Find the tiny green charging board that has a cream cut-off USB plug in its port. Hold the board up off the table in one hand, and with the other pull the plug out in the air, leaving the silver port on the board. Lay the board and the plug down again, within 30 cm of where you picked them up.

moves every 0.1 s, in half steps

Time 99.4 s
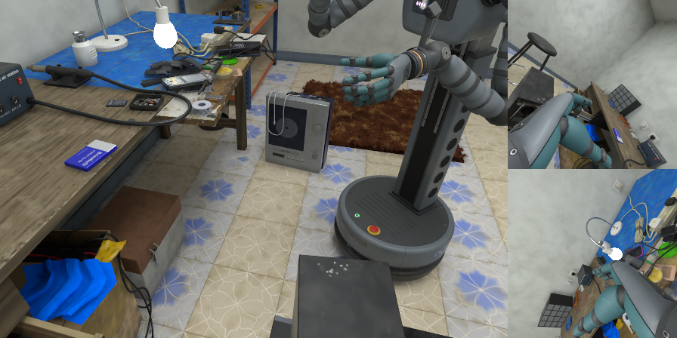C538 R497535506428495431433531568096t515488623i521606624m504606625r487607622l472604602e554587555 L548574423401510512512501599096t515512623i521394624m504394625r487393622l472396602e653608447

R503498501 L503500501
Rm500498500
Ri498500500m500481499r500489501l500498501
Ri496500500m500456485r500458494l502476507
Ri495500500m502445462r502437467l506446496
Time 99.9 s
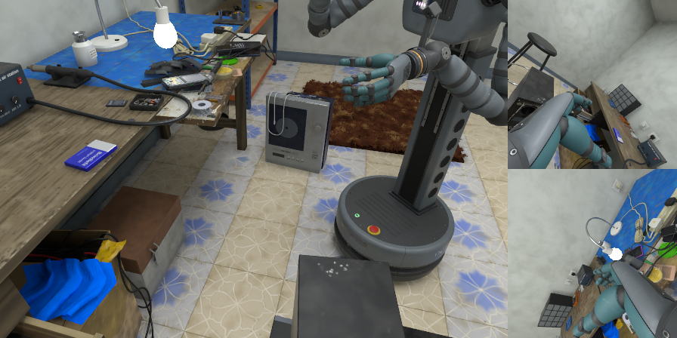C538 R497535506428495431433531568086t515488623i518605624m504571617r487576620l473588608e554587555 L548574423401510512512501599096t515512623i521394624m504394625r487393622l472396602e653608447

Rm502460457r503450448l507439468
Ri498500500m502483470l505462455
Rm501496487l501489465 L502498499
Rm500499494l500501487
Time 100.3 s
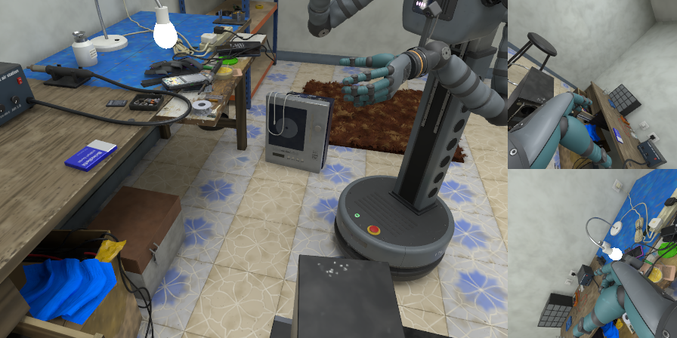C538 R497535506428495431433531568072t515488623i515605624m506544578r490539571l478538564e554587555 L548574423401510512512501599096t515512623i521394624m504394625r487393622l472396602e653608447

Rm500500495r500501495l501500495
Rl501501496 Lm500502500
Rr500500498l501500498 Li498500500m500519499r500511501l500502501
Rr500500499l500501499 Li496500500m500544485r500542494l502524507
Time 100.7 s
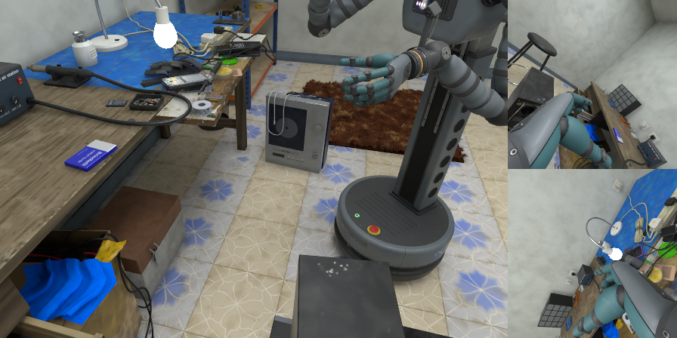C538 R497535506428495431433531568072t515488623i515606624m506544574r490540567l479538560e554587555 L548574423401510512512501599096t515512623i520394624m504407625r487401622l472398603e653608447

Li495500500m502555462r502563467l506554496
Lm502540457r503550448l507561468
Li498500500m502517470l505538455
Lm501504487l501511465
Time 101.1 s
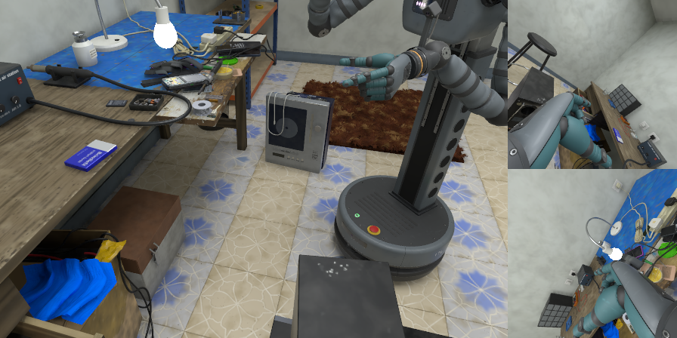C538 R497535506428495431433531568072t515488623i515606624m506544574r490540566l479539560e554587555 L548574423401510512512501599071t515512623i516395624m506456580r490460572l479463570e653608447

Lm500501494l500500486
Li500501500m500500495r500499495l500498494
R501508497506498499500t500506501i500495501 L499502503501502497500t500494501i500506501
R495520491513494495500t500511501i500489501 L492504507505504493500t500489501i500511501
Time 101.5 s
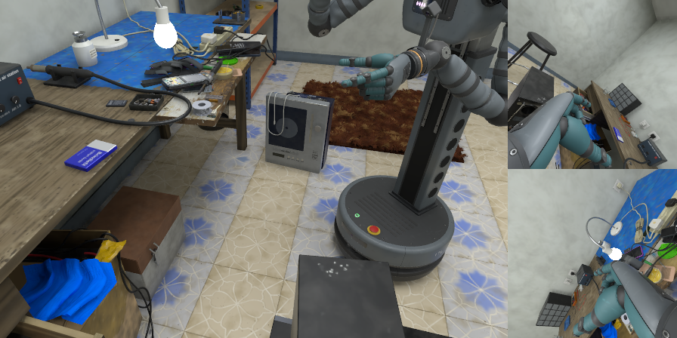C538 R497536505428497430433530568070t515489623i515604624m506544574r490540566l479539560e554587555 L548574423401511513513501599069t515511623i516397624m506456575r490460567l478461560e653608446

R490532487521490493500t500512501i500488501 L486504508506508487500t500488501i500514498r500500499
R488540484527486491500t500511499i500487495 L484506509507510484500t500490499i500514492
R487542482531484489500t500510494i500487487 L484506512508510482500t500490493i500514484
R486544480533484488500t500512485i500487483 L480506514509510479500t500487486i501511486
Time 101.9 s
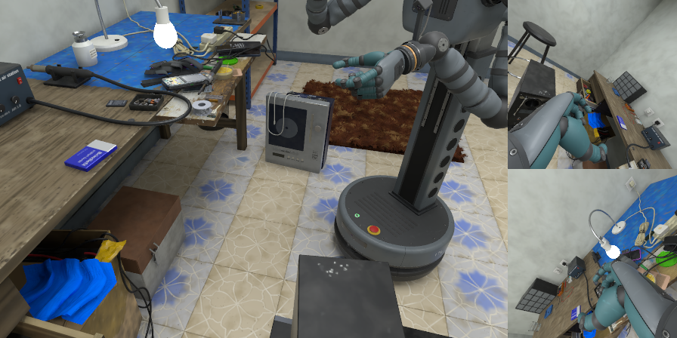C538 R494546501437519425428521566041t515507621i516582616m506544574r490540566l479539560e554586559 L543576426405523521520492598040t515493621i516420613m506456574r490460566l478461560e647606441

R486544480531484489500t501511484i501490488e493484516 L479506512510510481500t500489484i501510491
R486544480531486489500t500509488i501490495e489482513 L479508512510510481500t501490489i501510498
R486544480531486489500t501511495i501490499 L480508514510512481500t501489495i501510500
R486544480531484489500t501510498i502488500 L480506514510512481500t501490498i501511500
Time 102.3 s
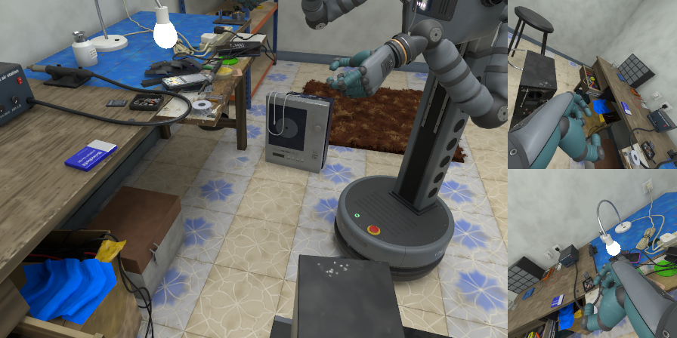C538 R491556497447539425423513562023t516519607i517571608m506544574r490540566l479539560e552582562 L539578429411534530525483595022t516481607i517431608m506456574r490460566l478461560e638603436

R485542478531484489500t501511500i501493500 L479506512509510479500t501490499i501506499
R485542478533486488500t501507500i501495500 L479508512509510479500t501493500i501505500
R485544478533486488500i500497500 L478508510510510481500t501495500
R487544477531484489500t500502500i500499500 L478508510510510481500t500500499i500503499
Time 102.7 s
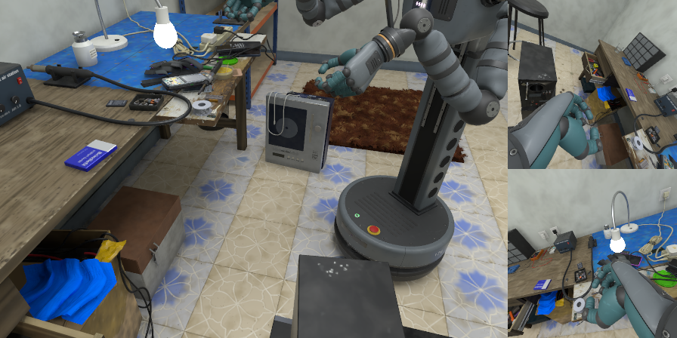C538 R488567493459560431417506555009t517530607i518563608m506544574r490540566l479539560e549579560 L534580432419545539529472592008t518470607i518438608m506457574r490460566l479461560e629599433

R487544477531484489500t500501498i501493497m500500499r500500499l500500499 L479508512510512481500t500495497i501510495m500500498r500500498l500500498e460474486
R487544477531486489500t500499500i500499500m500500501r499500500 L479508512510512481500t500499500i499500500m500500501r499500500l501500500e460472486
R486544476531486489500t500502500i500499500m500500501r499500500 L479508512510510481500t500499500i500501500m500500501r499500500e462470485
R486546476531486489500t501508497i501494497m500500499r500500498l500500499 L480508514510510481500t500500501i499495502r500500501e465464479
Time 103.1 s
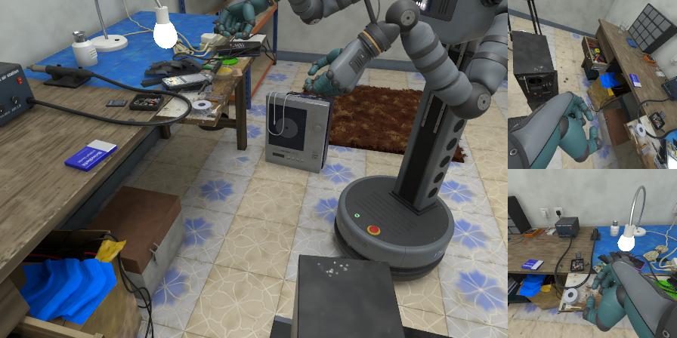C538 R484579487474580446410501544006t517531606i518560607m506543574r490540566l479539559e546576555 L529583436432554550531459586004t517468606i518441607m506457574r490460566l479461560e620594430

R486546476531486489500t500502500i500501500m500501500r501500500l500500501 L479508512510510481500e466464480
R486546476531486489500t500502499i500499499m500500499l501500500 L478508510509512479500e464464486
R486546476531484489500t500498502i499504502m500500501r500500501l500500501 L477508513510512481500e464460486
R486546476531484489500t500499501 L480508514510510481500e468458484
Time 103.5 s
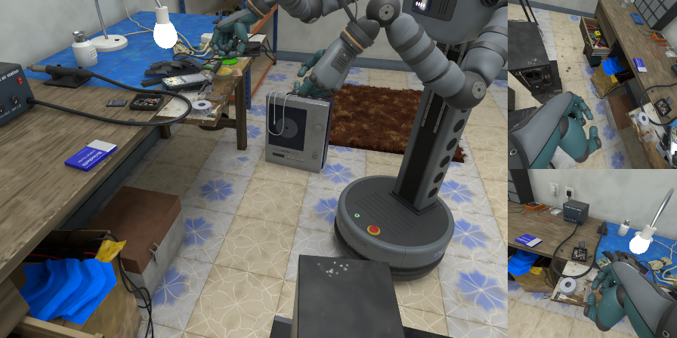C538 R481589483486591462406500535002t518534605i519559606m506544574r490540566l479539559e543573546 L524585438444559559531450580005t517467606i518439608m506457574r490460566l479461560e613586427

R486546476531486489500 L479508512510510481500e469456486
R486548476531486489500 L479508512510510481500e466452489
R482558476526488492500 L479508512510510481500e468454493
R475574477516492496500 L481508511508510482500e468454497
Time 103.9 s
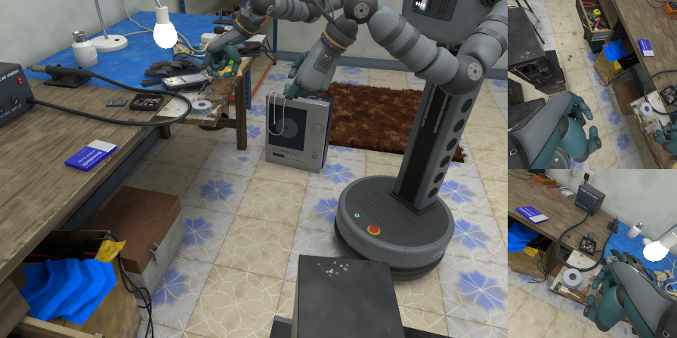C538 R477603478497599484403502524004t518533606i518560607m506544574r490540566l478539560e542569535 L519588442460562568528438573005t517467606i518439608m506457574r490460566l479461560e606576424

R476570482508496498500 L483508510507508484500e470458501
R484548488 L484506509506508487500e473464506
R493524495501500502500 L492502507504506491500e479474507
R500508500 L499500503
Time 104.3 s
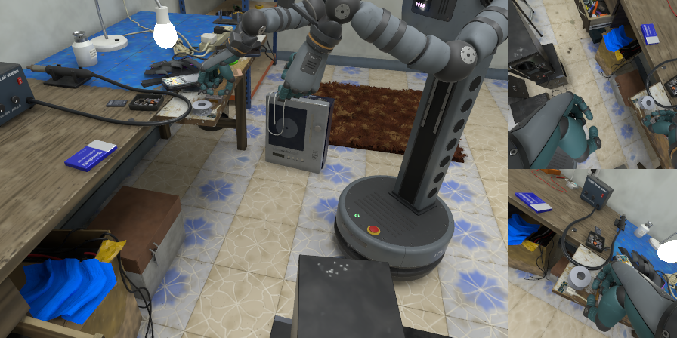C538 R473613476498599487403502523004t518533606i518560607m506544574r490540566l478539560e543569528 L516589443469562572526433569005t517467606i518439608m506457574r490460566l479461560e601568425

L503500501
hold
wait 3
R505498501 L505498501
hold
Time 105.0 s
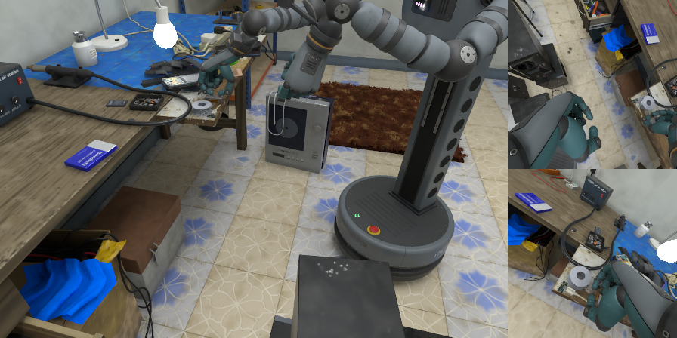C538 R473613476498599486403501523004t518533606i518560607m506544574r490540566l478539560e543570528 L516589443469562572526433569005t517467606i518439608m506457574r490460566l479461560e601568425

L504498500
hold
hold
R508516502500504500500
R510534506500508500500
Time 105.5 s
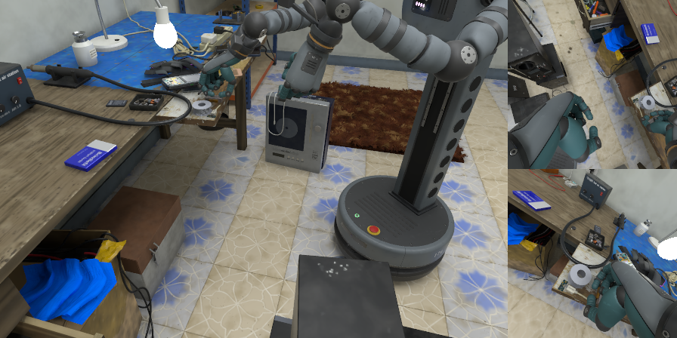C538 R474614476498599486403501525004t518533606i518560607m506544574r490540566l478539560e544570528 L516589443469562572526433569005t517467606i518439608m506457574r490460566l479461560e601568425

R509538504
R505530501500502500500
R504520500
R505514501
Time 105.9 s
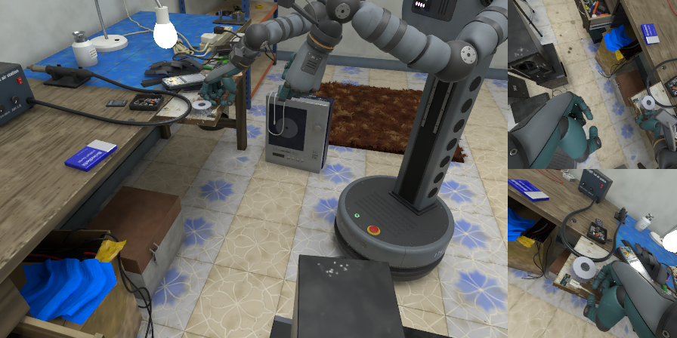C538 R474622476498599487404502527004t518533606i518560607m506544574r490540566l478539560e545573528 L516589443469562572526433569005t517467606i518439608m506457574r490460566l479461560e601568425

R504506502
hold
hold
R503500501i500501501
R503502501
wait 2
Rt500505500i500496501
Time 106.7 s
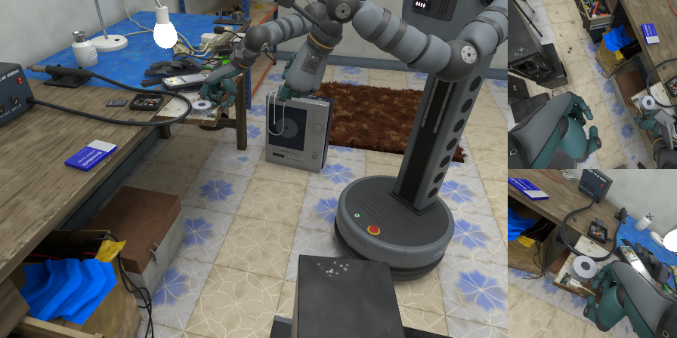C538 R474622476498599487404501527004t518533606i518560607m506544574r490540566l478539560e545573527 L517589443469562572526433569005t517467606i518439608m506457574r490460566l479461560e601568425

hold
Rt500500499i500496501
Rt500499499i500495500
hold
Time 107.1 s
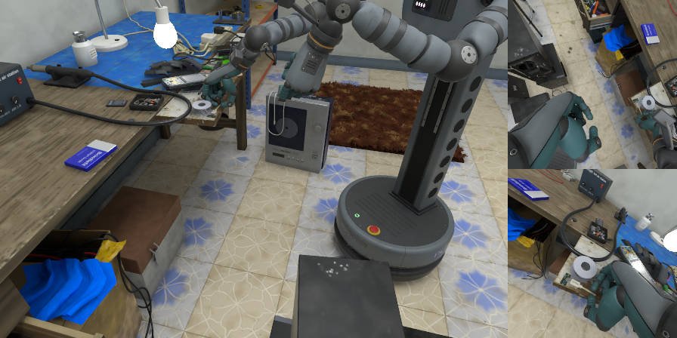C538 R474622476498599487404501527001t517533607i519554607m506543574r490540566l478539560e545573527 L516589443469562572526433569005t517467606i518439608m506457574r490460566l479461560e601568425

Ri500496500
R505500501t501504498i501498499m500500499l501500499
Rt501508496i501496497m500500497r500500497l501500497
Rt502513494i502492495
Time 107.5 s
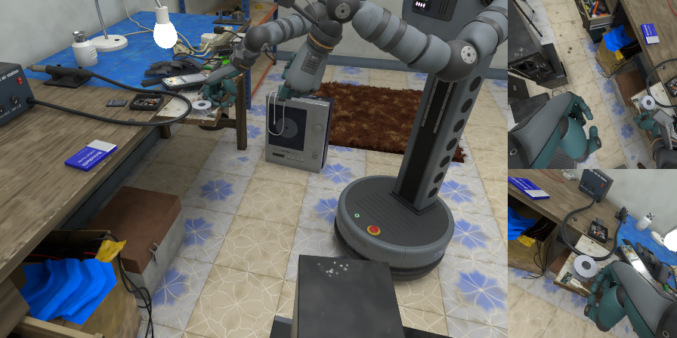C538 R475622476498599487404502527000t517535606i520551606m506543573r490540565l479539559e545573527 L516589443469562572526433569005t517467606i518439608m506457574r490460566l479461560e601568425

Rt501511495m500500497r500500497l501500497
Rt501511495m500500497r500500497l501500497
R499498503i501493496m500500497
Rm500500497r500500497l500500498
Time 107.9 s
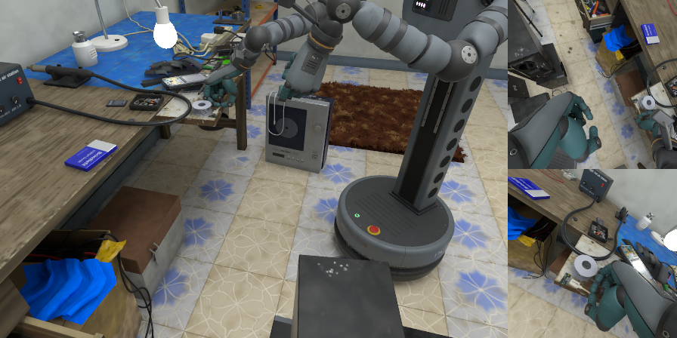C538 R475622476498599487404502527000t517536605i521550606m506544568r490540561l479539555e545573527 L517589443469562572526433569005t517467606i518439608m506457574r490460566l479461560e601568425

Rm500500497r500500497l500500498
hold
Rt502511495m500500497r500501498l500501498
hold
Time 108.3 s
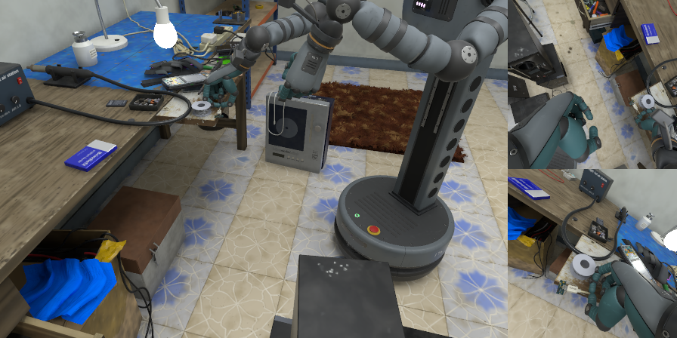C538 R475622476498599487404502527000t517536606i522550606m506544566r491540558l479540553e545573527 L517589443469562572526433569005t517467606i518439608m506457574r490460566l479461560e601568425

R502494503
R504490502m500501498r499501499l500501499
R504480502
R507470501
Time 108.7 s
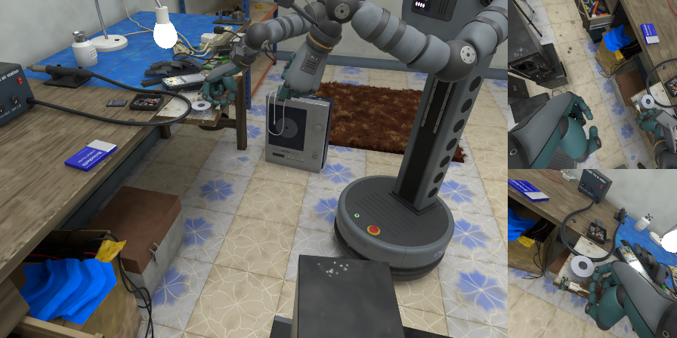C538 R475620476498599487404502527000t517538606i522550607m506545563r490541557l478541551e545573528 L516589444469562572526433569005t517467606i518439608m506457574r490460566l479461560e601568425

R513454499499500503500i499492494r500502499l500501499
R520444495496498505500
R530454497489496513500
R539472496482494524500e508530558
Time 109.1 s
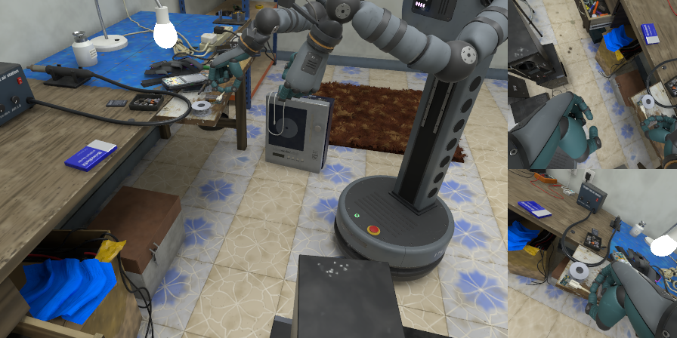C538 R479610475490598481403495525000t517538606i519551607m506545563r490543556l478542551e544574533 L517589443469562572526433569005t517467606i518439608m506457574r490460566l479461560e601568424

R543486499477494529500
R544490496477492529500
R543492494477492529500 L496502509
R543492494475492528500t502505497i502494495 L490504519
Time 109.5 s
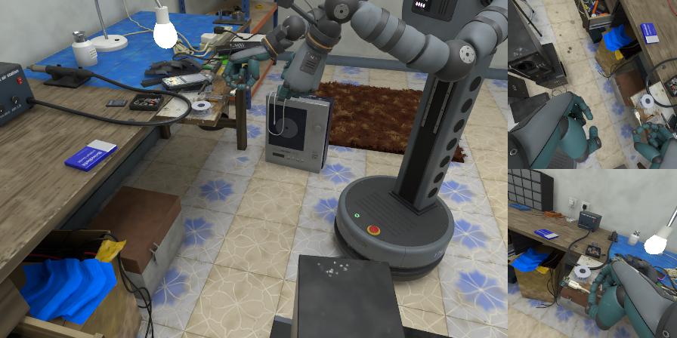C538 R487608474473590466405480523000t518538606i519551607m506545563r490543556l478542551e549582547 L516589444469562572526433569005t517467606i518439608m506457574r490460566l479461560e601568425

R544492496475492528500t502506497i502493495 L488506528
R542492497477492529500t501503499i500495497m500501500 L488504528
R541494495477492529500i497496497 L489504525
R540494493477492529500t501504498e532522528 L488506523
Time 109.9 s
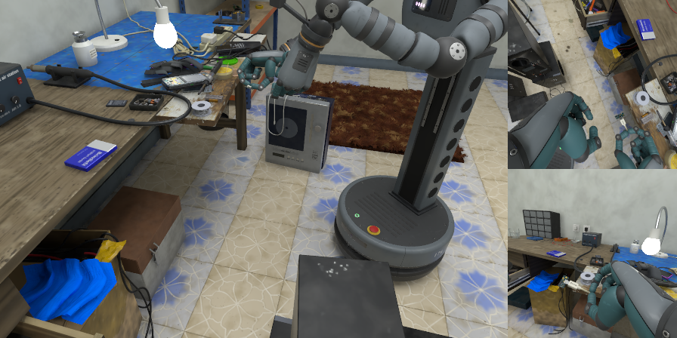C538 R496605472456572447411461522000t518537606i520551607m506545563r490543556l478542551e556589556 L512591450469562572526433569005t517467606i518439608m506457574r490460566l479461560e598568429

R536494495480494525500e526518522 L489506525
R529494498484496521500 L489506525
R517496497489496513500 L496502516
R508498498496498505500 L500500504
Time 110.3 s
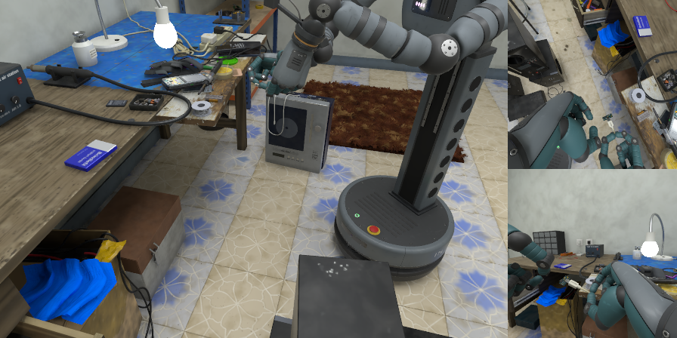C538 R500604471449560438415453524000t519537606i519551607m506545563r490543556l478542551e561592560 L510592455469562572526433569005t517467606i518439608m506457574r490460566l479461560e596568432

hold
hold
hold
hold
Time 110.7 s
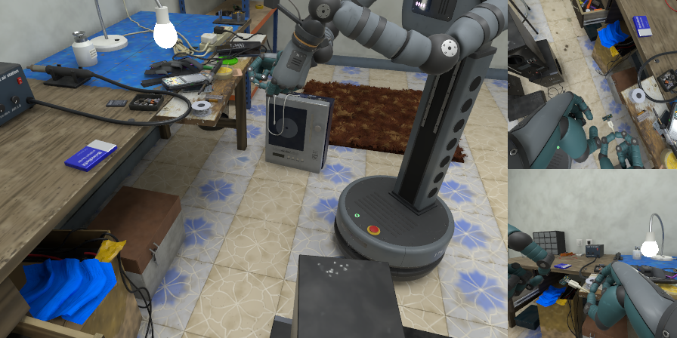C538 R501604471449560438415452524000t519537606i519551607m506545563r490543556l478542551e561592560 L510592455469562572526433569005t517467606i518439608m506457574r490460566l479461560e596568432

hold
hold
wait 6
Rt499504498
hold
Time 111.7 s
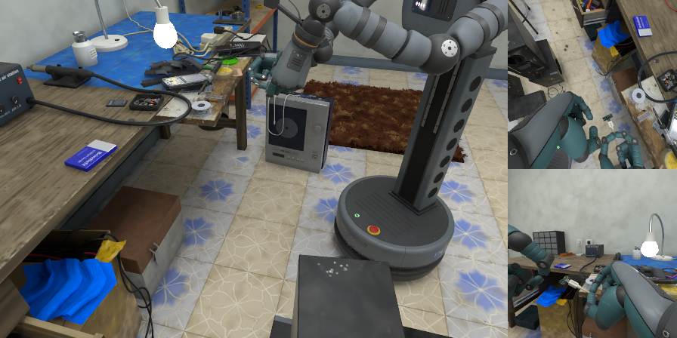C538 R500604471449560438415452524000t519537606i519551607m506545563r490543556l478542551e561592560 L510592455469562572526433569005t517467606i518439608m506457574r490460566l479461560e596568432

hold
hold
hold
hold
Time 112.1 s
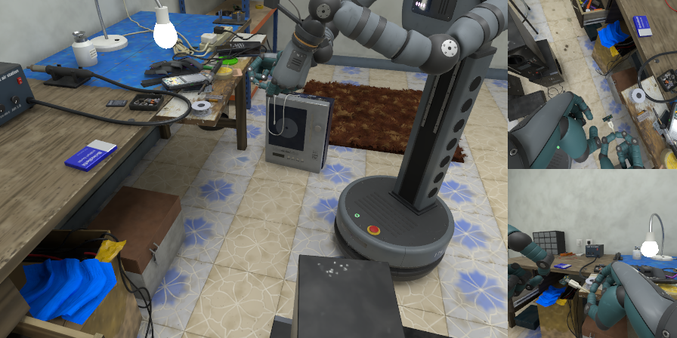C538 R500604471449560438415452524000t518537606i519551607m506545563r490543556l478542551e561592560 L510592455469562572526433569005t517467606i518439608m506457574r490460566l479461560e596568432

Ri501495496
hold
hold
hold
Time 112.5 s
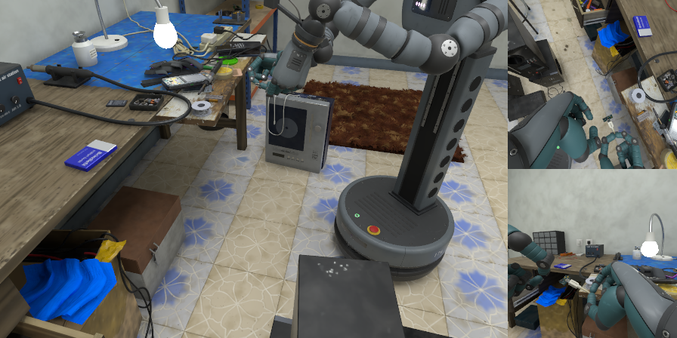C538 R500604471449560438415452524000t518537606i519551607m506545563r490543556l478542551e561592560 L510592455469562572526433569005t517467606i518439608m506457574r490460566l479461560e596568432

hold
hold
hold
hold
hold
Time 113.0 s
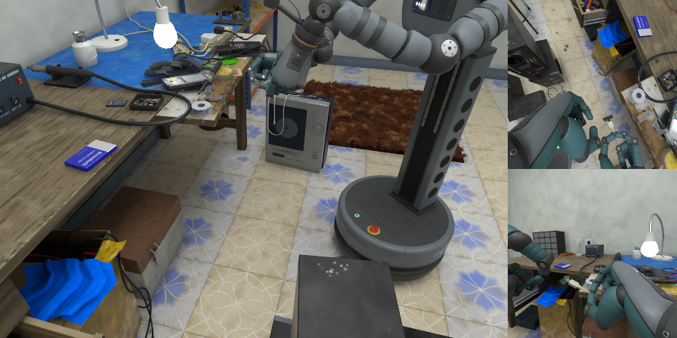C538 R500604471449560438415452524000t518537606i519551607m506545563r490543556l478542551e561592560 L510592455469562572526433569005t517467606i518439608m506457574r490460566l479461560e596568432

hold
hold
hold
hold
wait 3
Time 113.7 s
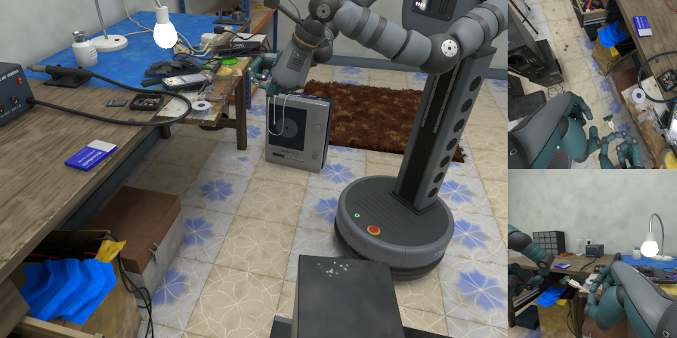C538 R500604471449560438415452524000t518537606i519551607m506545563r490543556l478542551e561592560 L510592455469562572526433569005t517467606i518439608m506457574r490460566l479461560e596568432

hold
hold
hold
hold
Rt498504498i501494496
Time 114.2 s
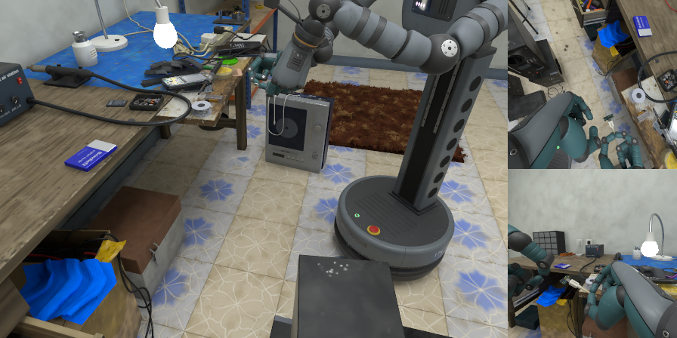C538 R500604471449560438415452524000t518537606i519551606m506545563r490543556l478542551e561592560 L510592455469562572526433569005t517467606i518439608m506457574r490460566l479461560e596568432

hold
Rt499505498
Rt502508496i501496498
Rt502509496i501495498
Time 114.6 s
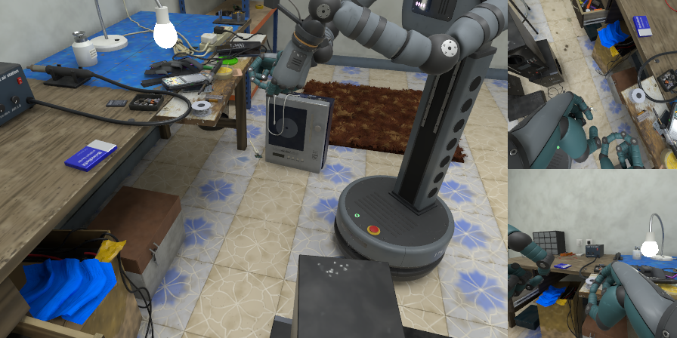C538 R500604471449560438415452524000t517538606i520549605m506545563r490543556l478542551e561592560 L510592455469562572526433569005t517467606i518439608m506457574r490460566l479461560e596568432

Rt502510495i501493497
Rt502510495i501492495
Rt502510495i501492495
Rt502511495
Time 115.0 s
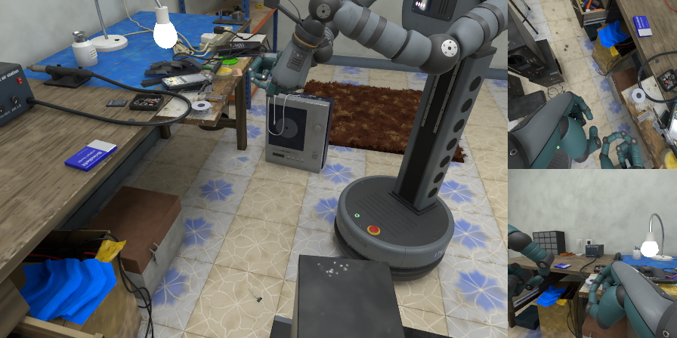C538 R500604471449560438415452524000t517539605i520549606m506545563r490543556l478542551e561592560 L510592455469562572526433569005t517467606i518439608m506457574r490460566l479461560e596568432

Rt502506498i501496498m500501498r500501498l500501499
Rt501501500i501500500m500500498
R502500499t501501499i500500499m500499502r500500501l501499501
R503498501m500498504r500499503l501498503
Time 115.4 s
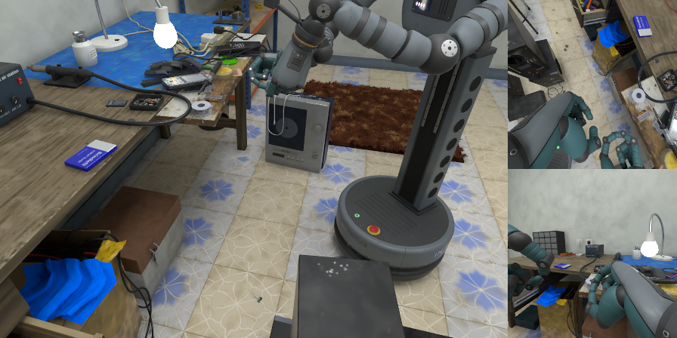C538 R500604471449560438415452524000t517539606i520550607m506545562r490543555l478542550e561592560 L510592455469562572526433569005t517467606i518439608m506457574r490460566l479461560e596568432

Rm500499505r500498504l501498504
Ri500499500m500499504r500499503
Rr500499502
Rl500500501
Rr500500501
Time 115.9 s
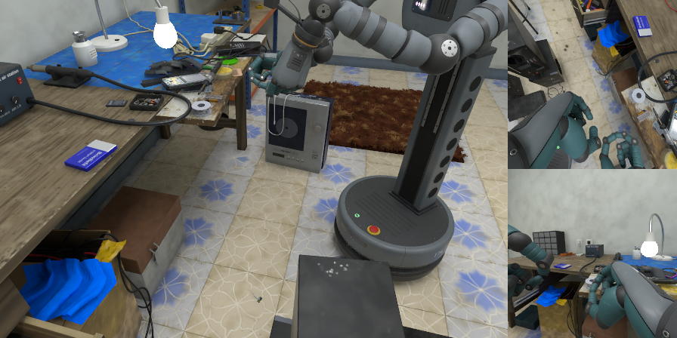C538 R501604471449560438415453524000t517539606i519551607m507544567r490541560l478540554e561592560 L510592455469562572526433569005t517467606i518439608m506457574r490460566l479461560e596568432

R502502499 L504500500
R502506499m500500501e498508497 L504506500e498504501
R503512498e498516497 L502514499e497512502
R502518499e498522497 L502520499e497518502
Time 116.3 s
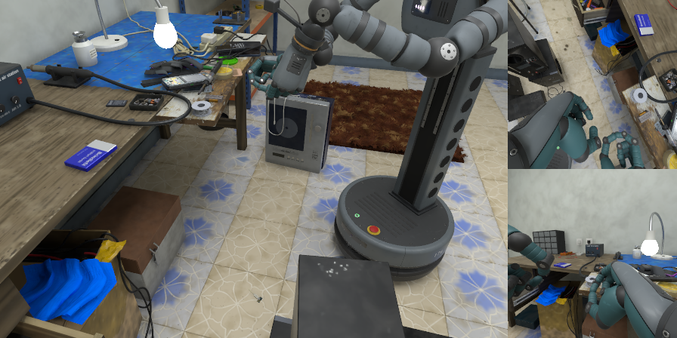C538 R501606471449560438415452524000t517539606i519551607m507543568r490542560l478540554e561594560 L510594455469562572526433569005t517467606i518439608m506457574r490460566l479461560e596569432

R502524499e498526497 L503524501e497524502
R503532501e499532498 L504530500e498532501
R503538501e499538498 L504536500e499536503
R503542501e501542497 L503542501e499540503
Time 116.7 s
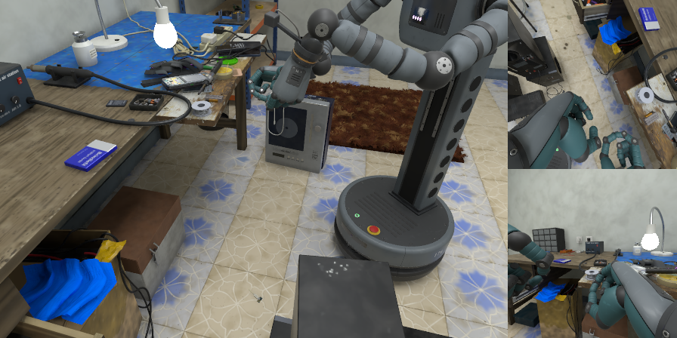C538 R500613471449560438415452524000t517539606i519551607m507543568r490542560l478540554e561601560 L510601455469562572526433569005t517467606i518439608m506457574r490460566l479461560e596577432

R502548499e502544496 L503548501e499542503
R502548499e502544496 L503548501e499542503
R504544500e501542497 L503544498e499540503
R503538501e499540498 L503540498e498538501
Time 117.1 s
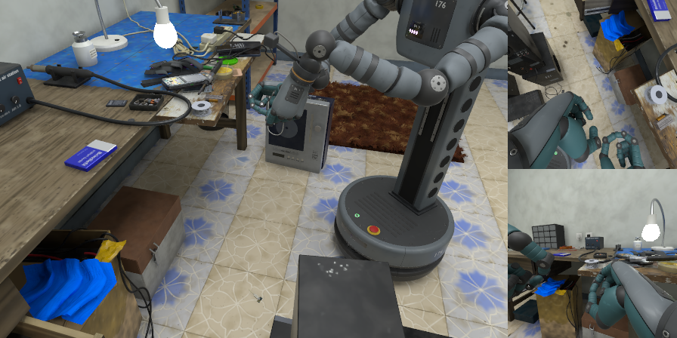C538 R501625471449560438415453524000t517539606i519551607m507543568r490542560l478540554e562611560 L510613455469562572526433569005t517467606i518439608m506457574r490460566l479461560e596586432

R502536499e498540497 L503536501e498538501
R502536499e498540497 L503536501e497538502
R502538499e498540497 L503538501e497538502
R503540501e499540498 L503540501e498540501
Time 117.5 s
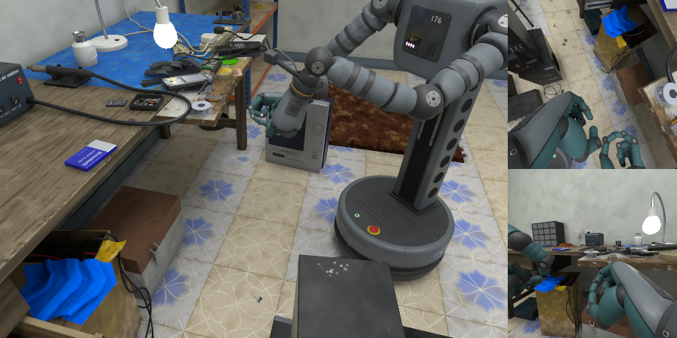C538 R501633471449560438415453524000t517539606i519551607m507543568r490542560l478540554e562620560 L510621455469562572526433569005t517467606i518439608m506457574r490460566l479461560e596595432

R503538501e499540498 L502538499e498538501
R502540499e501542497 L503540498e498538501
R502538499e498540497 L504538500e498538501
R503536501e498540497 L503538501e498538501
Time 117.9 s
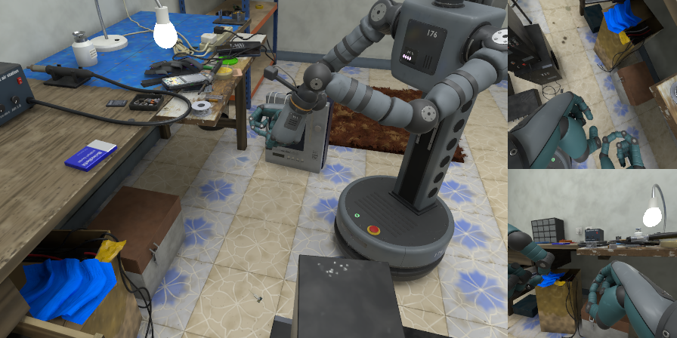C538 R501641471449560438415453524000t517539606i519551607m507543568r490542560l478540554e562629560 L510629455469562572526433569005t517467606i518439608m506457574r490460566l479461560e596604432

R503538501e499540498 L502540499e498540504
R502542499e501542497 L502540499e499540503
R502540499e498540497 L503538501e498538501
R502536499e499540498 L503538501e498538501
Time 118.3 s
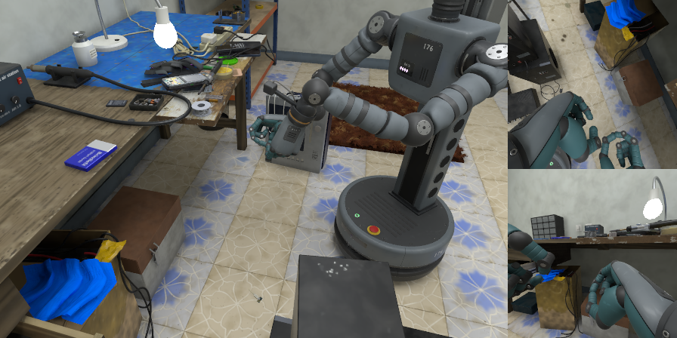C538 R501651471449560438415452524000t517539606i519551607m507543568r490542560l478540554e562637560 L510639455469562572526433569005t517467606i518439608m506457574r490460566l479461560e596613432

R503536501e499540498 L503538501e498538501
R503542501e501542497 L503540501e498540501
R500542500e499542498 L503540498e498540501
R502542499e498542497 L503542498e498542501
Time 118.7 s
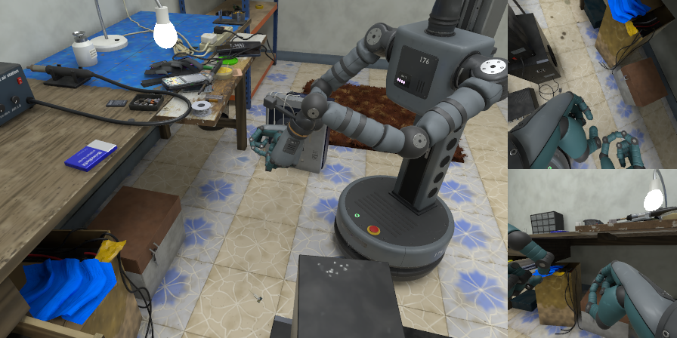C538 R500661471449560438415452524000t517539606i519551607m507543568r490542560l478540554e562647560 L510648455469562572526433569005t517467606i518439608m506457574r490460566l479461560e596622432

R502538499e499542498 L502540499e498540501
R503540501e501542497 L503542501e499540503
R503540501t501503499i500498499e501540497 L503540501e499538503
R502538499e499538498 L503536501e498536501
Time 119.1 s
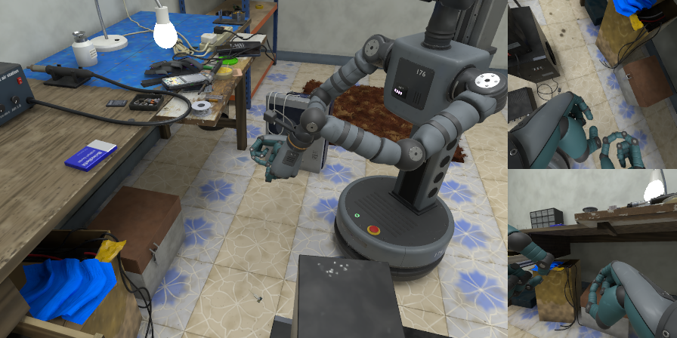C538 R501670471449560438415453524000t517539606i519551607m507543568r490542560l478540554e562656560 L510658455469562572526433569005t517467606i518439608m506457574r490460566l479461560e596631432

R502536499e498538497 L503534501e498536501
R500534500t500502499e499538498 L502536499e498536501
R500536500e499538498 L502538499e498538501
R503538501e499540498 L503538501e498538501
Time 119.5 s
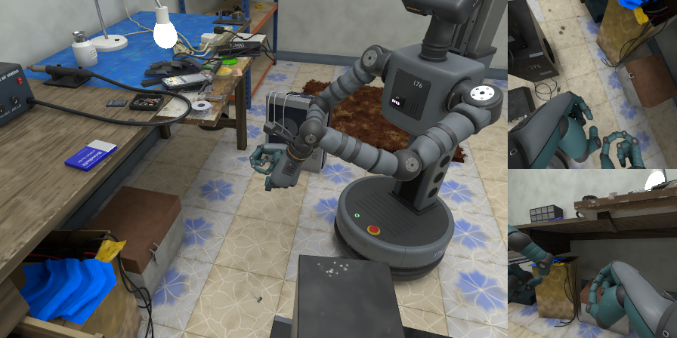C538 R500678471449560438415453524000t517539606i519551607m507543568r490542560l478540554e562664560 L510666455469562572526433569005t517467606i518439608m506457574r490460566l479461560e596640432

R503540501e499540498 L503538501e498540501
R502538499e499540498 L502538499e498538501
R502538499i501499500e499540498 L502540499e499538503
R502536499t501501499e499540498 L503538501e498538501
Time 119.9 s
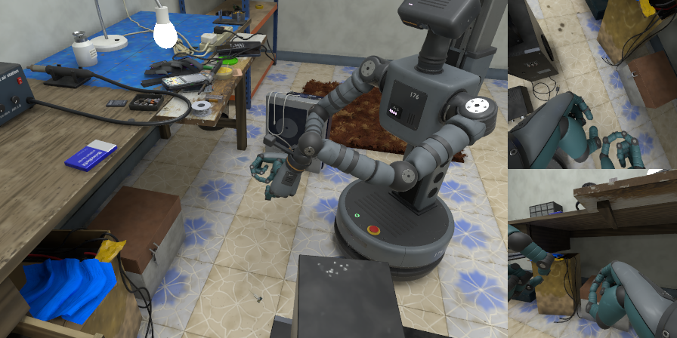C538 R501687471449560438415452524000t517539606i520551607m507544568r490542560l478540554e562673560 L510675455469562572526433569005t517467606i518439608m506457574r490460566l479461560e596648432

R503540501e499542498 L503538501e498540501
R500542500i500499499e501544497 L502542499e499542503
R500540500e501542497 L502540499e499540503
R502536499e499538498 L503536501e498538501
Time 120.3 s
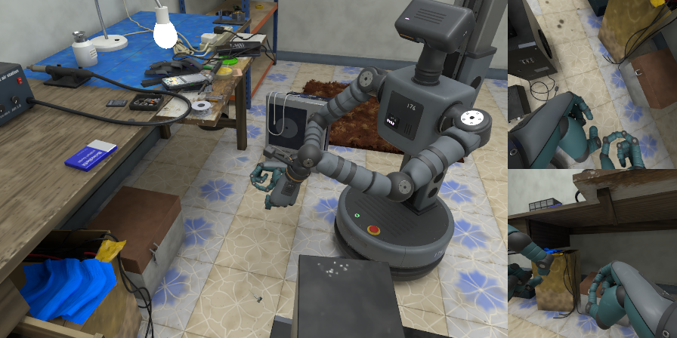C538 R501696471449560438415453524000t517539606i520551607m507544568r490542560l478540554e562682560 L510684455469562572526433569005t517467606i518439608m506457574r490460566l479461560e596658432

R503534501e497538499 L503534501e498536501
R503532501e497538499 L502532499e498536501
R500526500e495536499 L502526499e496532500
R500520500t501502499i500498500e496526498 L500520500e497522502
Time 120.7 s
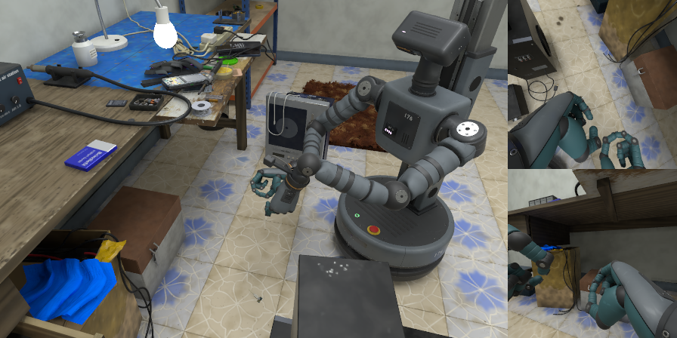C538 R501703471449560438415453524000t517539606i520551607m507544568r490542560l478540554e561690560 L510690455469562572526433569005t517467606i518439608m506457574r490460566l479461560e596666432

R500512500e499516498 L501514502e498514501
R502506499 L503508501
Rt500502499i500499499
L502500499
hold
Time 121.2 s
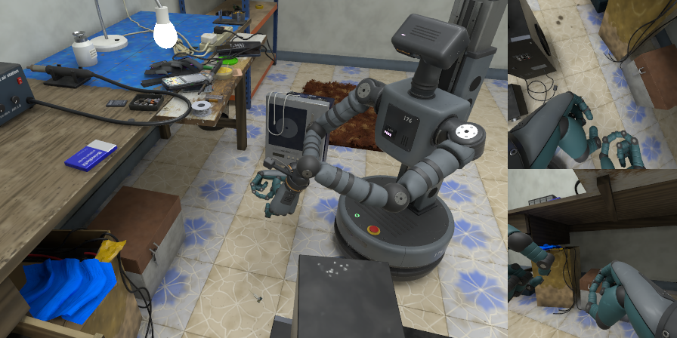C538 R501704471449560438415452524000t517539606i520550607m507544568r490542560l478540554e561692560 L510692455469562572526433569005t517467606i518439608m506457574r490460566l479461560e596667432

hold
hold
R501506502e500506500 L503506501e499506503
R501514502e500516500 L503516501e499516503
R500524500e499526498 L502526499e498526501
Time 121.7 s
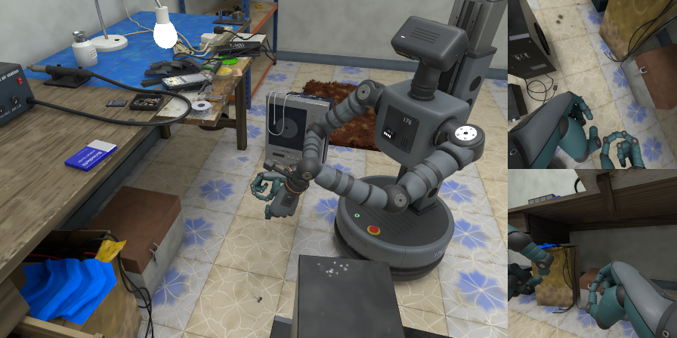C538 R501706471449560438415452524000t517539606i520551607m507544568r490542560l478540554e561694560 L510694455469562572526433569005t517467606i518439608m506457574r490460566l479461560e596669432

R502534499e499536498 L500534500e498534501
R502544499e501542497 L500542500e498542501
R502550499e503546498 L503550501e501546502
R502548499e503544498 L503550501e501546502
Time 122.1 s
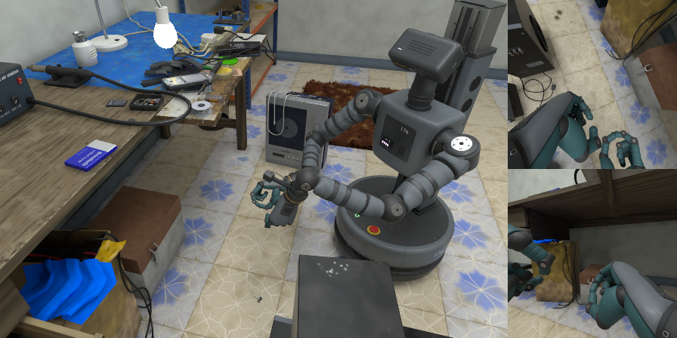C538 R501715471449560438415452524000t517539606i520551607m507544568r490542560l478540554e562703560 L510703455469562572526433569005t517467606i518439608m506457574r490460566l479461560e596678432

R501542502e502542499 L502542499e501542502
R501540502e500540500 L502538499e498540501
R500540500e499540498 L502540499e498540501
R502536499e499540498 L502538499e498538501
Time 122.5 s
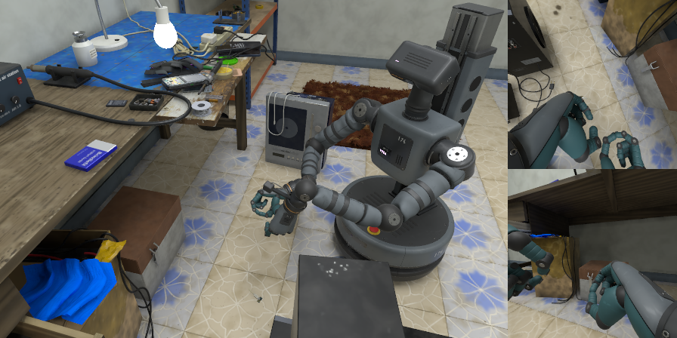C538 R501725471449560438415453524000t517539606i520551607m507544568r490542560l478540554e562712560 L510713455469562572526433569005t517467606i518439608m506457574r490460566l479461560e596687432

R502538499e499540498 L503538501e498538501
R500538500e499540498 L503536501e498538501
R500538500e499540498 L502540499e498540501
R502536499e499540498 L500538500e498538501
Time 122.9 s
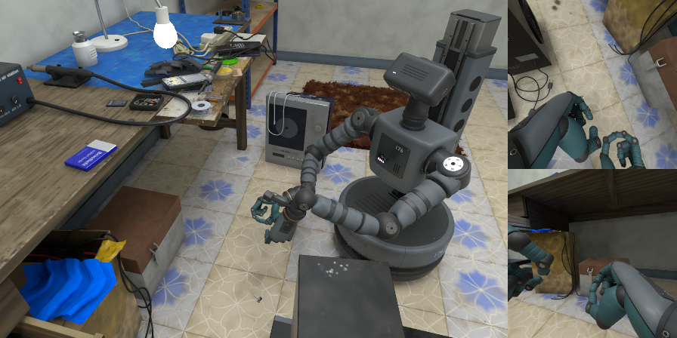C538 R501734471449560438415452524000t517539606i520551607m507544568r490542560l478540554e562721560 L510723455469562572526433569005t517467606i518439608m506457574r490460566l479461560e596696432

R503538501e500540500 L500538500e498540501
R501540502e500542500 L502538499e498540501
R500542500e502542499 L503542501e500542500
R500540500e501540497 L503540501e500540500
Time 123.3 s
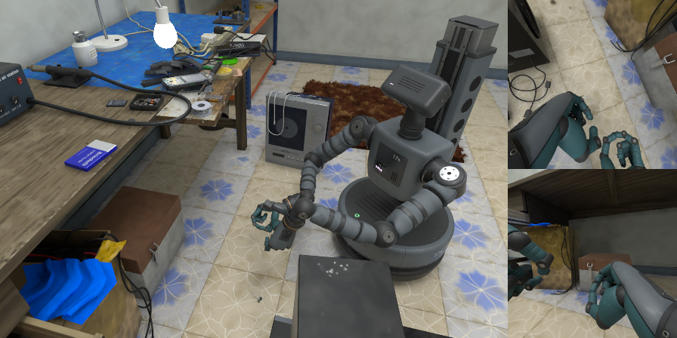C538 R501744471449560438415453524000t517539606i520551607m507544568r490542560l478540554e562730560 L510732455469562572526433569005t517467606i518439608m506457574r490460566l479461560e596705432

R502538499e499540498 L500538500e499538503
R502536499e499540498 L500536500e498538501
R500538500e499540498 L500538500e498540501
R500536500e500540500 L502538499e498540501
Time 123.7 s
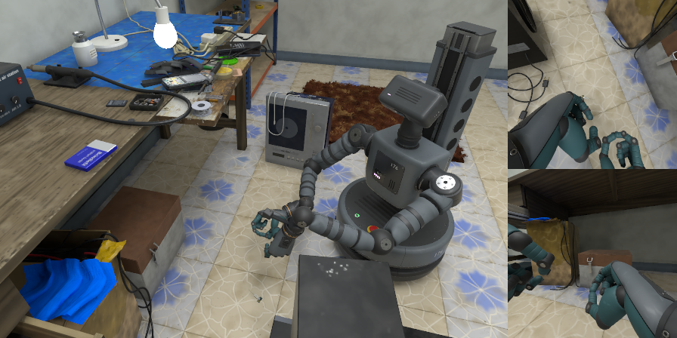C538 R501751471449560438415452524000t517539606i520551607m507544568r490542560l478540554e562738560 L510739455469562572526433569005t517467606i518439608m506457574r490460566l479461560e596714432

R500532500e497538499 L502532499e498538501
R502522499e496532500 L503522501e497530499
R503512501e497518499 L501510502
R501502502
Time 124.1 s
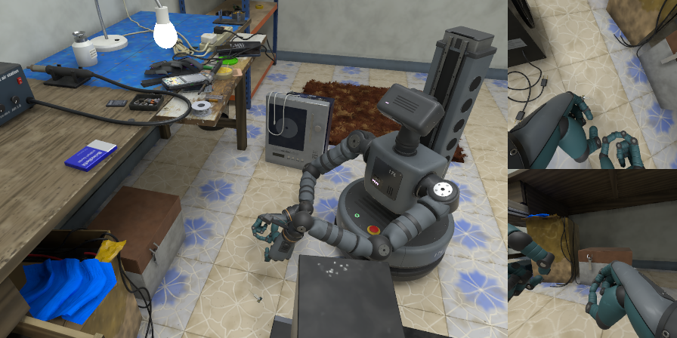C538 R501757471449560438415453524000t517539606i520551607m507544568r490542560l478540554e561745560 L510744455469562572526433569005t517467606i518439608m506457574r490460566l479461560e596720432

hold
hold
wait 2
Rt501501501i500501502
Rt501493508i497512512m500500501
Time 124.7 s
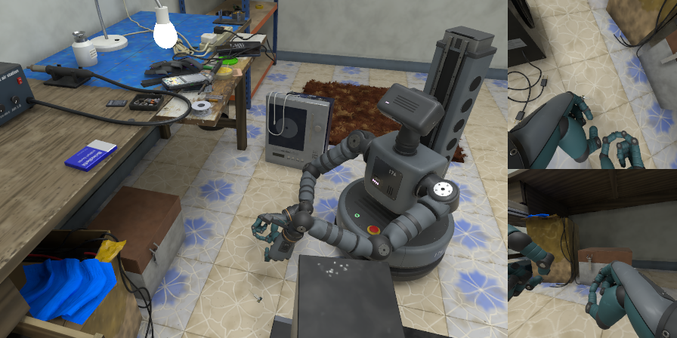C538 R501756471449560438415452524000t517539607i520552609m507544568r490542560l478540554e561745560 L510744455469562572526433569005t517467606i518439608m506457574r490460566l479461560e596720432

Rt500475518i495533519m500500503r500500502l501500501
Rt499457516i496547513m500500505r500498503l501499502
Rt498460508i499539503m500500505r500498504l501498503
Rt499474500l500498503
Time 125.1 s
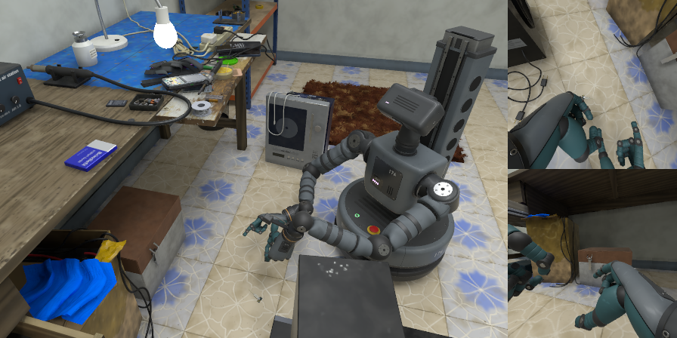C538 R501756471449560438415452524062t516495625i515601625m507543574r490540564l479539557e561745560 L510744455469562572526433569005t517467606i518439608m506457574r490460566l479461560e596720432

Rt498489498i500508498r500500502l500500502
Rt499496499
Rr500501501l500501501
R501502497502498499500t500508501i500489502l500500501 L504498495
R500508496506494499500t500511501i500484502 L512498484
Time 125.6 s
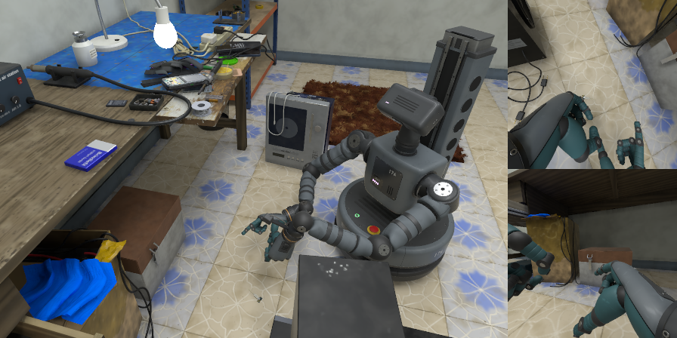C538 R501757471450560438415453523068t515490624i515602624m507543574r490540566l479539559e561745560 L511744454469562572526433569005t517467606i518439608m506457574r490460566l479461560e596720432

R500512491512490498500t500512501i500484501 L520496475
R500516488516486496500t500512500i500488500 L524496470
R500520488519484496500t500512500i500489500 L527494466
R499522487519482496500t500512500i500488500 L529494463
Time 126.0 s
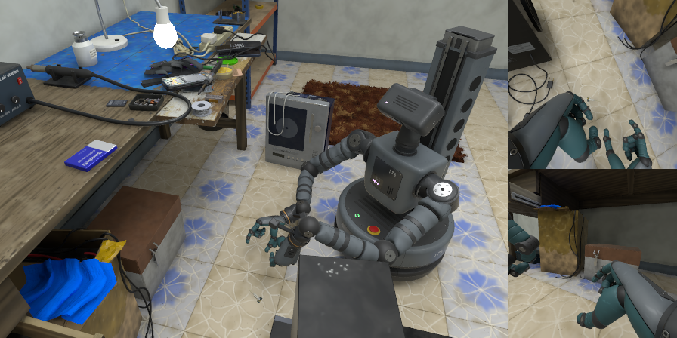C538 R501761469457568441412453510042t515507625i515583625m507543574r490540566l479539559e558742560 L515743448469562572526433569005t517467606i518439608m506457574r490460566l479461560e600722427

R499520487519482496500t500511500i500488500 L532494459
R499520487520482495500t500510500i500488500 L534494458
R499522487519484494500t500509500i500490500 L534492458
R501522486518484495500t500509500i500494500 L534494458
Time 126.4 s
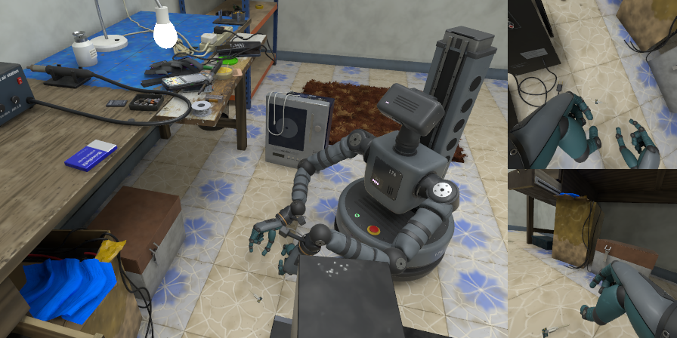C538 R501766466468578447410457491022t515519625i515568626m507543574r490540566l479539559e554739559 L522742439469562572526433569005t517467606i518439608m506457574r490460566l479461560e606724421

R500522484519482496500i500499500 L532494459
R498522485520482495500t500504499i501493499m500500499 L528494464
R500522484520482495500t500501500i500499500m499500500 L523494468
R501522486519482496500t500501500i500499500 L524496473
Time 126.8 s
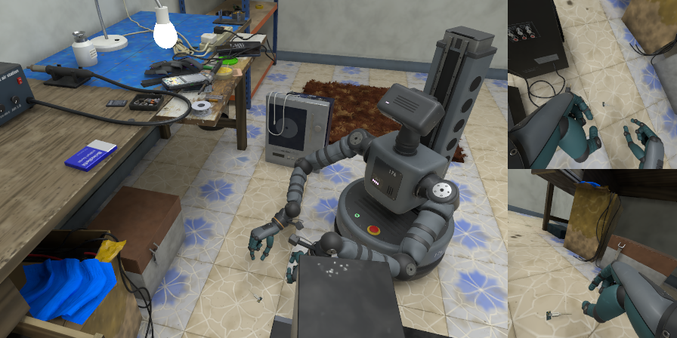C538 R501772463477587455411463473013t515526624i516563625m506543574r490540566l479539559e551735556 L528741431469562572526433569005t517467606i518439608m506457574r490460566l479461560e611724417

R501522486518482495500t500509498i500493498m500500499r500500499l500500499 L519498477
R500522484519484494500t500503500i500501500m501500500r500500501l500500501 L509498488
R500522484520484495500r500500501l500500501
R500522484520482495500i499505501m500500501
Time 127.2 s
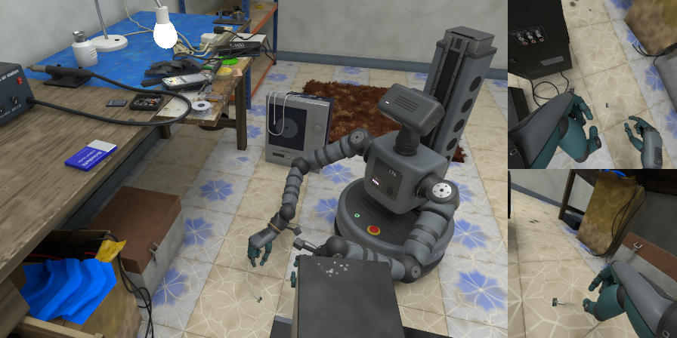C538 R501777460486593466415471457009t515529624i516563625m507543574r490540566l478539560e547731551 L531741427469562572526433569005t517467606i518439608m506457574r490460566l479461560e613724415

R498522485519482496500
R500522484519482496500
R500524484519482494500e485476462
R499526482519484494500e489478456
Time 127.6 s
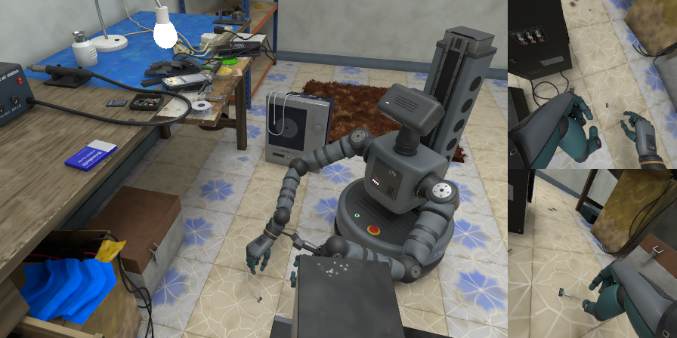C538 R502783457494598479421483441011t515528624i515565625m507543574r490540566l478539560e544727544 L531741427469562572526433569005t517467606i518439608m506457574r490460566l479461560e613724415

R499530478519484496500
R498538471514486497500
R494542469511490499500
R493542467
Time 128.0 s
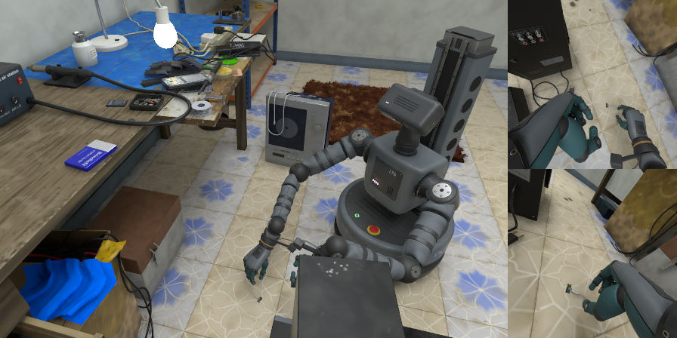C538 R501791451498600490427492432011t515528624i515565625m507543574r490540566l478539560e544726532 L531741427469562572526433569005t517467606i518439608m506457574r490460566l479461560e613724415

R494538469503498501500
R496532477
R497518486500500500500
R499508494
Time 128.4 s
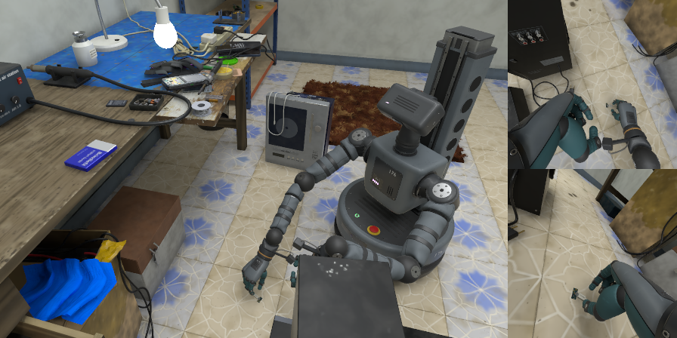C538 R500798446499600492428493431011t515528624i515565625m507543574r490540566l478539560e548727521 L531741427469562572526433569005t517467606i518439608m506457574r490460566l479461560e613724415

hold
hold
hold
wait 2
R498498501
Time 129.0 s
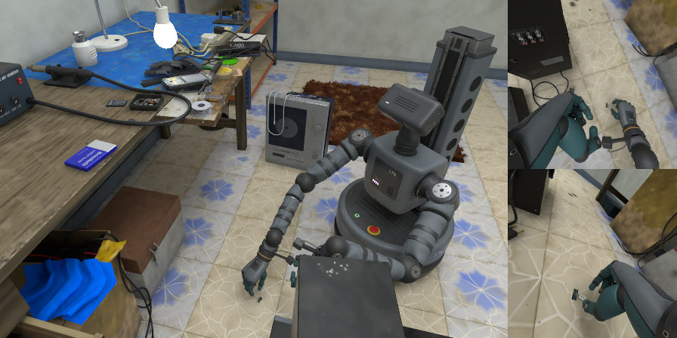C538 R499799445499600491428493431011t515528624i515565625m507543574r490540566l478539560e549728520 L531741427469562572526433569005t517467606i518439608m506457574r490460566l479461560e613724415

L500498500
hold
hold
R503498501
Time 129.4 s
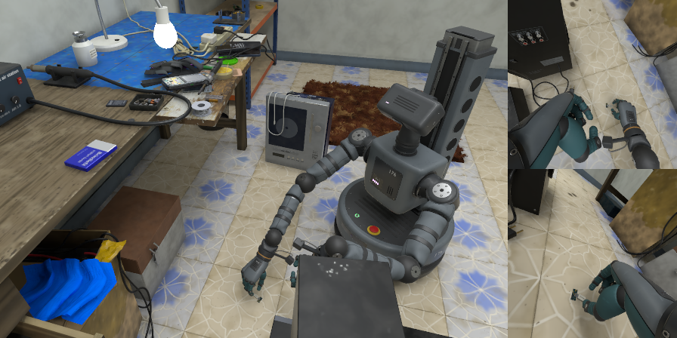C538 R499799445499600491428493431011t515528624i515565625m507543574r490540566l478539560e549728520 L531741427469562572526433569005t517467606i518439608m506457574r490460566l479461560e613724415

R503500501502500503500
R503504501507500508500
R505508497512500514500
R505514497517502518500 L500500500
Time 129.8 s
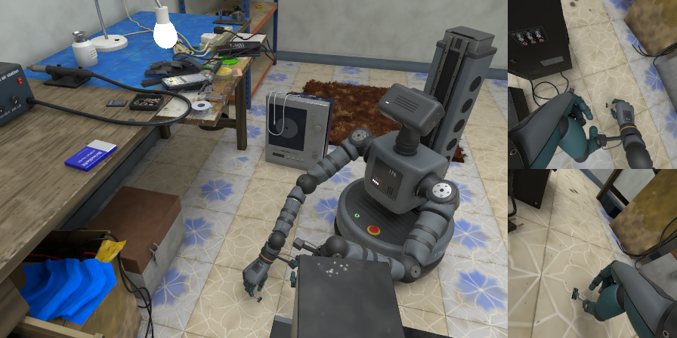C538 R499800445493600496428493431011t515528624i515565625m507543574r490540566l478539560e550728518 L531741427469562572526433569005t517467606i518439608m506457574r490460566l479461560e613724415

R505518497516502516500
R503518498510502510500
R503518501
R503512501
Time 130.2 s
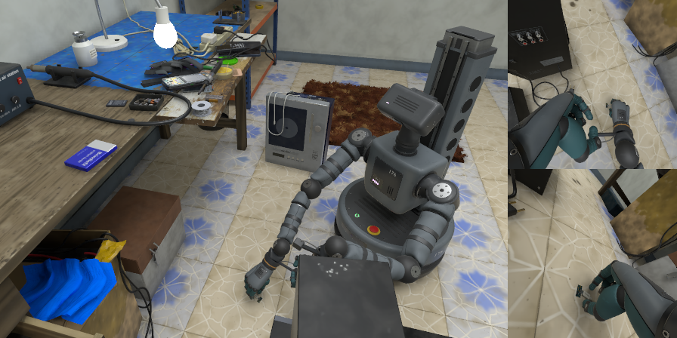C538 R500804445485599505428493431011t515528624i515565625m507543574r490540566l478539560e553729513 L530741427469562572526433569005t517467606i518439608m506457574r490460566l479461560e612724415

R501506502
R501504502t500501500
hold
hold
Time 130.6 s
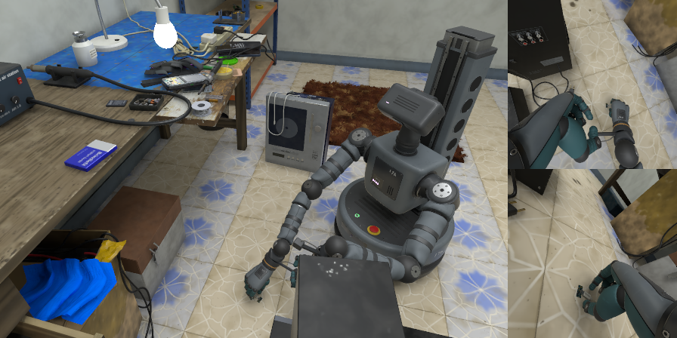C538 R500804445485599505428493431011t514528624i515565625m507543574r490540566l478539560e554729512 L530741427469562572526433569005t517467606i518439608m506457574r490460566l479461560e612724415

R499496505498500504500
R497488506494500506500t501502500
R496480505492500507500
R496478505494500506500t501500500
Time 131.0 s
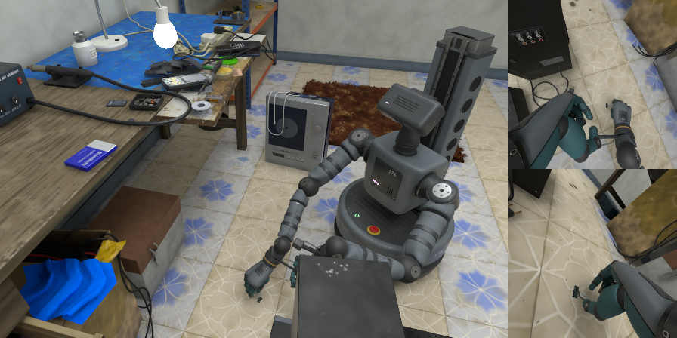C538 R499802446481598501428487432010t515530624i515565625m507543574r490540566l478539560e552730516 L530741427469562572526433569005t517467606i518439608m506457574r490460566l479461560e612724415

R498486504t500499500
hold
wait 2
Rt500499500i500502500
Rt499491502i499512502
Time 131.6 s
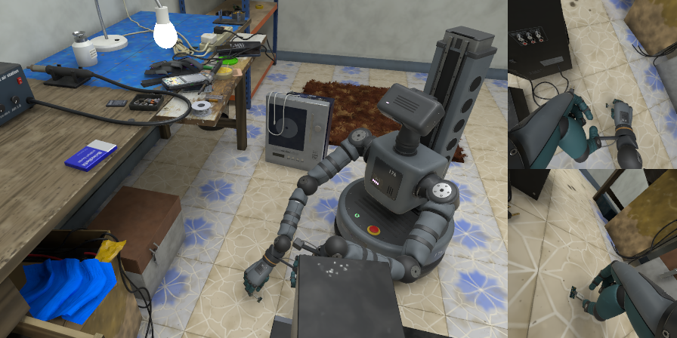C538 R498801446481598501428486432012t515528625i515566625m507543574r490540566l478539560e551729518 L530741427469562572526433569005t517467606i518439608m506457574r490460566l479461560e612724415

Rt499476502i499527502
Rt500469500i499531499
Rt501470497i501527496
Rt501481496
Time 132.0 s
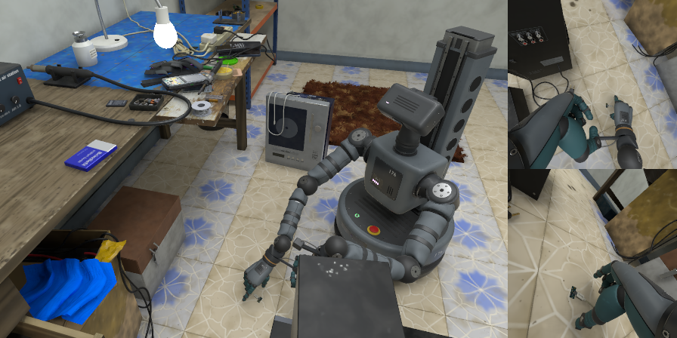C538 R498801446481598501428486432064t515494625i514602625m506543574r490540566l478539560e551729518 L530741427469562572526433569005t517467606i518439608m506457574r490460566l479461560e612724415

hold
Rt500496499
hold
Rt500510501i500495501
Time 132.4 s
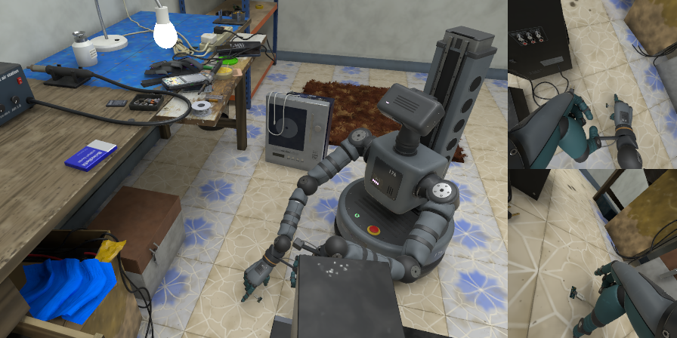C538 R498801446481598501428487432072t515488623i515605624m506543574r490540566l478539560e551729518 L530741427469562572526433569005t517467606i518439608m506457574r490460566l479461560e613724415

Rt500516501i500490501
Rt500513501i500488501
Rt500508497i500487494
Rt500509492i500487488
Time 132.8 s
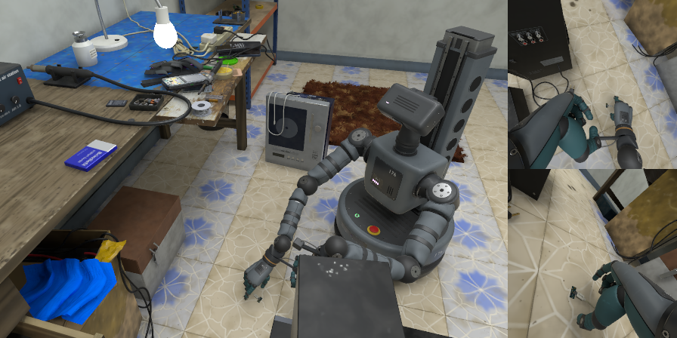C538 R498801446481598501428487432045t515505623i515587622m506543574r490540566l478539560e551729518 L530741427469562572526433569005t517467606i518439608m506457574r490460566l479461560e612724415

Rt501512483i501488483
Ri501490488
Rt500510490i501490494
Rt500510497i501490499
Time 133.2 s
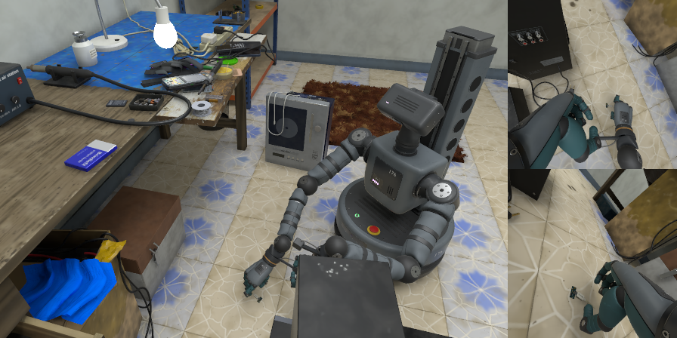C538 R498801446481598501428487432025t516518607i517573607m506543574r490540566l478539560e551729518 L530741427469562572526433569005t517467606i518439608m506457574r490460566l479461560e612724415

Rt501511499i501490500
Rt501509499i500495500
Rt500501500i500499500
Rt500497499i501497498m500500499r500500498l501500499
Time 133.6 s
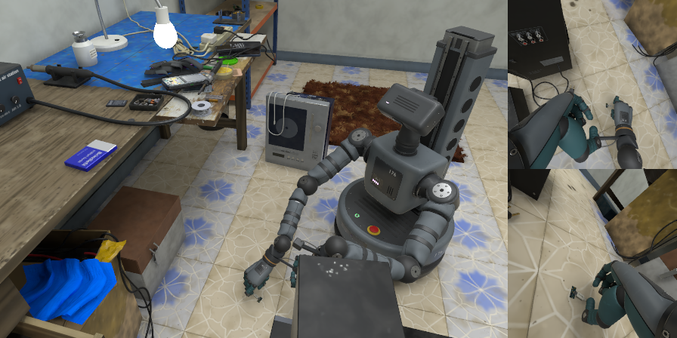C538 R498801446481598501428487432012t517528606i517566608m506543574r490540566l478539560e551729518 L530741427469562572526433569005t517467606i518439608m506457574r490460566l479461560e612724415

Rt500498500i500498500m499500500r500500499l501500500
Rt500503500
Rr500500501
Rt500501500i500498500
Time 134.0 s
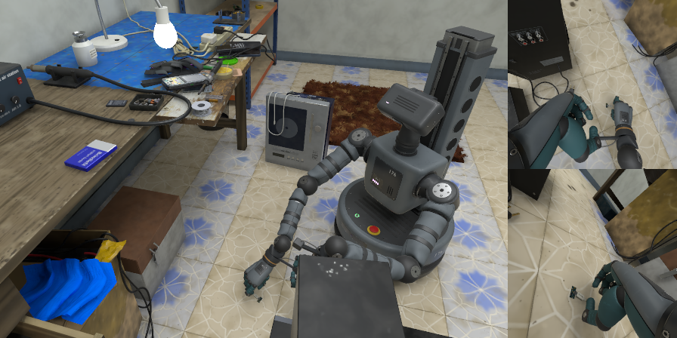C538 R498801446481598501428487432011t517528606i518564608m506543574r490540566l479539560e551729518 L530741427469562572526433569005t517467606i518439608m506457574r490460566l479461560e612724415

Rt501504498i501494498m501500498r500500498l500500498
Rt501500500i500499500m501500500r499500500l500500499
Rt501501500i500502500l499500500
Rt500500501r500500501l500500501
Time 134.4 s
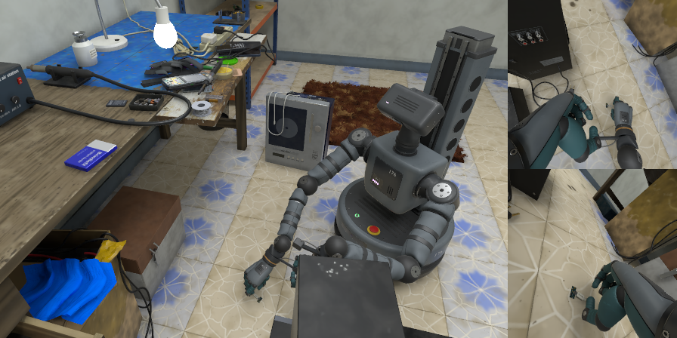C538 R498801446481598501428487432009t518529606i518564607m507543574r490540566l478539559e551729518 L530741427469562572526433569005t517467606i518439608m506457574r490460566l479461560e612724415

hold
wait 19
R501502502
R501508502
R502512499
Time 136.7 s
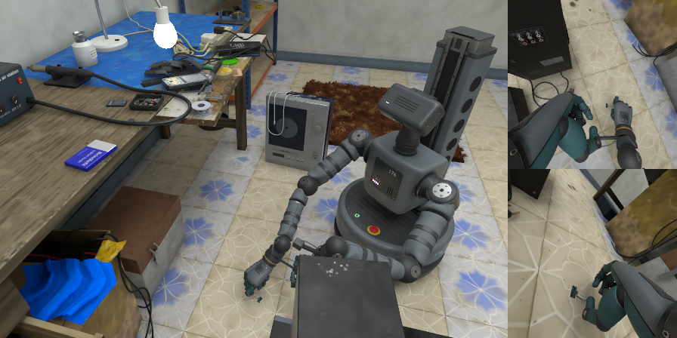C538 R498802446481598501428487432009t518530606i518565607m507543574r490540566l479539560e551730518 L530741427469562572526433569005t517467606i518439608m506457574r490460566l479461560e612724415

R502514499
R501518502
R501514502
R501506502
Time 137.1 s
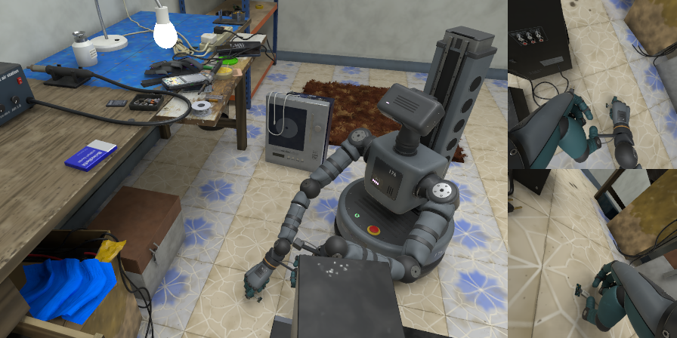C538 R498805446481598501428487432009t518530606i518565607m507543574r490540566l479539560e553731515 L530741427469562572526433569005t517467606i518439608m506457574r490460566l479461560e612724415

hold
hold
R501508502
R503516501
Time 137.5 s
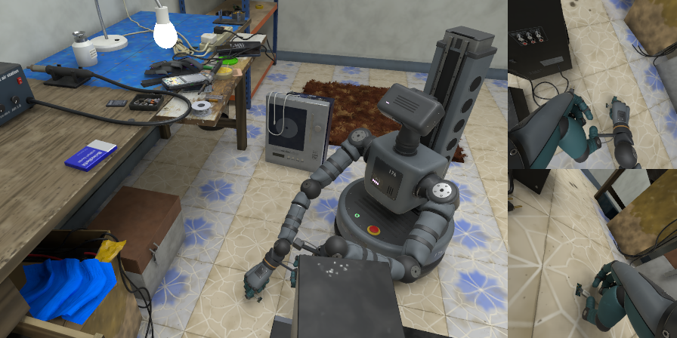C538 R498806446481598501428487432009t518530606i518565607m507543574r490540566l479539560e554731514 L530741427469562572526433569005t517467606i518439608m506457574r490460566l479461560e612724415

R503516501
R503510501
hold
R501500502
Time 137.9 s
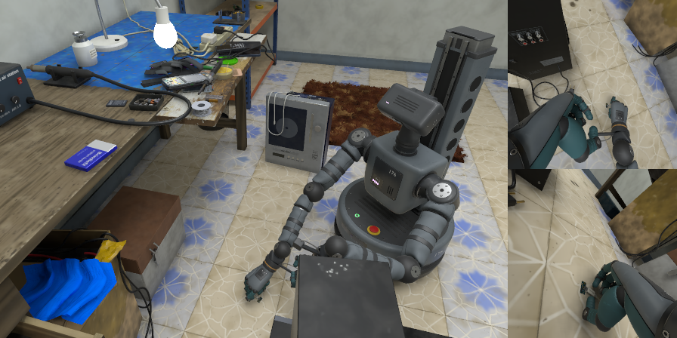C538 R499809446481598501428487432009t518530606i518565607m507543574r490540566l479539560e556732512 L530741427469562572526433569005t517467606i518439608m506457574r490460566l479461560e612724415

hold
hold
R501502502
R501504502
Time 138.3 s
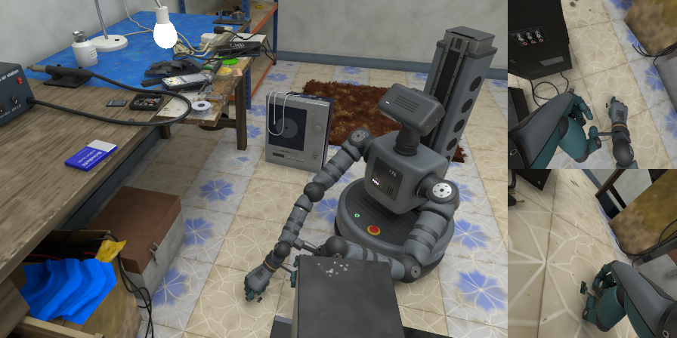C538 R499809446481598501428487432009t518530606i518565607m507543574r490540566l479539560e557732511 L530741427469562572526433569005t517467606i518439608m506457574r490460566l479461560e612724415

Rt500499501
hold
hold
Rt500504501i500496501
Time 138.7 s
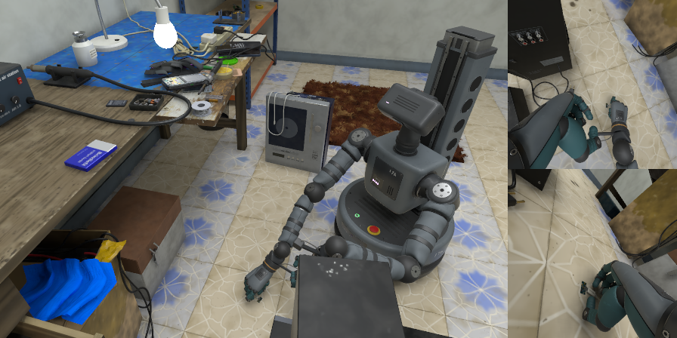C538 R499809446481598501428487432009t517530606i518564607m507543574r490540566l479539560e557732511 L530741427469562572526433569005t517467606i518439608m506457574r490460566l479461560e612724415

hold
R501502502i500495500
Ri501494499
Rt501503500
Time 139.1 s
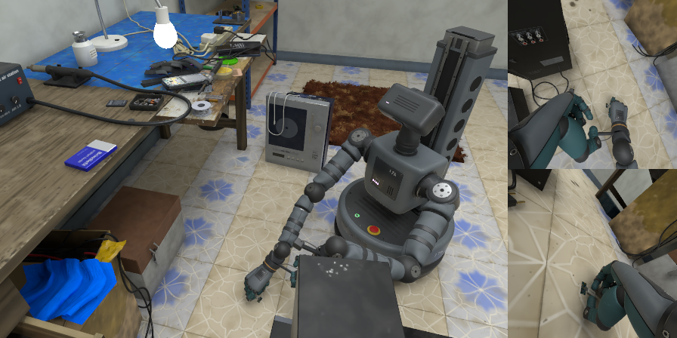C538 R499809445481598501428487432005t517532606i518559608m507543574r490540566l479539560e557732511 L531741427469562572526433569005t517467606i518439608m506457574r490460566l479461560e612724415

Rt501503500i501495500
Rt500504500i500496500
Rt501500500i499500500
R502502503t501502499i500498498m500500499r500500499l500500499
Rt501505497i501495496m500500497r500500497l500500497
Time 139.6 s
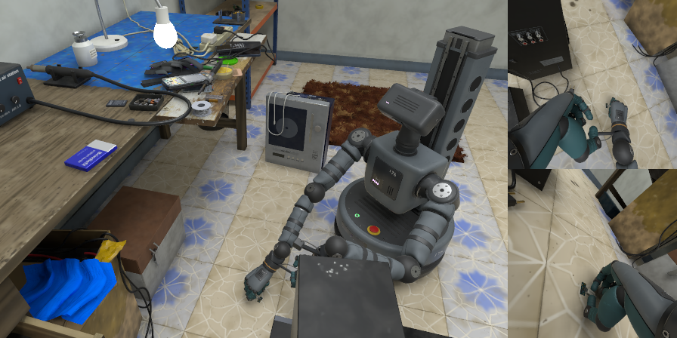C538 R499809445481598501428487432002t517533606i519556608m507543574r490540566l479539559e557732511 L530741427469562572526433569005t517467606i518439608m506457574r490460566l479461560e612724415

Rt501507497i501493496l501500497
Rm500500497r500500497
Rm500500497r500500497l501501497
Rm500500497
Rm500500497r500500497l500500498
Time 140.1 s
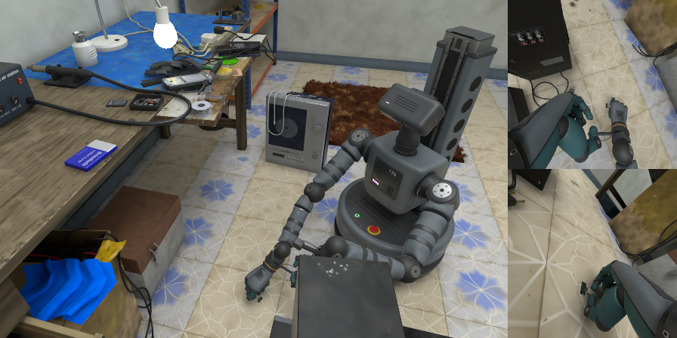C538 R499809446481598501428487432001t517534606i519556608m507543568r490540561l479540554e557732511 L530741427469562572526433569005t517467606i518439608m506457574r490460566l479461560e612724415

Rm500500497r500500497l500500498
hold
Rm500500497r500501498l500501498
hold
hold
Rm500501498r499501499l500501499
hold
hold
Rm500501500r500501499
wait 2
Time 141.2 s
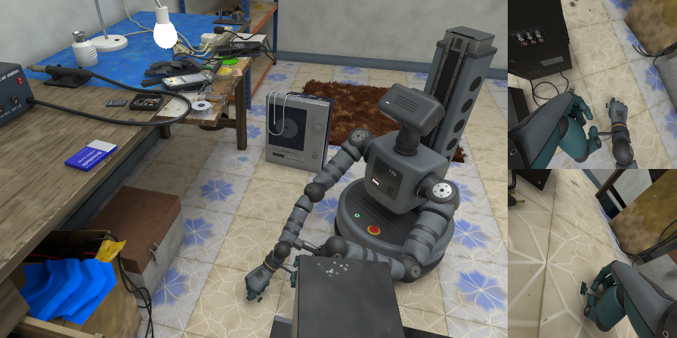C538 R499809446481598501428487432001t517534606i519556608m507545563r490542556l478541551e557732511 L530741427469562572526433569005t517467606i518439608m506457574r490460566l479461560e612724415

R501498502
R501494502
R501490502
R501486502 L501498502
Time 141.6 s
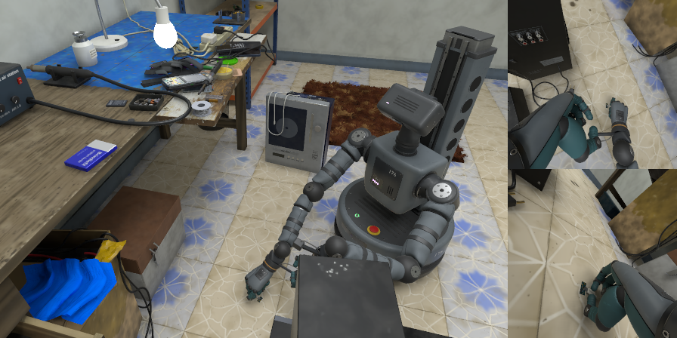C538 R499808446481598501428487432002t517534606i519556608m507545563r490542556l478541551e556732512 L530741427469562572526433569005t517467606i518439608m506457574r490460566l479461560e612724415

R501486502
R501486502
R501490502e491492505
hold
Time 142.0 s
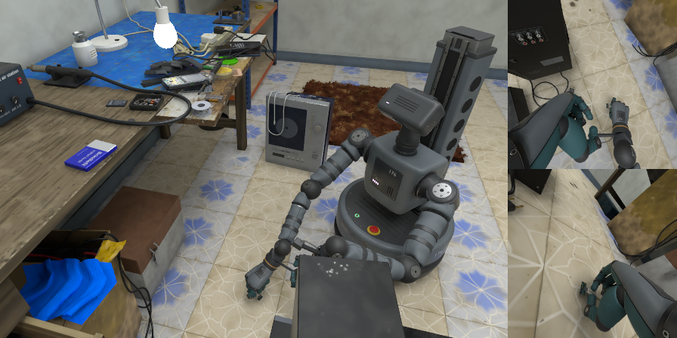C538 R499806446481598501428486432002t518534606i519556608m507545563r490542556l478541551e554731515 L531741427469562572526433569005t517467606i518439608m506457574r490460566l479461560e612724415

hold
hold
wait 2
R503494501 L500496500
R503488501e502492499 L500490500e501488497
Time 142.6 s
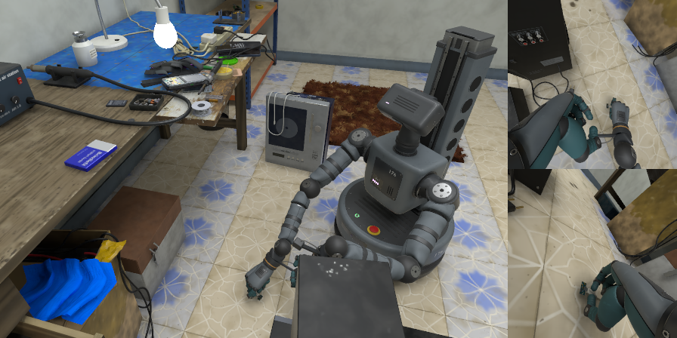C538 R499805446481598501428487432002t518534606i519556608m507545563r490542556l478541551e553731515 L530740427469562572526433569005t517467606i518439608m506457574r490460566l479461560e612724415

R500482500e504484495 L501482502e501480497
R500478500e504478495 L501476502e500476500
R501472502e503472498 L500472500e500472500
R501462502e502466499 L500466500e499464503
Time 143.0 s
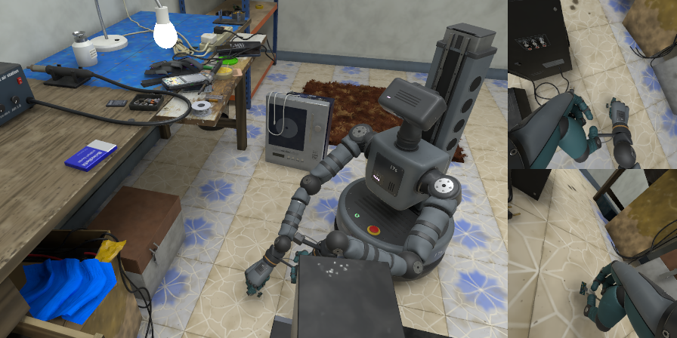C538 R499800446481598501428486432002t518534606i519556608m507545563r490542556l478541551e553726515 L530734427469562572526433569005t517467606i518439608m506457574r490460566l479461560e613719415

R501458502e503462501 L503460501e498462501
R501454502e498460504 L501454502e498460501
R501450502e495460507 L500450500e496456500
R501456502e499462503 L500456500e498460501
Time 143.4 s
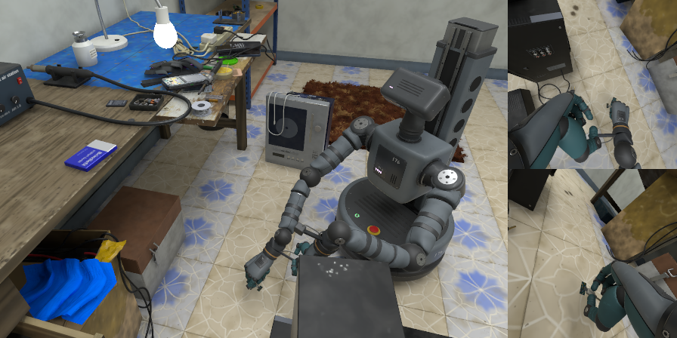C538 R499791446481598501428486432002t518534606i519556608m507545563r490542556l478541551e552717516 L530726427469562572526433569005t517467606i518439608m506457574r490460566l479461560e612710415

R501462502e503464498 L501462502e499462503
R503460501e502462499 L501460502e498462501
R503460501e502462496 L501462502e498462501
R501460502e504462495 L500462500e499462503
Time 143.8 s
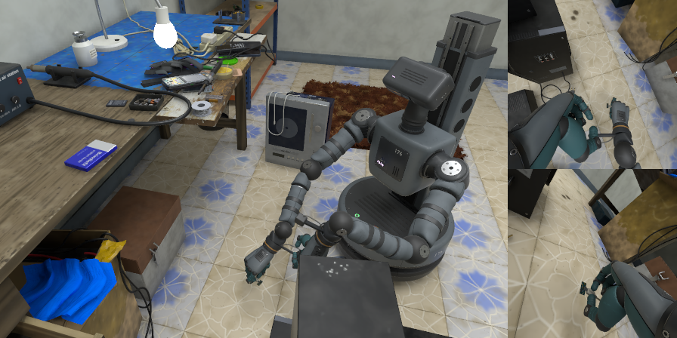C538 R499781446481598501428487432002t518534606i519556608m507545563r490542556l478541551e552708516 L530716427469562572526433569005t517467606i518439608m506457574r490460566l479461560e612701415

R503460501e504460495 L500460500e498460501
R503458501e501460497 L501458502e498458501
R500458500e502460496 L501460502e500460500
R499456503e502462499 L502458499e498460501
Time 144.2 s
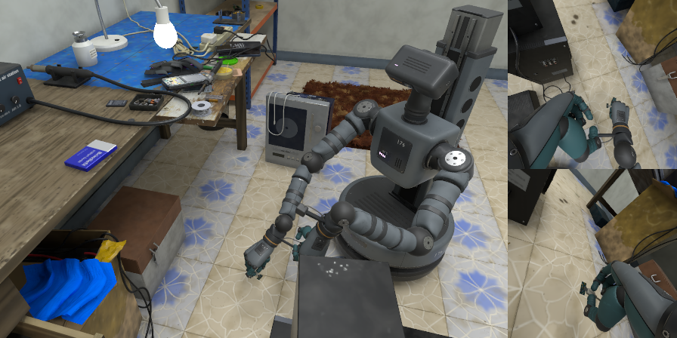C538 R498772446481598501428486432002t518534606i519556608m507545563r490542556l478541551e552699516 L530707427469562572526433569005t517467606i518439608m506457574r490460566l479461560e612692415

R501458502e502462499 L502458499e498460501
R501462502e502462496 L501460502e498462501
R503460501e502462496 L501462502e498462501
R503458501e502462496 L501460502e498460501
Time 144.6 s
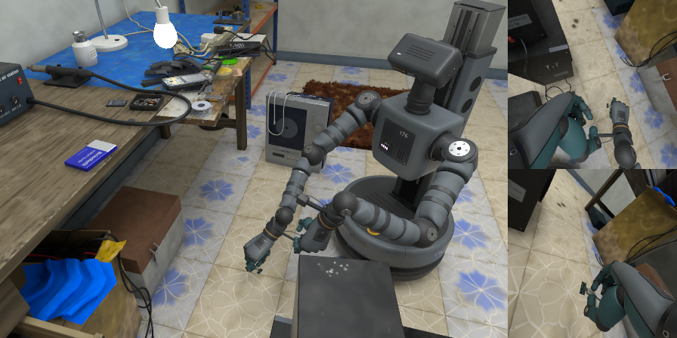C538 R499764446481598501428486432002t518534606i519556608m507545563r490542556l478541551e552691516 L530698427469562572526433569005t517467606i518439608m506457574r490460566l479461560e612684415

R501460502e502462496 L501460502e498460501
R501462502e502462496 L501462502e498462501
R503460501e502462499 L500460500e498462501
R503462501e502464496 L500464500e498462501
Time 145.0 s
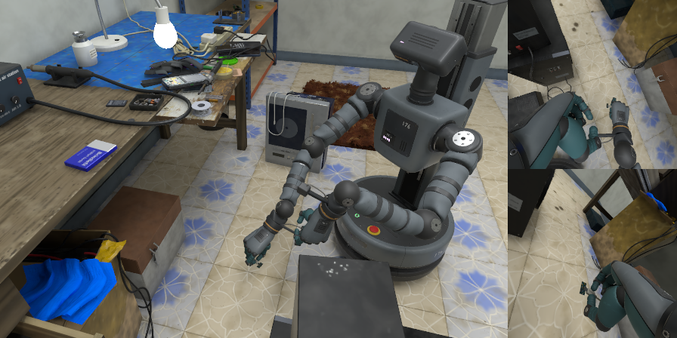C538 R499755446481598501428486432002t518534606i519556608m507545563r490542556l478541551e552682516 L530690427469562572526433569005t517467606i518439608m506457574r490460566l479461560e612675415

R501462502e502464496 L501464502e498464501
R501460502e502464499 L501462502e498464501
R501462502e503466498 L501462502e499464503
R502464503e504466495 L501462502e499464503
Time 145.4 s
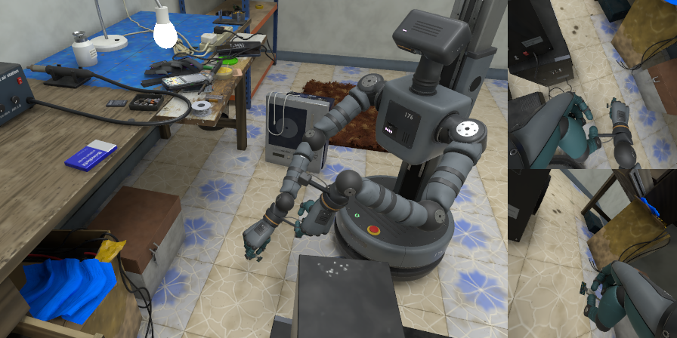C538 R498747446481598501428487432002t518534606i519556608m507545563r490542556l478541551e552674516 L530682427469562572526433569005t517467606i518439608m506457574r490460566l479461560e612667414

R504462502e504462495 L501462502e499462503
R503456501t499506496r500501500e502460496 L501458502e498458501
R501458502e502460496 L501460502e498460501
R501460502e502462496 L503462501e498462501
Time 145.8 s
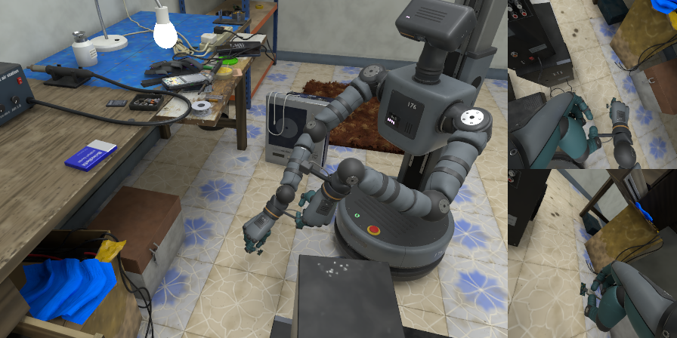C538 R498739446481598501428487432001t516534606i519556608m507545563r490543556l478541551e552666516 L530673427469562572526433569005t517467606i518439608m506457574r490460566l479461560e612658415

R501458502t500504497i501494496e501462497 L503460501e498462501
R503460501t500503498i501495497e502462496 L500460500e498460501
R502460503t500502499i501496498e502462496 L500458500e497460502
R503458501t500501499m500500501e502462496 L501460502e498460501
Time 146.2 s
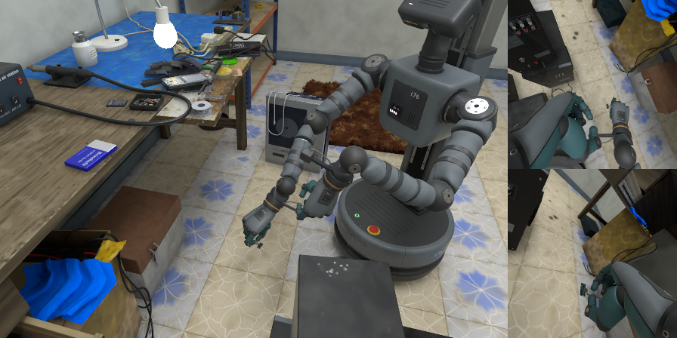C538 R498730446481598501428486432001t516534606i519556608m507545563r490543556l478541551e552657516 L530665427469562572526433569005t517467606i518439608m506457574r490460566l479461560e612650415

R501462502r500499501l500500501e504464495 L502462503e498462501
R501462502m500499502e504464495 L501464502e498464501
R504462502e502464496 L501464502e499462503
R504460502e502462496 L501462502e498460501
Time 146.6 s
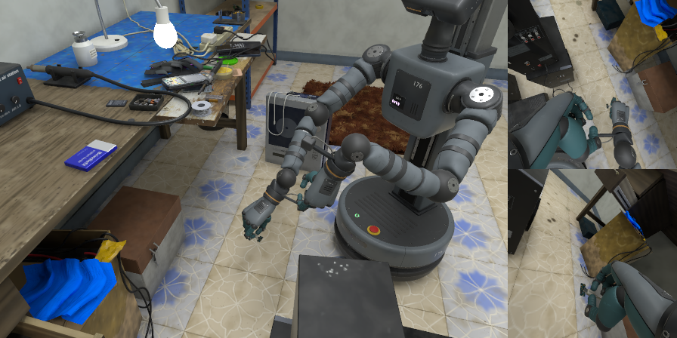C538 R499722446481598501428486432001t516534606i519556608m507544565r490542557l478541552e552649516 L530657427469562572526433569005t517467606i518439608m506457574r490460566l479461560e612642415

R502458503e502462496 L503458501e498460501
R501458502e502460496 L503458501e497460502
R504460502e504462495 L501460502e497460502
R503460501e506460494 L501462502e498460501
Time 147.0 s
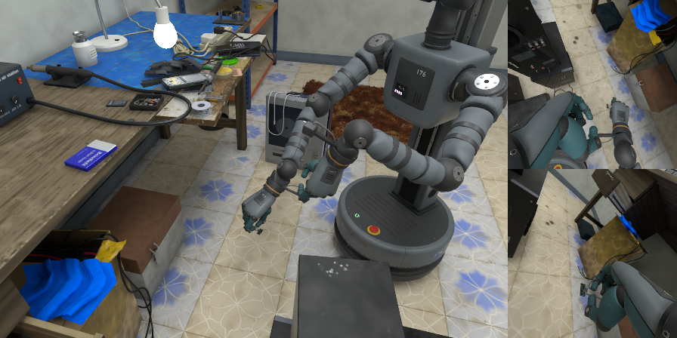C538 R499713446481598501428486432001t516534606i519556608m507544565r490542557l478541552e552640516 L530648427469562572526433569005t517467606i518439608m506457574r490460566l479461560e612633415

R502462503e505462493 L501464502e498460501
R501466502e507462489 L501468502e499464503
R504474502e509470488 L501474502e499470503
R503480501e507480492 L501480502e499478503
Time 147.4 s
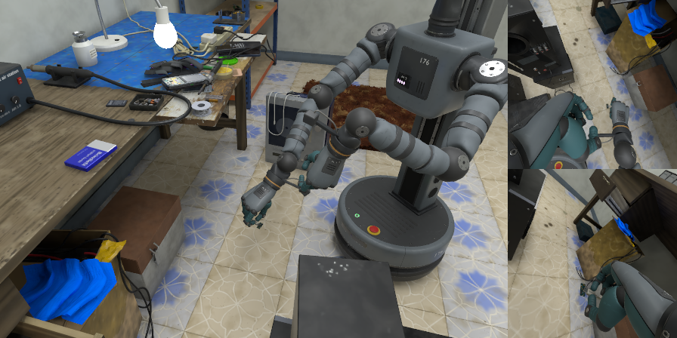C538 R498707446481598501428486432001t516534606i519556608m507544565r490542557l478541552e553632515 L530642427469562572526433569005t517467606i518439608m506457574r490460566l479461560e613625415

R504488502e504490495 L503488501e498486501
R502492503e501496497 L503494501
L501496502
hold
hold
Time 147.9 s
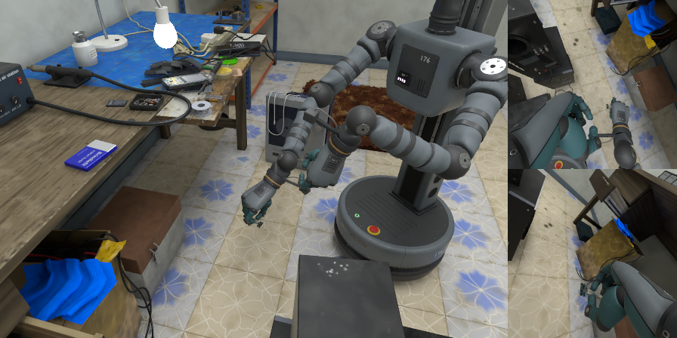C538 R498706446481598501428487432001t516534606i519556608m507544565r490542557l478541552e553631515 L530641427469562572526433569005t517467606i518439608m506457574r490460566l479461560e613624415

hold
R506472506495502503500 L501486506503496501500
R509446508490504503500 L500476509506492503500
R511426512486504503500t501502499r500500501l501500501 L501470511509490504500
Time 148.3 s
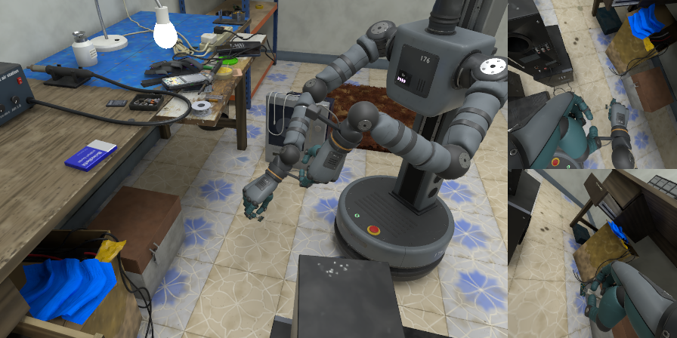C538 R499699446479598496427482434001t516534606i519556608m507544565r490542557l478541552e550630522 L530637428465559573524431568005t517467606i518439608m506457574r490460566l479461560e613624415

R514414513484504504500t501502498r499500500l501500500 L501472511508490502500
R517410513484506504500t501503498i501495497m500501499r500501499e474478556 L501466513509488504500
R516410512484506504500t501504497m500501498l500500499e478476547 L499462514512488505500
R516410512484506504500t501505497i501493496e484478544 L499460514514486504500
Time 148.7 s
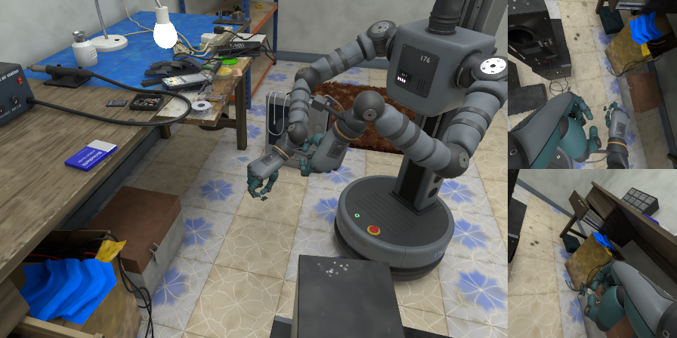C538 R502679449475596486425471440001t517534606i519556608m507545563r490543557l478541552e544626535 L530630431457552574520426564005t517467606i518439608m506457574r490460566l479461560e612623415

R516410512484506504500t501506497e487480537 L499460514511486503500
R516410512484506504500r499500499e490482531 L502460515511486503500
R516412512484506504500e491480528 L499460514512486505500
R514412513485504506500 L497460515512486505500
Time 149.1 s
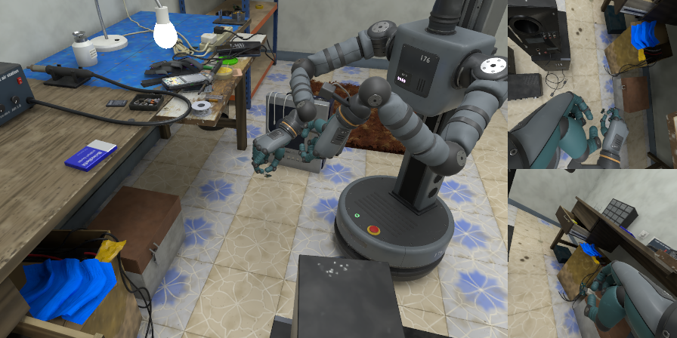C538 R505662451471593476424462447001t517534606i519556608m507545563r490543556l478541551e541621543 L529622434449546573516422560005t517467606i518439608m506457574r490460566l479461560e611622416

R514412513485504506500 L497462518512486505500
R513412511484506504500 L498462520512486505500
R513412511484506504500 L494464522512488505500
R516412512484506504500t500505497i501494497e493476511 L488472528509490504500
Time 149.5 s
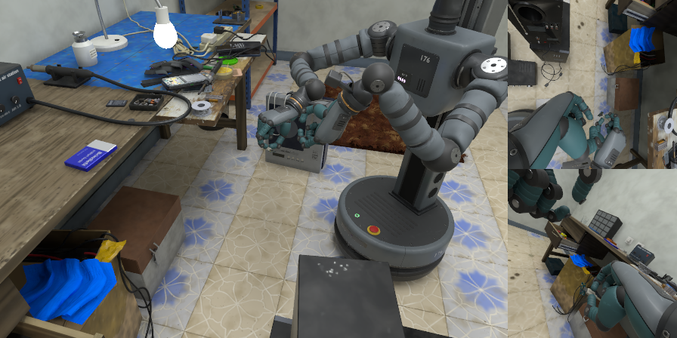C538 R508640453465587466424452456001t517534606i519556608m507545563r489543556l478541551e540618548 L527613438439536570512417554005t517467606i518439608m506457574r490460566l479461560e608621418

R516414512484506504500t500502498i501496498e492472509 L483484530506492503500
R514412513485506506500t500501498i501497498 L479492535505496501500
R513414511487506505500m500499501r500500501 L478498533503498501500e484492512
R512426509486504503500m500499502l501500501 L482502529500498500500e490488503
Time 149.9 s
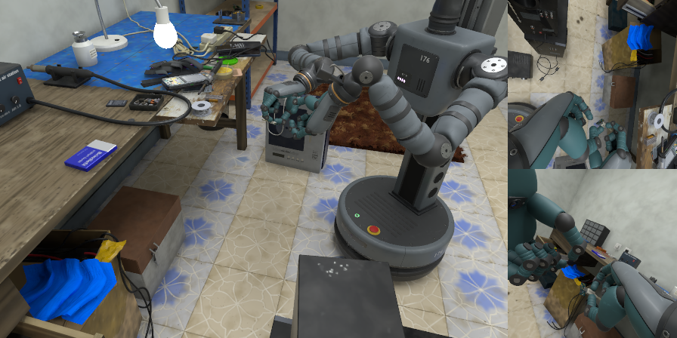C538 R510623455461582459424446465002t517534606i519556608m507545563r489543556l478541551e538612550 L522611445437534570511415552005t517467606i518439608m506457574r490460566l479461560e604620421

R511440507489504504500 L487502521e496490500
R507466505 L491502517e496492500
L494504513e497494499
L495502507
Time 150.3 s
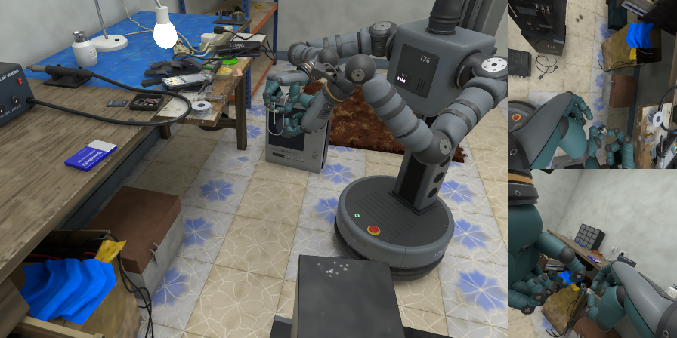C538 R511615456458579455424443469001t517534606i519556607m507544565r490543557l479541552e538610550 L520612449436534569511415552005t517467606i518439608m506457574r490460566l479461560e603618421

hold
hold
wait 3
R503498498 L504498500
hold
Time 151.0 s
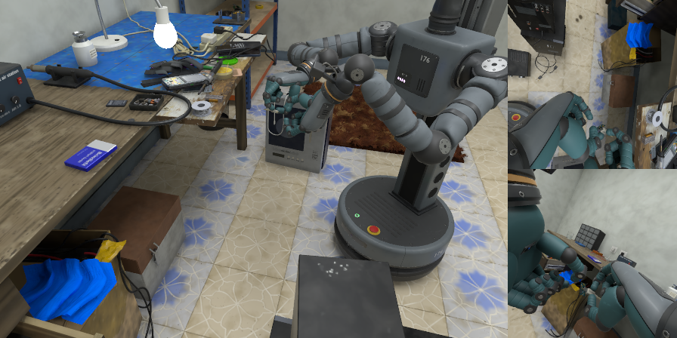C538 R511615456458579455424443469001t517534606i519556607m507544565r490543557l479541552e538610549 L519612449436534569511415552005t517467606i518439608m506457574r490460566l479461560e603618421

hold
hold
L491504517506504499500e495494503
L478508531510508497500e488486507
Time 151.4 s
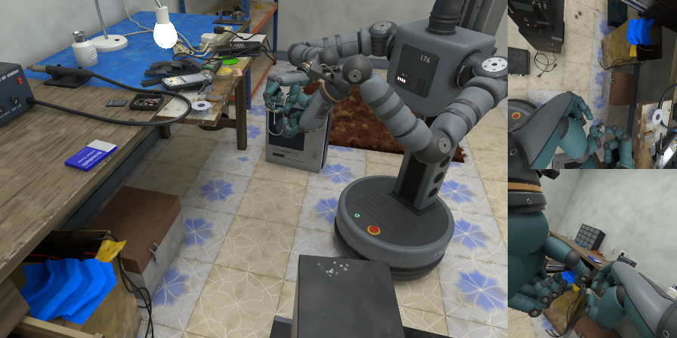C538 R512615456458579455424443469001t517534606i519556607m507544565r490543557l479541552e538609549 L518613451438532571511414549005t517467606i518439608m506457574r490460566l479461560e603617421

R501500502 L477508529506506499500e489484504
L486506520e494488501
hold
L501500502
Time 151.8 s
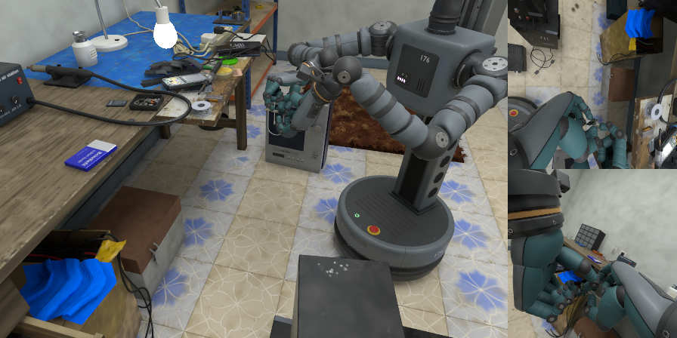C538 R511615456458579455424443469001t517534606i519556607m507544565r490543557l479541552e538609549 L515614455440532573512413547005t517467606i518439608m506457574r490460566l479461560e601615421

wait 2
Lt500495500i500505500
hold
Li501505500
Li501505500
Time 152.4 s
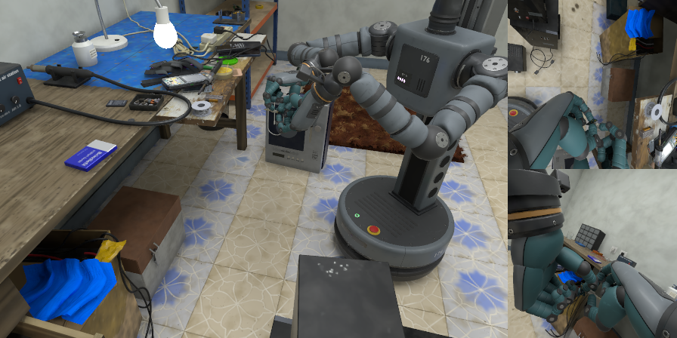C538 R511615456458579455424443469001t517534606i519556607m507544565r490543557l479541552e538610549 L515614455439531573512413547000t517463606i518443608m506457574r490460566l479461560e601615421

Li501505500
Lt500499500i500505500
Lt500502500i500501499
Lt500499498i500502498m500500499r500500499l500500499
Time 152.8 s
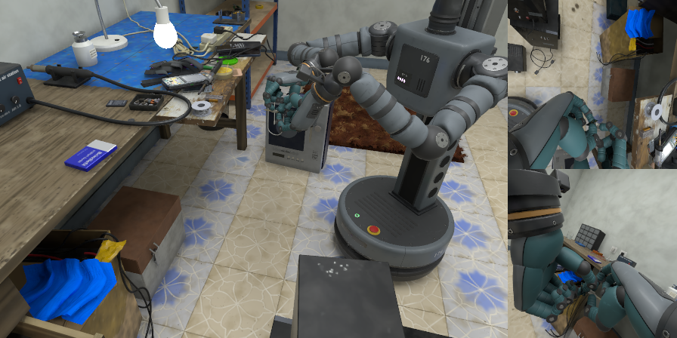C538 R511615456458579455424443469001t517534606i519556607m507544565r490543557l479541552e538609549 L515614455439531573512413547000t517463606i519447609m506457574r490460566l479461560e601615421

Lt501496497i501504497m500500497r500500497l500500497
Lt501495497i501504497
Lt501494498i501505497m500500497r500500497l501500497
Lm500500497r500500497
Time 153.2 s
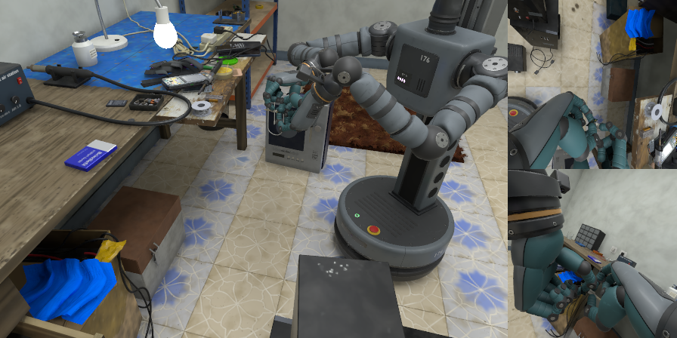C538 R511615456458579455424443469001t517534606i519556607m507544565r490543557l479541552e538609549 L515614455440531573512413547000t518462605i519448607m506457572r490460563l479461557e601615421

Li501505498m500500497l501500498
Lm500500497r500500497l500500498
Lm500500497l500500498
Rt500501500i500498500 Lm500500497r500499497l500500498
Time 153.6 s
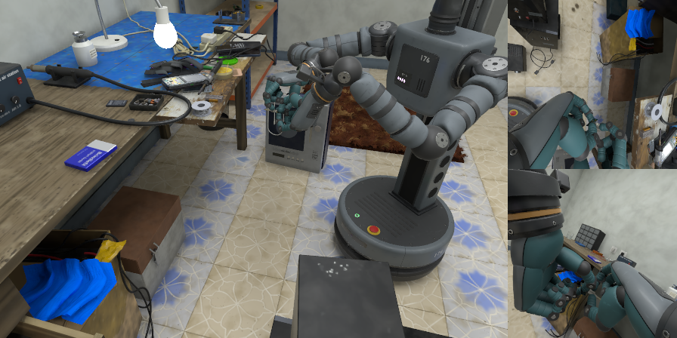C538 R511615456458579455424443469001t517534606i519556607m507544565r490543557l479541552e538609549 L515614455439531573512413547000t518461605i520448608m506456567r490460560l479460554e601615421

Rt499500500i500499500
Rt500499500i500501500 Lm500500497r500499498l500499498
Rt500498500i500502500
Rt500497500i500503500
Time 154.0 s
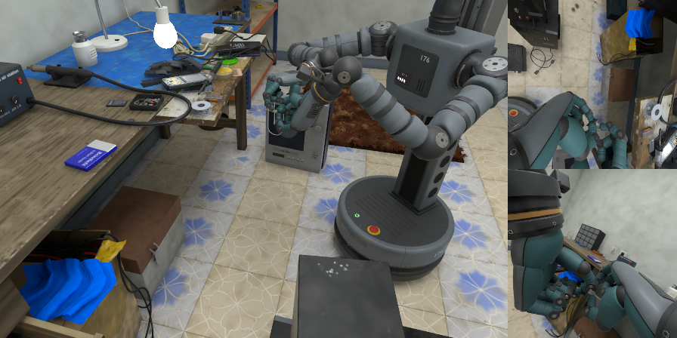C538 R511615456458579455424443469003t517533606i519557608m507544565r490543557l479541552e538609549 L515614455439531573512413547000t518461605i520448608m506456564r490459557l479460552e601615421

Rt500497500i500503500 Lm500499499r499499499l500499499
Rt500497500i499506500m500499503r500500502l500499502 Li501506496
Rm500500506r501497504l500499504
Rm499500506r500497504l500499503 Lm500499500r500498499
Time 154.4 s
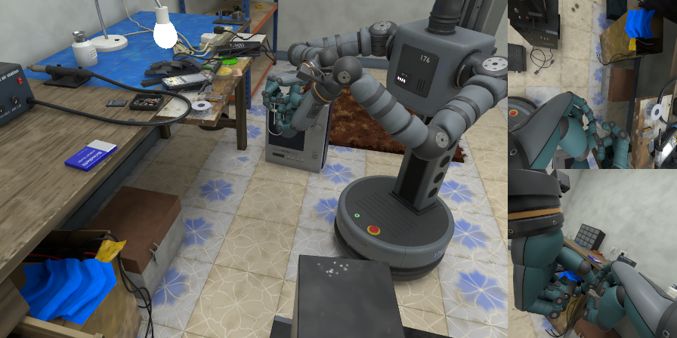C538 R511615456458579455424443469009t517529606i518563608m507543568r490542559l478540554e538610549 L515614455439531573512413547000t518461605i520448608m506456563r490458556l478459551e601615421

Rt501500501m499500505r500500502
Rm500500504r500500502l500500502
Rm500500502r500499503
R502500499498496497500m500500501r500499503
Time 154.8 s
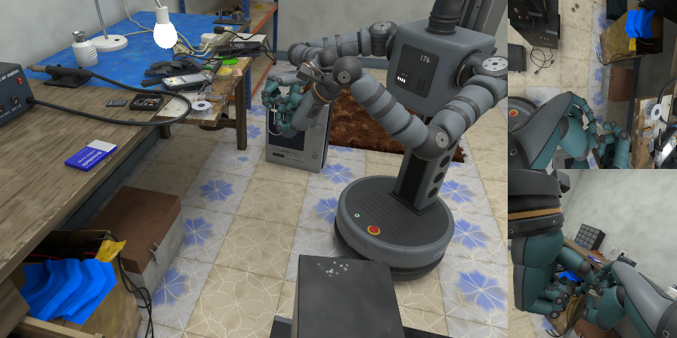C538 R511615456458579455424443469010t517529607i518564608m506544573r490541562l478540557e538610549 L515614455439531573512413547000t518461605i520448608m506455563r490457556l478459551e601615421

R502500499498488488500m500500501r500500502l500500502
R500502500496482481500r500500502
R500500500496482481500r500500502
R502502499496480481500l501499501
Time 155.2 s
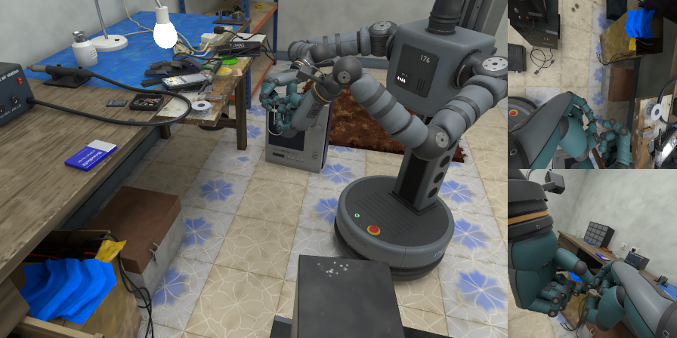C538 R512616455473582450422451461010t518529607i518564608m506544574r490540566l478540559e538609554 L515614455439531573512413547000t518461605i520448608m506455563r490457556l478459551e601615421

R502502499495480482500
R500502500496486484500
R500500500498494492500
R503498501
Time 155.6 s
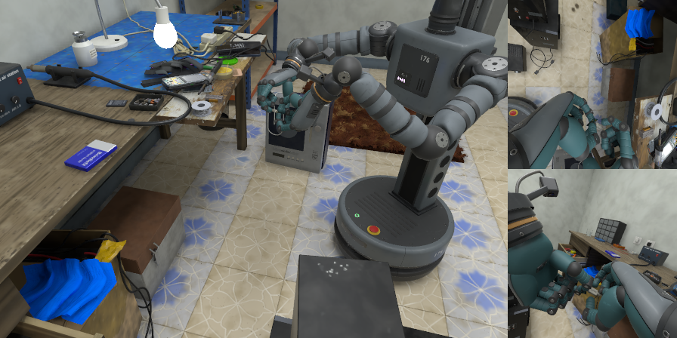C538 R512616455487583445421458454010t518529607i518564608m506544574r490540566l479539559e539608557 L515614455439531573512413547000t518461605i520448608m506455563r490457556l478459551e601615421

hold
hold
Rt500505500i500495500
R502498499
Ri500495500
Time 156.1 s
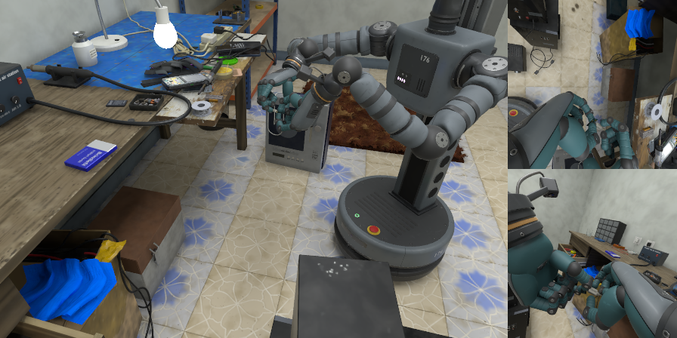C538 R512616455487583445422458454005t518533607i518561608m506544574r490540566l479539559e539608557 L515614455439531573512413547000t518461605i520448608m506455563r490457556l478459551e601615421

Rt500502500i501495500
Ri501495500
Rt500502500i500500499
Rt500502497i500496497m500500499r500501499
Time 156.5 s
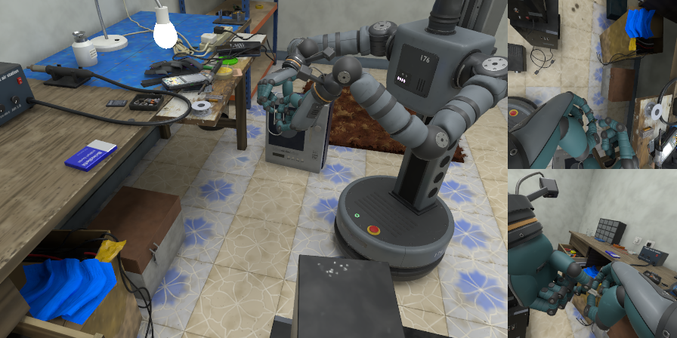C538 R512616455487583445422458454001t518534607i519558609m506544574r490540566l479539559e539608557 L515614455440532573512413547000t518461605i520448608m506455563r490457556l478459551e601615421

Rt501511493i502488492m500500497r500500497l500500498
Rt502517489i504481488
Rt502518488i504481487m500500497r500500497l501500497
Rt503519489i504481488m500500497r500500497
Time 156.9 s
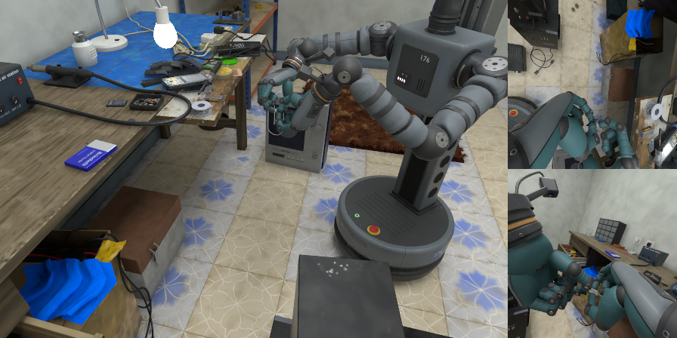C538 R512616455487583445422458455000t518536605i519555607m506544571r490540563l479539557e539608557 L515614455440531573512413547000t518462605i520448608m506455563r490457556l478459551e601615421

Rm500500497r500500497l501501498
Rm500500497r500500497l501501498
Ri504481487m500500497r500500497l500500498
Rt503519488m500500497l500500498
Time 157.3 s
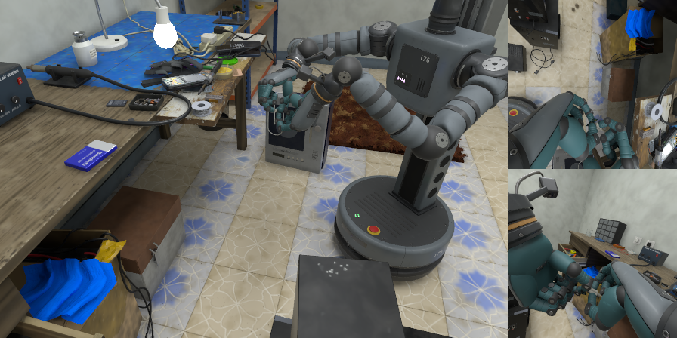C538 R512616455487583445422458455000t518537605i519556607m507544567r490540560l479540554e539608557 L515614455439531573512413547000t518462606i520448608m506455563r490457556l478459551e601615421

R502500499m500500497r500501497l500500498 Lt502489494i501511493m500501501r500501501l500500501
Lt503482490i503517488
R502500499m500501498l500501498 Lt504479487i504519485
Lt504479486l501500500
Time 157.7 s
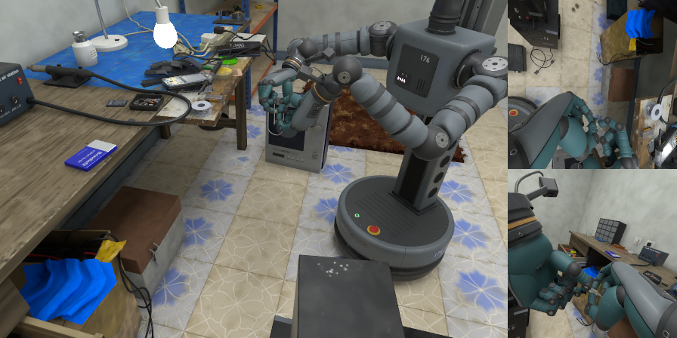C538 R512616455487583445422458454000t518537605i519556607m507544564r490541557l479540552e539608557 L515614455439531573512413547000t518461606i519449608m506456564r490458557l478459552e601615421

R501498502m500501498r499501499 Li505519485m500499499r500499499
R499500503 Lt503483489i504516488l500499499
R497500506 Lt503487493i503513492m500499498r500499498l500499498
R495500507i504481486r500502499l500501500 Lt502490495i502510494
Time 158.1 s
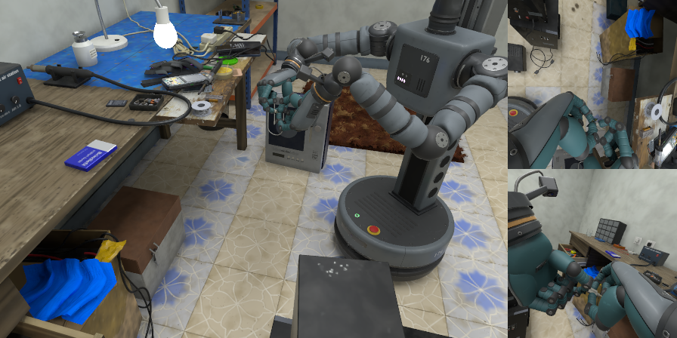C538 R512616455488583445422458454000t518537605i519556607m507545562r490541556l478541551e539608558 L515614455439531573512413547000t518461606i519449608m506455562r490457556l478458551e601615421

R496502509 Lt502489494i502511493
R496502509 Lt502487492i503512491l500500501
R494502510 L504498495500500500500t502485490i503514488m500500501r500500501
R492502509 L504498495t503483489i504516487
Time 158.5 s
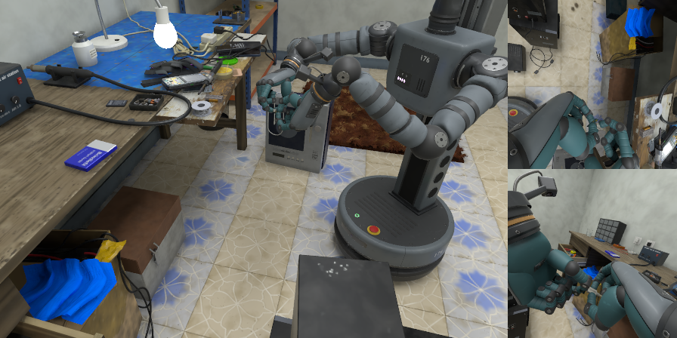C538 R511616456488583445422458454000t519537605i519556607m507545562r490543556l478542551e539608559 L515614456440531573512413547000t518461606i519449608m506455562r490456555l478458550e601615422

R490502510 Lt503481487i504517486
R491504512 Lt504479485i505519483
R490504515 Lt503480485
R488504516 Lt503478484i505520482
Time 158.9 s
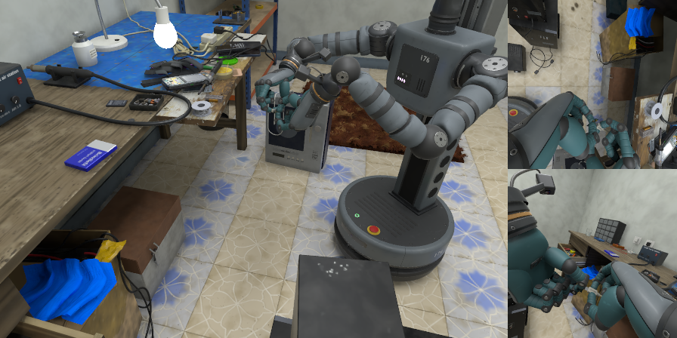C538 R509617458487583446422458454000t518537605i519556607m507545562r490543556l478542551e539608560 L515614455440532573512413547000t518460606i519449608m506455562r490457556l478458551e601615422

Rt502518490i504480486 Lt503479485i505520483
R500498500
hold
hold
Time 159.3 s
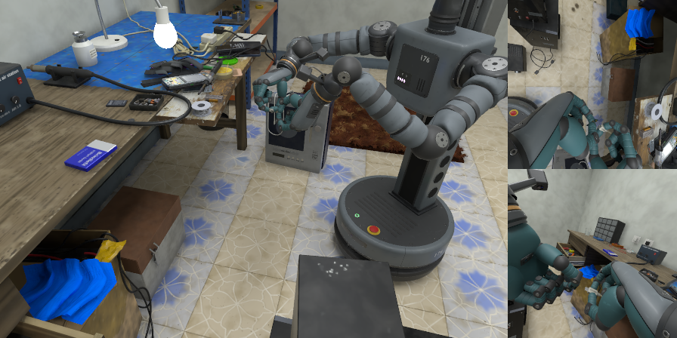C538 R509617459487583445422458455000t518537605i519556608m507545562r490543556l478542551e540608561 L515614455440532573512413547000t518460606i519449608m506455562r490457556l478458551e601615421

hold
hold
R496502509t502517491i504482487 Lt504481487i505519484
R491504517t502513494i503485490 Lt503484491i503516488
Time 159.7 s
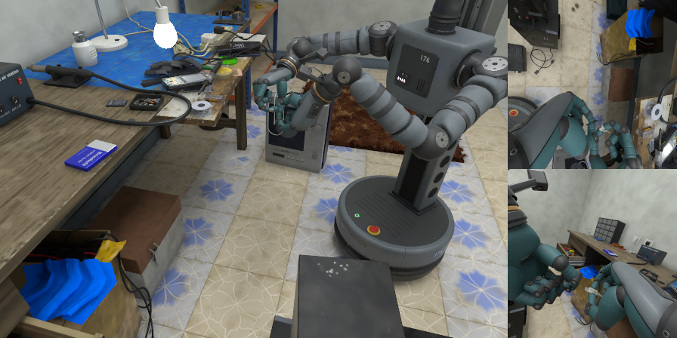C538 R508618459487583445422458454000t518537605i519555608m507545562r490543556l478542551e540608562 L515614455440531573512413547000t517459605i519449608m506455562r490457556l478458551e601615421

R492504514t502510495i503487491 Lt504487493i503513491
Rt502509496i503489492 Lt504489494i503512492
Rt501508497i502490494 Lt503490495i502511493
Rt501507497i502491494 Lt503491495i502510493
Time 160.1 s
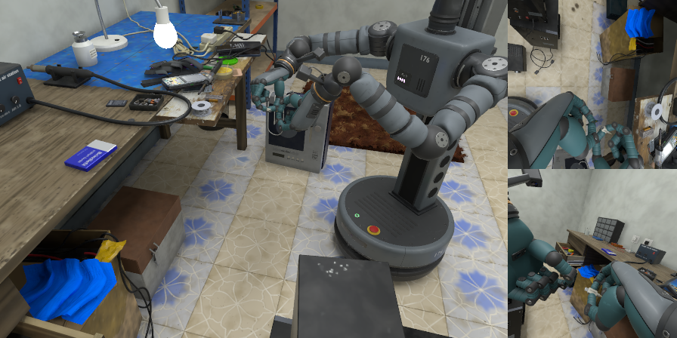C538 R507618461487583445422458454000t518535606i519555607m507545562r490543556l478542551e540608563 L515614455440532573512413547000t517460606i519449608m506455562r490457556l478458551e601615421

R501496502501500502500t501506498i502492495 Lt503492496i502509494
R495488515509496504500t501505498i502493496 Lt503493497i502508494
R487480530517492506500i501494496 Li501507495
R478472542523488508500t500504498 Lt502494497
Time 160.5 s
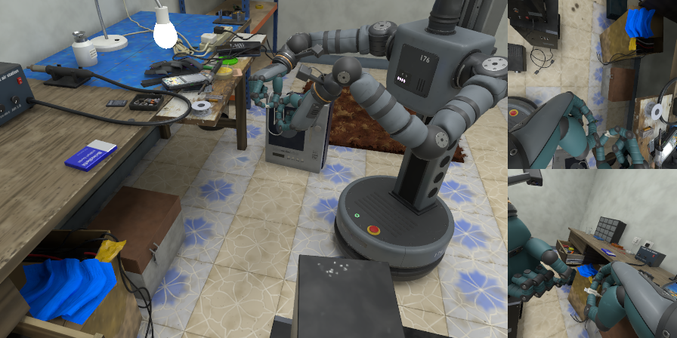C538 R506617464487585449423459451000t518535606i520555608m507545562r490543556l478542551e540605565 L515614455440531573512413547000t518461606i519449608m506455563r490457556l478458551e601615421

R473468550527486510500t501504499i500495497 L503498501502500499500
R472466555529484511500e502458515 L503498501509502500500t502494498
R471468558529484511500 L503496501517504497500
R467476560529484511500 L503496501523504496500
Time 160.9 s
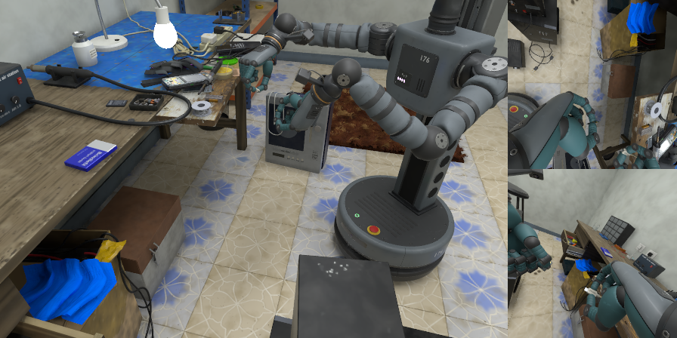C538 R499610477485593468434466433001t518534607i519555607m507545562r490543556l478542551e541597569 L515614455441527576511410541000t518461606i522449608m506455563r490457556l478458551e601616422

R462484563530484513500i501496497 L505494504526504497500
R457490566530486513500 L505494504528504496500
R455496570529486511500i501496498 L505494504529506495500e500500500
R452500573529486511500 L503494505529506495500
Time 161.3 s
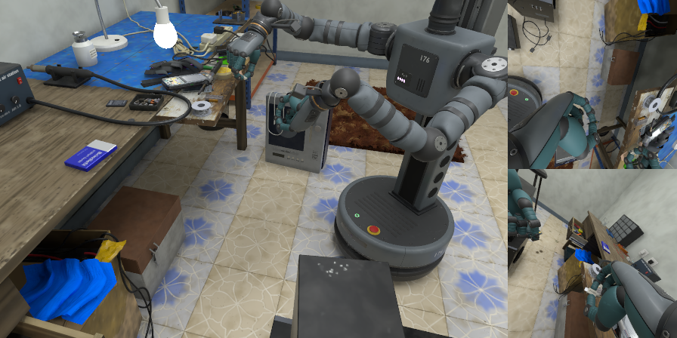C538 R489608493480597487444477420001t518534607i519555607m507545562r490543556l478542551e542594571 L515612457445513582509403521000t518461607i522449608m506455563r490457556l478458551e601617422

R452506573529486511500 L504494502528504496500e502502499
R453520566528486512500 L505494504528506496500
R458534556524488509500 L505494504529506495500
R474544535515494505500 L504494507529506495500
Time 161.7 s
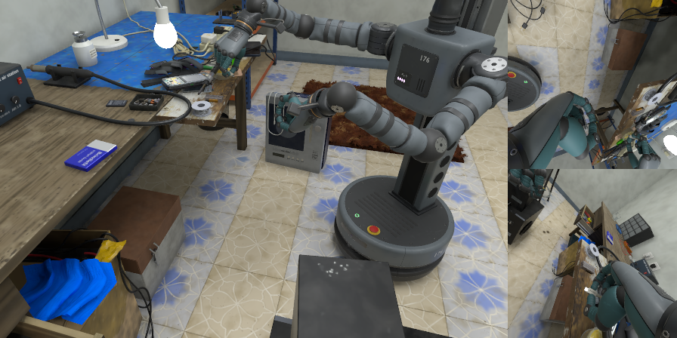C538 R478612508473596504454490412001t518534607i519556608m507545562r490543556l478542551e542593572 L516610458448497585505400499000t518461607i522449608m506455563r490457556l478458551e601618423

R487546514 L503496505528504496500
R495536503 L505496504524504498500
R500524500 L505496504520504498500
R502514499 L504496502511502499500
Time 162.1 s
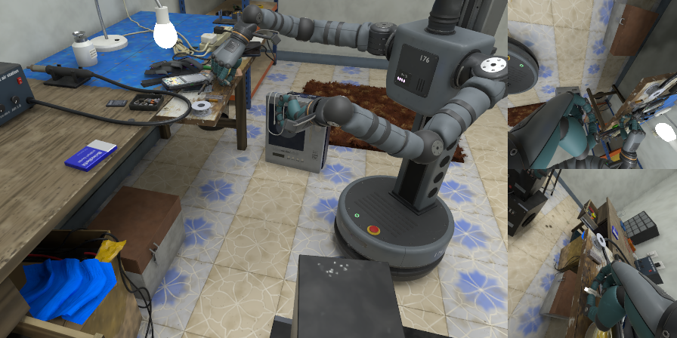C538 R476620510472596506454492411001t518534607i519556608m507545562r490543556l478542551e543596573 L516609459451484585503402483000t518461607i522449608m506455563r490457556l478458551e601620425

R502510499
R502504499
hold
Li499506496
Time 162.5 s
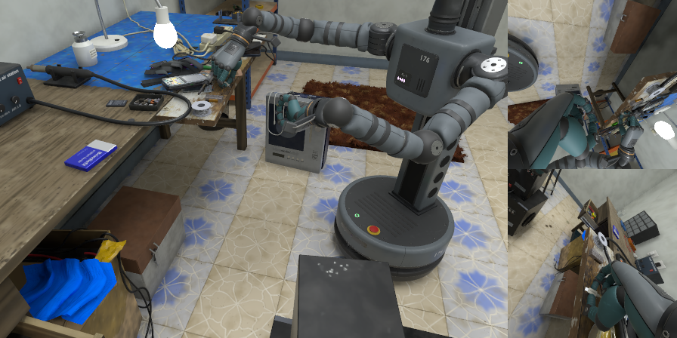C538 R475621510472596506454492411001t518534606i519556608m507545562r490543556l478542551e543597573 L516609459451481585502402480000t518461607i522449608m506455563r490457556l478458551e601620425

hold
R502502499500498500500t500503499i500497498
Rt500501500i500499500
Rt500499500i500501500
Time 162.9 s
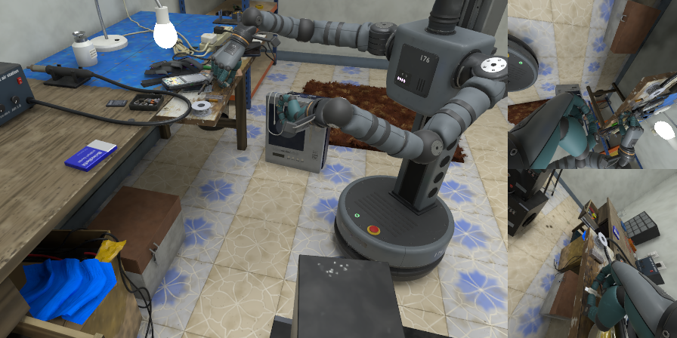C538 R475621510472596505455492411001t518534606i519556608m507545562r490543556l478542551e543597573 L516609459451481585502402480000t518461607i520449609m506455563r490457556l478458551e601620425

Rt500498500i500501500
Rt500497500i500502499
Rt500497501i500502500
Rt500493502i499507500m500499502r500499501l500499501
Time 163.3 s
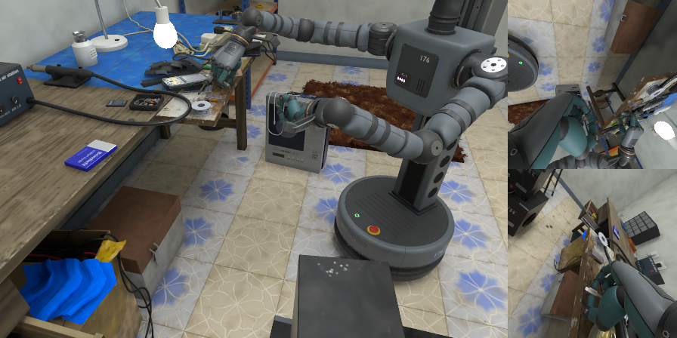C538 R475622510472596505455492411004t518533605i519558607m507545562r490543556l478542551e543597573 L516609459451481585502402480000t518461607i520449609m506455563r490457556l478458551e601620425

R504492500t499487501i498512500m500499506r500499502l500500503
R504480500t499486502r500498506l500499504
R506464499t499490500i499507500m500500506r500499504l501497504
R510456497t499500500m500500506l501498504
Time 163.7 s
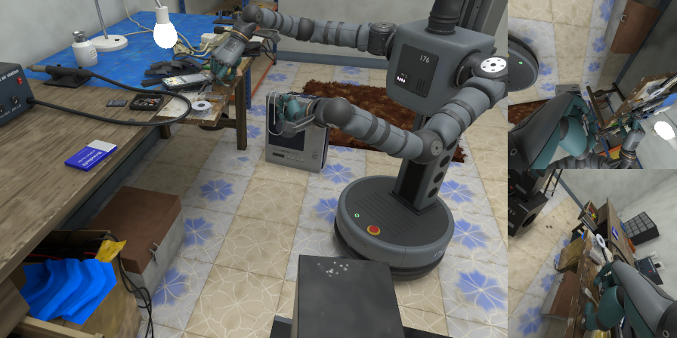C538 R476618510472596505455492411023t517519607i517570608m507544569r490541561l478540555e543596573 L516609459451481585502402480000t518461607i520449609m506455563r490457556l478458551e601620425

R508470498t500504499i500501500m500500505r500498503l501499504
Rr500498503
Rm500500502r500499503
hold
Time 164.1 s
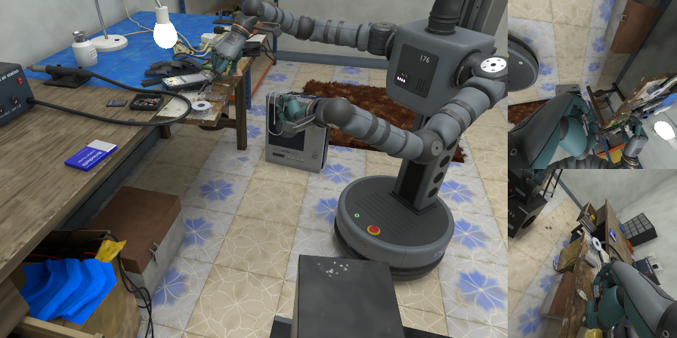C538 R476614510472596505455492411020t517523606i517571608m507544574r490539564l479539559e542594572 L516609459451481585502402480000t518461607i520449609m506455563r490457556l478458551e601620425

R504494500r500501501
R515474494r500501501 L503498498501500497500
R526456485499504498500r500501501e498478492 L504498500501500493500
R542460460496510493500 L503498501500502491500
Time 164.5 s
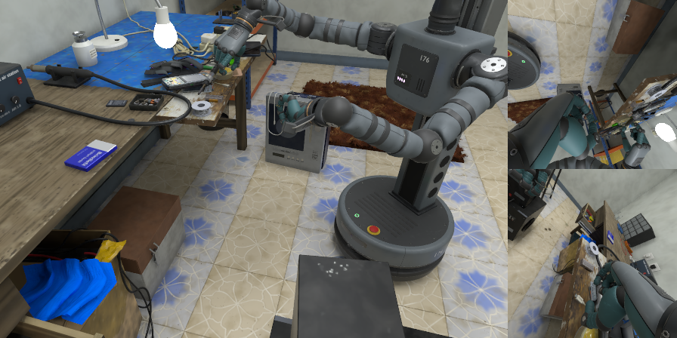C538 R479609509473596505454492412020t517523606i517571608m507544574r490540565l479539559e542592572 L516609459450483585499402480000t518461607i520449609m506455563r490457556l478458551e600620425

R551474436491516489500r500500501 L503498501501502493500
R553486424489520485500 L502500499502502492500
R554492421489522485500 L503500501502502492500
R554494421488524484500 L503498501501502493500
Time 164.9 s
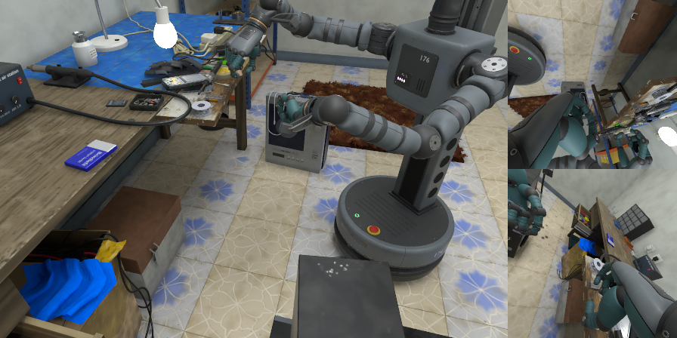C538 R490606493483598501441491420020t517523606i517571608m507544574r490540566l479539559e540590565 L516609459451485586493403479000t518461607i520449609m506455563r490457556l478458551e599617425

R554494421488524484500 L503498501500502491500
R554494421488522484500 L504498500500502491500
R554494421488522484500e491486443 L504498500501500493500
R555498423489522485500e493484439
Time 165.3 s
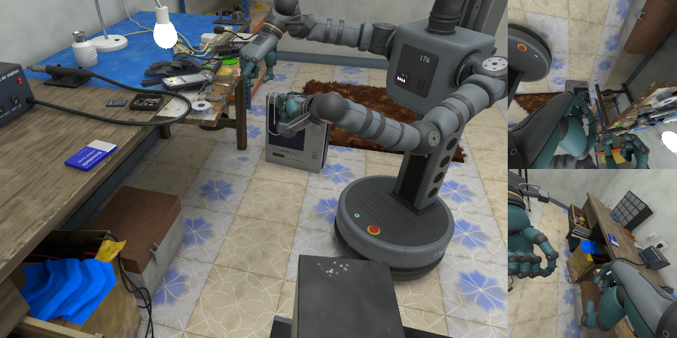C538 R503605473496600494426493434020t517523606i517571608m507544574r490540566l479539559e537587553 L516609459450488586486403479000t518461607i520449609m506455563r490457556l478458551e598615425

R554504425490520487500
R549514433493512492500
R540524445497506495500
R529522463
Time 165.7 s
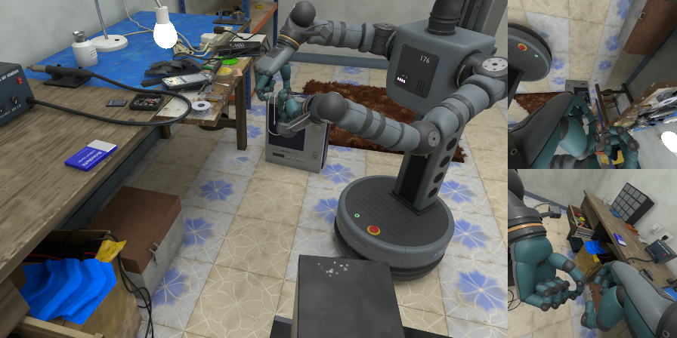C538 R513609459501600490420495440020t517523606i517571608m507544574r490540566l479539559e536587542 L516609459450488586486403479000t518461607i520449609m506455563r490457556l478458551e598615425

R521516476
R514510485
R510508490
hold
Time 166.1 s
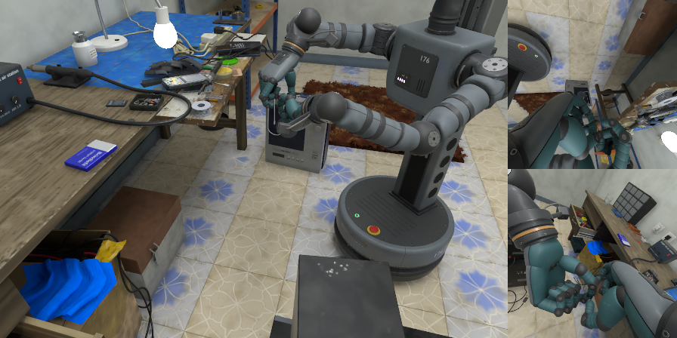C538 R515611456501600490420495440020t517523606i517571608m507544574r490540566l479539559e536588539 L516609459450488586486403479000t518461607i520449609m506455563r490457556l478458551e598615425

hold
hold
R502498499505506493500
R503496498512514484500
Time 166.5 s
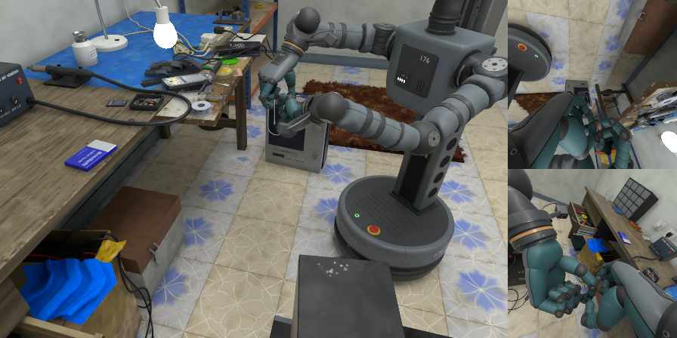C538 R516611456505600493418500443020t517523606i517571608m507544574r490540566l479539559e536588538 L516609459450488586486403479000t518461607i520449609m506455563r490457556l478458551e598615425

R503496498517516481500
R504498500515516482500
R504498500510510490500
hold
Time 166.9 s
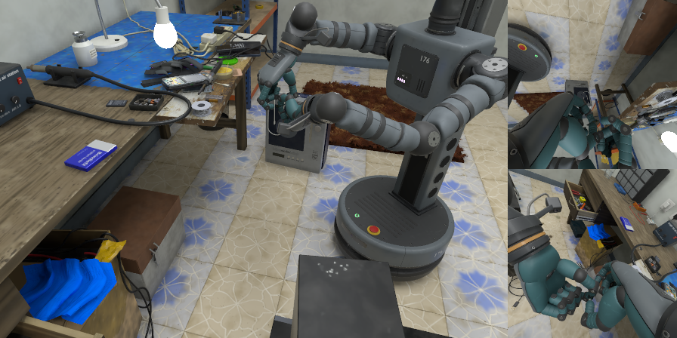C538 R516610456515599501414514451020t517523606i517571608m507544574r490540566l479539559e538584530 L516609458450488586486403479000t518461607i520449609m506455563r490457556l478458551e598615425

R503498501500500500500
hold
R501500502
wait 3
R503502501t501504500i501495500
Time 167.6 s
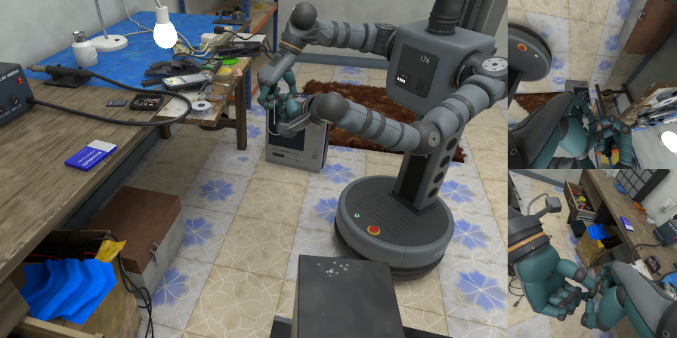C538 R516610456515599501414514451020t517523606i517571608m507544574r490540566l479539559e538584530 L516609458450488586486403479000t518461607i520449609m506455563r490457556l478458551e598615425

R503504501
Rt500504500i500495500
Ri500495500
Rt500502500i500495500
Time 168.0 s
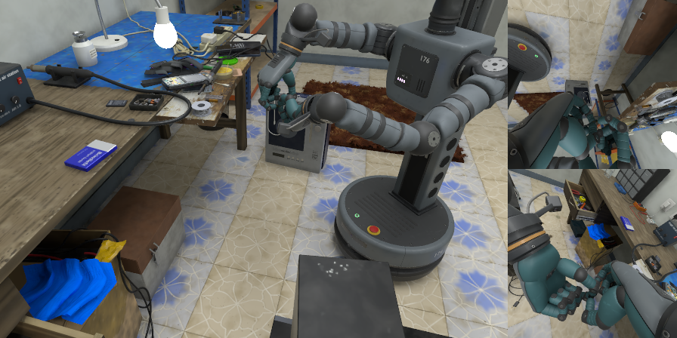C538 R516611456515599501414514451012t517527606i517565608m507544574r490540566l479539559e538585530 L516609458450488586486403479000t518461607i520449609m506455563r490457556l478458551e598615425

Rt500502500i500495500
Rt500503500i500501500
Rt500499500i500499499
Rt500501499i500497498m500500498r500500498l500500499
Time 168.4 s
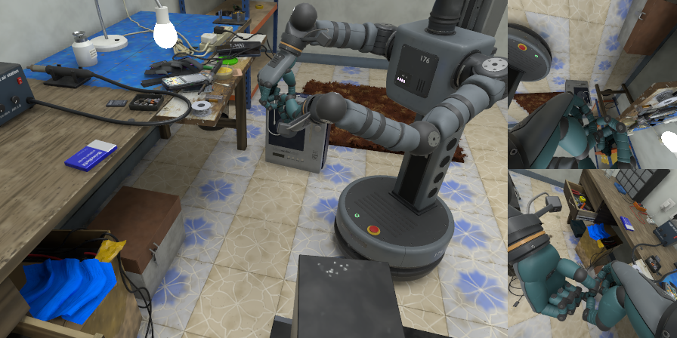C538 R516611456515599501414514451010t517529606i518563608m507544574r490540566l479539559e538585530 L516609459450488586486403479000t518461607i520448609m506455563r490457556l478458551e598615425

Rm500500497r500500497l500500497
Ri501496499m500500497r500500497
Rt500502499m500500497r500500497l501500497
Ri500497499
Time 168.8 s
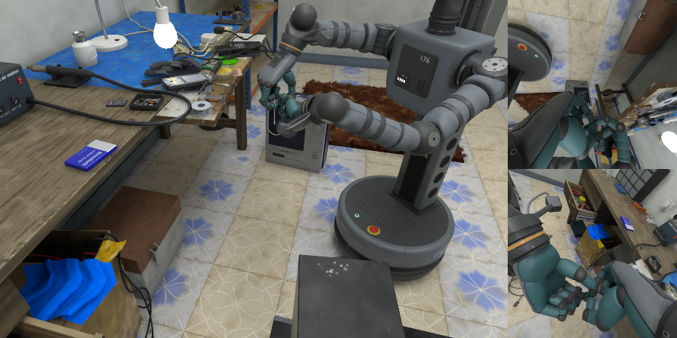C538 R516611456515599501414514451009t517529606i518563608m507544571r490540563l479539556e538585530 L516609459450488586486403479000t518461607i520448609m506455563r490457556l478458551e598615425

Rt500501500i500499500m500500501r500500501l500500501
Rt500499500i500500499
Rt500498500i500501499
Rt500497501i500502500
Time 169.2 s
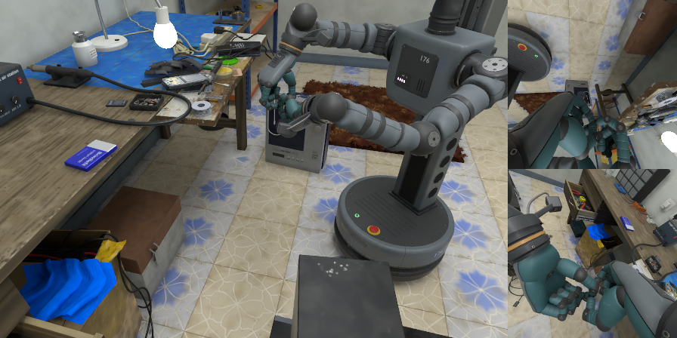C538 R516611456515599501414514451010t517529606i518563607m507544572r490540563l478539557e538585530 L516609458450488586486403479000t518461607i520448609m506455563r490457556l478458551e598615425

Rt500499500
Ri500501500
R502500503
R500500504i500502500m500500501r500500501l500500501
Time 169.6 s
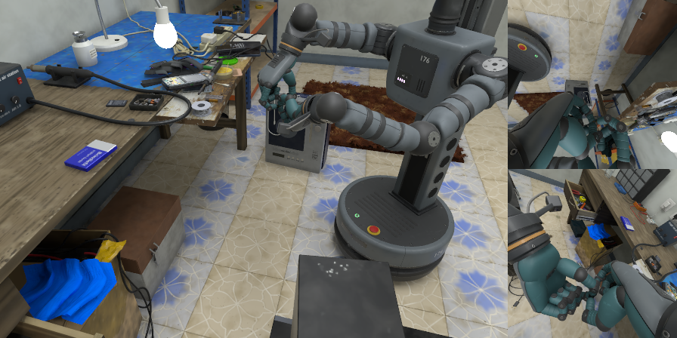C538 R516611456515599501414514451012t517527606i518565607m507544572r490540564l478539557e538585531 L516609458450488586486403479000t518461607i520448609m506455563r490457556l478458551e598615425

Rm500500502r500500502l500500502
hold
R503500501
hold
Rt500502500i500497500r500500501l501500501
Rt500505500i500495500
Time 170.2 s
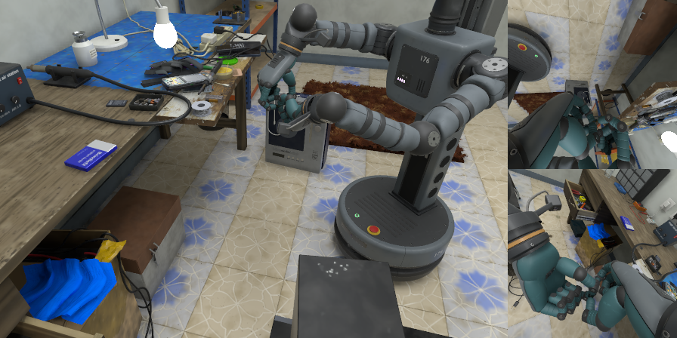C538 R516611456515599501414514451012t517528606i518566608m507544574r490540566l478539559e538585531 L516609459450488586486403479000t518461607i520448609m506455563r490457556l478458551e598615425

hold
Rt500499500i500499500
Rt500501499i500498499m500500499r500500498l500500499
Rt500502498m500500497r500500497l500500497
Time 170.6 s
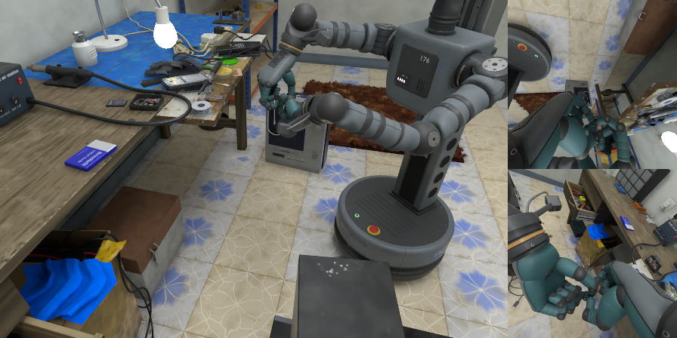C538 R516611456515599501414514451009t517529606i518563608m507544574r490540566l479539560e538585531 L516609459450488586486403479000t518461607i520448609m506455563r490457556l478458551e598615425

Rt501504499i501497499
Ri501496499m500500497r500500497l500500497
Rt500503500m500500497r500500497
Ri500498499m500500497r500500497l500501498
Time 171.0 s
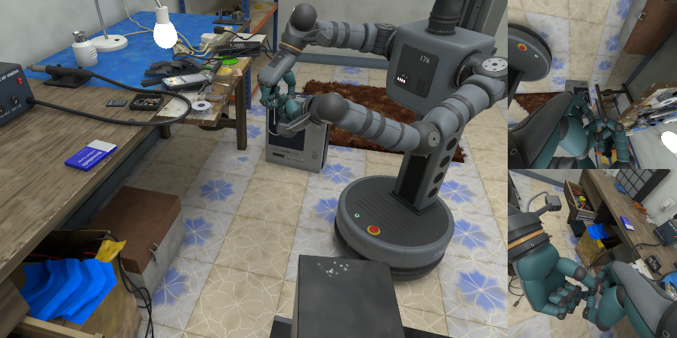C538 R516611456515599501414514451006t518531605i519560607m507544569r491540562l479539556e538585531 L516609458450488586486403479000t518461607i520448609m506455563r490457556l478458551e598615425

Rt500504499i500498499m500500497l500501498
Rm500500497r500501498
Ri500498500l500501498
hold
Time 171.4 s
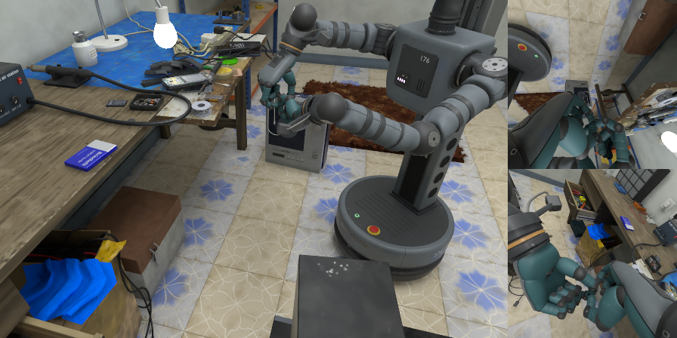C538 R516611456515599501414514451004t518533605i518560606m507544566r491541559l478540554e538585531 L516609458450488586486403479000t518461607i520448609m506455563r490457556l478458551e598615425

Rr499501499
Rt500503499i500498499
Ri500497499m500501499r500501498l500500499
Rt500502499i500498499
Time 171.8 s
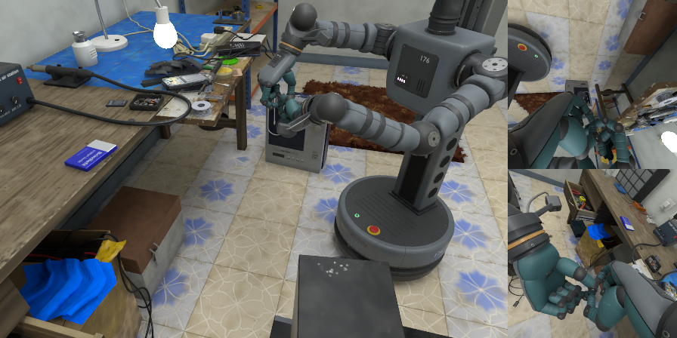C538 R516611457515599501414514451003t518533606i518559606m507544565r490541558l478541553e538585531 L516609458450488586486403479000t518460607i520448609m506455563r490457556l478458551e598615425

Rt500501500i500499500m500500499r501500500
R500500500t500499500i500501500m500499501r500499501l500500501
Rt500498500i500502500
R503500501t500498499i500503500
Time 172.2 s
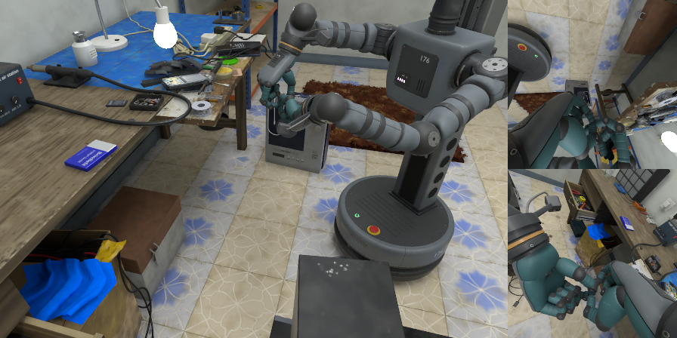C538 R516611456515599501414514451005t518532606i518560606m507544565r490541558l478541553e538585531 L516609458451488586486403479000t518460607i520448609m506455563r490457556l478458551e598615425

Rt500497500i500503500
Rt500494500i499507500m500500501r500500501l500500501
R500502500t499490501i498511501m500500505r500500503
R500504500t499494501i498511501m500500506r500500504l501498505
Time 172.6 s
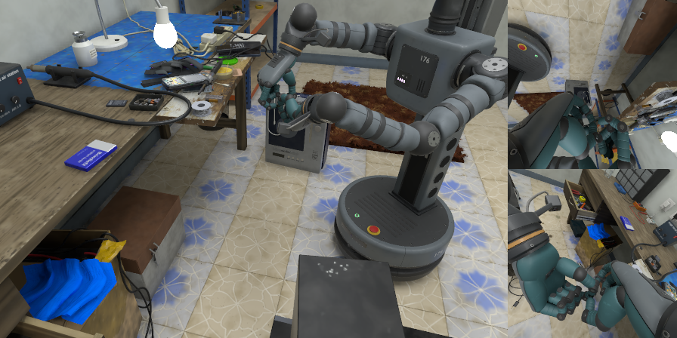C538 R516611456515599501414514451015t517525606i517568607m507543567r490541560l478541554e538585531 L516609459451488586486403479000t518461607i520448609m506455563r490457556l478458551e598615425

R500504500i499505501m500500506r500500504
R501504502i500500501r500501503
Rm499500502r500500502l500500502
Ri500498500r500500502
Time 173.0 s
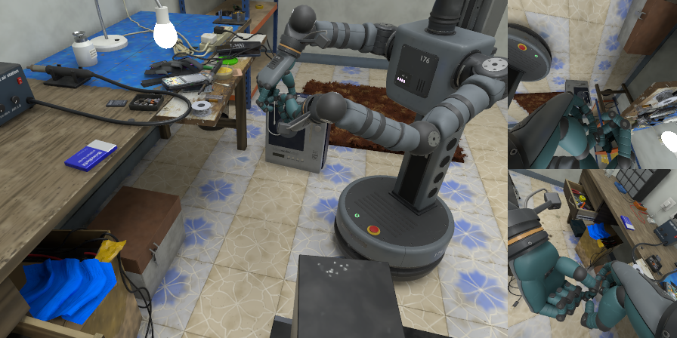C538 R516612457515599501414514451020t517523607i517572608m506543573r490541564l479539558e538585531 L516609459450488586486403479000t518461607i520448609m506455563r490457556l478458551e598615425

R503500501m500500501
Rr500499501
hold
hold
R503498501504510495500t501505500i501495500
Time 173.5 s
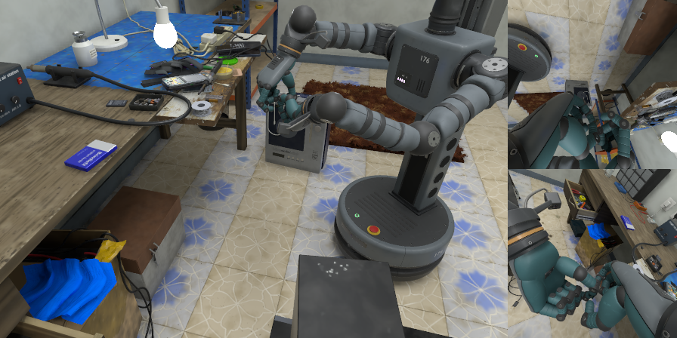C538 R516612457516599501413514452019t517523607i517571608m506543574r490540566l478539559e538585531 L516609459450488586486403479000t518461607i520448609m506455563r490457556l478458551e598615425

R504498500508518493500
R506498499506514494500i501495500
Ri500495500
Rt500501500i500495500
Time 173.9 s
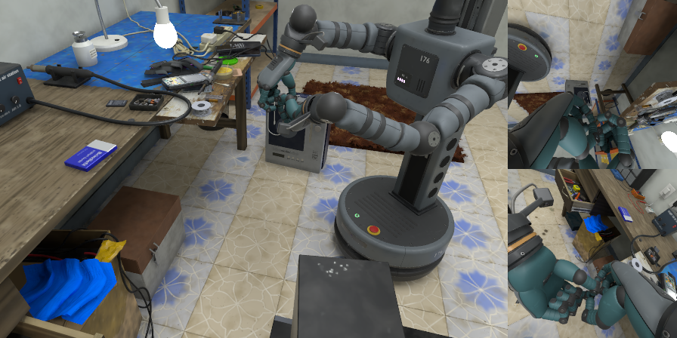C538 R516612456520598503410519460011t518528607i517565608m506543574r490540566l478539559e538584528 L516609459450488586486403479000t518461607i520448609m506455563r490457556l478458551e598615425

Rt500502500i500501500
Rt499499499i500499499
Rt500500499i501497499m500500498r500501499l501500499
Rm500500497r500500498l501500498
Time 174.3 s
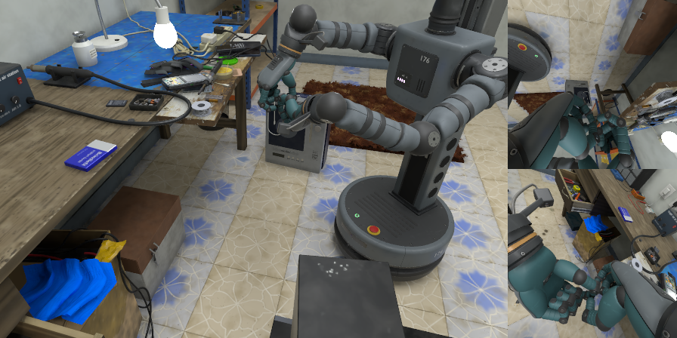C538 R516612456520598503410519460011t517528606i518564608m507543573r490540565l479539559e538584528 L516609459450488586486403479000t518461607i520448609m506455563r490457556l478458551e598615425

Rm500500497r500500497
Rm500500497l500500498
R503498501r499501498
hold
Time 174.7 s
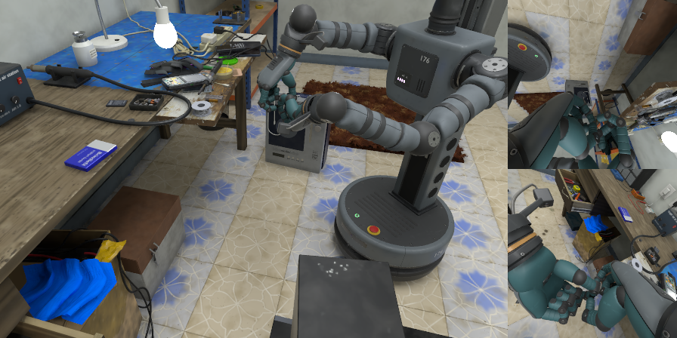C538 R516612456520598503410519460011t517528606i518564608m507544570r490540562l479539556e538584528 L516609459450488586486403479000t518461607i520448609m506455563r490457556l478458551e598615425

hold
Lt500497499i500504498
Rl500501499 Lt501500500i500501500
Lt500501500i500499500
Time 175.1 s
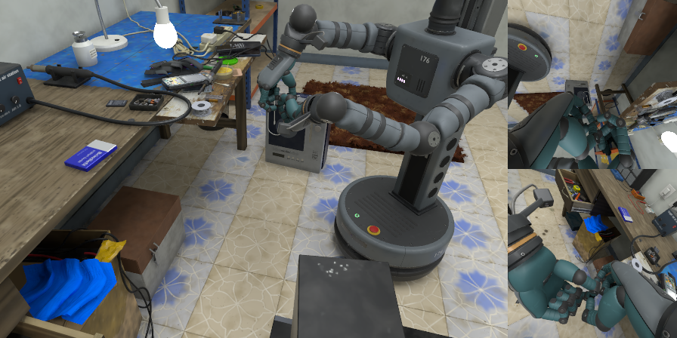C538 R516612456520598503410519460011t517528606i518564608m507543569r490541562l479540556e538584528 L516609458450488586486403479000t518461607i519448609m506455563r490457556l478458551e598615425

Lt500501500i500498500
Lt500502499i500498499
Lt500503499i500497499
Ri500498499 Lt501504500i500497500
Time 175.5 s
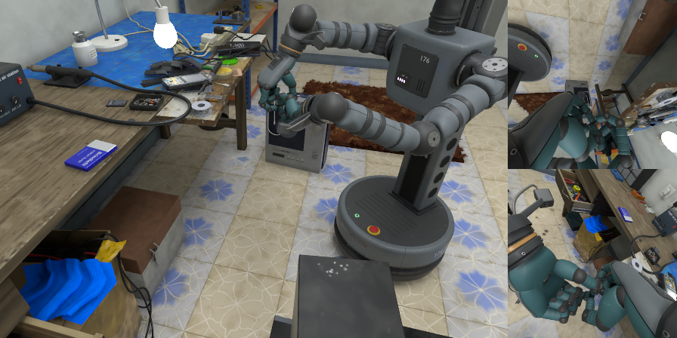C538 R517612456520598503410519460011t518528606i518563608m507543569r490541562l478540556e538584528 L516609458450488586486403479000t518465607i519445608m506455563r490457556l478458551e598615425

Lt500502500i500496500m500501502r500501502l500501501
Lt500499500m500502506r500502503l500501502
Li499499499m500502507r500502507l501502505
Lm500501507r500500504l501501503
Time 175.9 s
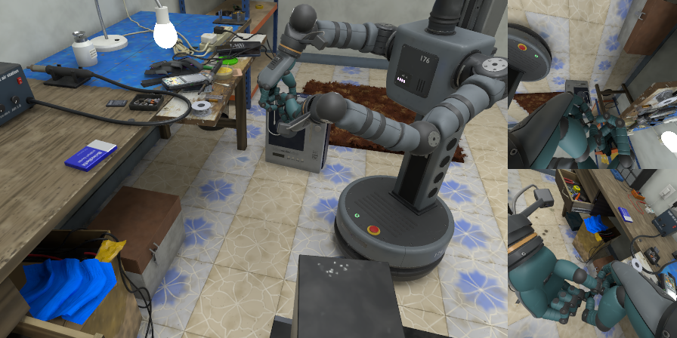C538 R517612456519598503410519460010t518528606i518562607m507543569r490541562l478540555e538584528 L516609458450488586486403479000t518465607i519442608m506457569r490459561l478459554e598615425

Rt500502500i500498500 Lt499499500m500500505r500500504l501502505
Lm500500502
Lm500499502
Lr500501501
Ri501497499 Lr500501501
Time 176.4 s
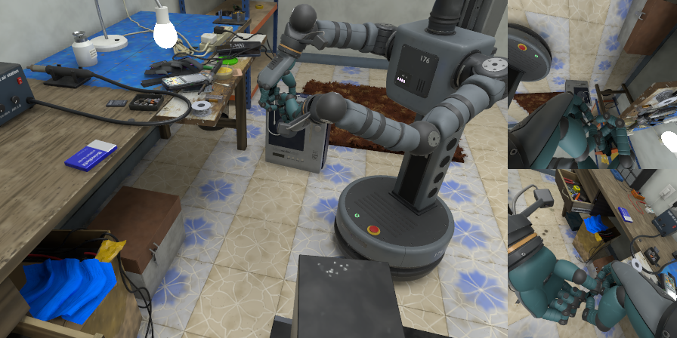C538 R517612456519598503410519460009t518529607i518562608m507543569r490541562l478540555e538584528 L516609458450488586486403479000t517464607i518441608m507456573r490459564l479461558e598615425

hold
hold
Lt500503500i500498500r500500501l500500501
Li500497500
Lm500500501r500500501
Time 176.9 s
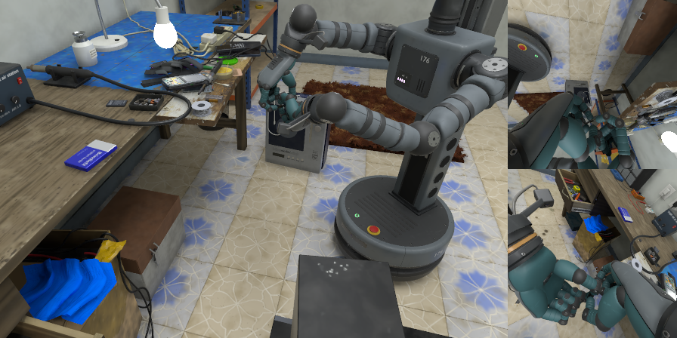C538 R516612456519598503410519460009t518529607i518562608m507543569r490541562l478540555e538584528 L516609458450488586486403479003t517466607i518440608m507456573r490460565l478461559e598615425

Li500499500
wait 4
L503500498
L506500494e504492491
L512500484e508488482
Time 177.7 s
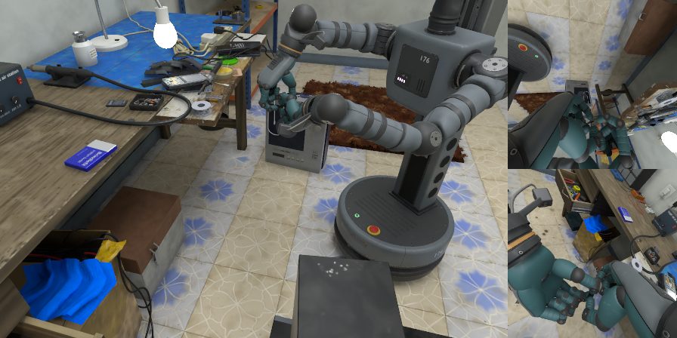C538 R516612456520598503410519460009t518529607i518562608m507543569r490541562l478540556e538584528 L516609458450488586486403479005t517467607i518439608m507456574r490460566l478461559e598614424

R500498504 L516500472e510490481
R492494518499508503500 L523498459
R481490536499516505500 L531496450497502502500
R462488542499524507500 L548490452489506509500
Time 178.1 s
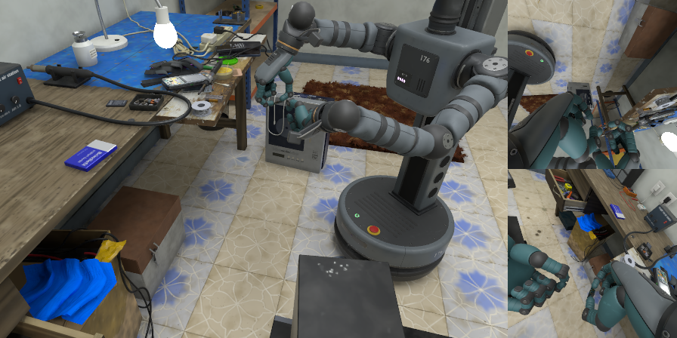C538 R513611461517599501407516467009t518529607i518562608m507543569r490541562l478540555e538584531 L522608448451489587487403481005t517467607i518439608m507456574r490460566l478461559e602613419

R445490541500528509500e499488514 L561482458479508516500
R434494533500530509500 L566480467474510519500
R429496529500532509500 L566478474474512519500
R428498527499532510500 L565478477474512519500
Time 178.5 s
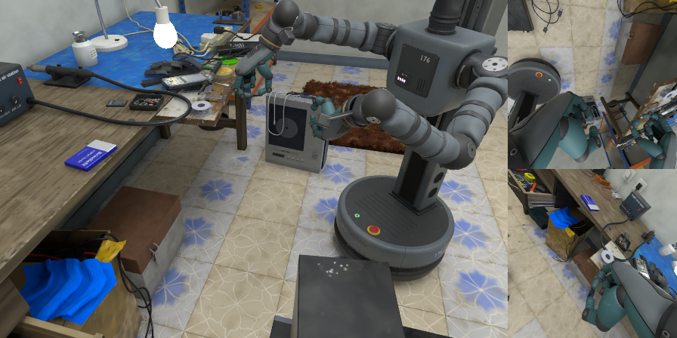C538 R498609468511599498401511490009t518529607i518562608m507543569r490541562l478540555e538582533 L537604441459500591501400500005t517467607i518439608m507456574r490460566l478461559e611614412

R427498525499530510500 L563478478474510519500e544494468
R427498525499530510500 L556482482478510517500e546486467
R429500524501530511500 L542484485483508514500e535486476
R431504524500530512500 L524490493491504508500
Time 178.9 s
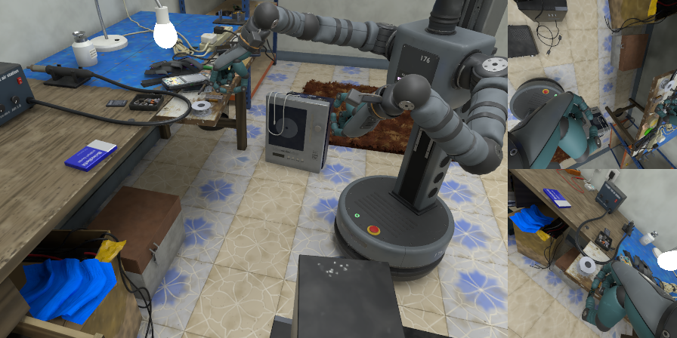C538 R481610474503600496401504513009t518529607i518562608m507543569r490541562l478540555e539581528 L547601437464509593513402515005t517467607i518439608m507456574r490460566l478461559e621612405

R434514522499526510500 L509496500497502502500
R451532519499518507500
R472544511
R488538507 L501500502
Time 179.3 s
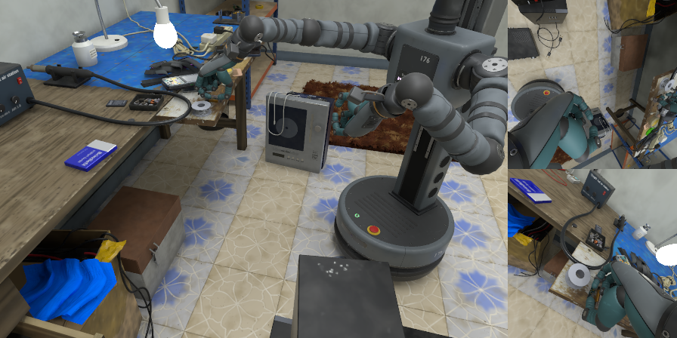C538 R472616476499600496403500523009t518529607i518562608m507543569r490541562l478540555e540583523 L548601436464510593513402515005t517467607i518439608m507456574r490460566l478461559e621612404

R496524505500502500500
hold
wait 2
R504500502
hold
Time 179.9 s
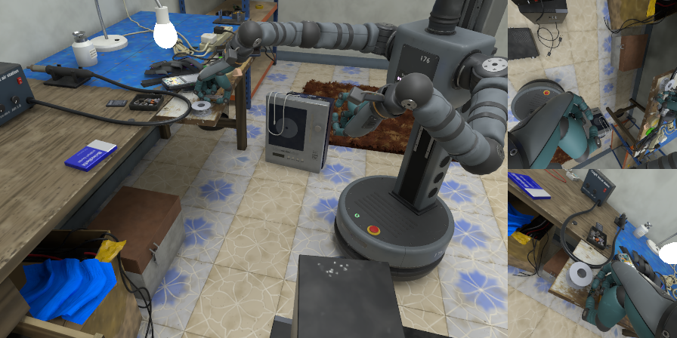C538 R471619477499600496403500524009t518529607i518562608m507543569r490541562l478540555e540585523 L548601436464510593513402515005t517467607i518439608m507456574r490460566l478461559e621612405

hold
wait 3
R505498504
hold
hold
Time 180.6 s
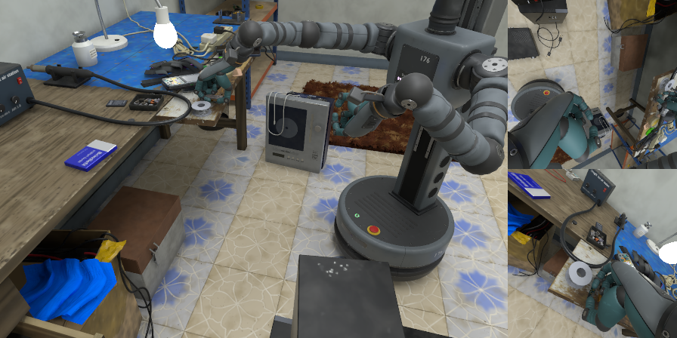C538 R471619477499600496403500524009t518529607i518562608m507543569r490541562l478540555e539585524 L548601436464510593513402515005t517467607i518439608m507456574r490460566l478461559e621612405

hold
R501506502
R503514501
R504514502
R502510503
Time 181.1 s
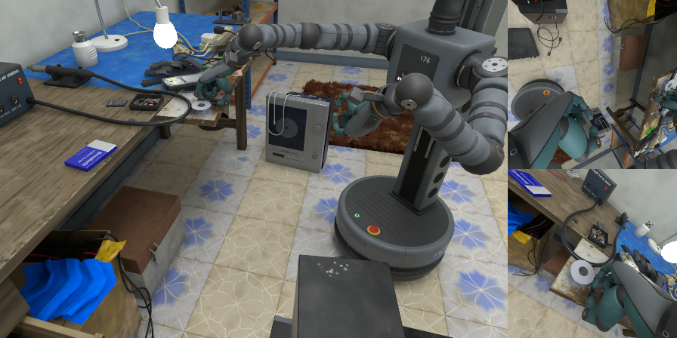C538 R471621477499600496403500524009t518529607i518562608m507543569r490541562l478540555e539586524 L548601436464510593513402515005t517467607i518439608m507456574r490460566l478461559e621612405

R502506503
R504504502
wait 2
Ri500498499
Ri500499500
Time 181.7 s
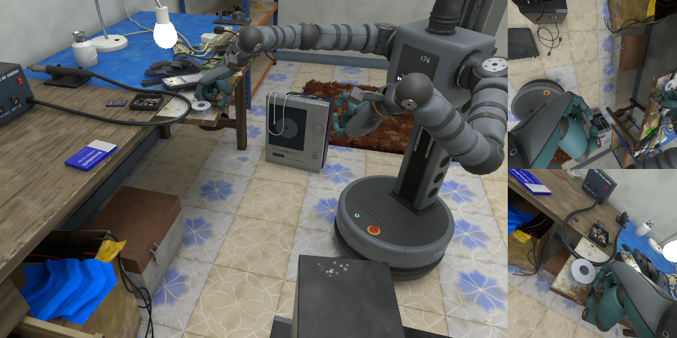C538 R471622477499600496403500524009t518529607i518562608m507543569r490541562l478540555e539587524 L548601436464510593513402515005t517467607i518439608m507456574r490460566l478461559e621612405

Rt500499500i500501500
Rt500498500i500502500
Rt500497500i500503500
Rt500497500i500503500
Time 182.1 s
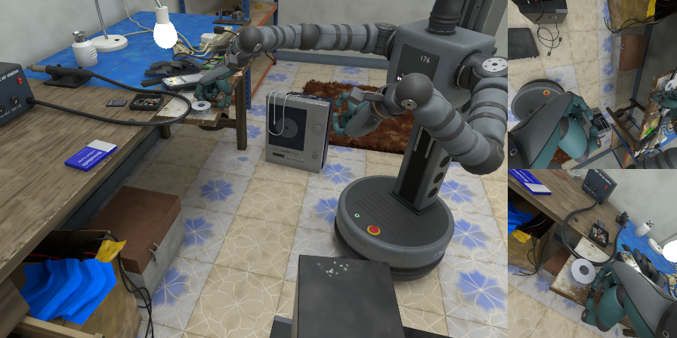C538 R471622477499600496403500524012t518526607i518564608m507543569r490541562l478540555e539587524 L548601436464510593513402515005t517467607i518439608m507456574r490460566l478461559e621612405

Rt499497500i499505500
hold
Ri500504500
hold
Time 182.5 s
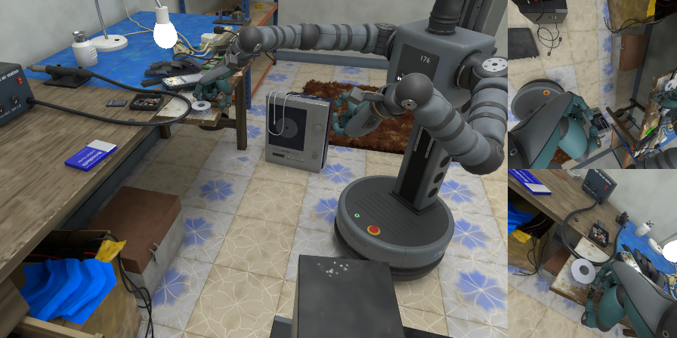C538 R471622477499600496403500524017t517524607i518569608m507543569r490541562l478540555e539587524 L548601436464510593513402515005t517467607i518439608m507456574r490460566l478461559e621612405

hold
Rt501501500
hold
Ri499499501
R504498502
R504492502
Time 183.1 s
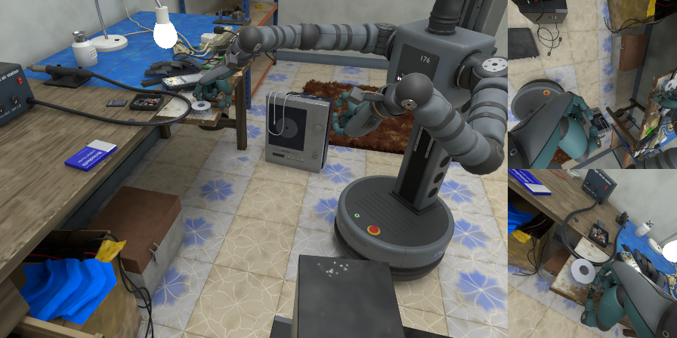C538 R471622477499600496403500524016t518525607i517569608m507543569r490541562l478540555e539587524 L548601436464510593513402515005t517467607i518439608m507456574r490460566l478461559e621612405

R504484502
R503470501i500501500m500500502r500500501l500500501
R503464501t499500500i500500499m500500503r500500502l500499502
R504476502i500500499m500500504r500499503l501499503
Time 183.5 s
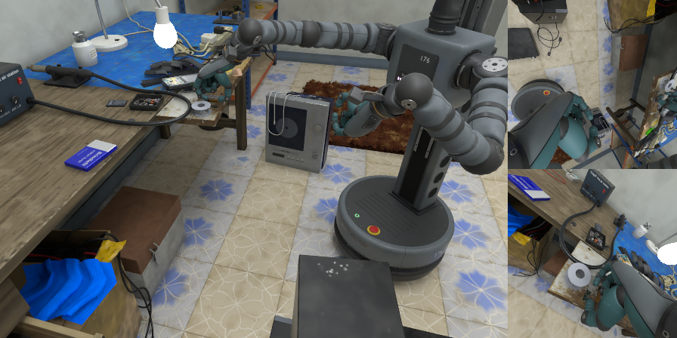C538 R471616477499600496403500524016t518525607i517569608m507543571r490541563l478540557e540584522 L548601436464510593513402515005t517467607i518439608m507456574r490460566l478461559e621612405

Rr500500502
Rr500500502
Rl500500501
R505496501t500497500i500503500 Lt500503500i499498500
R512476500t499494500i499506500 Lt500508501i499492500
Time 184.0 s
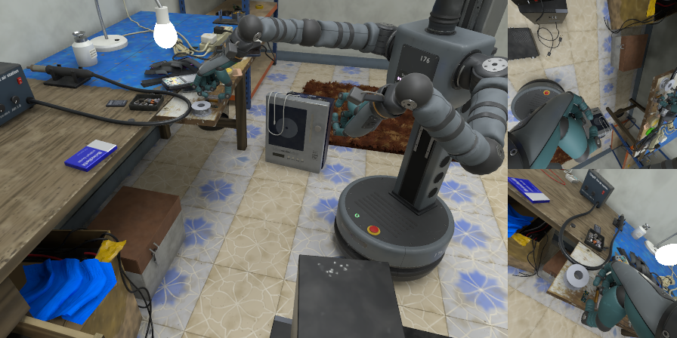C538 R471615477499600496403500524017t517524607i517569608m507543574r490541565l479539559e540583522 L548601436464510593513402515005t517467607i518438608m507456574r490460566l478461559e621612405

R519454501499498503500 Lt499513500i498487500
R530450508498492508500t500497500e493480541
R537458520498488513500
R541464527497484515500
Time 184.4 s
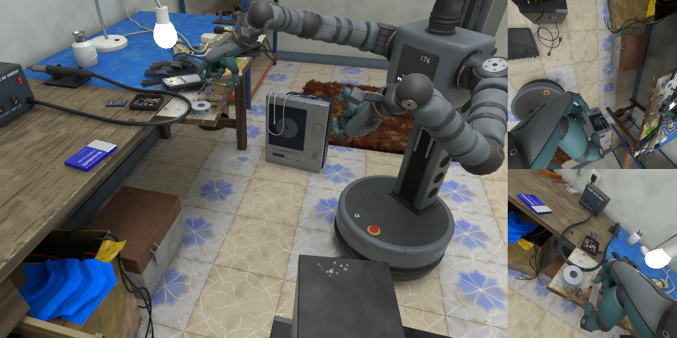C538 R476606478493600495402494519025t516519607i516574608m507543574r490541566l478539559e539579531 L548601436464510593513402515024t516480607i516426608m507456574r490460566l478461559e621612405

R546466532495480519500
R548468535494476522500
R549472537495476524500
R551472538495476524500
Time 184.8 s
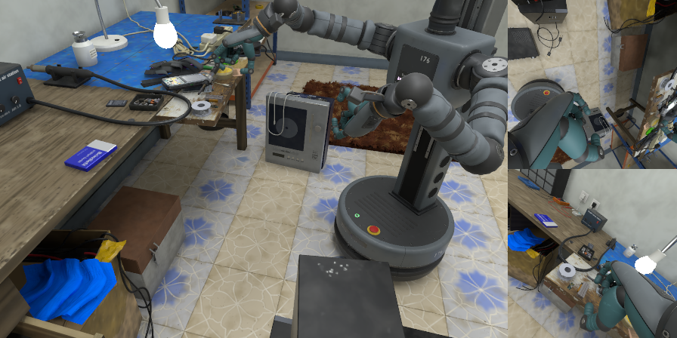C538 R485599485478597489402478504025t517519607i516574608m507543574r490541566l478539559e538581551 L548601437464510593513402515025t516480607i516425608m507456574r490460566l478461559e621612405

R550472536497476523500
R547472533497478523500
R539476528497480518500
R531484522498486513500
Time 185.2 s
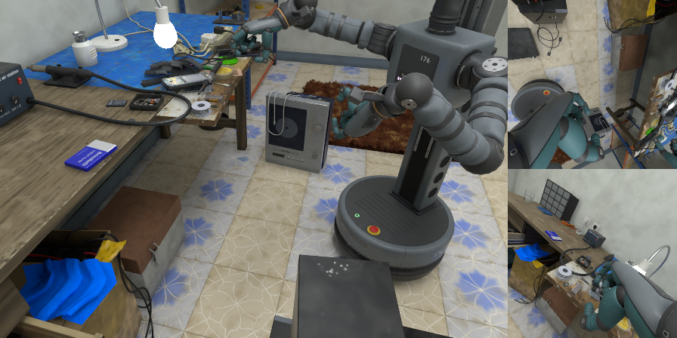C538 R494593492465592482408463490025t517519607i516574608m507543574r490541566l478539559e541584567 L548601437464510593513402515025t516480607i516425608m507456574r490460566l478461559e621612405

R516494512499492505500
R505498501
R502500499500500500500
R502498499
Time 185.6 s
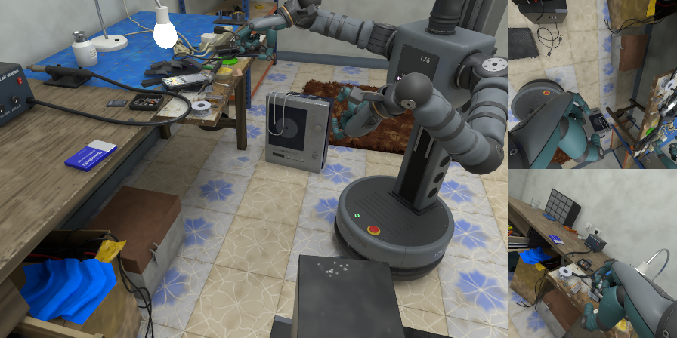C538 R496592494462590480410459486025t517519607i516574608m507543574r490541566l478539559e542584570 L548601437464510593513402515025t516480607i516425608m507456574r490460566l478461559e621612405

hold
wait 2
R500498500
hold
hold
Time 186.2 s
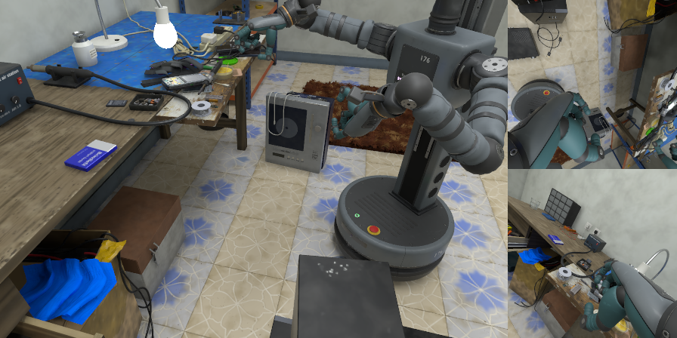C538 R496592493462590480410459486025t517519607i516574608m507543574r490541566l478539559e542584569 L548601437464510593513402515025t516480607i516425608m507456574r490460566l478461559e621612405

hold
hold
hold
hold
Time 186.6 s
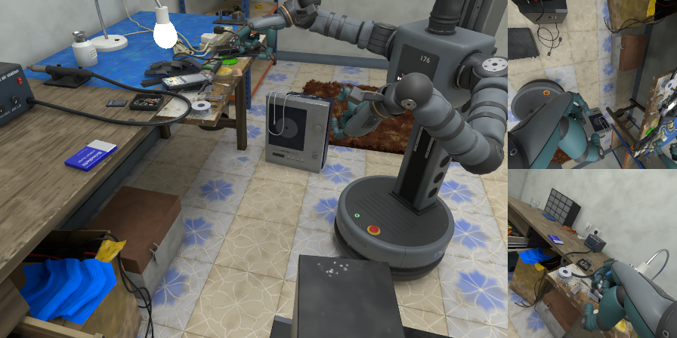C538 R496592493462590480410459486025t517519607i516574608m507543574r490541566l478539559e542584569 L548601437464510593513402515025t516480607i516425608m507456574r490460566l478461559e621612405

hold
hold
hold
hold
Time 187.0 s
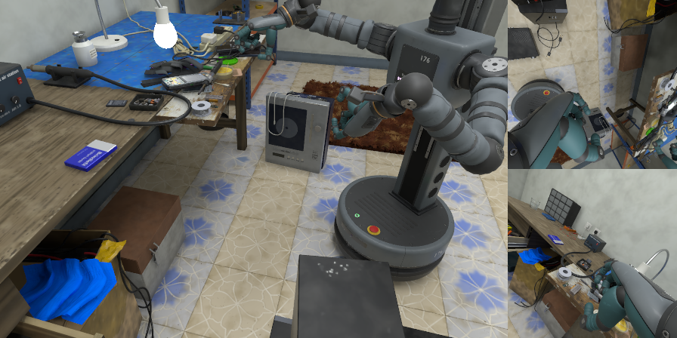C538 R496592493462590480410459486025t517519607i516574608m507543574r490541566l478539559e542584569 L548601437464510593513402515025t516480607i516425608m507456574r490460566l478461559e621612405

done
